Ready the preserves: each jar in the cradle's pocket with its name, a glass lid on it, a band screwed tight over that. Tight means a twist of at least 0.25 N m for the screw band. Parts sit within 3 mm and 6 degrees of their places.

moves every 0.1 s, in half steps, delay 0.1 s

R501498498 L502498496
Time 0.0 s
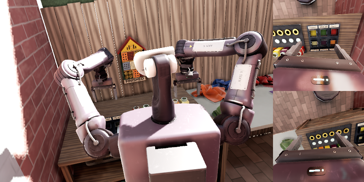C525 R553631487500600500400500498110e596555423 L438634506500600500400500498110e425562431

R501496498 L502496496
R502488496e496490505 L501488498e506492507
R502476496e498476505 L499476497e506478507
R500464496e497466507 L500464496e504468506
R500456496e493460506 L502456496e506462507
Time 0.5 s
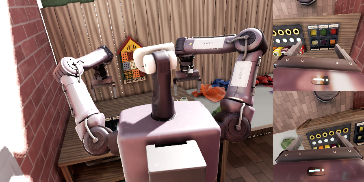C525 R553626487500600500400500498110e596550423 L438629506500600500400500498110e425558431

R501448498e492456503 L502448496e510458507
R501450498e492458503 L502450496e510458507
R501454498e494458504 L502452496e510460507
R501456498e493460506 L499456497e508462508
R499460497e495462507 L499462497e506464507
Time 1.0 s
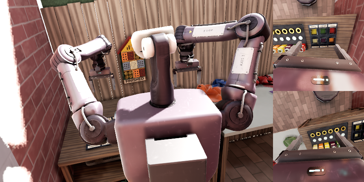C525 R554612487500600500400500498110e596538423 L438615506500600500400500498110e426545431

R500462496e496462505 L500462496e506464507
R502460496e496462505 L502458496e506464507
R502460496e497462507 L502460496e506464507
R502460496e497462507 L502460496e506464507
R501458498e493460506 L502458496e508462508
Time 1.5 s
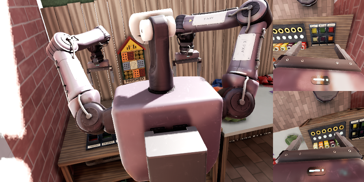C525 R554602487500600500400500498110e596527423 L438604506500600500400500498110e425534430

R499458497e493460506 L501458498e508462508
R500460496e495460507 L499458497e506462507
R502458496e495460507 L500458496e506462507
R501458498e495460507 L502458496e506462507
R501460498e495460507 L502460496e506462507
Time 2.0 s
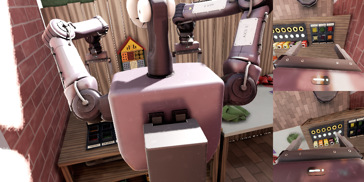C525 R553590487500600500400500498110e596515423 L438593506500600500400500498110e425522430

R502468496e499464508 L502468496e501466507
R500478496e499474508 L500478496e500476509
Re497488507 L500490496e503490508
R501496498
L501498498
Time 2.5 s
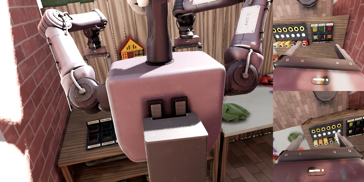C525 R553585487500600500400500498110e596509423 L438588506500600500400500498110e424516431

hold
hold
hold
B503498498
B508495494
B515490490
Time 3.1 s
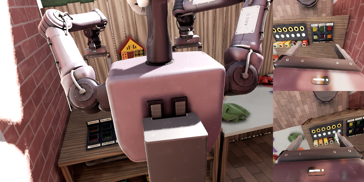C525 R554585487500600500400500498110e598509424 L439588506500600500400500498110e426516433

B521485486
B527481481
B532478477
B536475475
B539473473
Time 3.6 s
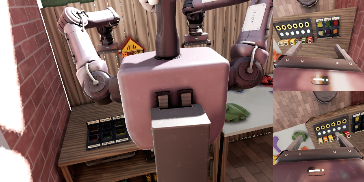C525 R573585499500600499400500505110e612509433 L459588526500600500400500505110e443517455

B541472471
B542471470
B542470470
B542471471
B540472472
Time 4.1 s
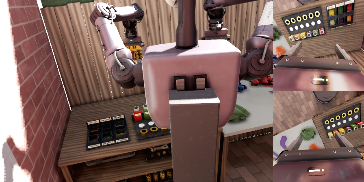C525 R603585514500600500401500516110e636509444 L493588554500600500401500517110e469516485

B537474474
B533477477
B528481480
B522485484
B516489488
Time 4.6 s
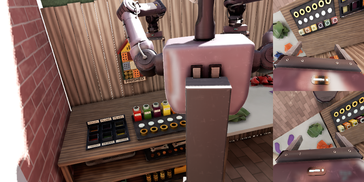C525 R630585524500600500403500525110e654509450 L525588574500600500403500526110e491516505

B510493493
hold
hold
hold
hold
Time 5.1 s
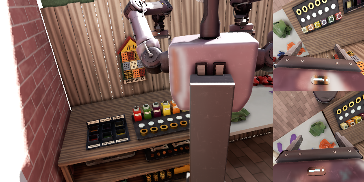C525 R635585525500600500404500527110e657509451 L530588576500600500404500527110e494516508

hold
hold
hold
hold
hold
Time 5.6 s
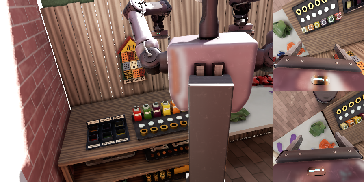C525 R635585525500600499404500527110e657509451 L530588577500600500404500527110e495516509

hold
L488508493500504500462
L476520490500510500500
L459538484502518501500
L442554479502522501500
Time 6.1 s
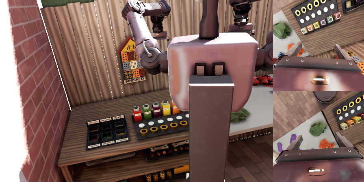C525 R635585525500600500404500527110e657509451 L526591575500600500405500533110e488518508

L432564475501526498500
L431570474500528500500
L432572475500528500500
L436574476500528500500
L440576478500528500500
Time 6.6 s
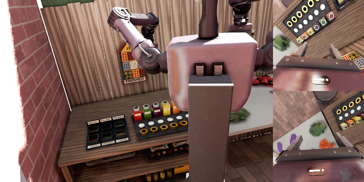C525 R634585525500600500404500527110e657509451 L508611569500600500417500556072e470526504

L442578477500528500500
L444582478500528500500
L446582479500530500500e457566499
L448584479501530503500e460572498
R502500496 L452586481502528501500e467572496
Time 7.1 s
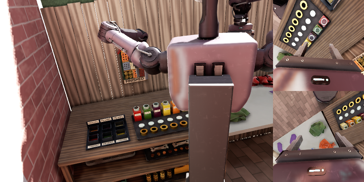C525 R634585525500600500404500527110e657509451 L492634564501600500436500577072e455544502

L458588482500530500500e474568495
L462588483500532500500e480564496
L464592487502532501500e489554500
L469592486502532501500e498550505
L478588490502532501500e504548511
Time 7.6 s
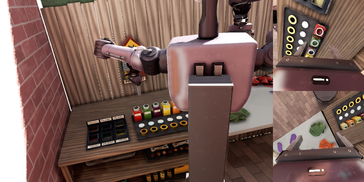C525 R634585525500600500404500527110e657509451 L480660561500600500461500592072e450561500

Re495500507 L484584491500530500500e508542512
L492562492500524500500e510536513
L500536496502516501500
L503516497
L502502496
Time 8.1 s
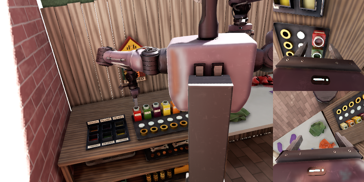C525 R634585525500600500404500527110e657509451 L477677560500600500483500599072e451568502

L500496496500500500500
hold
L501502498
L503520499
L503540499
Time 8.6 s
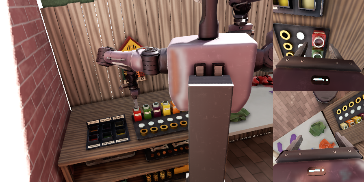C525 R634585525500600500404500527110e656509451 L477678560500600500483500599072e451569503

L503558499
L504564500
L503554497
L502536496500500500460
L501518498500500500460
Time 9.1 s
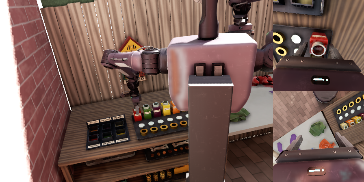C525 R634585525500600500404500527110e657509451 L477694560500600500483500599072e457575508

L503504499503500499460
L502500496
L500498496500500500460
L499498497500500500490
L501498498500500500490
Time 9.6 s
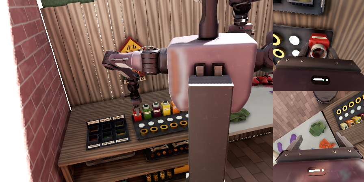C525 R634585525500600500404500527110e656509451 L478696560500600500483500599056e457575508

L501498498500500500490
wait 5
L502496496
L502496495
hold
hold
hold
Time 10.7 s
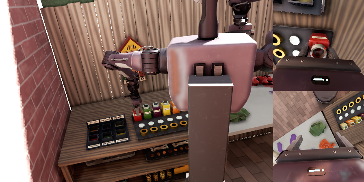C525 R634585525500600500404500527110e657509451 L478696560500600500483500599056e456575507

L500480496
L496462494
L486436487e477468479
L472416475
L450418461
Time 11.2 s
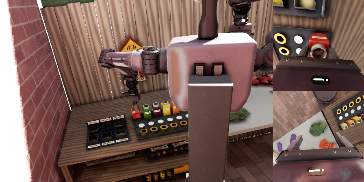C525 R634585525500600500404500527110e657509451 L474683557500600500483500599056e450569501

L432436446
L422462440
L414484436
L412504436
L416514437
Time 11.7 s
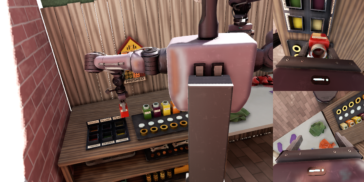C525 R634585525500600500404500527110e657509451 L452675541501600500483500599056e438569478

L415514435
L415510435
L413504434
L413500434e494506449
L413500434e496506455
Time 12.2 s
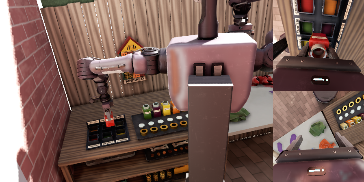C525 R634585525500600500404500527110e657509451 L427679524501600500483500599056e434570460

L414502436e497500466
L416504437e498500475
L423506442
L445506456
L466504472
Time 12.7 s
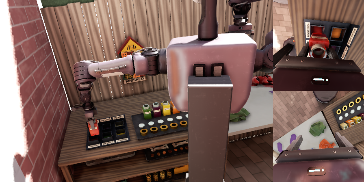C525 R634585525500600500404500527110e656509451 L405681508501600500483500599056e434570453

L487500485
L500496496
hold
hold
L501508498
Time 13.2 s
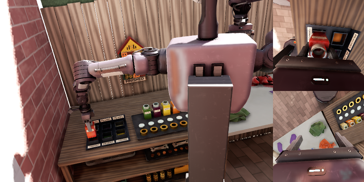C525 R634585525500600500404500527110e656509452 L404682507500600500483500599056e434570453

L503520499
L503520499
L503518499
L503520497e499500528
L502522496e502496531
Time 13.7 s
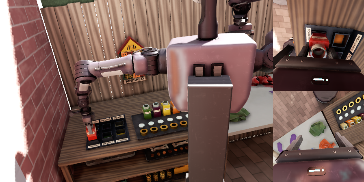C525 R634585525500600500404500527110e657509452 L404689507501600500483500599056e434570458

L502522496e503494534
L502522496e504494535
L502518496e503496532
L502510496
L503502499
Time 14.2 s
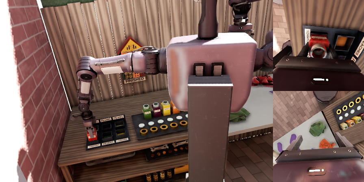C525 R634585525500600500404500527110e657509452 L404695507500600500483500599056e435569465

L502500496
hold
hold
L502502496499500502516
hold
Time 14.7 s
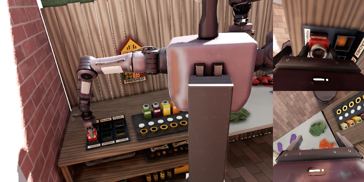C525 R634585525500600500404500527110e657509452 L404695507500600500483500599056e435569465

hold
L501500498
L501494498
L503482497
L503464497e495488481
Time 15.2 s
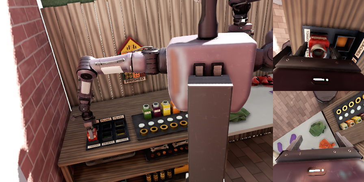C525 R634585525500600500404500527110e657509452 L404694507500600500483500599072e435569464

L507438499e496480463
L514420504
L536424518
L562440534
L582462547
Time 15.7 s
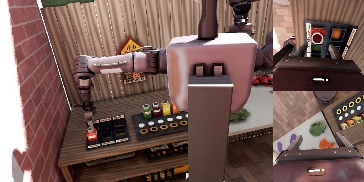C525 R634585525500600500404500527110e656509452 L411676511499600500483500599072e434564454

L592480555
L595492557
L594498554
L595498552
L595498552
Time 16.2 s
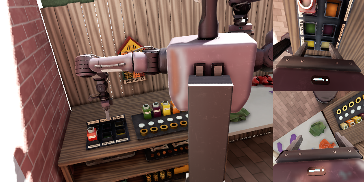C525 R634585525500600500404500527110e656509452 L437674527499600500483500599072e434566464

L595498552
L594498554
L594498554
L594498554
L592498553e531508579
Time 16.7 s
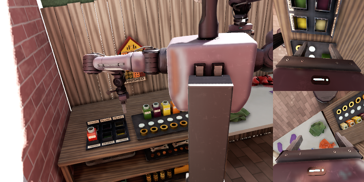C525 R634585525500600500404500527110e657509451 L463674543499600500483500599072e439569482

L592498553e541508581
L594498554e547506582
L594502550
L589506550
L579514543
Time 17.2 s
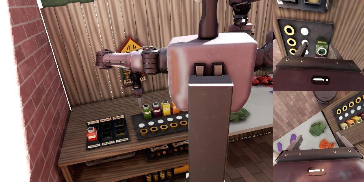C525 R634585525500600500404500527110e657509451 L488675558499600500483500599072e452572503

L553522530
L525524513
L506514501
L502502496
hold
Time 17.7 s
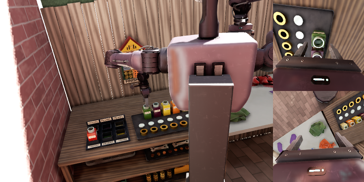C525 R634585525500600500404500527110e657509451 L496680563500600500483500599072e459575509

hold
L501516498
L501538498
L501552498
L501556498
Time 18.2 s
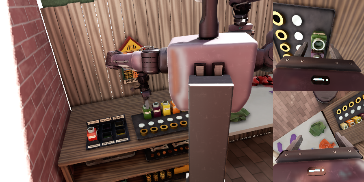C525 R634585525500600500404500527110e657509451 L496687563500600500483500599072e461578511

L500546496
L500532496503500499460
L502516496503500499460
L501504498500500500460
L501500498
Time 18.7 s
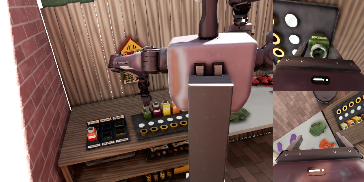C525 R634585525500600500404500527110e657509451 L496695563500600500483500599070e463582512

L502500496500500500460
L502498496500500500460
L501498498500500500490
L501498498500500500490
L502498496500500500490
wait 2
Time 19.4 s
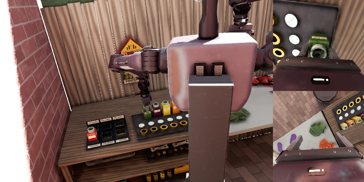C525 R634585525500600500404500527110e657509451 L496696563500600500483500599056e463582512

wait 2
L498484495
L493470490e492482499
L481456483
L465450470
L444464454
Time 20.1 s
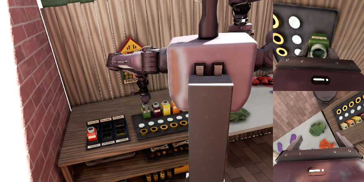C525 R634585525500600500404500527110e657509451 L492689561500600500483500599056e457577507

L427482442
L421490437
L420490439
L423486440
L424480439
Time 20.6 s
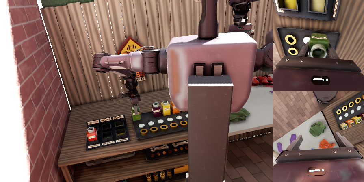C525 R634585525500600500404500527110e657509451 L471685545500600500483500599056e442572489

L422480438
L422486438
L421492437
L421498437
L422500438
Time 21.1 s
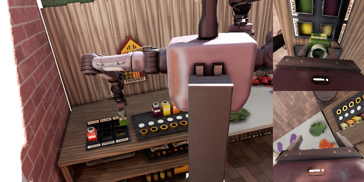C525 R634585525500600500404500527110e657509451 L449682528501600500483500599056e435567469

L422498438e490490448
L425494441e494492449
L436492448e497490457
L452492459
L470492474
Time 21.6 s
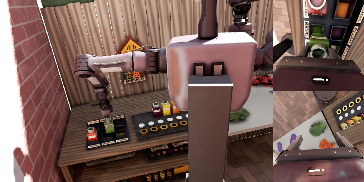C525 R634585525500600500404500527110e657509452 L429683513500600500483500599056e434563456

L488492488
hold
hold
hold
hold
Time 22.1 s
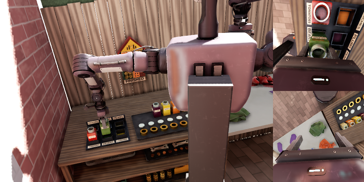C525 R634585525500600500404500527110e657509452 L426682511500600500483500599056e434563455

hold
hold
L502496496
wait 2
L503508497
L502518496
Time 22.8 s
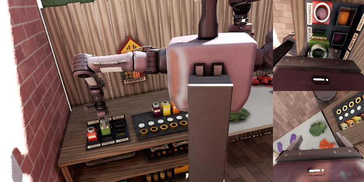C525 R634585525500600500404500527110e657509452 L426682511500600500483500599056e434563455

L501520498
L501518498
L501520498
L502522496
L502522496
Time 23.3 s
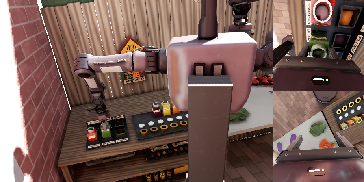C525 R634585525500600500404500527110e657509452 L426689511500600500483500599056e434565461

L503522497
L502518496
L502512496
L501504498
hold
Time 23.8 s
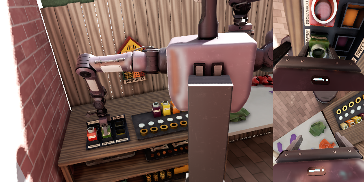C525 R634585525500600500404500527110e657509452 L426695511500600500483500599056e435566465

hold
hold
L501502498500500500516
hold
hold
hold
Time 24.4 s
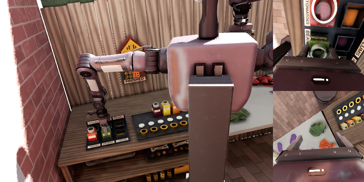C525 R634585525500600500404500527110e657509452 L426695511500600500483500599064e435566465

hold
hold
L503494497
L503482497
L503464497
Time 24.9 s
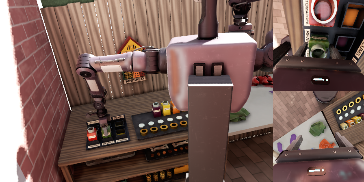C525 R634585525500600500404500527110e657509452 L426694511500600500483500599072e434566464

L504440500
L509424504e496490448
L534426517
L558440532
L577460544
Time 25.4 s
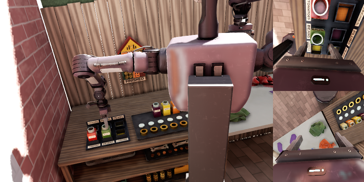C525 R634585525500600500404500527110e657509452 L433677515500600500483500599072e434563454

L588478554
L592490555
L590496554
L590498553
L591498551
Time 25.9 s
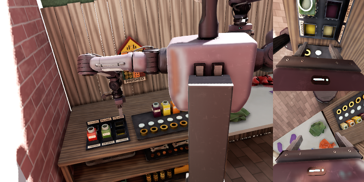C525 R634585525500600500404500527110e657509452 L458674531500600500483500599072e436567470

L590498553
L590498553
L590498554
L590498554e544512585
L590498553e551510583
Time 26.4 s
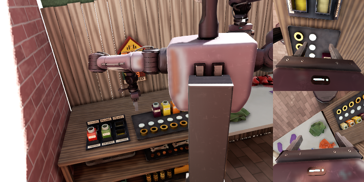C525 R634585525500600500404500527110e657509452 L483674546500600500483500599072e444571492

L590498553e557512579
L590500553e563514576
L589500552e569512572
L586506548
L575514544
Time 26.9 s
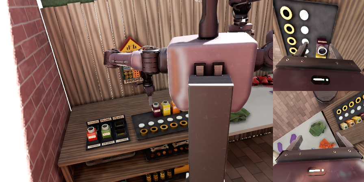C525 R634585525500600500404500527110e657508451 L507675562500600500483500599072e462575512

L549522528
L524524510
L506514501
L499502497
hold
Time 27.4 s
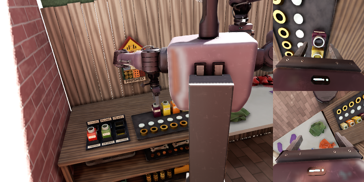C525 R634585525500600500404500527110e657508451 L514680566500600500483500599072e469578517

hold
L501518498
L501540498
L499554497
L499556497502498501500
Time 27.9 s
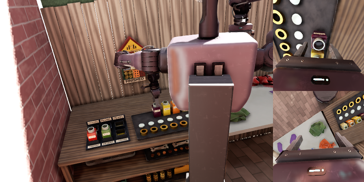C525 R635585525500600500404500527110e657509451 L514687566500600500483500599072e471581518

L499546497
L501530498500500500460
L499516497500500500460
L502506496502500501460
hold
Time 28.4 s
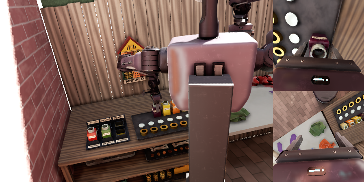C525 R634585525500600500404500527110e657508451 L514696566500600500482500598058e474585518

L501498498500500500460
L501498498500500500490
L501498498500500500490
L499498497500500500490
hold
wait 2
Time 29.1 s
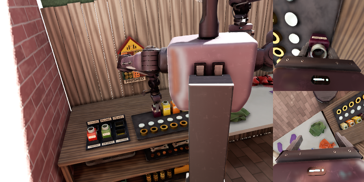C525 R634585525500600500404500527110e657509451 L514696566500600500482500598056e474585518

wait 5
L495484496
L489470495
L474454491
L453448482
L428462471e445470467
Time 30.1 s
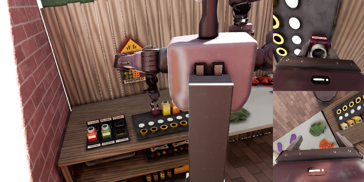C525 R635585525500600500404500527110e657509451 L507688564500600500482500598056e466581514

L410480465e443476460
L402488464e446484454
L403484466e449482452
L408470466500502500500e451478448
L413454469e454476445
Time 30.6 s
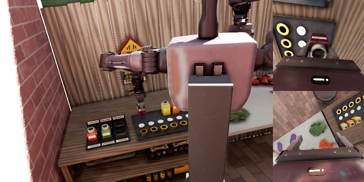C525 R634585525500600500404500527110e657509451 L481683555500600500483500599056e450574500

L414450467
L412452466
L410464467
L405478467
L401490466
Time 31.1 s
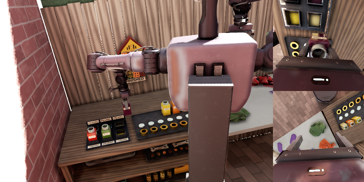C525 R634585525500600500404500527110e657509451 L455673547500600500483500599056e439569482

L402496464
L404500465
L406504465
L414520467
L430534471
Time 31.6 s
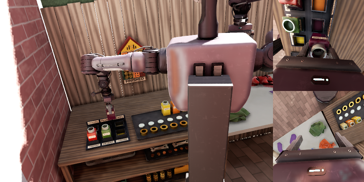C525 R634585525500600500404500527110e657509451 L429676538500600500483500599056e436568474

L453532482
L478524490
L493512495
hold
hold
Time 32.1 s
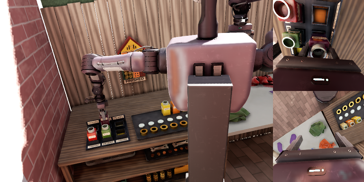C525 R634585525500600500404500527110e657509451 L422682536500600500483500599056e437569476

hold
hold
hold
L503496499
hold
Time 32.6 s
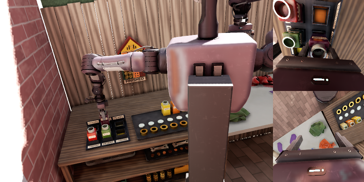C525 R634585525500600500404500527110e657509451 L422682536500600500483500599056e437569476

L503494497
L503494497
hold
hold
L502508496
L502518495
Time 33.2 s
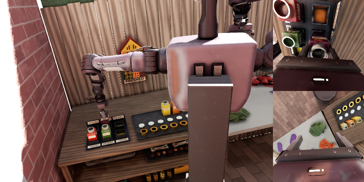C525 R634585525500600500404500527110e657509451 L422682536500600500483500599056e437569476

L502520495500502500500
L502518496
L502520496
L503520497
L502522495
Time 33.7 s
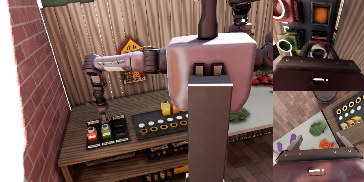C525 R634585525500600500404500527110e657509451 L422689536500600500484500599056e439571480

L502524496
L502518496
L502512496
hold
hold
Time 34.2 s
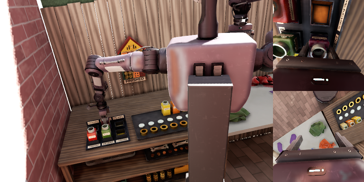C525 R634585525500600500404500527110e657509451 L422695535500600500484500599056e440573483

hold
hold
L502502496500500500516
hold
hold
hold
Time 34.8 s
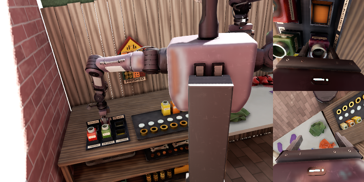C525 R634585525500600500404500527110e657509451 L422695535500600500484500599061e440573483

L501500498
hold
L503488499
L503474497
L503452497
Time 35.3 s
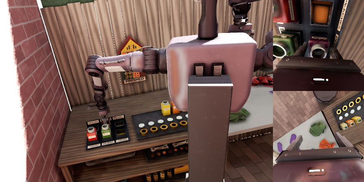C525 R634585525500600500404500527110e657509451 L422693535500600500484500599072e439572482

L507428499
L523422503
L550430511
L576448520
L593470527
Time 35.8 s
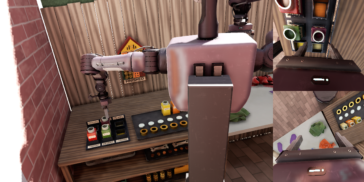C525 R634585525500600500404500527110e657509451 L432675538500600501484499599072e436568474

L603486530
L603494530
L602498527
L602498527e521508553
L602498527e526506561
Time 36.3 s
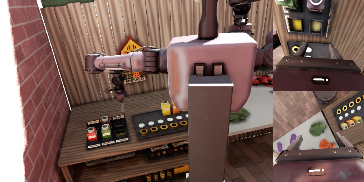C525 R634585525500600500404500527110e657509452 L460674547500600500484500599072e440570484

L602498527e532508562
L602498527e537512564
L604500528e542510564
L603498530e549510567
L601498529e554512565
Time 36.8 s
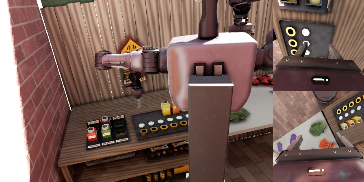C525 R634585525500600500404500527110e657509451 L489674556500600500484500599072e450572501

L600498526e560512563
L602498527e567512562
L602498527e572508560
L602498527e578512556
L597502527e579518548
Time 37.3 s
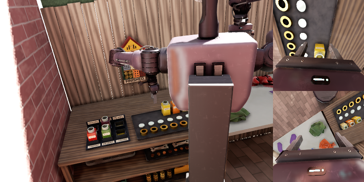C525 R634585525500600500404500527110e657509451 L516674564500600500484500599072e468575517

L592512525501498498500e580518542
L571520518
L540522509
L514520502
hold
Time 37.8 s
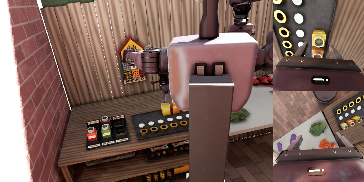C525 R635585525500600500404500527110e657509451 L533679569500600500483500599072e482579523

hold
hold
hold
L501518498
L501538498
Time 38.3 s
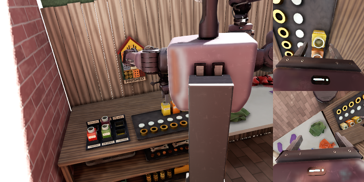C525 R635585525500600500404500527110e657509451 L532681569500600500483500599072e483580523

L501552498
L500556500
L499546497
L499532497502500501460
L502516496502500501460
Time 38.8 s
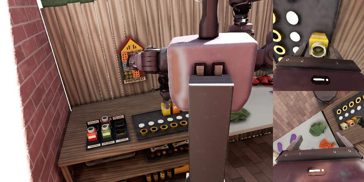C525 R635585525500600500404500527110e657509451 L532695570500600500483500599072e487587523

L500506496500500500460
hold
hold
L499498497500500500460
L499498497500500500490
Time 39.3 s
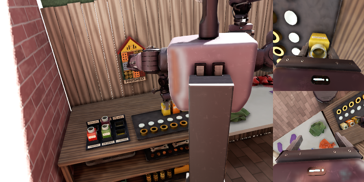C525 R635585525500600500404500527110e657509451 L532696569500600500483500599056e488587523

L499498497500500500490
L499498497500500500490
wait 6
L497498497
hold
L499498497
hold
L499496497
L497484497
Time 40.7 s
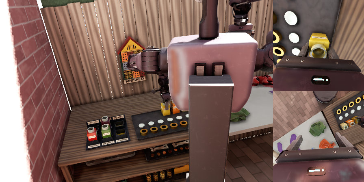C525 R635585525500600500404500527110e657509451 L532696569500600500483500599056e487587523

L492470492
L479456482
L461448470e450468489
L438462458e435470478
L421482446
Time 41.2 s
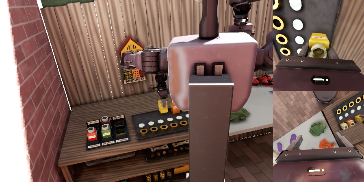C525 R635585525500600500404500527110e657509451 L523686564500600501483499599056e474581520

L415494441
L416494443
L416496442
L416498442
L416500442
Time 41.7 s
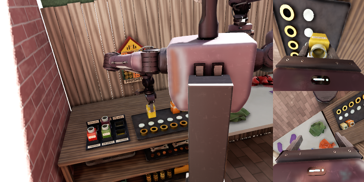C525 R634585525500600500404500527110e657509451 L499686548500600500483500599056e453577504

L416498442
L415498439
L416498442
L418490442
L418484442499502502500
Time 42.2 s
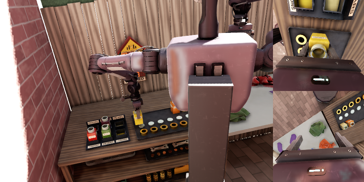C525 R634585525500600500404500527110e657509451 L475686532500600500483500599056e440571483

L417478444
L418476442500500500500
L422482444
L430488450e490484443
L448494464e494492458
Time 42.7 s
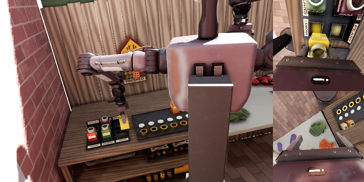C525 R634585525500600500404500527110e657509451 L453682517500600500484500599056e434564463

L468498477
L486498487
hold
hold
hold
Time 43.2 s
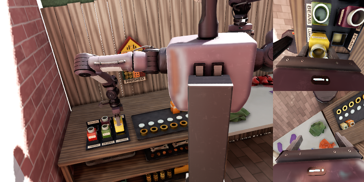C525 R634585525500600500404500527110e657509452 L448682515500600500484500599056e434563460

hold
hold
hold
L503496497
hold
hold
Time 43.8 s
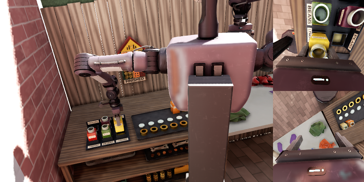C525 R634585525500600500404500527110e657509452 L449682515500600500484500599056e434563460

hold
L503508497
L503518499
L503520499
L504518500500498500500
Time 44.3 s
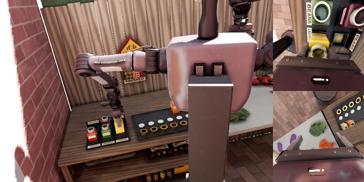C525 R634585525500600500404500527110e657509452 L449686515500600500484500599056e434564462

L503520497
L502522496
L501524498502500501500
L502524496
L501518498
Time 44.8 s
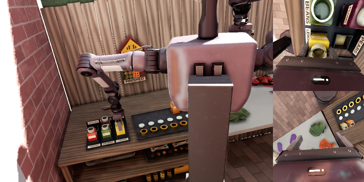C525 R634585525500600500404500527110e657509452 L449693515500600500483500599056e435566468

L501512498
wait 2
L502500496
hold
L502502496500500500516
hold
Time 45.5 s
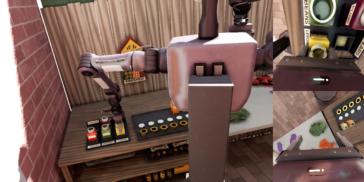C525 R634585525500600500404500527110e657509452 L449695515500600500483500599056e435567469

hold
hold
hold
hold
L503494499
L503482497
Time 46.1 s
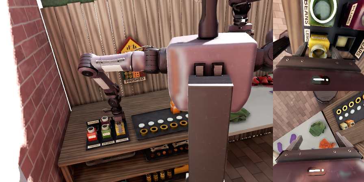C525 R634585525500600500404500527110e657509452 L449696515500600500483500599072e435567470

L502464496
L504440500
L512422503
L535426515
L559440530
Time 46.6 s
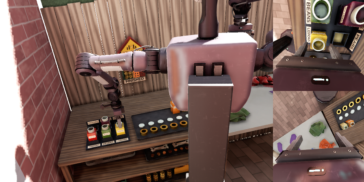C525 R634585525500600500404500527110e657509452 L451681516500600501483499598072e434563461

L579460543
L591478551
L593492552
L594496550
L595498548
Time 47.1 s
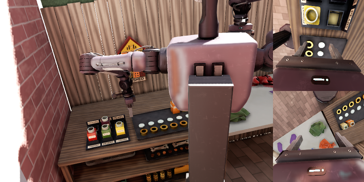C525 R634585526500600499404500527110e657509452 L474674529500600500483500599072e438568478

L593498547
L592498549e548518591
L594498550e557514590
L593498552e562514584
L594500550e567516577
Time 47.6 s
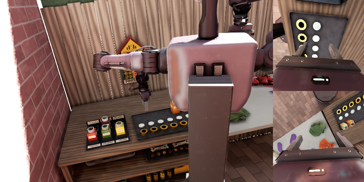C525 R634585525500600500404500527110e657509451 L500674544500600500483500599072e451574502

L595498548e575514574
L593496547
L592498549
L592500549
L593500547
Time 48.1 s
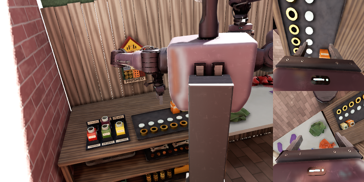C525 R634585525500600500404500527110e657509451 L526674558500600500483500599072e473577519

L592500549
L587506547
L576514540
L551522524
L522524510
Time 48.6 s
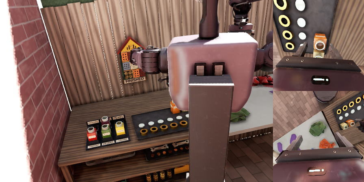C525 R635585525500600500404500527110e657509451 L549677571500600500483500599072e497581527

L505514502
hold
hold
hold
hold
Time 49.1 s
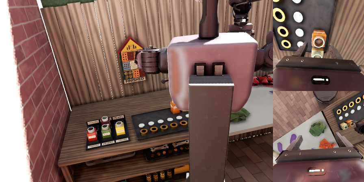C525 R634585525500600500404500527110e657509451 L551680572500600500483500599072e499582527

hold
L497518497
L496538498
L496552498
L499556497e532524497
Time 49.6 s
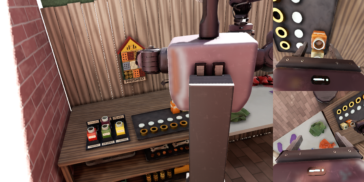C525 R635585525500600500404500527110e657509451 L551685573500600500483500599072e501586527

L499548497
L499532497500500500460
L499516497500500500460
L499506497502500501460
L500500496500500500460
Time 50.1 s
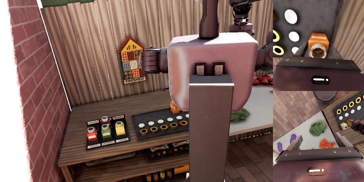C525 R635585525500600500404500527110e657509451 L550696573500600500483500599058e505589526

L497500497500500500490
L499500497500500500490
L497500497500500500490
hold
hold
hold
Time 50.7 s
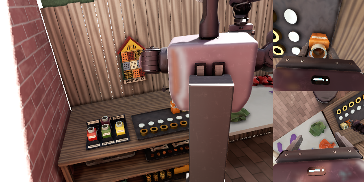C525 R635585525500600500404500527110e657509451 L550696573500600500483500599056e505590526

L495486496
L490470493
L474452491
L450446485501500498500
L423462477
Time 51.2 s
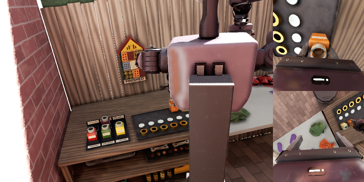C525 R635585525500600500404500527110e657509451 L544688571500600500483500599056e495585526

L405482472
L399492471
L399496471
L402498470e431484468
L402498470e436482466
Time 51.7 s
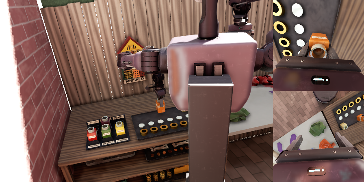C525 R634585525500600500404500527110e657509451 L517686563500600500483500599056e470581517

L402498470e439486460
L400496469e444490458
L400492469e448486455
L402488470e452484455
L405474472e454480451
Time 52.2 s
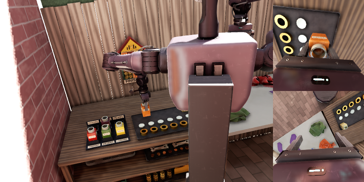C525 R634585525500600500404500527110e657509451 L489685556500600500483500599056e453576503

L409458473e454476445
L412450472
L414450473
L410458472
L405468472
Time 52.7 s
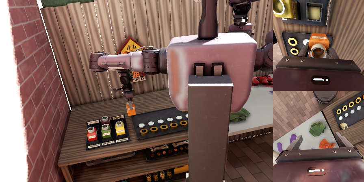C525 R634585525500600500404500527110e657509451 L463674549500600500483500599056e441570486

L404470471
L405468472
L409462473
L410458472
L407466473
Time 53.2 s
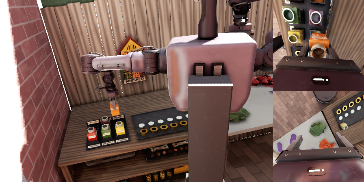C525 R634585525500600500404500527110e657509451 L436665542501600500483500599056e436567473

L404480471
L402492470
L402502470
L407518473
L417536475
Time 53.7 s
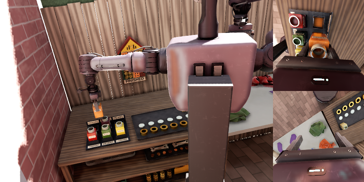C525 R634585525500600500404500527110e657509451 L409666534501600500483500599056e436567471

L441558481
L464570487
L485556494
L498534495
L502514495
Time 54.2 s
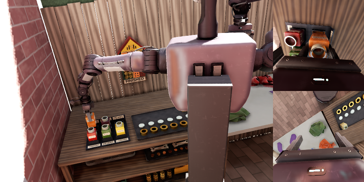C525 R634585525500600500404500527110e657509451 L399681532500600500483500599056e439571480

hold
hold
hold
hold
L503496499
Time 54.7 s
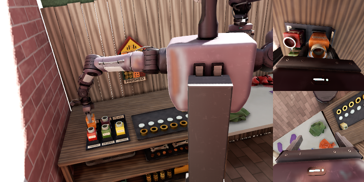C525 R634585525500600500404500527110e657509451 L399682532500600500483500599056e439571480

L503502499
L503512497
L504518495
L504518495
L504518495
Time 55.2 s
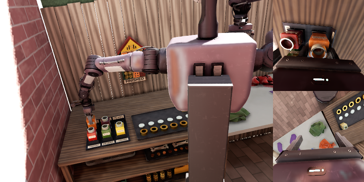C525 R634585525500600500404500527110e657509451 L399687532500600500483500599056e440573483

L502520496
L503522499
L503522497e512512523
L502520496
L503514499
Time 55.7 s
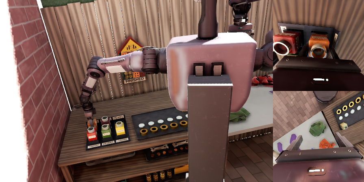C525 R634585525500600500404500527110e657509451 L399694532500600500483500599056e442576487

L502508496
L502500496
hold
hold
hold
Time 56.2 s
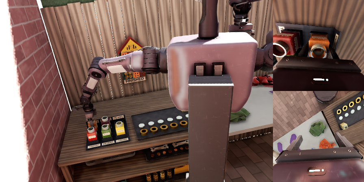C525 R634585525500600500404500527110e657509452 L400695532500600500483500599056e443577488

L502502496500500500516
hold
hold
hold
hold
hold
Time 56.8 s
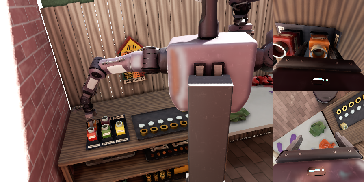C525 R634585525500600500404500527110e657509452 L399696532500600500483500599072e443578488

L503488497
L503474497
L503452497
L505428498
L525422502
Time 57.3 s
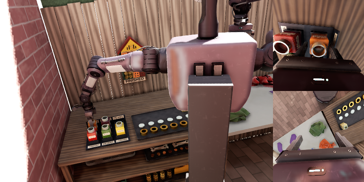C525 R634585525500600500404500527110e657509451 L400688532500600500483500599072e440572482

L552430510
L578448517
L595468522
L603484525
L604494526
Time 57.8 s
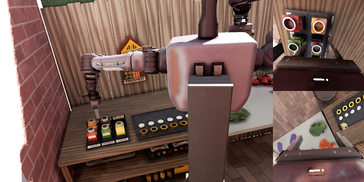C525 R634585525500600500404500527110e657509452 L418674536500600500483500599072e436567474

L605498524
L603500523
L603500523
L603498523
L604498521
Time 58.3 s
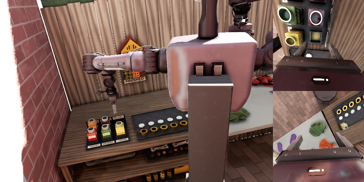C525 R634585525500600500404500527110e657509452 L447674544500600500483500599072e439569480

L603498523
L603498525
L603500523e530504561
L603500523
L603496525
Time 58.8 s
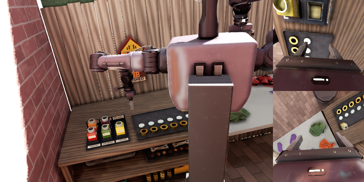C525 R634585525500600500404500527110e656509451 L476674552500600500483500599072e446571495

L602498521
L603498523
L603498523
L603498523
L603498523
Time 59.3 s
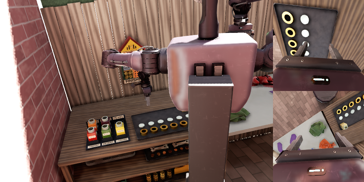C525 R634585525500600500404500527110e656509451 L504674559500600500483500599072e460574511

L603498523
L603498523e586510553
L603498523e587506545
L603498525e595506542
L601498523
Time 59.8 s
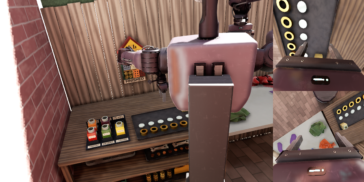C525 R634585525500600500404500527110e657509451 L533674566500600500483500599072e483576524

L601498523
L601498523
L597504523
L592512520
L570518515
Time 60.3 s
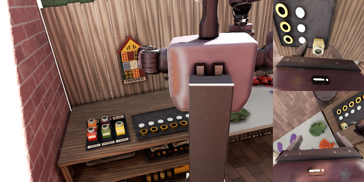C525 R635585525500600500404500527110e657509451 L561675574500600499483501599072e512580528

L538522508
L513520501
L501508498
hold
hold
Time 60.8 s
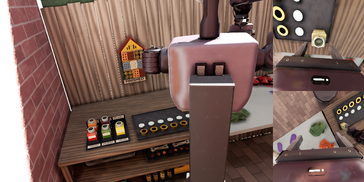C525 R635585525500600500404500527110e657509451 L569680576500600500483500599072e521583527

hold
hold
L497498497
L495498496
hold
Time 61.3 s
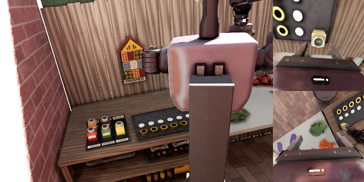C525 R635585525500600500404500527110e657509451 L569680576500600500483500599072e520583527

L495498496
hold
hold
L497518497
L497538497
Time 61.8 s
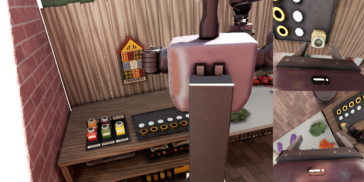C525 R635585525500600500404500527110e657509451 L569680576500600500483500599072e521583527

L498552495
L498556495
L498546495
L497530497502500501460
L497516497502500501460
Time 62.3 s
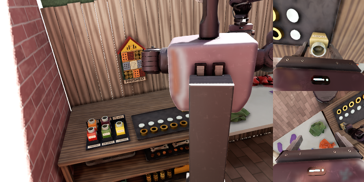C525 R635585525500600500404500527110e657509451 L569694576500600500483500599072e529591523

L496506494500500500460
hold
L496496494501500498460
L496496494501500498490
L498496495500500500490
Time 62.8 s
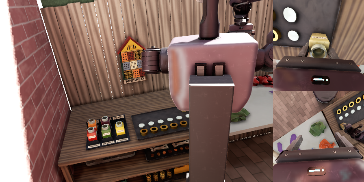C525 R635585525500600500404500527110e657509451 L569696576500600500483500599056e529592522

L498496495500500500490
hold
hold
hold
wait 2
L496496494
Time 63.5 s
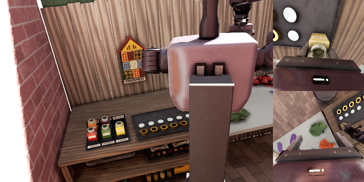C525 R635585525500600500404500527110e657509451 L569696576500600500483500599056e530592522

L494494493
hold
hold
hold
L494482493
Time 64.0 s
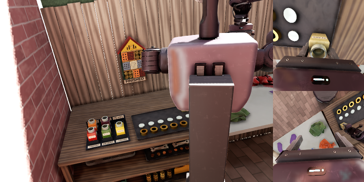C525 R635585525500600500404500527110e657509451 L568696576500600500483500599056e528592522

L489466491
L469454486
L450450480e421466520
L425462476e410472515
L406480470e401484502
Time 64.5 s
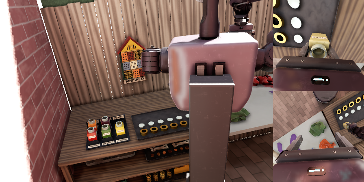C525 R635585525500600500404500527110e657509451 L558686572500600501483499599056e508584527

L399494467e399494491
L401498468e412490488
L401500468
L404496469
L403498468
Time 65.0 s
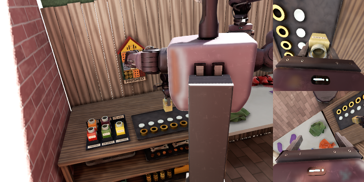C525 R634585525500600500404500527110e657509451 L530686564500600500483500599056e480581522

L401498468
L401498468
L403498468
L403498468
L404496469
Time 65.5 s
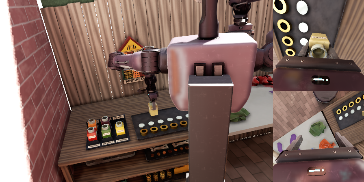C525 R634585525500600500404500527110e657509451 L503686556500600500483500599056e459578509

L404490469e452480455
L406482470
L411468470
L412456470
L414450471
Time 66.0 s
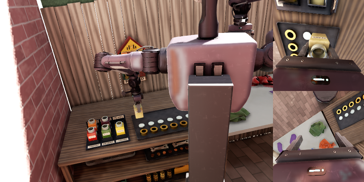C525 R634585525500600500404500527110e657509451 L476680548500600500483500599056e445572493

L414452471
L410466472
L408488471
L414514473
L428530475
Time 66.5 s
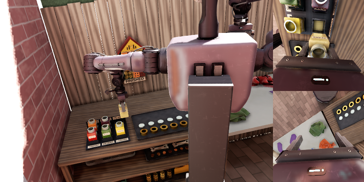C525 R634585525500600500404500527110e657509451 L451676541500600500483500599056e438569478

L454532484
L478524490
L493510495
L499498497
hold
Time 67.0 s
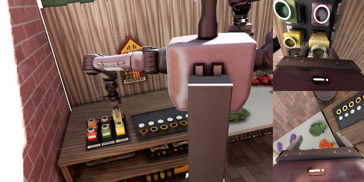C525 R634585525500600500404500527110e657509451 L444682539500600500483500599056e438569478

hold
hold
L502496496
L503502497
L503514497
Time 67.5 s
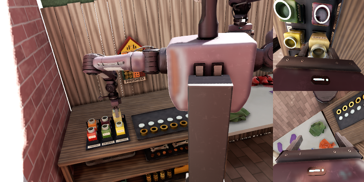C525 R634585525500600500404500527110e657509451 L444682539500600500483500599056e438569478

L505520498
L505520498
L503520497
L503522497
L502522496
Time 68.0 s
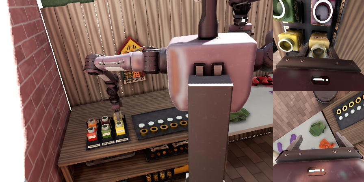C525 R634585525500600500404500527110e657509451 L445689539500600500483500599056e439571482

L500524496
L502522496
L502516496
L502508496
hold
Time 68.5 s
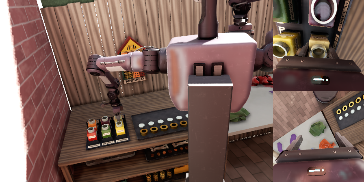C525 R634585525500600500404500527110e657509451 L445695539500600500483500599056e441573485

hold
hold
L502502496500500500516
hold
hold
hold
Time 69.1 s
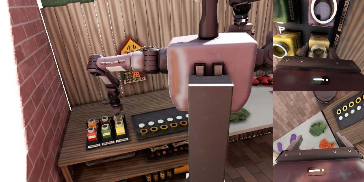C525 R634585525500600500404500527110e657509452 L445696539500600500483500599070e441573485

L501498498
hold
L502494496
L503484497
L503468499
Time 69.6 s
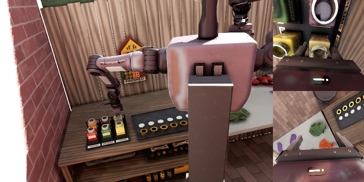C525 R634585525500600500404500527110e657509451 L445695539500600500483500599072e440573485

L501444498
L502428496500500500484
L513434495
L528454495
L555482494
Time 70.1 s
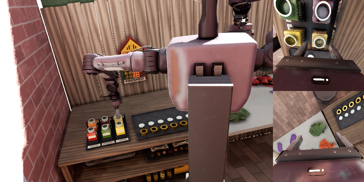C525 R634585525500600500404500527110e657509451 L448679539500600500483500599067e437569477

L578508492
L588528493
L592538490
L591542487e521514553
L586544487
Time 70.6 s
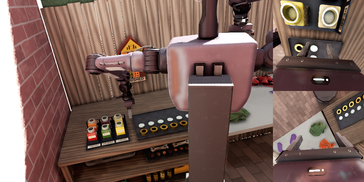C525 R634585525500600500404500527110e657509452 L471687536500600500483500599056e441572486

L575548493
L559556489
L535546494
L512532497
L503514497
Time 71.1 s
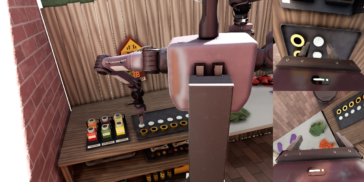C525 R634585525500600500404500527110e657509451 L484700536500600500483500599056e448577497

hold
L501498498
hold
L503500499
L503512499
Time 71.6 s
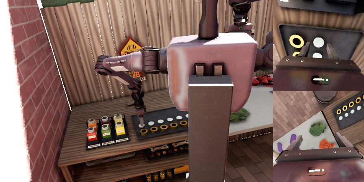C525 R634585525500600500404500527110e657509451 L484701535500600500483500599056e448578497

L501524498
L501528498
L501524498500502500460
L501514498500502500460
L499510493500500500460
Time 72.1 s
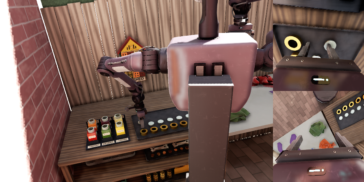C525 R635585525500600500404500527110e657509451 L484706536500600501484499599056e450580499

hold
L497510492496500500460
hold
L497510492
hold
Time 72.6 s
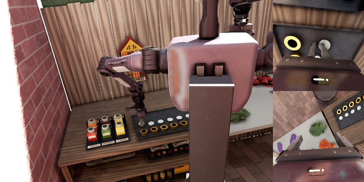C525 R635585525500600500404500527110e656509452 L485706537500600501483499599016e450581499

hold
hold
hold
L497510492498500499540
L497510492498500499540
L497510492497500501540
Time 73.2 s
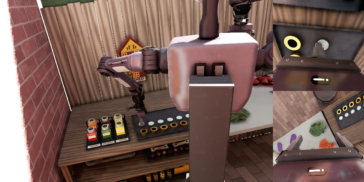C525 R635585525500600500404500527110e656509452 L485706537500600501483499599000e450581499

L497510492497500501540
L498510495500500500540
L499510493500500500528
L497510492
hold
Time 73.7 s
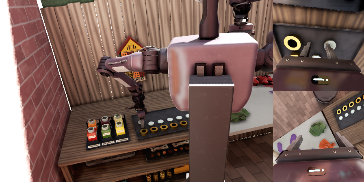C525 R635585525500600500404500527110e656509452 L485706537500600502483498599056e450581499

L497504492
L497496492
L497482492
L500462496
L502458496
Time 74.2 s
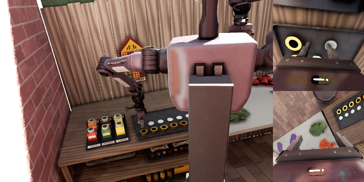C525 R634585526500600499404500527110e656509451 L484704536500600501483499599056e448579497

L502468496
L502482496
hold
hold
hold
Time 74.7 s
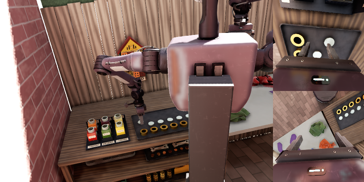C525 R634585525500600500404500527110e656509452 L484698536500600500483499599056e447577496

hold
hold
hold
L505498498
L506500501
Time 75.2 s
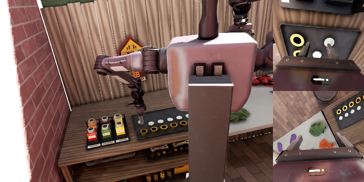C525 R634585525500600500404500527110e657509451 L484698536500600500483500599056e447577496

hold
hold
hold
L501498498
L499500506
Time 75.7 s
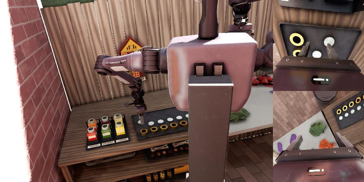C525 R634585525500600500404500527110e657509451 L485699536500600500483500599056e447577496

L497502516
L495506533
L492508542
L495506537
L497504523e517502521
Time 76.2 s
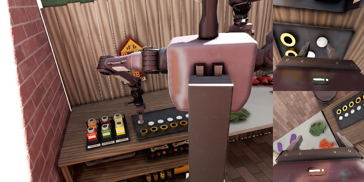C525 R634585525500600500404500527110e657509451 L483701545500600500483500599056e451579501

L498500510
L500496500500500500500
L500498496
hold
L501500498
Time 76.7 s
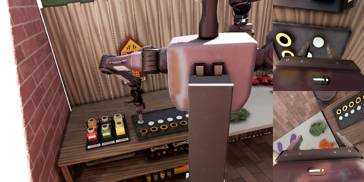C525 R634585525500600500404500527110e657509451 L483701547500600500483500599056e452579502

L501512498
L501526498
L502530496
L503524497500500500460
L502514496500500500460
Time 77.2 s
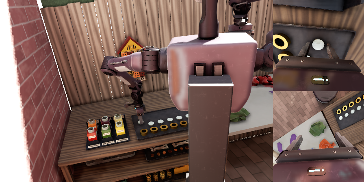C525 R634585525500600500404500527110e657509451 L483707547500600500483500599056e455582504

L501504498502500501460
L502500496502500501460
L502498496500500500490
L501498498500500500490
L501498498500500500490
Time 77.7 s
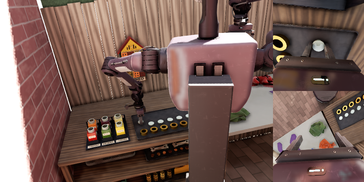C525 R634585525500600500404500527110e657509451 L483708547500600500483500599040e455583504

hold
hold
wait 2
L499484497
L497464497
L486438496
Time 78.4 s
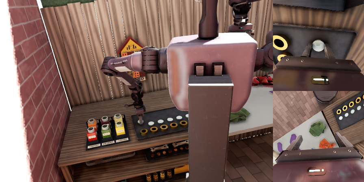C525 R634585525500600500404500527110e657509451 L482704547500600500483500599040e453581503

L473418492
L451416487
L433424484
L420432483
L413440484
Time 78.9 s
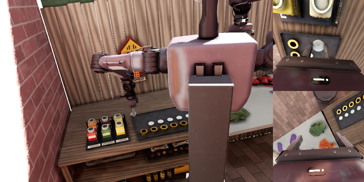C525 R634585525500600500404500527110e657509451 L467683544500600500483500599040e442571488

L406456481
L401470481
L400484480
L398496479
L396502479
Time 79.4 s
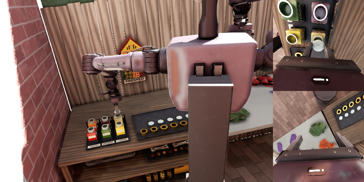C525 R634585525500600500404500527110e657509451 L439677539500600500483500599040e437568475

L396502479
L396500479
L398498479
L402496479
L410494482
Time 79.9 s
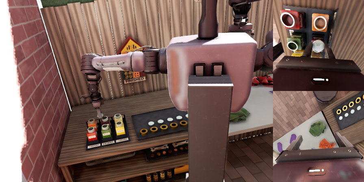C525 R634585525500600500404500527110e657509451 L410677534500600500483500599040e437568475

L432492486
L460494491
L484496493
hold
hold
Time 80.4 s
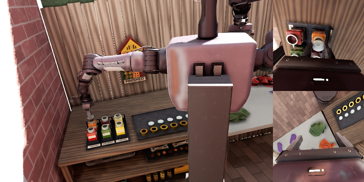C525 R634585525500600500404500527110e657509451 L399677532500600500483500599040e438569478

L501496498
L501498498
L503508499
L502518496
L502520496
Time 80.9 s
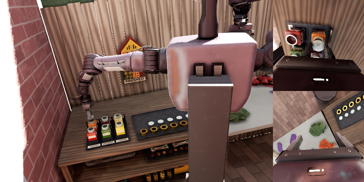C525 R634585525500600500404500527110e657509451 L399679532500600500483500599040e438570479

L502516496
L502512496
L502508496
L502506496
L502506496
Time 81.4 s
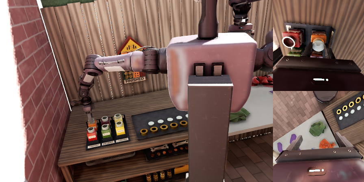C525 R634585525500600500404500527110e657509451 L399683532500600500483500599040e439572481

hold
hold
hold
L503502497500500500517
hold
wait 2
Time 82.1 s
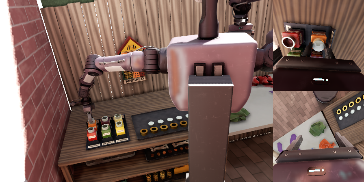C525 R634585525500600500404500527110e657509452 L399683532500600500483500599040e439572482

L502502496
hold
L501494498
L503482497
L508466497
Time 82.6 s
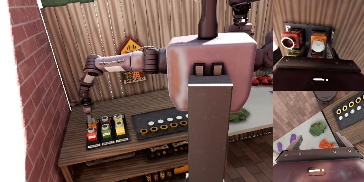C525 R634585525500600500404500527110e657509451 L399683532500600500483500599057e439571481

L523452497
L542446499
L569460502
L592480503
L602498505
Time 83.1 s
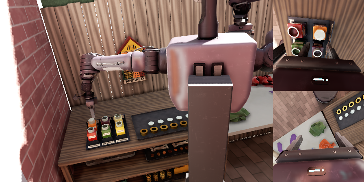C525 R634585525500600500404500527110e657509451 L411672533500600500483500599057e436566471

L604510506
L605516504
L603518504
L603518504
L603518504
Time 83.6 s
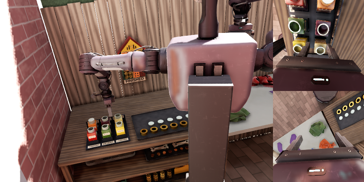C525 R634585525500600500404500527110e657509452 L440676535500600500483500599057e436567472

L603516504
L603516504
L603518504
L603518504
L602518505e525518559
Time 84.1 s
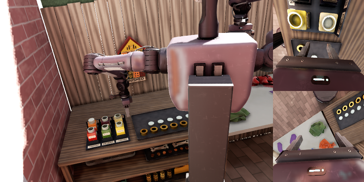C525 R634585525500600500404500527110e657509452 L468681536500600500483500599057e440571483

L601520503
L598526506
L593538501
L580550502
L558560501
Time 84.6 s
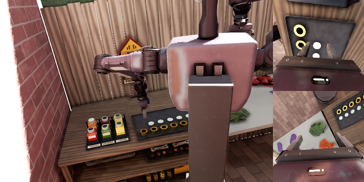C525 R634585525500600500404500527110e657509451 L495690538500600500483500599057e450579500

L533552499
L512534499
L503516497
hold
hold
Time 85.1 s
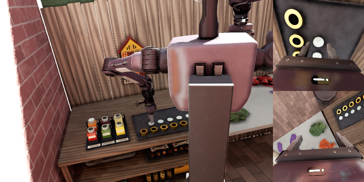C525 R634585525500600500404500527110e657509451 L502701538500600500483500599057e455584504

hold
hold
hold
L498498499
hold
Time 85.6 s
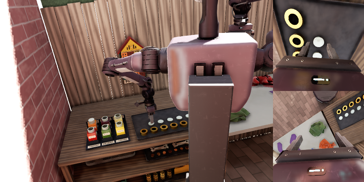C525 R634585525500600500404500527110e657509451 L501701539500600500483500599057e455583504

hold
hold
L503512499
L503526499e516510514
L502528496e518510514
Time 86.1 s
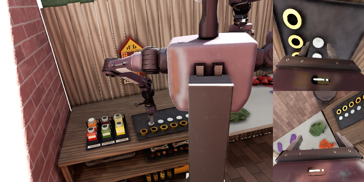C525 R634585525500600500404500527110e657509451 L501704539500600500483500599057e456585505

L503522499502500501460
L502516496500500500460
L501506498500500500460
hold
hold
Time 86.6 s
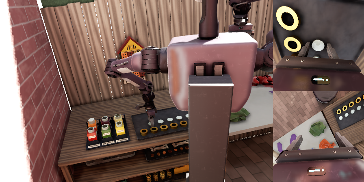C525 R634585525500600500404500527110e657509451 L501708539500600500483500599049e458586506

L502498496500500500460
L502498496500500500490
L501498498500500500490
L501498498500500500490
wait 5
L497482497
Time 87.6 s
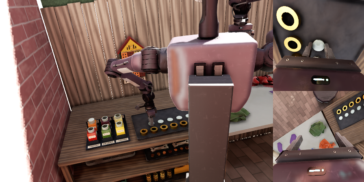C525 R634585525500600500404500527110e657509451 L501708539500600500483500599040e458586506

L490466493
L469454486
L445450480
L424452473
L411456468
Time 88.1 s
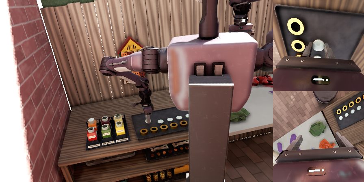C525 R634585525500600500404500527110e657509451 L492697536500600500483500599040e448578496

L410452467
L412444470
L414440471
L415440469
L411448468
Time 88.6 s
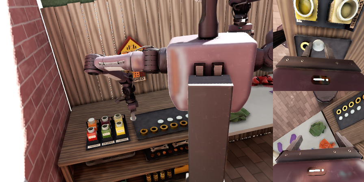C525 R634585525500600500404500527110e657509452 L467683528500600500483500599040e436567474

L406462465e484480432
L401478466e491488441
L399492467
L398500464
L400504465
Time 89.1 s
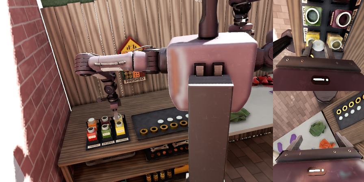C525 R634585525500600500404500527110e657509452 L440676519500600500483500599040e434562458

L400504465
L400500465
L401496466
L410494467
L434494476
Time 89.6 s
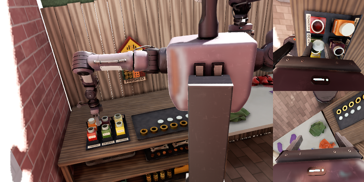C525 R634585525500600500404500527110e657509452 L411677510500600500483500599040e434560456

L461494485e499506502
L484496493
hold
L502498496
hold
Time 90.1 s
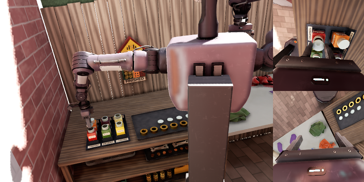C525 R634585525500600500404500527110e657509452 L404676507500600500483500599040e434561456

hold
hold
L502508496
L502518496
L501520498
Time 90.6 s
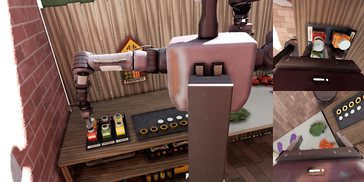C525 R634585525500600500404500527110e657509452 L403678507500600500483500599040e434561457

L501516498
L501512498
L502510496
L503508497
L503506499
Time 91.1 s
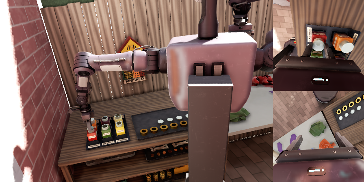C525 R634585525500600500404500527110e657509452 L404683507500600500483500599040e434562459

hold
hold
hold
L502500496500500500517
hold
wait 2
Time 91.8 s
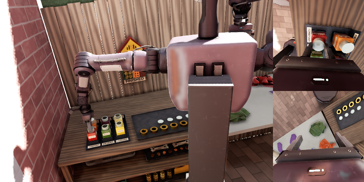C525 R634585525500600500404500527110e657509452 L404683507500600500483500599040e434562460

hold
hold
L501496498
L501482498
L505466498
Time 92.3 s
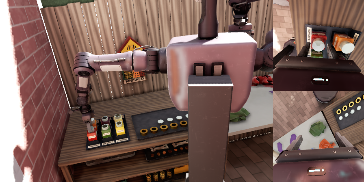C525 R634585525500600500404500527110e657509452 L403682507500600500483500599057e434562459

L523452501
L546446509
L573460519
L594482526e500506491
L603502530
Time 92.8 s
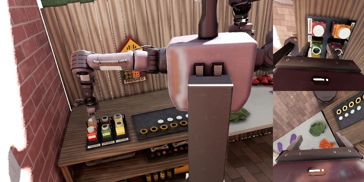C525 R634585525500600500404500527110e657509452 L419672511500600500483500599057e434559452

L603512530
L602518527
L602518527
L603518525
L602516527
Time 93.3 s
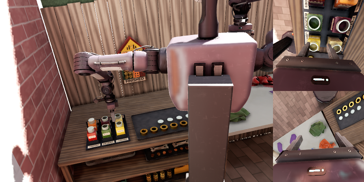C525 R634585525500600500404500527110e657509452 L447677520500600500483500599057e434563461

L602516527
L602518527
L602518527
L601516529
L604516528
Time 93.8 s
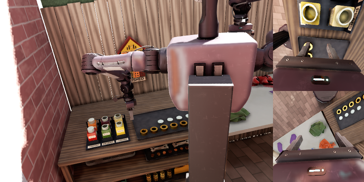C525 R634585525500600500404500527110e657509452 L475682528500600500483500599057e438570480

L602518527
L602518527e546528584
L602518527
L601520529
L598528525
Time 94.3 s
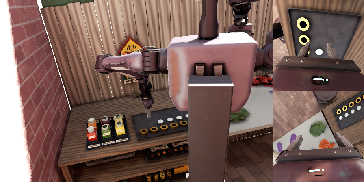C525 R634585525500600500404500527110e657509451 L503688537500600500483500599057e452578502

L586540522
L567552516
L540548509
L517534501
L503516499
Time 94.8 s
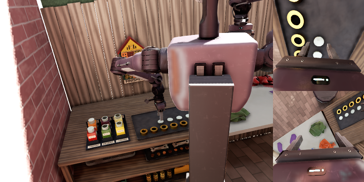C525 R635585525500600500404500527110e657509451 L519700541500600499483500599057e465587512

L499504497
hold
hold
L500512500
L500526500
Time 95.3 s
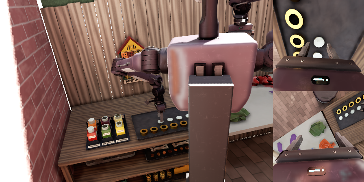C525 R634585525500600500404500527110e657509451 L519702541500600500483500599057e466588512

L500530500
L500524500502502501460
L500514500503502499460e512502507
L501504498501500498460e508498506
L501498498
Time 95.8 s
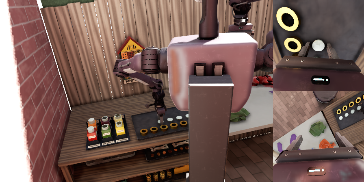C525 R634585525500600500404500527110e657509451 L519708542500600500484500599053e468590513

L502498496500500500460
L501498498500500500460
L501498498
hold
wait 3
L497486497
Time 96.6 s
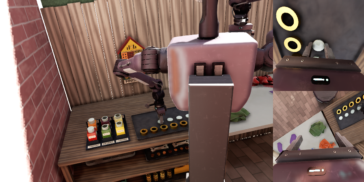C525 R634585525500600500404500527110e657509451 L519708542500600500484500599040e468590513

L490470498
L473458497
L450454494
L423468492
L406484491
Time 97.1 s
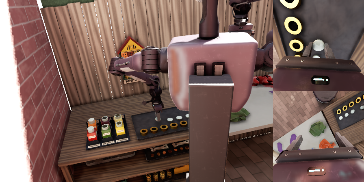C525 R635585525500600500404500527110e657509451 L510699541501600501484499599040e458583507

L397488490
L399482491
L406468491
L411454494
L414444493
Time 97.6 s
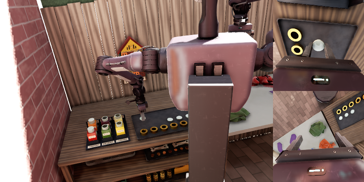C525 R634585525500600500404500527110e657509451 L482693539501600500484500599040e445575492

L416440492
L414442491499500502500
L412448492
L407462492
L403476492
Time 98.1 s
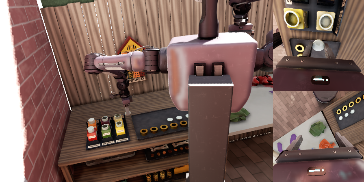C525 R634585525500600500404500527110e657509452 L458678538500600500484500599040e437568477

L399488491
L398494493
L403498492
L412498492
L436500492
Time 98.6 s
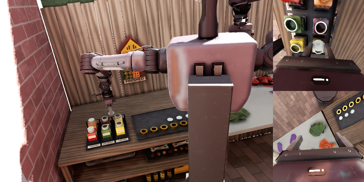C525 R634585525500600500404500527110e657509452 L430676536500600500484500599040e436567473

L461500494
L482500496
hold
hold
hold
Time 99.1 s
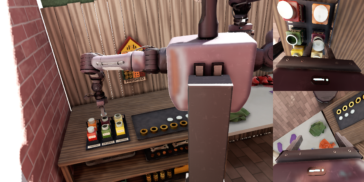C525 R634585525500600500404500527110e657509451 L422676536500600500484500599040e436567474

hold
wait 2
L504498495
hold
L502496496
hold
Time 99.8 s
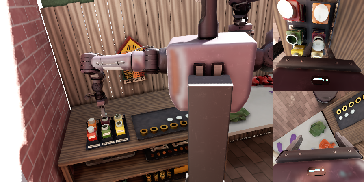C525 R634585525500600500404500527110e657509452 L422677536500600500484500599040e436567474

hold
L501508498
L501518498
L502520496
L501516498
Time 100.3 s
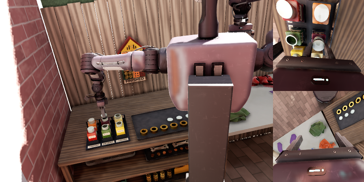C525 R634585525500600500404500527110e657509452 L422679536500600500484500599040e437568475

L502512496
L502508496
L502506496
L501506498
hold
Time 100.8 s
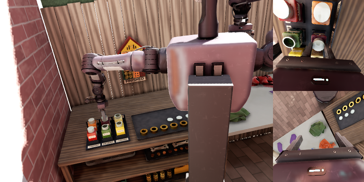C525 R634585525500600500404500527110e657509451 L422683535500600500484500599040e437568477

hold
hold
L502500496500500500517
hold
hold
hold
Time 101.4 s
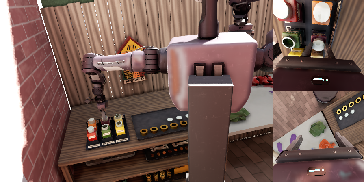C525 R634585525500600500404500527110e657509452 L422683535500600500484500599051e437569477

hold
hold
L503488499
L503474499
L518464499
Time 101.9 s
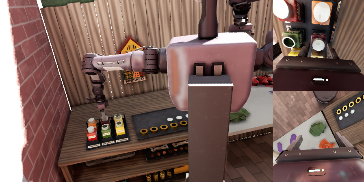C525 R634585525500600500404500527110e657509451 L422681536500600500484500599057e437568476

L544462500
L571472503
L594492504
L607508505
L611516507
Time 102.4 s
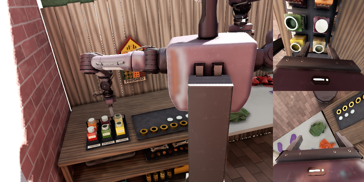C525 R634585525500600500404500527110e657509452 L443676537500600500484500599057e437567474

L611518507
L609518506
L608516503
L608516503
L609516506
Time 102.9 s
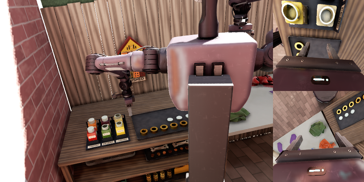C525 R634585525500600500404500527110e657509452 L473682539500600500484500599057e441572485

L611516507e536522564
L609516506e542526564
L608514508e547530562
L608518503e553530563
L607518505
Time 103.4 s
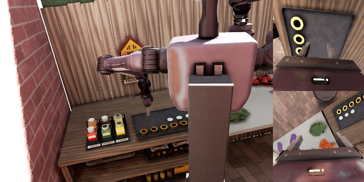C525 R634585525500600500404500527110e657509452 L503687542500600500484500599057e453580502

L606516507
L609516506
L602526505
L592538503
L567542501
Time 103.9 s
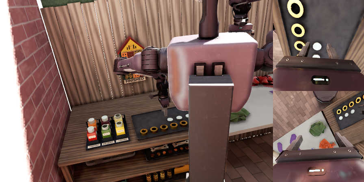C525 R635585525500600500404500527110e657509451 L531695544500600500484500599057e473590516

L533538499
L509526500
L501510498
hold
hold
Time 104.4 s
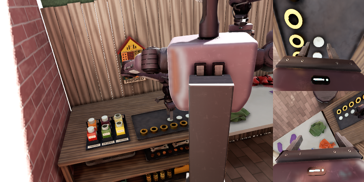C525 R634585525500600500404500527110e657509451 L536701544500600500484500599057e478594517

hold
hold
hold
L498498499
hold
hold
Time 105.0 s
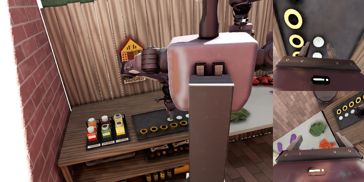C525 R635585525500600500404500527110e657509451 L536701545500600500484500599057e478594517

hold
L501514498
L501528498500498500500
L502530496
L502524496500500500460
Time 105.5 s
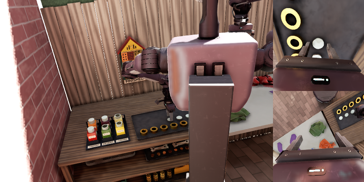C525 R635585525500600500404500527110e657509451 L536706545500600500483500599057e479596517

L499514497502500501460
L499506497503500499460
L500500496500500500460
L499500497500500500490
L501500498500500500490
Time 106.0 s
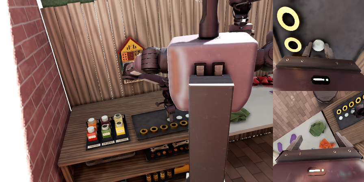C525 R635585525500600500404500527110e657509451 L536708544500600500483500599040e480597516

L501500498500500500490
hold
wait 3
L495484496e498488505
L489468495
L467456490
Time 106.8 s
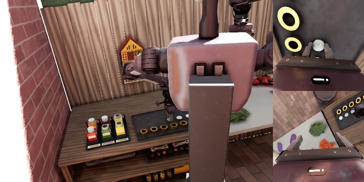C525 R635585525500600500404500527110e657509451 L535705544500600500483500599040e478595517

L445454480
L422468473
L403488466
L395498465
L396498468
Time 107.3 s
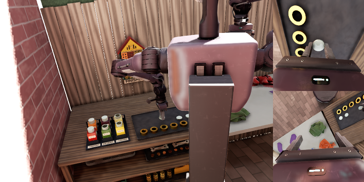C525 R634585525500600500404500527110e657509451 L515698538500600500483500599040e458587506

L397494466
L400488465
L403474468
L407460468
L411448470
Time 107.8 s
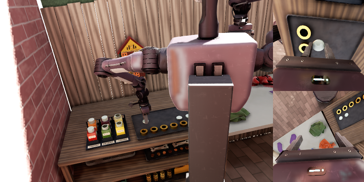C525 R634585525500600500404500527110e657509451 L487694530500600500483500599040e442576488

L414440471
L414440471
L414444471
L409456469
L403470466e489474434
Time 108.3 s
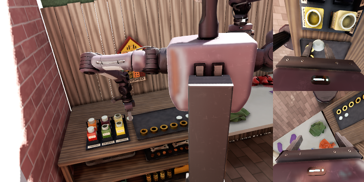C525 R634585525500600500404500527110e657509452 L462679522500600500483500599040e435563467

L399486467
L399496467
L401498466
L411496470
L433498477
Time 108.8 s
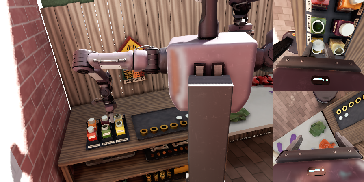C525 R634585525500600500404500527110e657509452 L434676513500600500483500599040e434557455

L461502485
L482500492
hold
hold
L503498497
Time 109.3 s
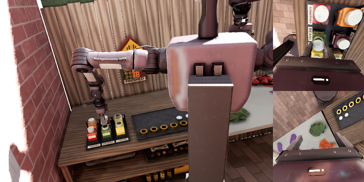C525 R634585525500600500404500527110e657509452 L426676511500600500483500599040e434557455

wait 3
L502498496
hold
L503498497
hold
hold
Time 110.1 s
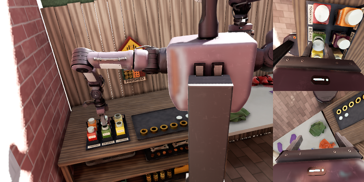C525 R634585525500600500404500527110e657509452 L426676511500600500483500599040e434557455

L501508498
L501518498
L501520498
L501516498
L501512498
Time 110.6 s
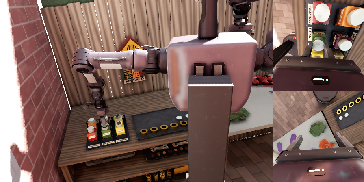C525 R634585525500600500404500527110e657509452 L426680511500600500483500599040e434558458

L502510496
L502508496
L502506496
hold
hold
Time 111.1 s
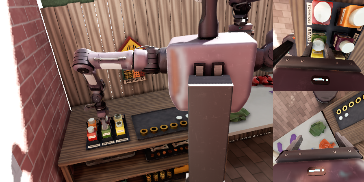C525 R634585525500600500404500527110e657509452 L426683511500600500483500599040e434559459

hold
L502502496500500500517
hold
hold
hold
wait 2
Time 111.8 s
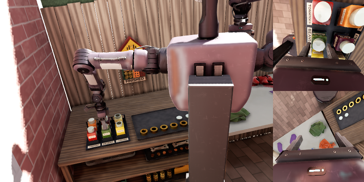C525 R634585525500600500404500527110e657509452 L426683511500600500483500599057e434559459

L503488497
L503474497
L514464502
L537462510
L563470516e499506493
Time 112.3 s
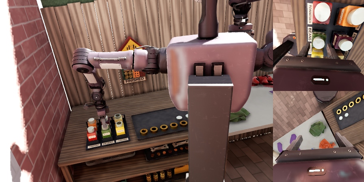C525 R634585525500600500404500527110e657509452 L429678511500600500483500599057e434557456

L586488522
L597504527
L602512527
L602514527
L600514526
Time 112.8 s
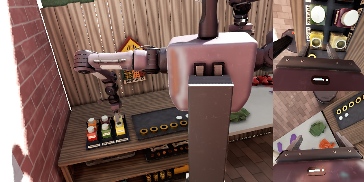C525 R634585525500600500404500527110e657509452 L453677518500600500483500599057e435562465

L600514526
L601514524
L601514524
L602512527
L602512527
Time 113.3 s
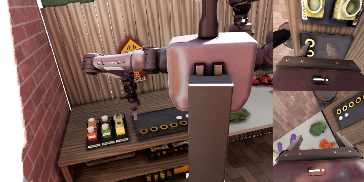C525 R634585525500600500404500527110e657508452 L481682526500600500483500599057e440571483

L600514526
L600514526e552534580
L600512526
L599512528
L601514524
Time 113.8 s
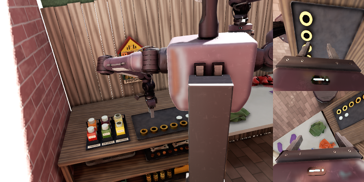C525 R634585525500600500404500527110e657509451 L509686535500600500483500599057e455581504

L603514525
L602512527
L600514526
L600516526
L593522523e593522536
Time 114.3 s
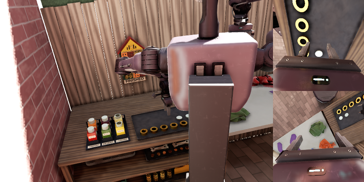C525 R635585525500600500404500527110e657509451 L537691543500600500483500599057e478591518

L583534521
L558540517
L528536506
L508524501
L499510497
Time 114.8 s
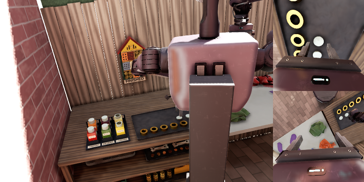C525 R635585525500600500404500527110e657509451 L553700547499600500483500599057e493596522

hold
hold
hold
hold
hold
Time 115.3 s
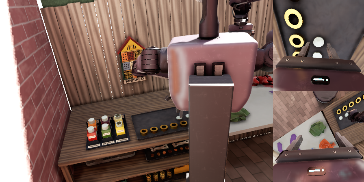C525 R635585525500600500404500527110e657509451 L553701547500600500483500599057e493596521

L498498499
hold
hold
hold
L499514497
L499528497
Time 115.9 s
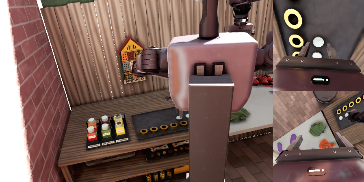C525 R635585525500600500404500527110e657509451 L553702548500600500483500599057e493597521

L497530497
L499524497500500500460
L499514497500500500460
L499504497501500498460
L499500497
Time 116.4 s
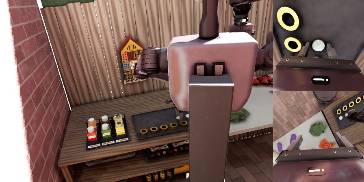C525 R635585525500600500404500527110e657509451 L553708548500600500483500599057e495599520

L499500497500500500500
L499498497500500500460
L499498497500500500490
L501498498500500500490
L501498498500500500490
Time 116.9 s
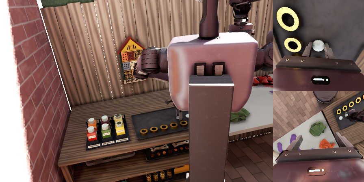C525 R635585525500600500404500527110e657509451 L553708547500600500483500599040e495599520

hold
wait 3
L495486498
L488470497
L471456496
L448454495
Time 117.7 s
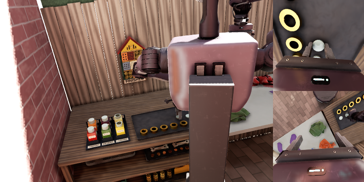C525 R635585525500600500404500527110e657509451 L551703547500600500483500599040e490597520

L423470492
L404488491e428476480
L396498489e428474475
L396500489
L396502489
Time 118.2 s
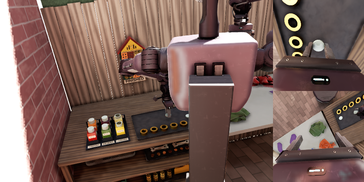C525 R634585525500600500404500527110e657509451 L527698546500600500483500599040e469589514

L397502490
L397500490
L397498490
L397490490
L400478489
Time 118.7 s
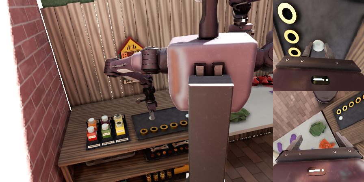C525 R634585525500600500404500527110e657509451 L498699543501600500483500599040e453583501

L406462490
L412450492
L414442491
L415440489
L414442491
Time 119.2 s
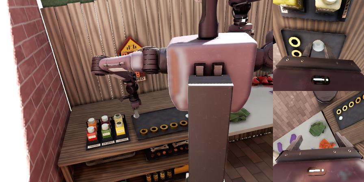C525 R634585525500600500404500527110e657509451 L472686541501600500483500599040e441573486

L412448492
L410462491
L414476491
L437490494
L461498494
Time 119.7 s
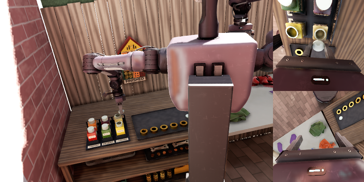C525 R634585525500600500404500527110e657509452 L448676539501600500483500599040e437568476

L485500495
L497498497
hold
hold
hold
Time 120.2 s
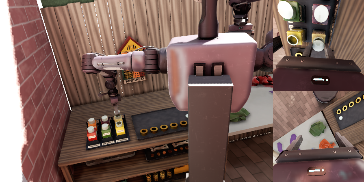C525 R634585525500600500404500527110e657509451 L444676539500600500483500599040e437568476

hold
hold
L503498497
hold
hold
hold
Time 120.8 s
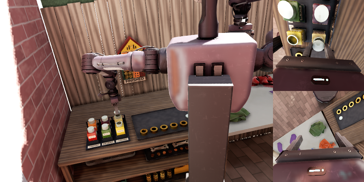C525 R634585525500600500404500527110e657509451 L444677539500600500483500599040e437568476

L502508496
L499518497
L501518498
L501516498
L500512496
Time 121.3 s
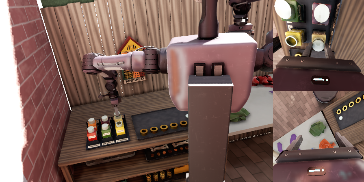C525 R634585525500600500404500527110e657509451 L444680539501600500483500599040e438569478

L502510496
L503508497
L502504496
L501500498
L501500498
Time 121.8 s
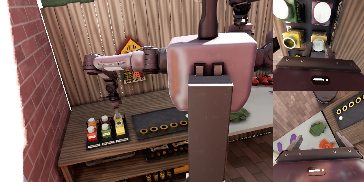C525 R634585525500600500404500527110e657509451 L444683539500600500483500599040e438569479

hold
hold
L501500498500500500517
hold
hold
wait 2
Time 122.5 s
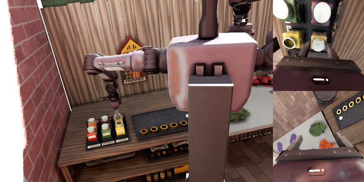C525 R634585525500600500404500527110e657509452 L444683539501600500483500599057e438569479

hold
L503488497
L503474497
L518464499
L543462501
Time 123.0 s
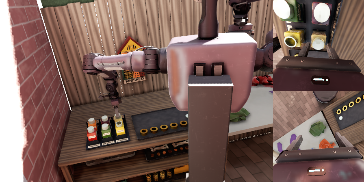C525 R634585525500600500404500527110e657509451 L446679539500600500483500599057e437568477

L571472503
L593492506
L608506508
L611514507e520518555
L611516507
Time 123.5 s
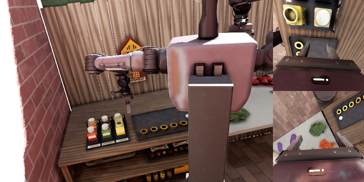C525 R634585525500600500404500527110e657509452 L471678541500600500483500599057e440571485

L607512510
L608516503
L609516506
L609514506
L608514508
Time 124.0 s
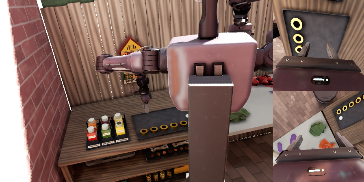C525 R634585525500600500404500527110e657509451 L501682544500600500483500599057e451578501

L608514508
L609514506e576526561
L609516506
L609514506
L607514505
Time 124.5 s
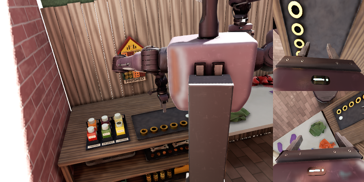C525 R634585525500600500404500527110e657508451 L531687547500600500483500599057e472586516

L608514508
L608516508
L606516507e606518527
L600522506
L591534507
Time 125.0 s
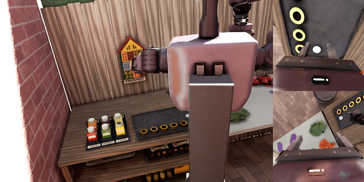C525 R635585525500600500404500527110e657508451 L561692550500600500483500599057e498592524

L566542503
L533538499
L508526497
L498510499
hold
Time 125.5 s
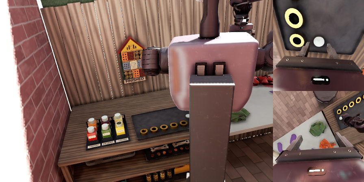C525 R635585525500600500404500527110e657508451 L571701550500600500483500599057e510597523

hold
hold
hold
hold
hold
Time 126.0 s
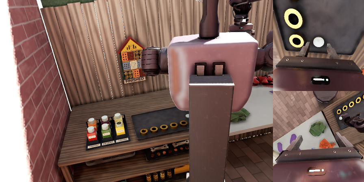C525 R635585525500600500404500527110e657508451 L571701550500600500483500599057e510597523

L496498498
hold
hold
hold
L499512497
L499526497
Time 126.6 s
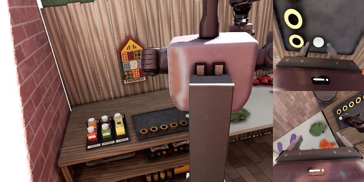C525 R635585525500600500404500527110e657508451 L570702550500600500483500599057e510598522

L499530497
L500524500502500501460
L499514497502500501460
L499504497500500500460
hold
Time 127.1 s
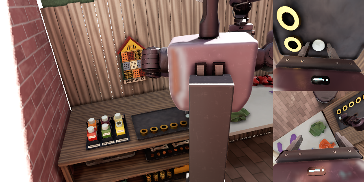C525 R635585525500600500404500527110e657508451 L571708550500600500483500599050e513601521

L497498497500500500460
L497498497500500500490
L498498499500500500490
L498498499500500500490
hold
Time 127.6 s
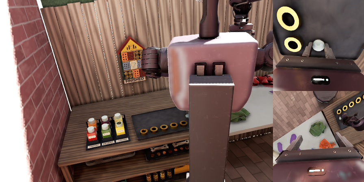C525 R635585525500600500404500527110e657508451 L570708550500600500483500599040e513601521

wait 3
L495484496
L487468494
L467456490
L444454482
L419468476e416476503
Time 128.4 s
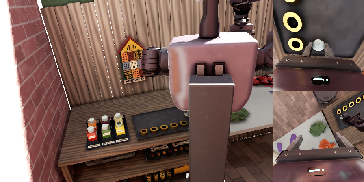C525 R635585525500600500404500527110e657508451 L566701549500600500483500599040e502597523

L403488468
L394498467
L394498467
L396498468
L396498468
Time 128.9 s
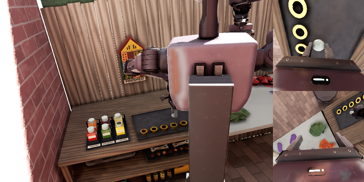C525 R634585525500600500404500527110e657509451 L538698541500600500483500599040e475592516

L396498468
L396498468e428470455
L396496468e433466453
L398494469
L399492467
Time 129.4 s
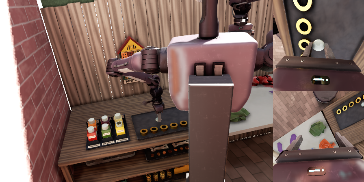C525 R634585525500600500404500527110e657509451 L509697533500600500483500599040e454583502

L399488467
L400474469
L405460472
L412448472
L414442471
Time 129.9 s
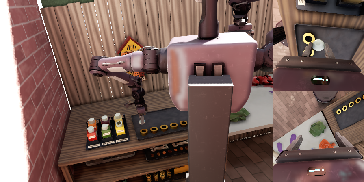C525 R634585525500600500404500527110e657509451 L481690525500600500483500599040e439572482

L414440471
L414444473
L412458472
L416474472
L435488478e497488466
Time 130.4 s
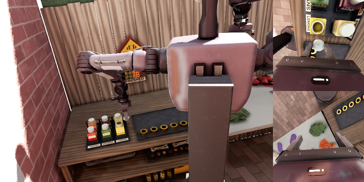C525 R634585525500600500404500527110e657509452 L457677517500600500483500599040e434560461

L458498486e498498480
L482500492
hold
hold
hold
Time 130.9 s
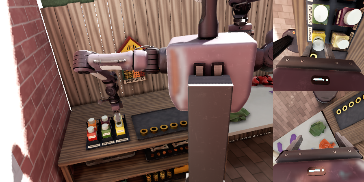C525 R634585525500600500404500527110e657509452 L449676515500600500483500599040e434560458

L501498498
hold
L501504498
L502514496
L503520497
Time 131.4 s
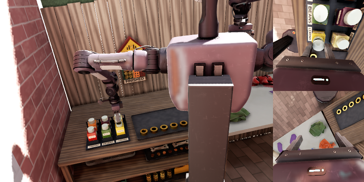C525 R634585525500600500404500527110e657509452 L449678515500600500483500599040e434560459

L503520497
L502516496
L502512496
L503508497
L502506496
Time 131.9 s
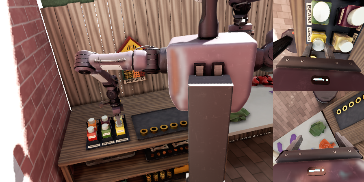C525 R634585525500600500404500527110e657509452 L449683515500600500483500599040e434562462

L501504498
L501502498
hold
hold
L501502498500500500517
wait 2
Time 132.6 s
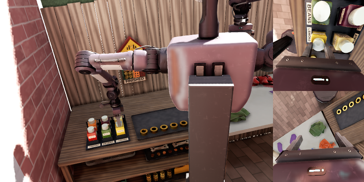C525 R634585525500600500404500527110e657509452 L449683515500600500483500599040e434562463

hold
hold
hold
L502490496
L502478496
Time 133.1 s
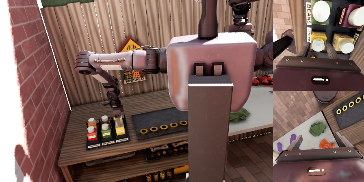C525 R634585525500600500404500527110e657509452 L449683515500600500483500599057e434562463

L512470499500494500508
L528468497500482500500
L548482499500466500500
L572504501500450500500
L585522500500440500500
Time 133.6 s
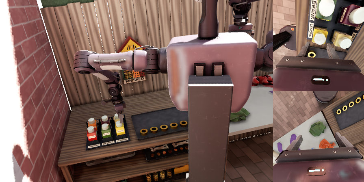C525 R634585525500600500404500527110e657509452 L457678515500600500464500593065e434562463

L590532500500436500500
L588540499500438500500
L585546500502440501500
L573554497500446500500
L558560497501458498500
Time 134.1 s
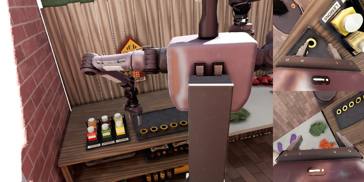C525 R634585525500600500404500527110e657509452 L481689516500600500419500558065e439571481

L538554497501472498500
L519538497500486500500
L507522499
hold
hold
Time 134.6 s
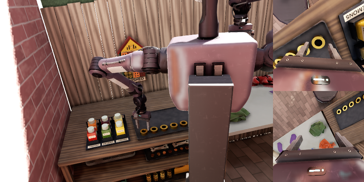C525 R634585525500600500404500527110e657509452 L487700516500600500410500543065e443577488

hold
L501498498
L501508498
L501524498
L503532499e516514524
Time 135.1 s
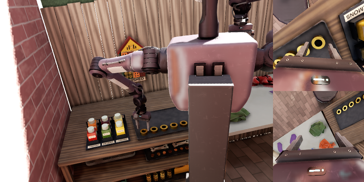C525 R634585525500600500404500527110e657509452 L487702516500600500410500543065e443578489

L503530499
L503520499502500501460
L500510496502500501460
L502502496500500500460
L501500498
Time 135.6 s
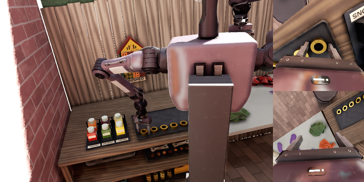C525 R634585525500600500404500527110e657509452 L487708516500600500410500543065e446580492

L501498498500500500460
L501498498500500500460
L501498498500500500490
L501498498502500501490
L501498498502500501490
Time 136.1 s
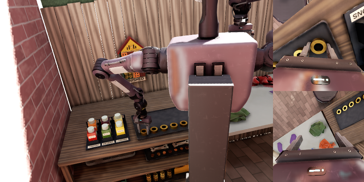C525 R634585525500600500404500527110e657509452 L488708516500600500410500543050e446580492

hold
hold
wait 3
L503498499
hold
hold
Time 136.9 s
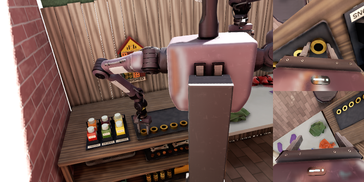C525 R634585525500600500404500527110e657509452 L488708516500600500410500543050e446581492

hold
L501484498
L499466497
L490442498500498500500
L480424500500496500500
L461418505500494500500
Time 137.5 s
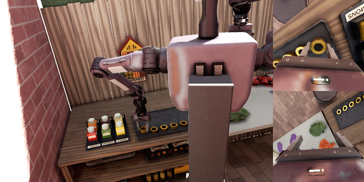C525 R634585525500600500404500527110e657509452 L486699516500600501409500542050e441574485

L440422509500492500500
L425432511498490499500
L419440510498488499500
L413450514500484500500
L409462515501482503500
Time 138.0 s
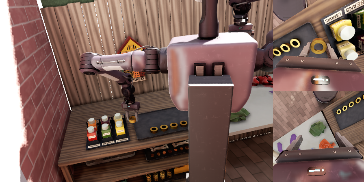C525 R634585525500600500404500527110e657509452 L467680520501600500406501533050e435564468

L406476516499480502500e494496473
L401488516500476500500
L401498518500472500500
L400502515500468500500
L401502516502464501500
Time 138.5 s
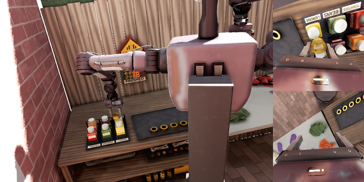C525 R634585525500600500404500527110e657509452 L440676525501600500401501510050e435563464

L401500516501462503500
L402498514499456502500
L402496514500450500500
L407492514502448501500
L416488513501448503500
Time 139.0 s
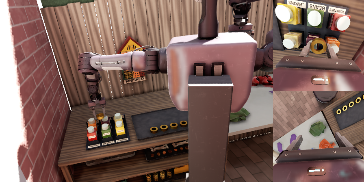C525 R634585525500600500404500527110e657509452 L412676530501600500405501468050e436566472

L437486510499458502500
L463488504500474500500
L485492500502488501500
L496496498501496503500
hold
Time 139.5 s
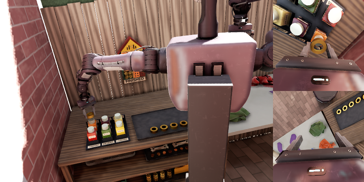C525 R634585525500600500404500527110e657509451 L399674532500600500418500443050e437568477

L503498497500500500500
L503500497
L503510497
L503520497
L502522495
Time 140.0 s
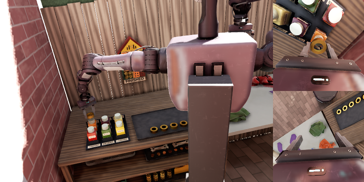C525 R634585525500600500404500527110e657509452 L399676532500600500418500443050e438569478

L502522495
L503520497
L503516497
L502512496
L502510496
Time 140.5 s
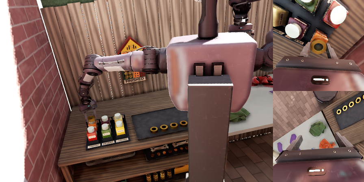C525 R634585525500600500404500527110e657509451 L400682532500600500418500443050e439571481

L501506498
L503504499
hold
hold
hold
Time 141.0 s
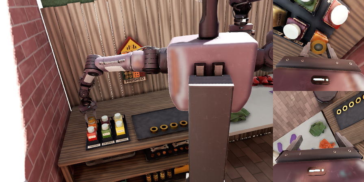C525 R635585525500600500404500527110e657509452 L400683532500600500418500443050e439572481

L503504499500522500500
L503504499500550500500
L503504497500576500500
L503504497500596500500
L503504497500604500500
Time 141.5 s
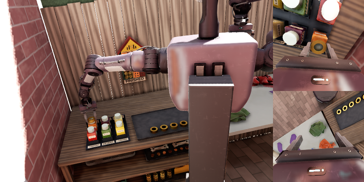C525 R634585525500600500404500527110e657509452 L400683532500600500401500483050e439572481

L503504497500606500500
L503504497500608500500
L503504497500608500500
L503504497500608500500
L503504497500608500500
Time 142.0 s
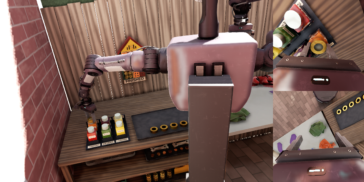C525 R634585525500600500404500527110e657509452 L400683532500600501433499574050e439572481

L503504497500608500500
L503502497500606500500
L503502497499606502500
L503502497499608502500
L503502497500608500500
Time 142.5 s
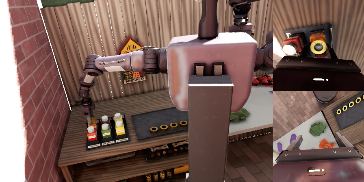C525 R634585525500600500404500527110e657509452 L399684532500600500527500596050e439572481

L504502495498608499500
L504502495500608500500e504498511
L504502495500608500500
L503502497499606502500
L503502497500606500500
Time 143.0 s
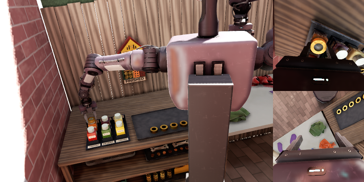C525 R634585525500600500404500527110e657508452 L400684532500600501596500527050e439571482

L503502497500606500500
L503502497499606502500
L503502497500606500500
L503502497500602500500
L503500497499584502500
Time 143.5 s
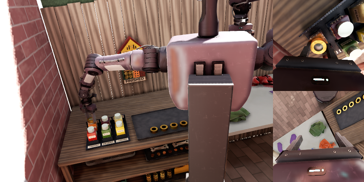C525 R634585525500600500404500527110e657508452 L400684532500600500574500433050e439571482

L503500497500560500500
L503500497500532500500
L503500497500512500500
hold
hold
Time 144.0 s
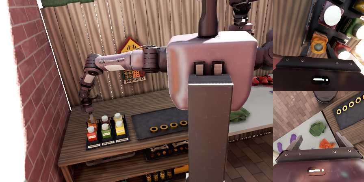C525 R634585525500600500404500527110e657508452 L400684532500600500544500410050e439571482

L503500497500500500512
hold
hold
hold
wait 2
L502496496500496500500
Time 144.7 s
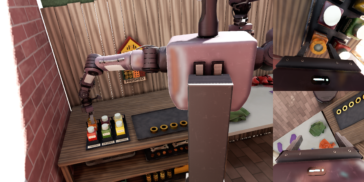C525 R634585525500600500404500527110e657508452 L400684532500600500544500410062e440571482

L502496496500478500500
L502498496500454500500
L502498496500428500500
L502498496502410501500
L501498498502402501500
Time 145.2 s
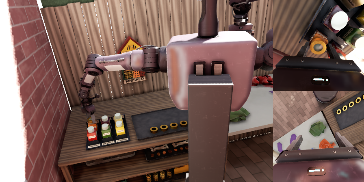C525 R634585525500600500404500527110e657508452 L400684532500600500577500437062e439571482

L501498498500398500500
L503498497500398500500
L503496497500400500500
L502496496500400500500
L502498496500398500500
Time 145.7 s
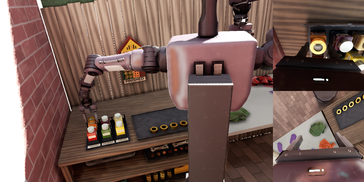C525 R634585525500600500404500527110e657508452 L400684532500600500596500528062e439572482

L502498496500398500500
L502498496500400500500
L502498496500400500500
L501498498500398500500
L501498498500398500500
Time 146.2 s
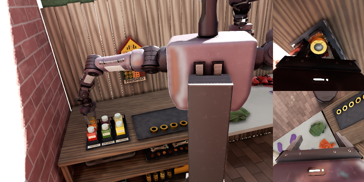C525 R634585525500600500404500527110e657508452 L400684532500600500531500595062e439572482

L503498497500400500500
L503496497500400500500
L502496496500398500500
L502498496500398500500
L502498496500400500500
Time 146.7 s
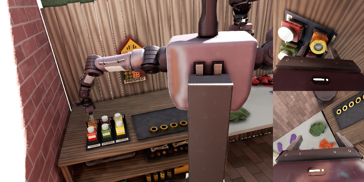C525 R634585525500600500404500527110e657508452 L400684532500600500439500579062e439572481

L502498496500400500500
L502498496500398500500
L503498497500398500500
L503498497500398500500
L503498497500400500500e503500508
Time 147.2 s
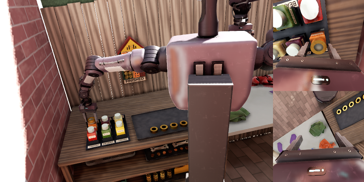C525 R634585525500600500404500527110e657508452 L400684532500600500400500494062e439573481

L502498496500402500500
L501496498500420500500
L501498494500444500500
L503496497500470500500
hold
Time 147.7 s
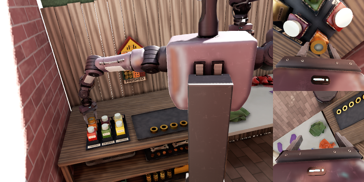C525 R634585525500600500404500527110e657508452 L400684532500600500430500429062e439573482

L503498497
L502498496502500501460
L502498496502500501460
L502498496500500500460
hold
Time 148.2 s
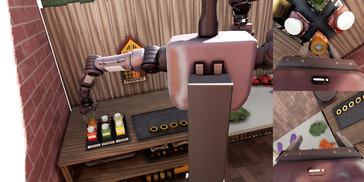C525 R634585525500600500404500527110e657508452 L400684532500600500431500428062e439572481

hold
L503496497500500500460
L503496497500504500490
L502498496500522500490
L503498497500544500490
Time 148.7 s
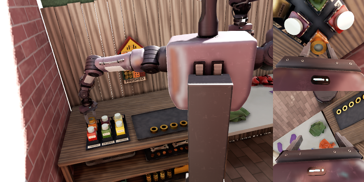C525 R634585525500600500404500527110e657508452 L400684532500600500428500430050e439572482

L503498497500570500500
L503498497500592500500
L503498497500600500500
L503498497500600500500
L503498497500600500500
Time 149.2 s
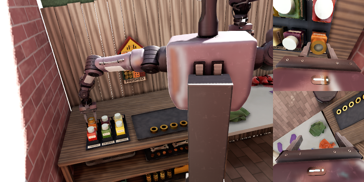C525 R634585525500600500404500527110e657508452 L400684532500600500400500500050e439572482

L503498497500602500500
L503498497501602498500
L503498497501600498500
L503498497500600500500
L503498497500602500500
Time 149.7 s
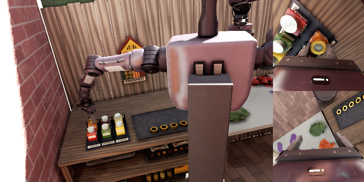C525 R634585525500600500404500527110e657508452 L399685532500600500443500582050e439572482

L503498497500602500500
L503498497500600500500
L503498497500600500500
L503498497501602498500
L503498497501602498500
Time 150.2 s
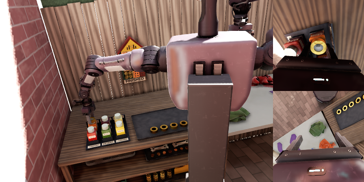C525 R634585525500600500404500527110e657508452 L400685532500600500536500593050e440572482

L504498495500600500500
L504498495500600500500
L503498497501602498500
L503498497501602498500
L503498497500602500500
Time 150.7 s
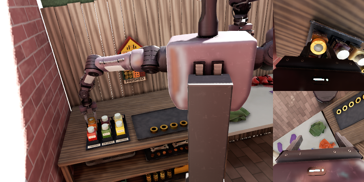C525 R634585525500600500404500527110e657508452 L400685532500600500597500523050e440572482

L504498495500600500500
L504498495501598498500
L502498495501588498500
L502498496500574500500
L502498496500556500500
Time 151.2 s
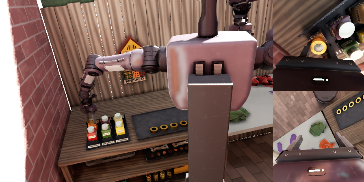C525 R634585525500600500404500527110e657508452 L400685532500600501579500438049e439572482

L503498497500540500500
L503498497500526500500
hold
hold
L504496495500504500514
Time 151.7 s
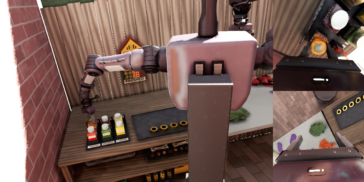C525 R634585525500600500404500527110e657508452 L400685532500600500562500422050e440572482

hold
hold
hold
hold
hold
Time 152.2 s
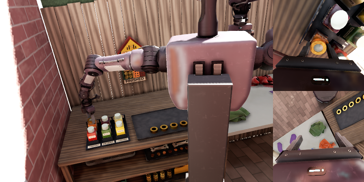C525 R634585525500600500404500527110e657508452 L400685532500600500561500421064e439572482

L499496497
L499486497
L503470497500498500500
L513448495500480500500
L525436493500456500500
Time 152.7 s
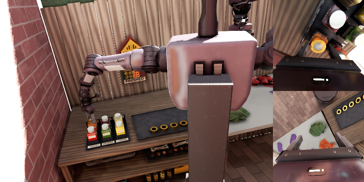C525 R634585525500600500404500527110e657508452 L400681532500600500563500422064e438568479

L539446491500430500500
L552466490500410500500
L559482491500400500500
L562492492500400500500
L567498492500400500500
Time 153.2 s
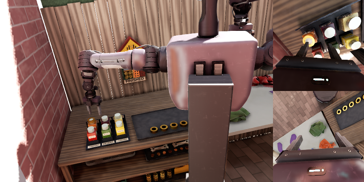C525 R634585525500600500404500527110e657508452 L413670530500600500599500488064e435562469

L573504488500398500500e495502482
L583508486501400498500
L591508487501400498500
L597512483500404500500
L600512485500412500500
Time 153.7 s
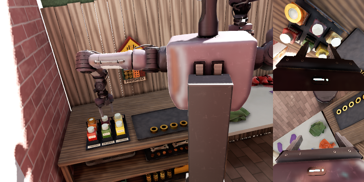C525 R634585525500600500404500527110e657508452 L435672527500600500567500574064e435562465

L602512486500420500500
L602512486500428500500
L602514486501438498500
L603514484501446498500
L603512484500452500500
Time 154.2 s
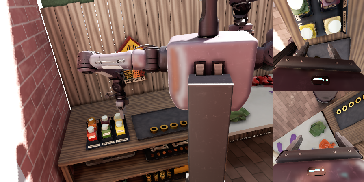C525 R634585525500600500404500527110e657508452 L463677524500600500504500600064e436564471

L602514486500458500500
L600520485500464500500
L598526486500468500500
L593538486501474498500e535532574
L586550487501478498500e543536576
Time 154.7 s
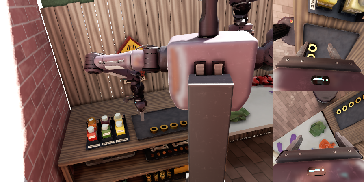C525 R634585525500600500404500527110e657508452 L491683520500600500469500595064e442572487

L567560492500484500500
L549568489498490499500
L527554494500494500500
L511534496
L502516496
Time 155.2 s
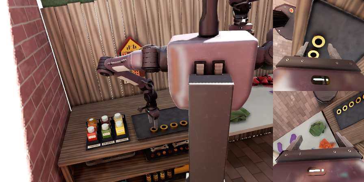C525 R635585525500600500404500527110e657508452 L505699519499600500458500591064e451581499

hold
L501498498
hold
L503500499
L501514498
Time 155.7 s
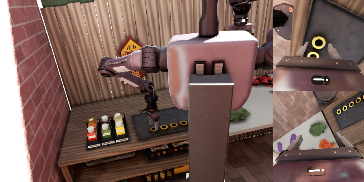C525 R634585525500600500404500527110e657508452 L505700519500600500458500591064e451582499

L501530498
L500532500
L501528498500500500460
L501516498501500498460
L499506497500500500460
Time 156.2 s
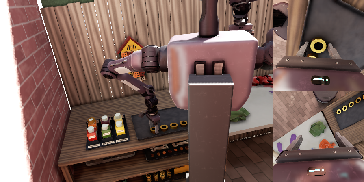C525 R634585525500600500404500527110e657508452 L505708519500600500458500591064e454586501

hold
L502500496500500500460
L501498498500500500490
L501498498500500500490
L503500499502500501490
hold
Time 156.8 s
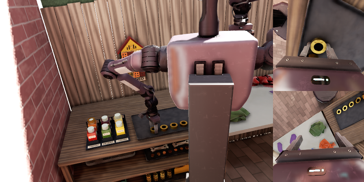C525 R634585525500600500404500527110e657508452 L505708519500600500458500591049e454586501

hold
hold
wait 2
L497486497
L491470496500498500500
L472452494500494500500
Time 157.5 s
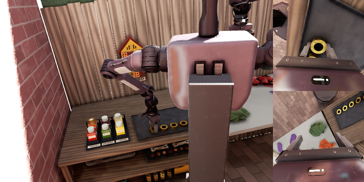C525 R634585525500600500404500527110e657508452 L504705519500600500458500591049e452584500

L449440491500492500500
L429438488501488498500
L416444487500484500500
L413444488500482500500
L415442489500480500500
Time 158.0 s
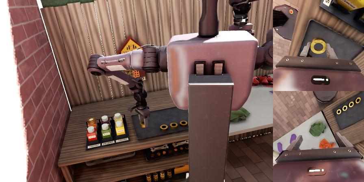C525 R634585525500600500404500527110e657508452 L484689517500600500446500584049e439570482

L418442488500478500500
L416444487500474500500e478468425
L412454488499470502500e486476426
L405466487500464500500
L400480485500456500500
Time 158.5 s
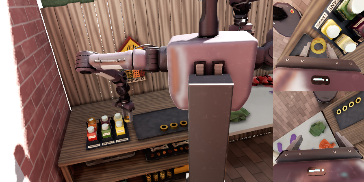C525 R634585525500600500404500527110e657508452 L459676514500600500425500567049e434561460

L398494484500450500500
L399500486500442500500
L399502486499436502500
L399504486499424502500e500508491
L401502487500414500500e499514493
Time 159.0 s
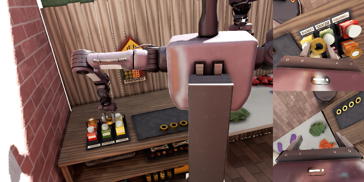C525 R634585525500600500404500527110e657508452 L430676510500600500401500512049e434559453

L403498486502408501500
L411496485499404502500
L422492488499406502500
L436488492500414500500
L457488494502436501500
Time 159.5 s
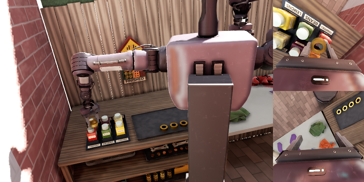C525 R634585525500600500404500527110e657508452 L407675508501600500428500431049e434562453

L476492494499460502500
L491496496500480500500
hold
hold
L501508498
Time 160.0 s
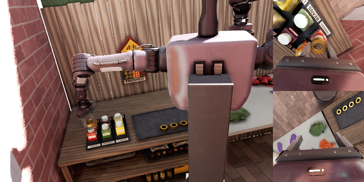C525 R634585525500600500404500527110e657508452 L403674507500600500442500418049e434562453

L502518496
L503522499e498510514
L501522498e498510514
L502518496e501510513
L503516497
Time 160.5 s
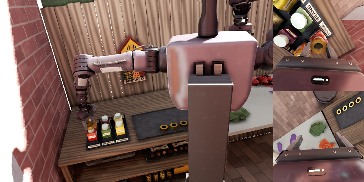C525 R634585525500600500404500527110e657508452 L403680507500600500442500418049e434564456

L503512499
L502510496
L502506496
L501504498
hold
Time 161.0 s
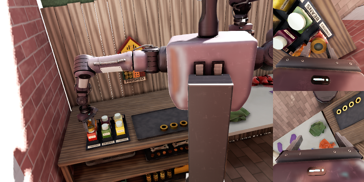C525 R635585525500600500404500527110e657508452 L403683507500600500442500418049e434565458

hold
hold
L501502498500522500500
L501502498500548500500
L501502498502574501500
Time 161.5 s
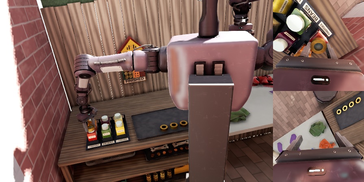C525 R634585525500600500404500527110e657508452 L403683507500600500429500430049e434564459

L501502498501594503500
L501502498499602502500
L501502498500604500500
L501502498500606500500
L499502497501606503500e500498504
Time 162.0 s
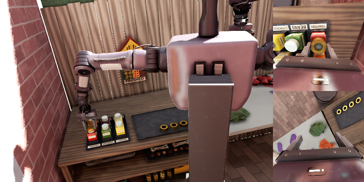C525 R634585525500600500404500527110e657508452 L404683507500600500401500516049e434561462

L499502497502606501500
L499502497500604500500
L499502497501604503500
L499502497501604503500
L499502497500606500500
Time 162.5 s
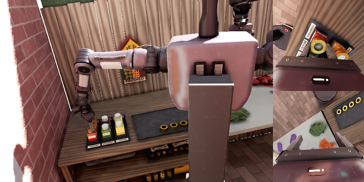C525 R635585525500600500404500527110e657508452 L404683507500600500460500591049e435559463

L499502497502606501500
L499502497502604501500
L500502500499604502500e500504509
L500502500502606501500
L498502499502606501500
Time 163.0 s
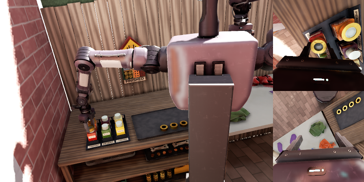C525 R634585525500600500404500527110e657508452 L403683507500600500555500584049e435558465

L500502500502604501500
L500500500502604501500
L500500500500606500500
L500500500500606500500
L500500500502604501500
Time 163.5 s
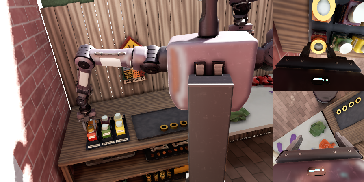C525 R634585525500600500404500527110e657508452 L403684507500600499600500499049e436556468

L501500498502604501500
L501500498502604501500e500502504
L500500500500600500500
L502500501500582500500
L503500499500558500500
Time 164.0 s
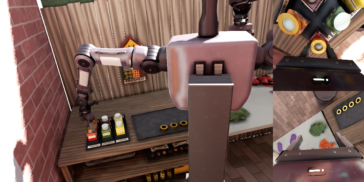C525 R634585525500600500404500527110e657508452 L403684507500600500559500420049e436555469

L503500499502530501500
L503500499502510501500
hold
L503500499500500500500
hold
L503500499500500500512
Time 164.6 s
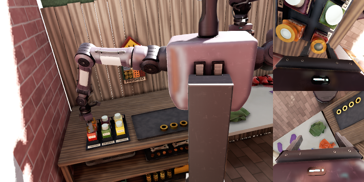C525 R634585525500600500404500527110e657508452 L403684507500600500548500412049e436555469

hold
hold
hold
L500498496500496500500
L500496496500478500500
L500496496502454501500
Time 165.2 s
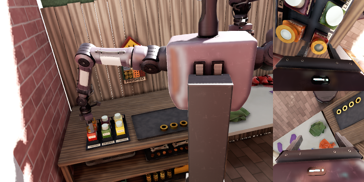C525 R634585525500600500404500527110e657508452 L403684507500600500550500414061e436555469

L502498496502428501500
L502498496500408500500
L501498498500400500500
L501498498500398500500e497512492
L503498499500398500500
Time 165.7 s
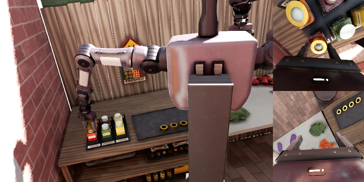C525 R634585525500600500404500527110e657508452 L403684507500600500597500475061e436556467

L502498496500398500500
L500498496500398500500
L501498498500398500500
L502498496500398500500
L501498498500398500500
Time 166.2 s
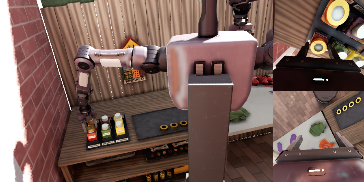C525 R634585525500600500404500527110e657508452 L403684507500600500574500567061e435558466

L501498498500398500500e498512495
L503498497500400500500
L503498497500400500500
L502498496500398500500
L501498498499398502500
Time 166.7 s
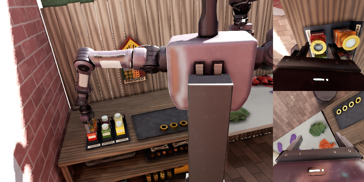C525 R634585525500600500404500527110e657508452 L403684507500600500486500599061e435559464

L501498498500398500500
L502498496500398500500e498512495
L502498496500398500500
L503498499502398501500
L500498496500398500500
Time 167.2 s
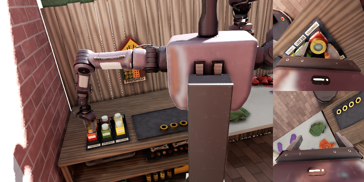C525 R634585525500600500404500527110e657508452 L403684507500600500410500543061e434561462

L501496498500398500500e498512495
L503496499500402500500
L501498498500420500500
L500498496500444500500
L501498498500470500500
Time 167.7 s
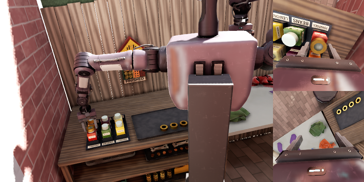C525 R634585525500600500404500527110e657508452 L403684507500600500409500460061e434563460

hold
hold
L503498497500500500460
L503498497500500500460
L501498498502502501460
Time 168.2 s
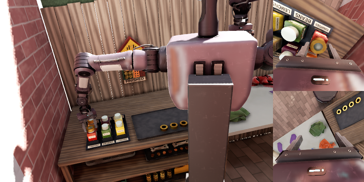C525 R634585525500600500404500527110e657508452 L403684507500600500412500452061e434563460

L501498498
L502498496500500500460
L502498496500500500490
L502498496500504500490
L502498496500522500490
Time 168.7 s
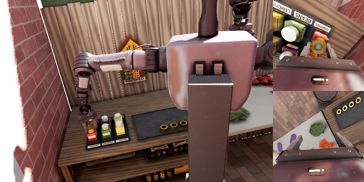C525 R634585525500600500404500527110e657508452 L403684507500600500412500453049e434563460

L502498496500544500500
L502498496500570500500
L502498496500592500500
L502498496500602500500e500498509
L500498496500602500500
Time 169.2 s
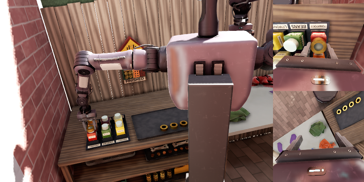C525 R634585525500600500404500527110e657508452 L403684507500600500401500513049e434561461

L499498497500602500500
L499498497499602502500
L499498497499602502500
L499498497499604502500
L499498497501602503500
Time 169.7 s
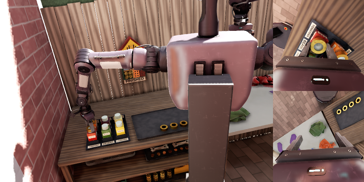C525 R634585525500600500404500527110e657508452 L404684507501600500456500590049e435559464

L499498497501602503500e500502504
L499498497501604503500
L499498497501602503500
L499498497501602503500
L498498499501604503500
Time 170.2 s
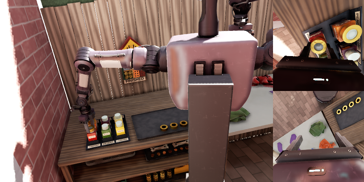C525 R634585525500600500404500527110e657508452 L404684507501600500550499586049e435558466

L500498500501604503500
L500498500501602503500
L500498500502602501500
L500498500502602501500
L500498500502602501500
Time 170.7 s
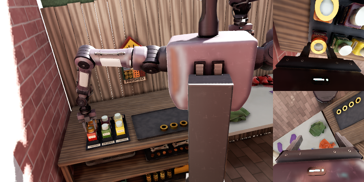C525 R634585525500600500404500527110e657508452 L403685507500600500600500505049e436557468

L501498498502600501500e500502500
L501498498502590501500
L503498499502576501500
L503498499502558501500
L500498500502542501500
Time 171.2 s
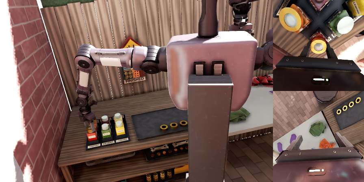C525 R634585525500600500404500527110e657508452 L403685507500600500572500430049e436556469

L501498498500526500500
hold
hold
L499498497500506500515
hold
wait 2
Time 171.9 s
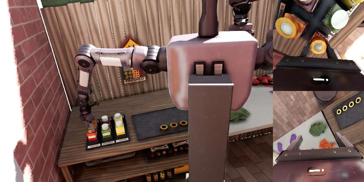C525 R634585525500600500404500527110e657508452 L403685507500600500562500422050e436556469

hold
hold
L503496497
L503482497
L504466495502496501500
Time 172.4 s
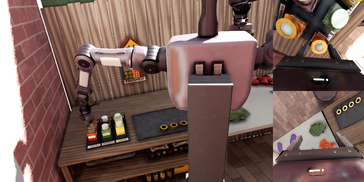C525 R634585525500600500404500527110e657508452 L403684507500600500561500420065e436555469

L514448497502476501500
L528436501500450500500
L542448503500424500500
L556472502500404500500e498494469
L567488507500396500500e496508474
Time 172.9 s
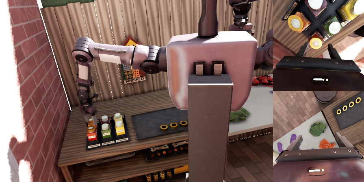C525 R634585525500600500404500527110e657508452 L410671508500600500590501456065e436547460

L573498508501396498500e496510483
L584508508501396498500e496514489
L594514509500398500500e496522500
L601516509500408500500e495526507
L604516511500418500500
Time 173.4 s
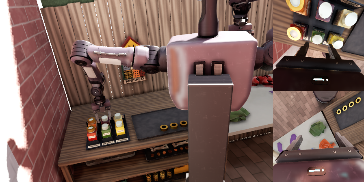C525 R634585525500600500404500527110e657508452 L433673511500600500587500550065e435551457

L607518510500428500500
L605518509500440500500
L604518511501450498500
L606518512501458498500
L606518512500464500500
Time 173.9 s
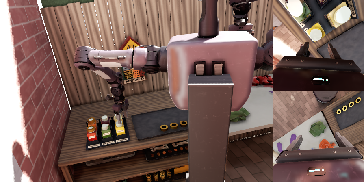C525 R634585525500600500404500527110e657508452 L462678514500600500544500590065e435560467

L606518512500470500500
L605518509500476500500
L605518509500478500500
L604518511500482500500
L604520511500486500500
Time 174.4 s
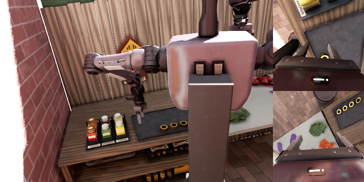C525 R634585525500600500404500527110e657508452 L492684518500600500520500598065e441574486

L604524511500488500500e553554578
L601528509500490500500e563552576
L588540508500492500500
L572554505
L543548501501498498500
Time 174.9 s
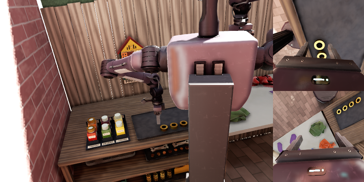C525 R635585525500600500404500527110e657508452 L518693521500600500510500599065e458589504

L516534498
L503518497
hold
hold
hold
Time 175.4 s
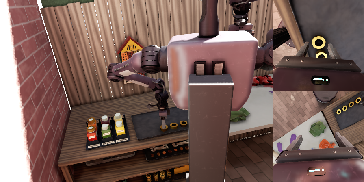C525 R634585525500600500404500527110e657508452 L522700522500600500510500600065e460592504

L501516498
L500532500
L499534497
L500528500502498501460
L501518498502500501460
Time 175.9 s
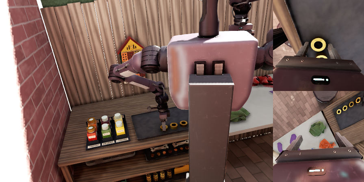C525 R635585525500600500404500527110e657508452 L522707522500600500509500600065e462595505

L499506497500500500460
hold
hold
L501498498500500500460
L501498498500500500490
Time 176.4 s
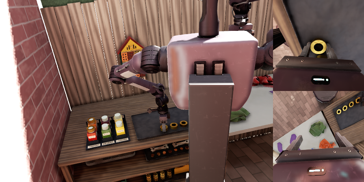C525 R634585525500600500404500527110e657508452 L522708522500600500509500600049e462596505

L501498498500500500490
L501498498500500500490
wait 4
L496484498
L489468500
L469458502502498501500
L446458505500496500500
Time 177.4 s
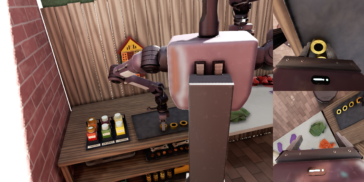C525 R635585525500600500404500527110e657508452 L520704522500600500509500600049e458592503

L420472509500492500500
L401488511500490500500
L393492510500488500500
L394484513500484500500
L401468511500480500500
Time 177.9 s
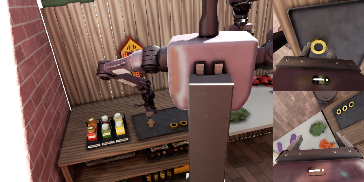C525 R634585525500600500404500527110e657508452 L495698525500600500499500600049e445580491

L407452512500478500500
L411442509499476502500
L413440510499472502500
L411442509500464500500
L410444511502456501500
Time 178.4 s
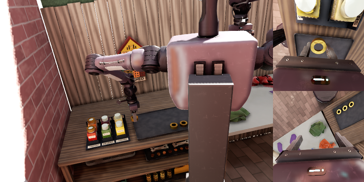C525 R634585525500600500404500527110e657508452 L469684529500600500475500597049e438567478

L404458510502444501500
L401472511500430500500
L401486511500414500500
L406494511500404500500
L415496509500398500500
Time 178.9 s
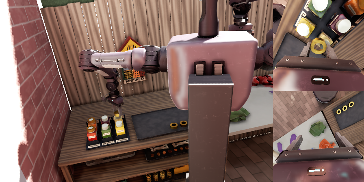C525 R634585525500600500404500527110e657508452 L442676533500600500420500560049e436563472

L429492508502396501500
L441490505501400503500
L451488503500408500500
L468490503500432500500
L482494501500458500500
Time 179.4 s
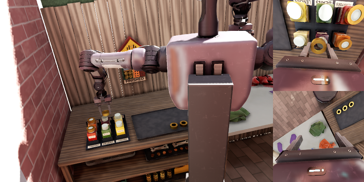C525 R634585525500600500404500527110e657508452 L424674535500600500404500472049e436563474

L494496499500480500500
hold
hold
hold
hold
L500510496502498501500
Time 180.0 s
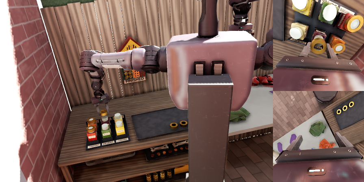C525 R634585525500600500404500527110e657508452 L422674536500600500409500459049e436564474

L500522496
L501524498500500500500
L501522498
L502520496
L502516496
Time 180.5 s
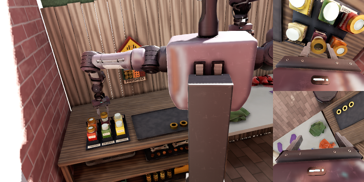C525 R634585525500600500404500527110e657508452 L422680535500600500409500458049e437566476

L503512497
L502510496
L502508496
L501504498
hold
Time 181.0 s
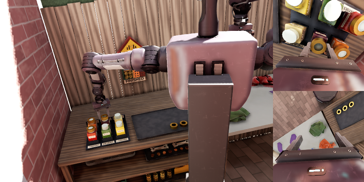C525 R634585525500600500404500527110e657508452 L422683535500600500409500458049e438567478

hold
hold
L502504496500522500500
L502504496500548500500
L502504496500576500500
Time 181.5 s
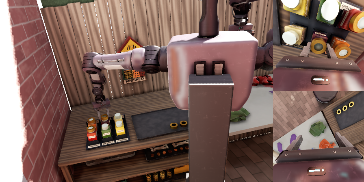C525 R634585525500600500404500527110e657508452 L422683535500600500403500475049e438567478

L502504496500598500500
L502504496500606500500
L500502496500606500500
L500502496500606500500
L500502496499608502500
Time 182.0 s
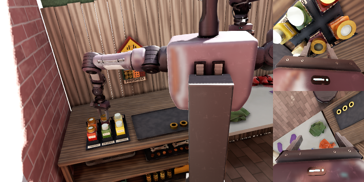C525 R634585525500600500404500527110e657508452 L422683535500600500424500565049e438567478

L500502496499608502500
L499502497500606500500
L499502497500606500500
L500502496501608503500
L500502496501608503500
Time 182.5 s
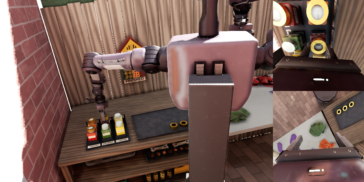C525 R635585525500600500404500527110e657508452 L422683535500600500516500599049e438567478

L499502497500608500500
L499502497499608502500
L499502497501606503500
L499502497500606500500
L499502497500608500500
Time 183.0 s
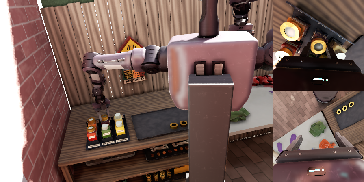C525 R634585525500600500404500527110e657508452 L422684535500600500592500539049e438568478

L499502497502608501500
L499502497501608503500
L499502497499608502500
L499502497500608500500
L499500497502606501500
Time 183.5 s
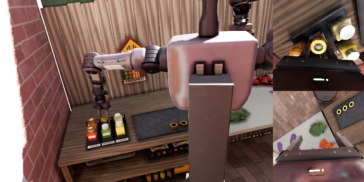C525 R634585525500600500404500527110e657508452 L422684535500600500581500441049e438568478

L499500497502602501500
L501500498500586500500
L501500498500562500500
L502500496502532501500
L500500496502512501500
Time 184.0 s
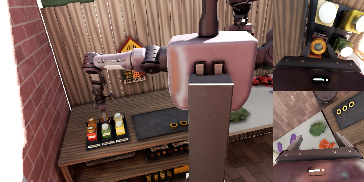C525 R634585525500600500404500527110e657508452 L422684535500600500527500404049e438568478

hold
hold
L501500498500500500512
hold
hold
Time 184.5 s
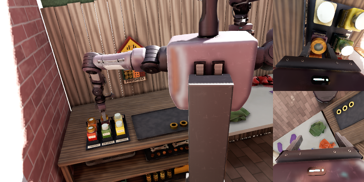C525 R634585525500600500404500527110e657508452 L422684535500600500526500403049e438568478

hold
hold
L502498496
L502498496500496500500
L502496496500478500500
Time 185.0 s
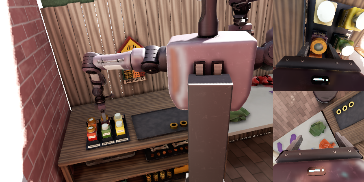C525 R634585525500600500404500527110e657508452 L421684535500600500527500404061e438568478

L503496497500454500500
L502498496502426501500
L501498498502406501500
L501498498500398500500
L501498498500396500500
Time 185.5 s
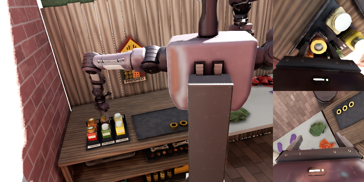C525 R634585525500600500404500527110e657508452 L421684535500600500584500446061e438568478

L502498496500396500500
L502498496500396500500
L502498496500394500500
L503498497500394500500
L503498497500396500500
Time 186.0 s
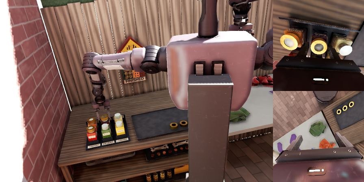C525 R634585525500600500404500527110e657508452 L422684535500600500590500543061e438568478

L502498496500396500500
L501498498502396501500
L501496498502396501500
L502496496500394500500
L502498496500394500500
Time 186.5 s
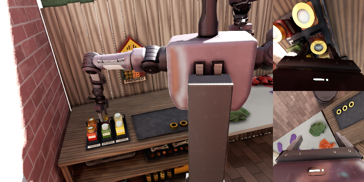C525 R634585525500600500404500527110e657508452 L422684535500600500512500599061e438567478

L502498496500396500500
L502498496500396500500
L501498498500396500500
L501498498500396500500
L502498496500396500500
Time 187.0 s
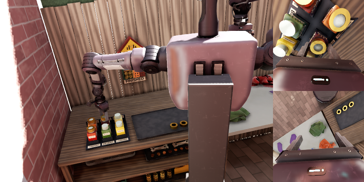C525 R634585525500600500404500527110e657508452 L421684535500600500423500564061e438568478

L502498496500396500500
L503498497502396501500
L503498497502394501500
L502496496500394500500
L501496498501400498500
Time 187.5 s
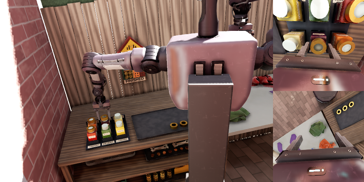C525 R634585525500600500404500527110e657508452 L422684535499600500405499468061e438568478

L502498496501418498500
L502498496500440500500
L501498498500468500500
hold
L502498496
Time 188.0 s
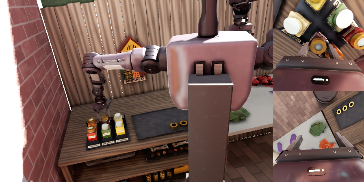C525 R634585525500600500404500527110e657508452 L421684535500600500430500429061e438568478

L502498496500502500460
L502498496500502500460
L502498496502500501460
hold
L502496496500500500460
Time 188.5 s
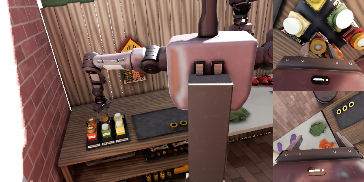C525 R634585525500600500404500527110e657508452 L422684535500600501430501429049e438567478

L502496496499500502490
L502496496499504502490
L500496496500522500490
L500496496500544500500
L500498496500570500500
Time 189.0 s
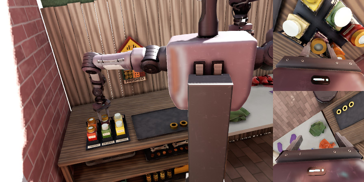C525 R634585525500600500404500527110e657508452 L422684535500600500418500442049e438567478

L502498496499590502500
L502498496499598502500
L500498496499600502500
L500498496499600502500
L500498496499602502500
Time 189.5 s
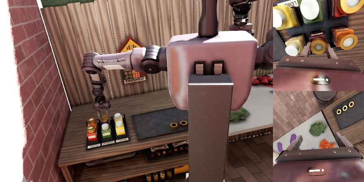C525 R634585525500600500404500527110e657508452 L422684535500600500405500530049e438568478

L500498496499602502500
L500498496499600502500
L499498497499600502500
L499498497499600502500
L500498496501600503500
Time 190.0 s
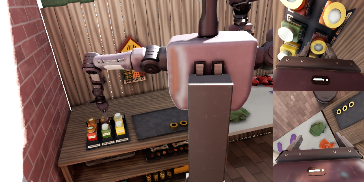C525 R634585525500600500404500527110e657508452 L422685535500600500471500596049e438568478

L500498496501600503500
L499498497499602502500
L499498497499602502500
L499498497502600501500
L499498497502600501500
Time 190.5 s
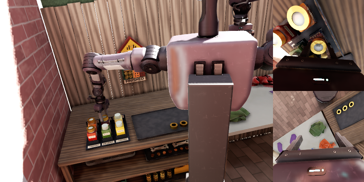C525 R634585525500600500404500527110e657508452 L422685535500600500562500578049e438568478

L499498497501600503500
L501498498501602503500
L499498497500602500500
L499498497500600500500
L502498496502600501500
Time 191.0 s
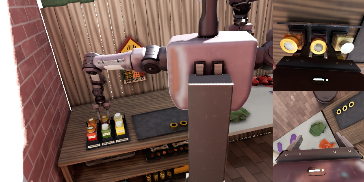C525 R634585525500600500404500527110e657508452 L422685535500600500600500493049e438568478

L502498496502598501500
L501498498499588502500
L501498498499574502500
L501498498500556500500
L498498495500540500500
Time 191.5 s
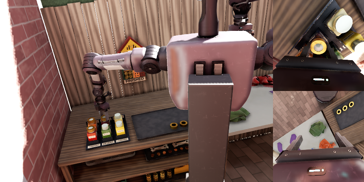C525 R634585525500600500404500527110e657508452 L422685536500600500569500428049e438568478

L500498496500526500500
hold
hold
hold
L502498496502506501515
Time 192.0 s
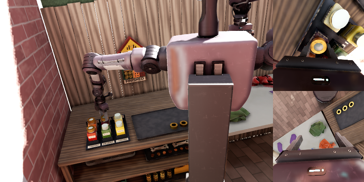C525 R634585525500600500404500527110e657508452 L422685535500600500562500422050e438568478

hold
hold
hold
hold
L502496496500504500500
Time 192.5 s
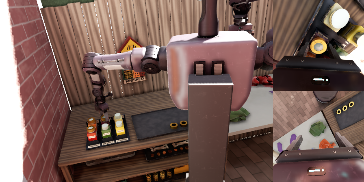C525 R634585525500600500404500527110e657508452 L421685535500600500561500421065e438568478

L503494499
L503484499
L503470497500496500500
L513456495500474500500
L527450494500446500500
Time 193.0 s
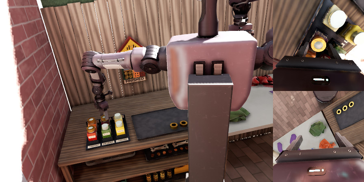C525 R634585525500600500404500527110e657508452 L423679535500600500567500426065e437564477

L541464492500422500500
L552484492500406500500
L560498493500398500500
L567506492500398500500
L576512490500398500500
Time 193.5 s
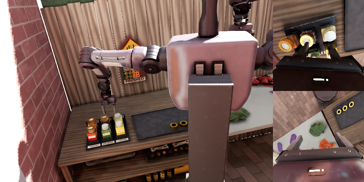C525 R634585525500600500404500527110e657508452 L437675534500600500600500504065e437560474

L585514489502398501500
L594516489502404501500
L601516488500414500500
L605518489500426500500
L604518491500438500500
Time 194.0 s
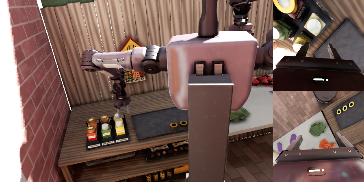C525 R634585525500600500404500527110e657508452 L463680531499600500563500578065e438566478

L603518488501448498500
L603518488501456498500
L603518488500466500500
L603518488500472500500e531564540
L603518488500476500500e537560545
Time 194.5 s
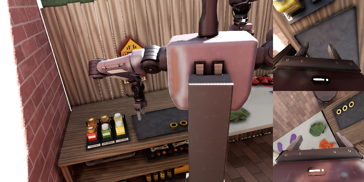C525 R634585525500600500404500527110e657508452 L492686529500600500528500596065e443581486

L605518489500480500500e544566543
L603518488500484500500e551568542
L602518486500486500500e559564541
L603518488500490500500
L601520488500492500500
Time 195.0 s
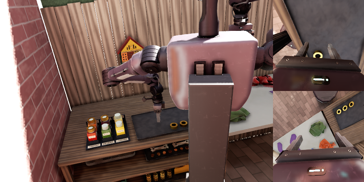C525 R634585525500600500404500527110e657508452 L521691527500600500513500599065e457598497

L594526489500494500500
L583532490500494500500
L553532493
L524526495
L506516496
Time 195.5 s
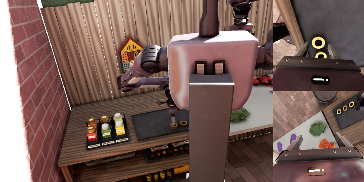C525 R635585525500600500404500527110e657508452 L539700525500600500509500600065e472609502

L499504497
hold
hold
L500516500
L500530500
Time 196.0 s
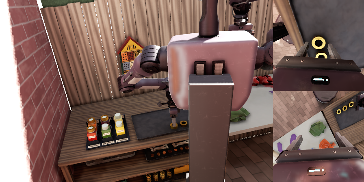C525 R635585525500600500404500527110e657508452 L539702525500600500509500600065e472610502

L502532496
L502528496502500501460
L499518497502500501460
L498506499501500498460
hold
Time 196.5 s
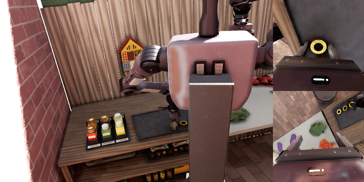C525 R635585525500600500404500527110e657508452 L539708525500600500509500600059e473612501

L501498498500500500460
L501498498500500500490
L501498498500500500490
L499498497500500500490
hold
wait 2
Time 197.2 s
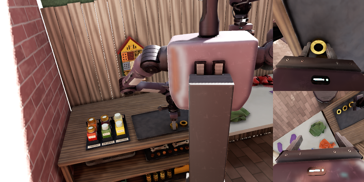C525 R635585525500600500404500527110e657508452 L539708525500600500509500600049e473612501

hold
L496484498
L488468497
L467458495500498500500
L445456491500496500500
L419470486500496500500
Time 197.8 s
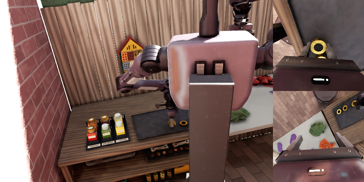C525 R635585525500600500404500527110e657508452 L532700524500600500507500600049e466607499

L400488485500494500500
L393498484500490500500
L393498484500488500500
L395492485500486500500
L397482486500484500500
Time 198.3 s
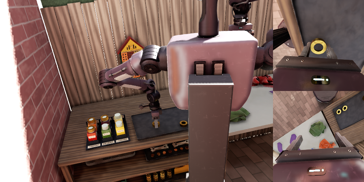C525 R634585525500600500404500527110e657508452 L503698520500600500498500600049e447591488

L402466485500482500500
L408450486500480500500
L411440485500476500500
L413438484500472500500
L412440486500464500500
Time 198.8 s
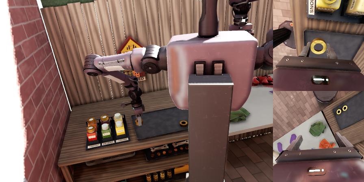C525 R634585525500600500404500527110e657508452 L477685517500600501476499597049e437565477

L408444486500456500500e495420461
L404458484500446500500e498436460
L400472485500434500500
L400486485500418500500
L402494485500404500500
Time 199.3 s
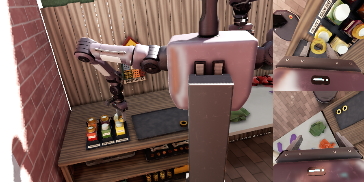C525 R634585525500600500404500527110e657508452 L450675513500600500426500567049e437547467

L412494488500398500500
L424492489500396500500
L437492490501400503500
L448494488499408502500
L465496491500430500500
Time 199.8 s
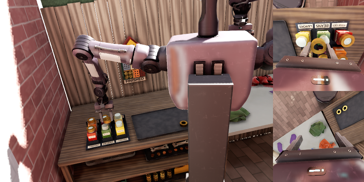C525 R634585525500600500404500527110e657508452 L429674511500600500402500478049e437546463

L481498494500456500500
L492498499502480501500
hold
L502498496500500500500
hold
L502500496
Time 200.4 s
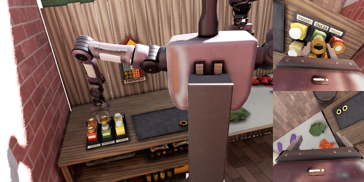C525 R634585525500600500404500527110e657508452 L426674511500600500409500458049e437546463

L502510496
L502522496
L501526498
L501522498
L502520496
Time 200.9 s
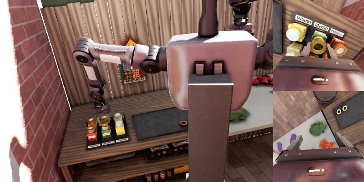C525 R634585525500600500404500527110e657508452 L426679510500600500409500458049e436549465

L502516496
L501512498
L503510499
L503508497
L502504496
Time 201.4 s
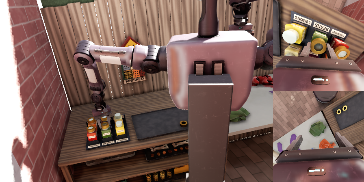C525 R634585525500600500404500527110e657508452 L426683511500600500409500459049e436552467

L502504496
hold
hold
L502504496500520500500
L502504496500546500500
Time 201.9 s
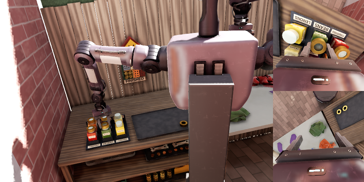C525 R634585525500600500404500527110e657508452 L426683511500600500407500464049e436552467

L502504496500572500500
L502504496500592500500
L502504496500600500500
L502504496500602500500
L502504496500602500500
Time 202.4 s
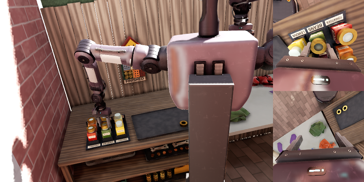C525 R634585525500600500404500527110e657508452 L426683511500600500411500545049e437551469

L502504496500602500500
L502504496500602500500
L502504496500602500500
L502504496500602500500e500506504
L502504496500602500500
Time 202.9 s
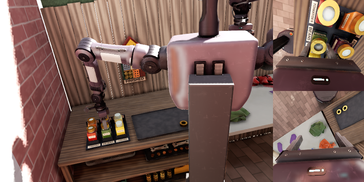C525 R634585525500600500404500527110e657508452 L426683511500600500486500599049e437550471

L502504496500602500500
L502504495500602500500
L502504495500602500500
L502502495500602500500
L502502495500602500500
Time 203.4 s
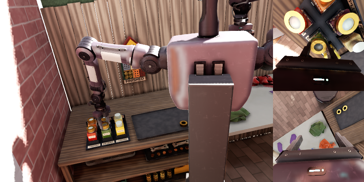C525 R634585525500600500404500527110e657508452 L426684511500600500574500568049e438549473

L502502496499602502500
L502502495499602502500
L502502495500602500500
L502502496500602500500
L502502496499602502500
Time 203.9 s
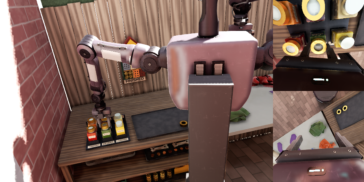C525 R634585525500600500404500527110e657508452 L426684511500600500598500478049e439547476

L502502496500602500500
L500502496500602500500
L501502494500602500500e501504507
L500502496500598500500
L500502496500580500500
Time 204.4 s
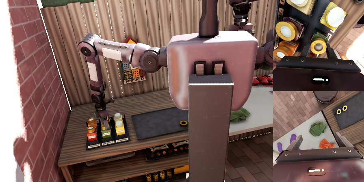C525 R635585525500600500404500527110e657508452 L426684511500600500538500408049e440546478

L500502496500558500500
L502502496500532500500
L502502496500512500500
hold
hold
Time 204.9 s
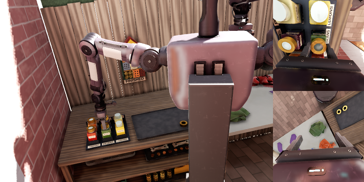C525 R634585525500600500404500527110e657508452 L426684511500600500511500401049e441546480

L500502496500500500512
hold
hold
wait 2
L503496497
L503496497502488501500
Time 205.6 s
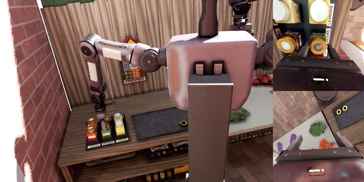C525 R634585525500600500404500527110e657508452 L426685511500600500512500401061e441546480

L503496497502468501500
L503498497500442500500
L502498496500416500500
L501498498500404500500
L501498498500400500500
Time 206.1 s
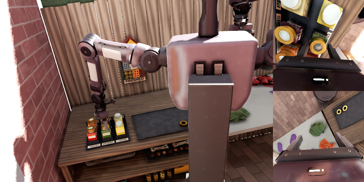C525 R634585525500600500404500527110e657508452 L426684511500600500560500420061e440547477

L501498498500398500500
L500498496500398500500
L501498498502398501500
L501498498500398500500
L502498496500398500500
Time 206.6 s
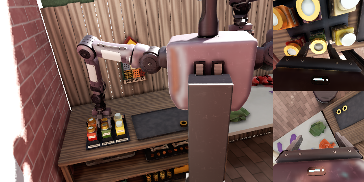C525 R634585525500600500404500527110e657508452 L426684511500600500600500505061e439548474

L502498496500398500500
L502498496500398500500
L501498498500398500500
L501498498500398500500
L501498498500398500500
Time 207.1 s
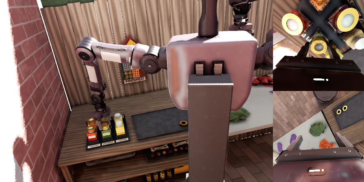C525 R634585525500600500404500527110e657508452 L426684511500600500551500586061e438550472

L502498496500398500500
L502498496499398502500
L503498499500398500500
L502498496500398500500
L501498498500398500500
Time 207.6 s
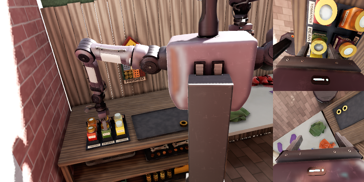C525 R634585525500600500404500527110e657508452 L426684511500600500457500590061e437551470

L501498498500398500500
L501498498500400500500
L502498496500400500500
L503498497500410500500
L502498496500430500500
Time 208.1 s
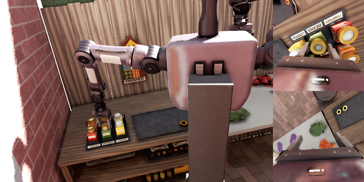C525 R634585525500600500404500527110e657508452 L426684511500600500401500516061e436552469

L501498498500456500500
L501498498500482500500
hold
hold
L503498497500500500460
L502498496502500501460
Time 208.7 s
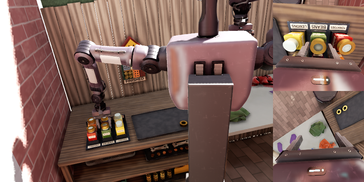C525 R634585525500600500404500527110e657508452 L426684511500600500401500489061e436552468

L502498496502500501460
hold
L501498498500500500460
L501498498500500500490
L501498498500512500490e498510499
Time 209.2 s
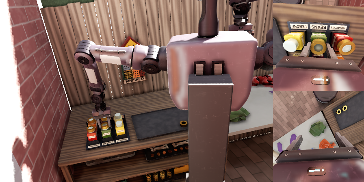C525 R634585525500600500404500527110e657508452 L426684510500600500401500488049e436552468

L501498498500534500490
L501498498500560500500
L501500498500586500500
L503500499500602500500
L503500497500606500500
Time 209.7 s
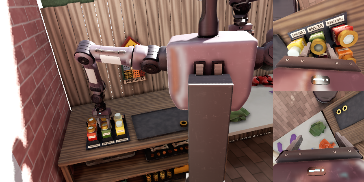C525 R634585525500600500404500527110e657508452 L426684510500600500409500541049e436552469

L503500497500606500500
L503500497500606500500
L503500497500606500500
L503500497500606500500
L504500495500606500500
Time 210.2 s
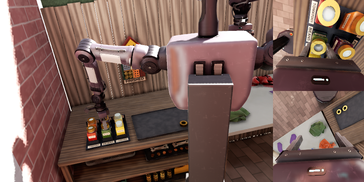C525 R634585525500600500404500527110e657508452 L426684511500600500488500599049e437550471

L502500495500606500500
L502500495500606500500
L502500495500606500500
L502500495500606500500
L502500495498606499500e500504504
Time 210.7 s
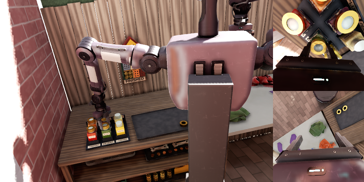C525 R634585525500600500404500527110e657508452 L426685511499600500578500563049e438549474

L501500494498606499500
L501500492500604500500
L501500492500606500500
L501500494497606501500
L501500494497606501500
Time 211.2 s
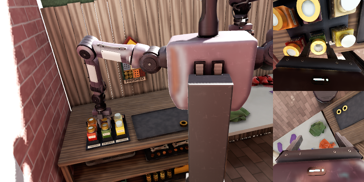C525 R634585525500600500404500527110e657508452 L426685511500600501594501467049e439548476

L499500493498606499500
L499500493500598500500
L499500493500584500500
L500500496499568502500
L500500496497552501500
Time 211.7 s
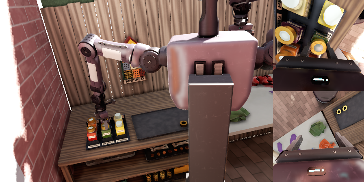C525 R635585525500600500404500527110e657508452 L427685511500600501532501405049e440547479

L498500495498534499500
L499498493500518500500
L501498494
hold
hold
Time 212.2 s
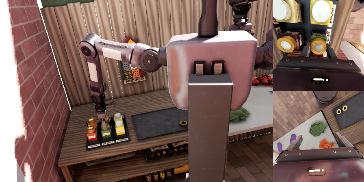C525 R634585525500600500404500527110e657508452 L426685511500600500515500401049e441547479

L501498494500506500515
hold
hold
hold
L501498498
hold
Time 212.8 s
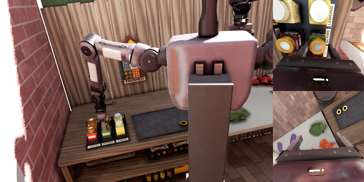C525 R634585525500600500404500527110e657508452 L426685510500600500513500401065e441547480

L501490498
L501476498
L507458499500486500500
L516442498500460500500
L527444499500432500500
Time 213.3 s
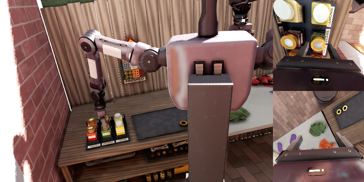C525 R634585525500600500404500527110e657508452 L428677511500600500527500404065e443539479

L537460501500412500500
L542476503500402500500
L548486506500398500500e490508474
L554496506500398500500
L563500506500398500500
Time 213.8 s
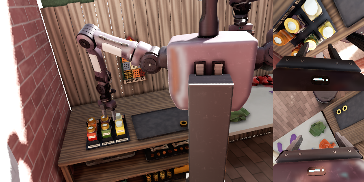C525 R634585525500600500404500527110e657508452 L440671512500600500593500463065e442537472

L576504507500400500500
L590510509500402500500
L598514510500410500500
L602516512500424500500
L602516512500440500500
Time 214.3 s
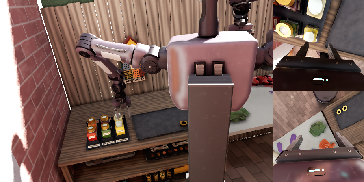C525 R635585525500600500404500527110e657508452 L464674516500600500588500547065e438549473

L603516510500454500500
L603516510500464500500
L604516511500470500500
L604516513500478500500
L603516510500484500500
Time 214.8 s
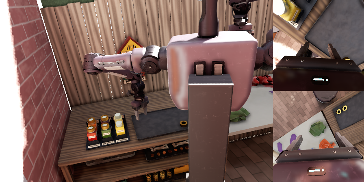C525 R634585525500600500404500527110e657508452 L493679519500600500567500574065e439575481

L603516510500486500500
L604516513502488501500e559598550
L604516511500492500500e568574560
L604516511500494500500e575552568
L603516510e580534572
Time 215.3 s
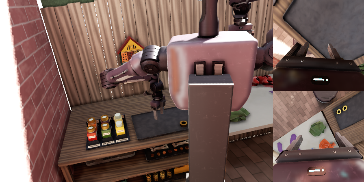C525 R634585525500600500404500527110e657508452 L521684523500600500560500580065e456598495

L603516510500498500500e584520574
L603518510500496500500e587510571
L601524509e594504565
L590534509e590500553
L575546509e581510533
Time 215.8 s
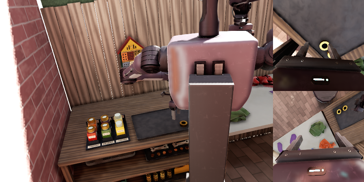C525 R635585525500600500404500527110e657508452 L549691527500600500558501581065e480601513

L552550505
L526542500
L507524499
L499510497
hold
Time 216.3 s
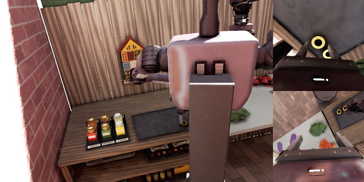C525 R635585525500600500404500527110e657508452 L557700528500600500558500581065e489605515

hold
hold
L501514498
L499530497
L496532498502498501500
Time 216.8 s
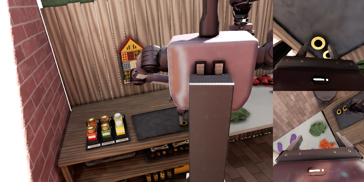C525 R635585525500600500404500527110e657508452 L557704528500600500558500581065e489606514

L498526499502498501460
L499516497500500500460
L499506497501500498460
L501500498501500498500
hold
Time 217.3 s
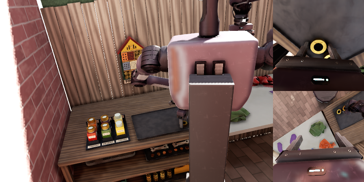C525 R635585525500600500404500527110e657508452 L557708528500600500557500582051e490608513

L498498499500500500460
L499498497500500500490
L501498498500500500490
L501498498500500500490
hold
hold
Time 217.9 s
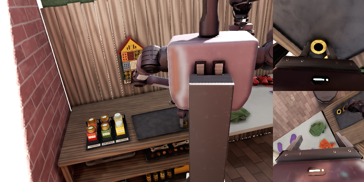C525 R635585525500600500404500527110e657508452 L557708528500600500557500582049e490608513

hold
hold
L496500498
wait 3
L496486498
L490470498
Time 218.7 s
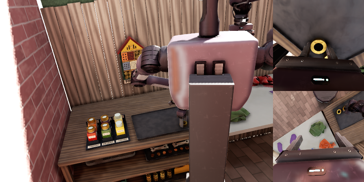C525 R635585525500600500404500527110e657508452 L556707528500600500557500582049e489607513

L471458501
L448454504
L423468506500498500500
L405486507
L396498507500496500500
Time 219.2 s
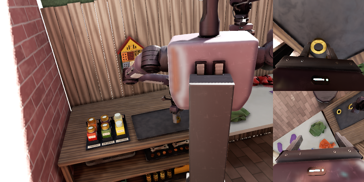C525 R635585525500600500404500527110e657508452 L540698529500600500557500582049e474600510

L396502509500496500500
L398502510500494500500
L398502508500492500500e444462469
L397502505500488500500
L398500508500486500500
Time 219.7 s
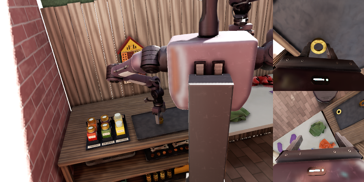C525 R634585525500600500404500527110e657508452 L511699532500600500550500586049e455590500

L398494508500480500500
L400484509502474501500
L403468508500468500500
L410454506500462500500
L414446506499452502500
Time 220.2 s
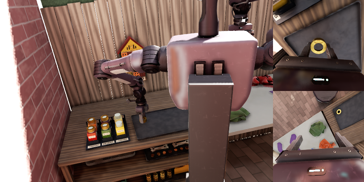C525 R634585525500600500404500527110e657508452 L483693535500600500525499597049e444579489

L417442505499440502500
L421440507500424500500
L424444504500412500500
L430456504500404500500
L439466504500400500500
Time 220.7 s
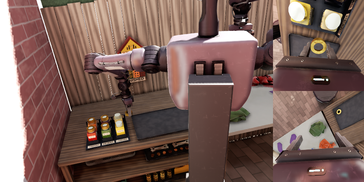C525 R634585525500600500404500527110e657508452 L461679537500600500451500587049e438568479

L451476503500400500500
L458482501500400500500
L462486501500400500500
L465490500500400500500
L470494500500404500500
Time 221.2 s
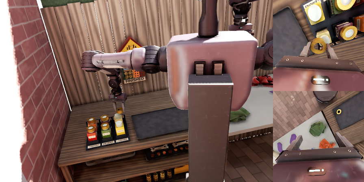C525 R634585525500600500404500527110e657508452 L449674538500600500400500509049e437565476

L476496500500414500500
L485498500500438500500
L490498498499460502500
L497498497502480501500
L501498498502494501500
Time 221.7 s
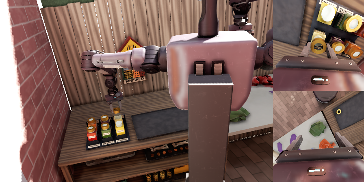C525 R634585525500600500404500527110e657508452 L444674539500600500409500458049e437564476

hold
hold
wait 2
L503496497
hold
hold
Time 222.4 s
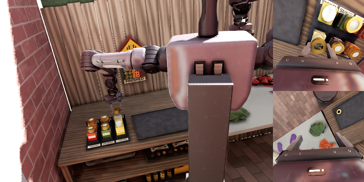C525 R634585525500600500404500527110e657508452 L444674539500600500409500458049e437564476

hold
L502510496
L503522499
L503526499
L501522498
L502520496
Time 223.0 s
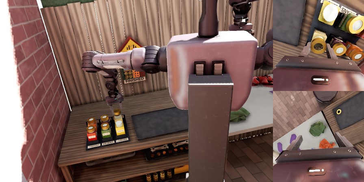C525 R634585525500600500404500527110e657508452 L445679539500600500409500458049e438567478

L502516496
L502512496
L501510498
L501508498
L502504496
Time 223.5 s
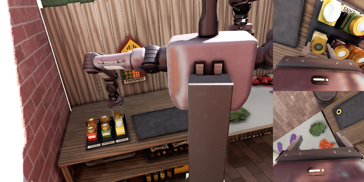C525 R634585525500600500404500527110e657508452 L445683539500600501409500458049e438568479

L502504495
hold
hold
L502504495498522499500
L502504495498546499500
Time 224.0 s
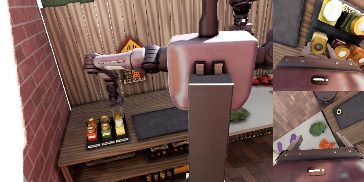C525 R634585525500600500404500527110e657508452 L444683540500600500407500464049e438569480

L502504495500572500500
L502504495500592500500
L502504495500602500500
L502504495500604500500
L502504495500604500500
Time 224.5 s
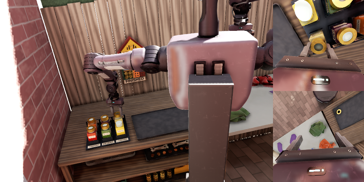C525 R634585525500600500404500527110e657508452 L444683540500600501411500545049e438569479

L502504496500604500500
L502504495500602500500
L502504495500602500500
L502502495500604500500
L502502495499604502500
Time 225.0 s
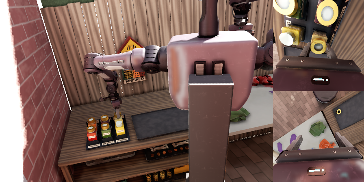C525 R634585525500600500404500527110e657508452 L444683540500600500488500599049e438569480

L502502495499602502500
L502502495500602500500
L502502495500604500500
L502502495500604500500
L502502495500602500500
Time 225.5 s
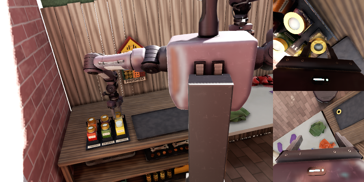C525 R634585525500600500404500527110e657508452 L444683540500600500575500566049e438569480

L502502495500602500500
L502502495500604500500
L502502495500604500500
L502502495500602500500
L502502496500602500500
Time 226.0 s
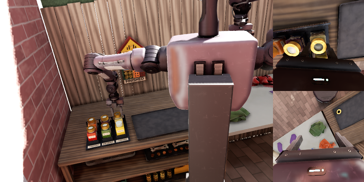C525 R634585525500600500404500527110e657508452 L445684540500600500597500475049e438569480

L502502496500604500500
L502502495500604500500
L502502495500602500500
L502502496500600500500
L502502496500582500500
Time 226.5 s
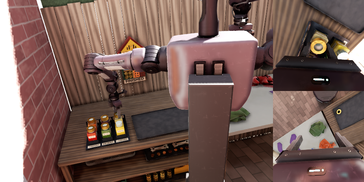C525 R634585525500600500404500527110e657508452 L445684540500600500534500406049e438569480

L502500495500558500500
L502500495500532500500
hold
hold
L502500496500502500512
hold
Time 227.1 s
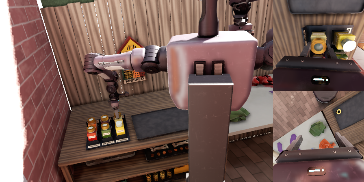C525 R634585525500600500404500527110e657508452 L445684540500600500507500400049e438569480

hold
hold
hold
L502498496
L502498496500496500500
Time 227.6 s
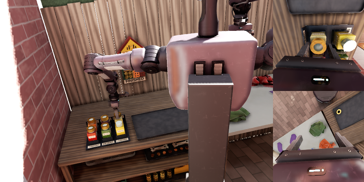C525 R634585525500600500404500527110e657508452 L445684539500600500506500400061e438569480

L502498496500476500500
L503498499500454500500
L503498499500428500500
L502498496500406500500
L502498496500396500500
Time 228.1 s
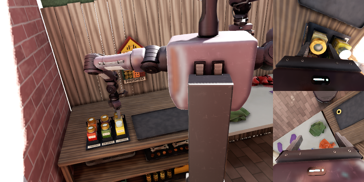C525 R634585525500600500404500527110e657508452 L445684539500600500557500418061e439570480

L501496498502396501500
L501498498502396501500
L502498496500394500500
L502498496500396500500
L502498496500396500500
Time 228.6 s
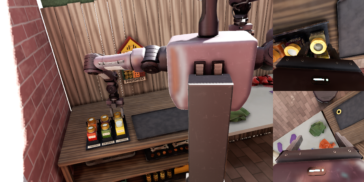C525 R634585525500600500404500527110e657508452 L445684539500600500600500504061e438570480

L501498498500396500500
L501498498500396500500
L502498496500394500500
L502498496500394500500
L502498496500396500500
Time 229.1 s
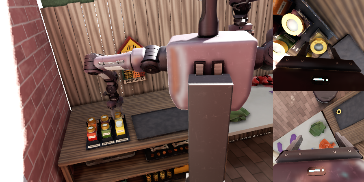C525 R634585525500600500404500527110e657508452 L445684539500600500550500587061e438570480

L501498498500396500500
L501496498500396500500
L502498496499396502500
L502498496499394502500
L503498497502394501500
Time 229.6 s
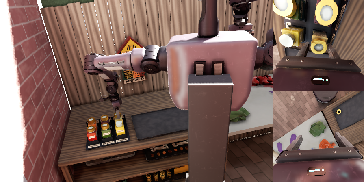C525 R634585525500600500404500527110e657508452 L445684539500600500453500588061e438570480

L501498498502396501500
L501498498500396500500
L502498496500396500500
L502498496500396500500
L501496498500394500500
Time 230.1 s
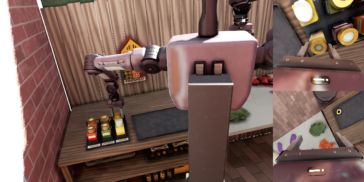C525 R634585525500600500404500527110e657508452 L445684539500600500400500508061e438570480

L502498496500398500500
L502498496500418500500
L501498498502442501500
L501498498502470501500
hold
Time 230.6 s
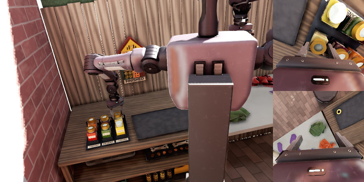C525 R634585525500600500404500527110e657508452 L445684539499600500417500445061e438570480

hold
L502498496500500500460
L502498496500500500460
L502498496500500500460
hold
L502496496500500500460
L502496496500500500490
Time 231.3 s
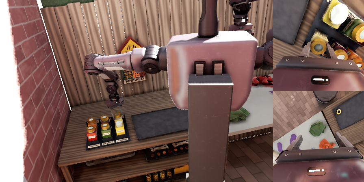C525 R634585525500600500404500527110e657508452 L445684539500600500417500444049e438570480

L502496496500504500490
L502498496500522500490
L501498498500546500500
L501498498500574500500
L501498498500594500500
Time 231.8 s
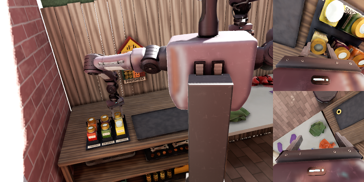C525 R634585525500600500404500527110e657508452 L445684539500600500406500467049e438570480

L502498496500602500500
L503498497500604500500
L503498497500606500500
L503498497500604500500
L503498497500604500500
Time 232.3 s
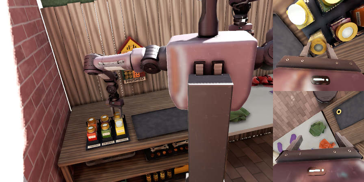C525 R634585525500600500404500527110e657508452 L444684539499600500420499561049e438570479

L503498497498606499500
L503498497498606499500
L502498496500604500500
L502498496500604500500
L502498496500606500500
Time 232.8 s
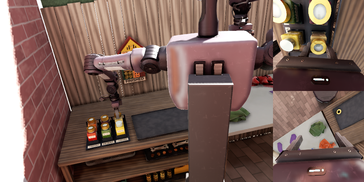C525 R634585525500600500404500527110e657508452 L445685540500600500508500600049e438570480

L502498496500606500500
L502498496500604500500
L502498496500604500500
L502498496500604500500
L502498496500606500500
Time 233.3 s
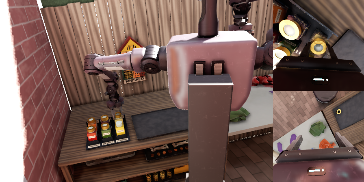C525 R634585525500600500404500527110e657508452 L445685540500600500589500546049e438570480

L500498496499606502500
L500498496499604502500
L500498496500602500500
L500498496500592500500
L500498496499578502500
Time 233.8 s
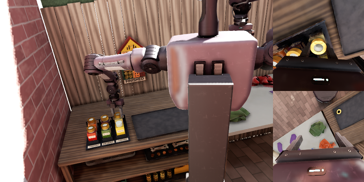C525 R634585525500600500404500527110e657508452 L445685540501600500587500451049e439570480

L500498496499558502500
L500498496500542500500
L500498496502526501500
hold
L502498496500508500500
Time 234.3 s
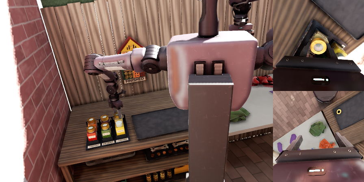C525 R634585525500600500404500527110e657508452 L445685539500600500563500422050e438570480

hold
hold
L502496496500506500515
hold
hold
hold
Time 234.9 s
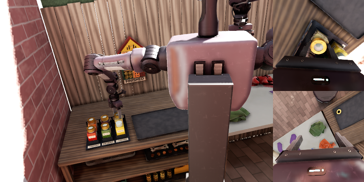C525 R634585525500600500404500527110e657508452 L444685539500600500561500421065e438570480

L503496499
L503484499
L503470497500496500500
L512456497500476500500
L526450496500452500500
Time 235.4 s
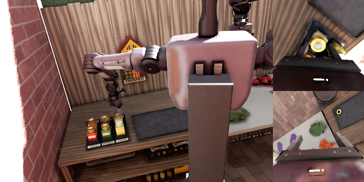C525 R634585525500600500404500527110e657508452 L446679539500600500567500426065e438567478

L542464494500428500500
L555484494500408500500
L566498494500400500500
L573506493500400500500
L580510491500400500500
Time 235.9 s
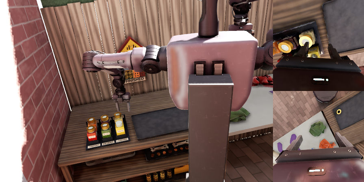C525 R634585525500600500404500527110e657508452 L461675538500600500600500500065e438567479

L589512491500400500500
L597514492500408500500
L602516490500418500500
L602516490500428500500
L602516490500438500500
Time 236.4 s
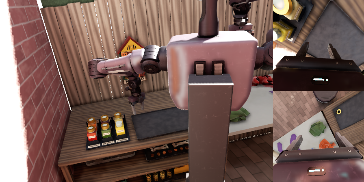C525 R634585525500600500404500527110e657508452 L488680537500600500567500574065e443581486

L602516490500450500500
L602516490500458500500e549562543
L602516490500464500500e554552547
L602516490500468500500e560540552
L602516490500474500500e566526559
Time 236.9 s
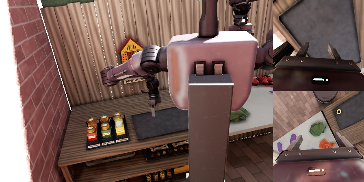C525 R634585525500600500404500527110e657508452 L516685535500600500533500594065e456596497

L602516490500478500500e570514564
L602516490500482500500e578510562
L602514492500484500500e583510556
L602514492500486500500e589508552
L601516489502488501500e592514540
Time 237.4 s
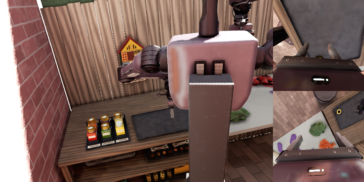C525 R635585525500600500404500527110e657508452 L545690533500600500516500599065e477599513

L601516489502492501500e595520528
L600518491500494500500e598512525
L593524493501494498500e594508519
L579530493501494498500
L551530494
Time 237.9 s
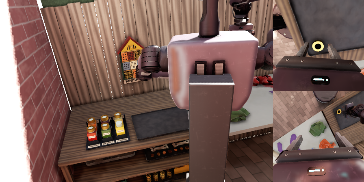C525 R635585525500600500404500527110e657508452 L571696531500600500509500600065e502603519

L522526494
L503514497
hold
hold
hold
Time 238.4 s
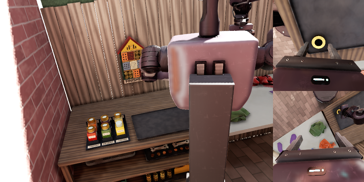C525 R635585525500600500404500527110e657508452 L574700531500600500509500600065e506605518

L501500498
hold
L499508497
L496522498
L496532498
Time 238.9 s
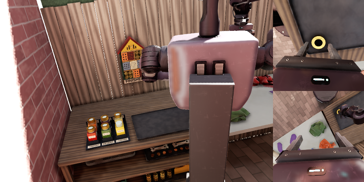C525 R635585525500600500404500527110e657508452 L574703531500600500509500600065e506606517

L498532499
L498524499500500500460
L499512497500500500460
L499502497500500500460
hold
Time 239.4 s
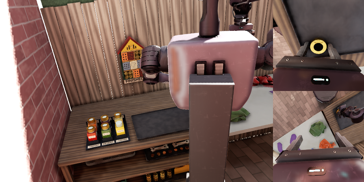C525 R635585525500600500404500527110e657508452 L574708531500600500509500600061e508608516

L498498499500500500460
L498498499500500500460
L499498497500500500490
L499498497500500500490
L499498497500500500490
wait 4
L496500498
L495500498
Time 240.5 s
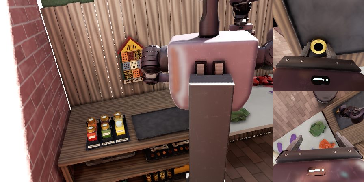C525 R635585525500600500404500527110e657508452 L574708531500600500509500600049e508608516

hold
hold
hold
L495486498
L488470497
L471458496
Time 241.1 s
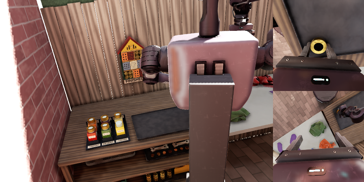C525 R635585525500600500404500527110e657508452 L573706531500600500509500600049e506607517

L450454494500498500500
L426468489500496500500
L405486487500496500500
L397498486500494500500
L398500484500494500500e414476478
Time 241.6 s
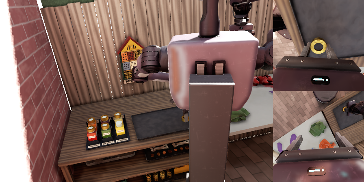C525 R635585525500600500404500527110e657508452 L554699529500600500506500600049e484602515

L398502484500492500500e415472474
L399502486500490500500
L398502484500490500500
L398502484500488500500
L400502485500484500500
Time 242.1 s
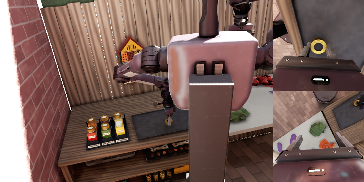C525 R635585525500600500404500527110e657508452 L526699525500600500497500600049e461594504

L400500485500482500500
L400496485500480500500
L400490485500476500500
L403476486500470500500
L410462487500466500500
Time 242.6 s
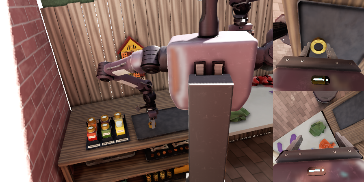C525 R634585525500600500404500527110e657508452 L497698521500600500477500597049e445581489

L414450487500464500500
L416444487500460500500
L419440486500454500500
L419440486500448500500
L414446487499436502500
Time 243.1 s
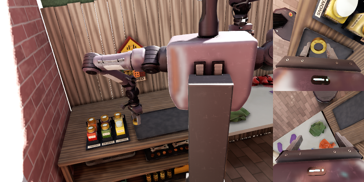C525 R634585525500600500404500527110e657508452 L473684518500600500440500580049e436563473

L413454488499426502500
L418466488500418500500e495470456
L429478488500418500500e496482463
L449488491500438500500e499492482
L470496493500462500500e500498491
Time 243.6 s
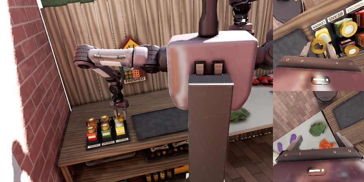C525 R634585525500600500404500527110e657508452 L451674515500600500402500521049e435554462

L488498497500482500500
hold
hold
L502498496502500501500
hold
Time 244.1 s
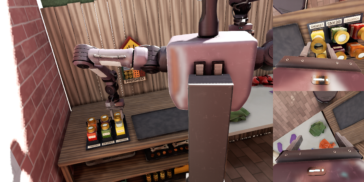C525 R634585525500600500404500527110e657508452 L449674515500600500400500509049e435554461

hold
hold
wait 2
L505498498
hold
hold
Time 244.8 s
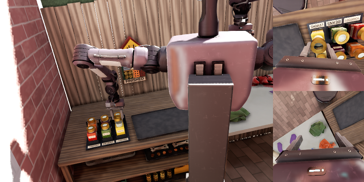C525 R634585525500600500404500527110e657508452 L449674515500600500400500509049e435554461

hold
L501510498
L501522498
L501526498
L500522500
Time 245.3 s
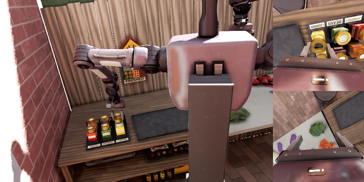C525 R634585525500600500404500527110e657508452 L449678515500600500400500509049e435556463

L500518500
L501516498
L502514496
L502512496
L502508496
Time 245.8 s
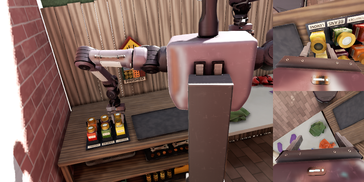C525 R634585525500600500404500527110e657508452 L449683515500600500400500509049e435558466

L502504496
hold
hold
L502504496500522500500
L502504496500546500500
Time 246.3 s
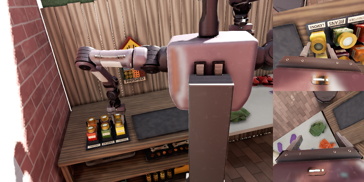C525 R634585525500600500404500527110e657508452 L449683515500600500401500515049e435558467

L502504496500572500500
L502504496500592500500
L499504497500600500500
L499504497500602500500
L499504497500602500500
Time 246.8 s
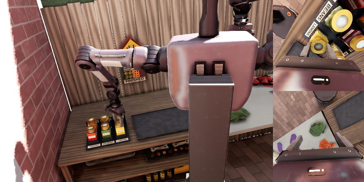C525 R635585525500600500404500527110e657508452 L449683515500600500445500583049e435557468

L498504499502602501500
L498504499502602501500
L498504499500600500500
L500504500500602500500e499508502
L500504500502602501500
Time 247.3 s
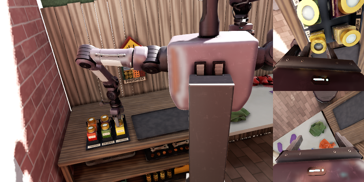C525 R635585525500600500404500527110e657508452 L449683515500600499537501593049e436557468

L499504502502602501500
L499504502502602501500
L499504502502602501500
L499504502502602501500
L501504503500602500500
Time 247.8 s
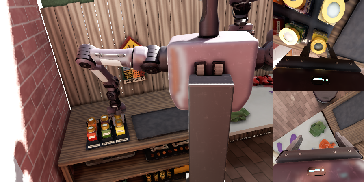C525 R635585525500600500404500527110e657508452 L449684515500600500597500523049e436556469

L501502503500602500500
L502502501503602499500
L502502501503602499500
L504502502502602501500
L504502502500602500500e499508502
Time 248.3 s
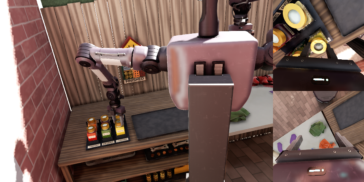C525 R634585525500600500404500527110e657508452 L448684515500600500574500433049e436555470

L504502502501602498500
L504502502501598498500
L504502500500580500500
L504502500500558500500
L504502500501532498500
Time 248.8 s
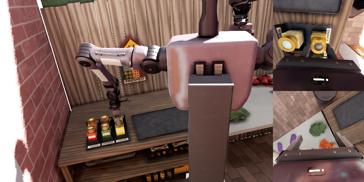C525 R634585525500600500404500527110e657508452 L448684515499600500504500400049e436555470

L504502500501512498500
hold
hold
L504502500500500500512
hold
hold
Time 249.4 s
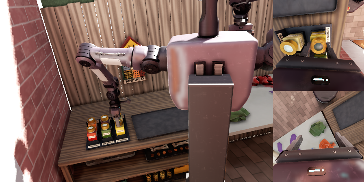C525 R634585525500600500404500527110e657508452 L448684515499600500499500400049e436555470

hold
hold
hold
L502496496500488500500
L502496496500468500500
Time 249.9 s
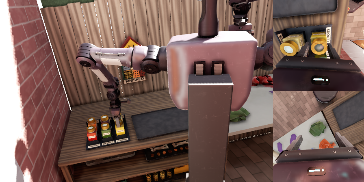C525 R634585525500600500404500527110e657508452 L449684515500600500503500400061e436555471

L502498496500442500500
L501498498500414500500
L501498498502400501500
L502498496502396501500
L502498496500396500500
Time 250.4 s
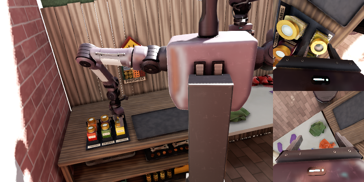C525 R634585525500600500404500527110e657508452 L449684515500600500574500432061e436555470

L501498498500396500500
L501498498500394500500e497510492
L502498496500394500500
L503498499502396501500
L502500496500396500500
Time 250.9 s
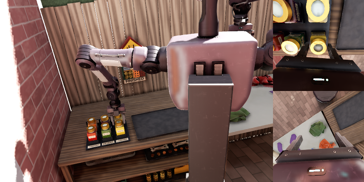C525 R634585525500600500404500527110e657508452 L449684515500600500596500526061e436557469

L501498498500396500500
L501498498500396500500
L502498496500396500500
L502498496500396500500
L501498498500394500500
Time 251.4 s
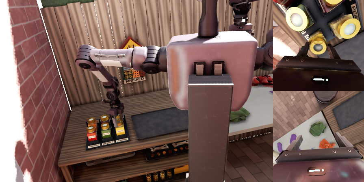C525 R634585525500600500404500527110e657508452 L449684515500600500530500595061e436557468

L501498498500394500500
L501498498500396500500
L502498496499396502500
L502498496499396502500
L503500497500396500500
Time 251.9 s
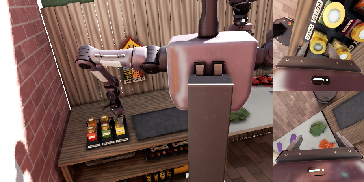C525 R634585525500600500404500527110e657508452 L449684515500600500435500576061e436557468

L501500498500394500500e497512497
L501498498500394500500
L503498499502396501500
L502500495500396500500
L503496499500408500500
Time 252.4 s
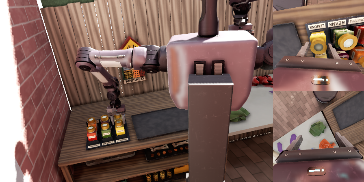C525 R634585525500600500404500527110e657508452 L449685515500600500401500485061e435559467

L501496498500430500500
L501498498500456500500
L502498496500480500500
hold
hold
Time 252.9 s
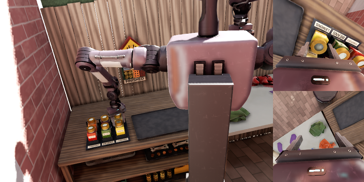C525 R634585525500600500404500527110e657508452 L449684515500600500413500450061e435559467

L501498498500502500460
L501500498500500500460
L501500498502500501460
hold
hold
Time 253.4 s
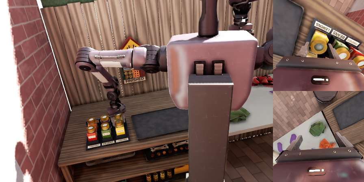C525 R634585525500600500404500527110e657508452 L449684515500600500413500451050e435559467

L502498496500500500460
L503498497500500500490
L503498497500500500490
L503498497500512500490
L502498496500534500500
L502498496500560500500
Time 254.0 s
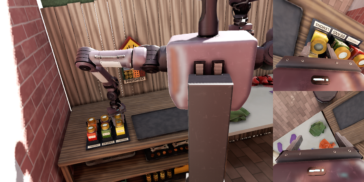C525 R634585525500600500404500527110e657508452 L449684515500600500408500462049e435559467

L502498496500586500500
L502498496500600500500
L502498496500604500500
L501498498500606500500
L501498498499606502500e500508504
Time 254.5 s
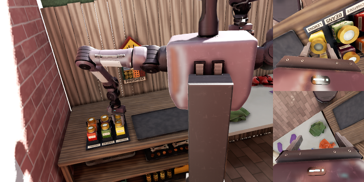C525 R634585525500600500404500527110e657508452 L449685515501600500414500551049e435558468

L499498497499606502500
L499498497500606500500
L498498499502606501500
L498498499502606501500
L498498499501606503500
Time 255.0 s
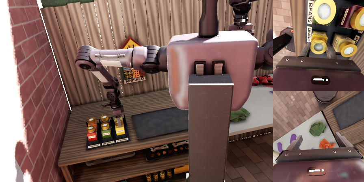C525 R634585525500600500404500527110e657508452 L449685515501600500498500600049e436558468

L500498500501606503500
L500498500502606501500
L499498502502604501500
L499498502502604501500
L499498502502606501500e499504497
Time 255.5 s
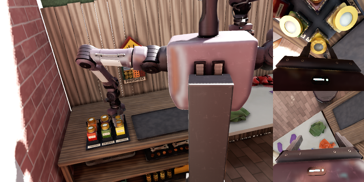C525 R634585525500600500404500527110e657508452 L449685515500600499584500555049e436557470

L499498502502606501500
L501498503502606501500
L502498501503606499500
L502498501503606499500
L502498501502606501500
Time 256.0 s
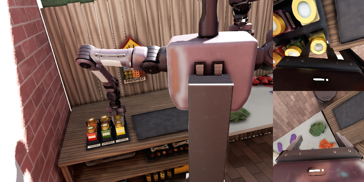C525 R634585525500600500404500527110e657508452 L449685515500600499591499458049e436557470

L502498501502606501500
L502498501503598499500
L503498499503586499500
L503498499500568500500
L503498499500550500500
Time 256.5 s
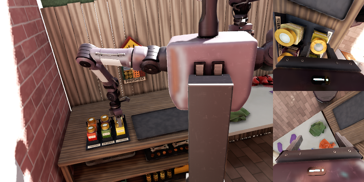C525 R634585525500600500404500527110e657508452 L449685515500600499528500404049e436556471

L504498502501534498500
hold
hold
hold
L500498500502506501515
hold
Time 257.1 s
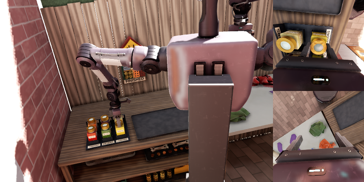C525 R634585525500600500404500527110e657508452 L449685515500600500516500401050e436556471

hold
hold
hold
L502498496
L502490495
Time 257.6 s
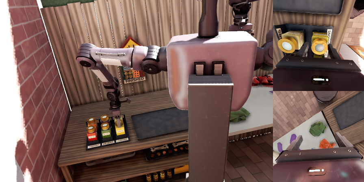C525 R634585525500600500404500527110e657508452 L449685516500600500513500401065e436556471

L502476495e499494488
L502454496
L501428498
L499412497
L502408496
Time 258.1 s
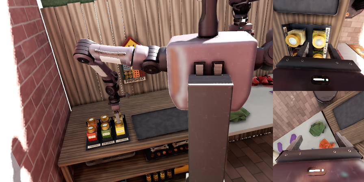C525 R634585525500600500404500527110e657508452 L449670515500600500513500401065e437547464

L502422496
L501446498e503484479
L503470499
L501490498
hold
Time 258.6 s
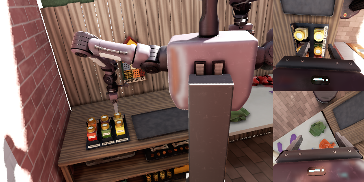C525 R634585525500600500404500527110e657508452 L449658515500600500513500401065e438541458

hold
hold
hold
hold
hold
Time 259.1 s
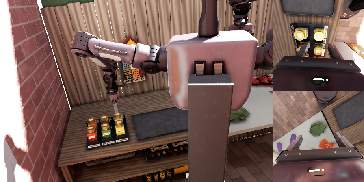C525 R634585525500600500404500527110e657508452 L449658515500600500513500401065e438541458

hold
hold
hold
hold
hold
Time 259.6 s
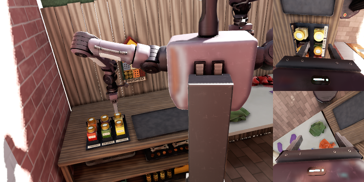C525 R634585525500600500404500527110e657508452 L449658515500600500513500401065e438541458

hold
hold
hold
hold
hold
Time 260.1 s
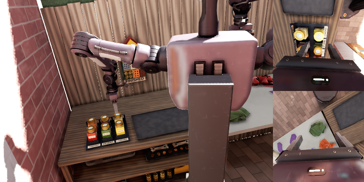C525 R634585525500600500404500527110e657508452 L449658515500600500513500401065e438541458

done
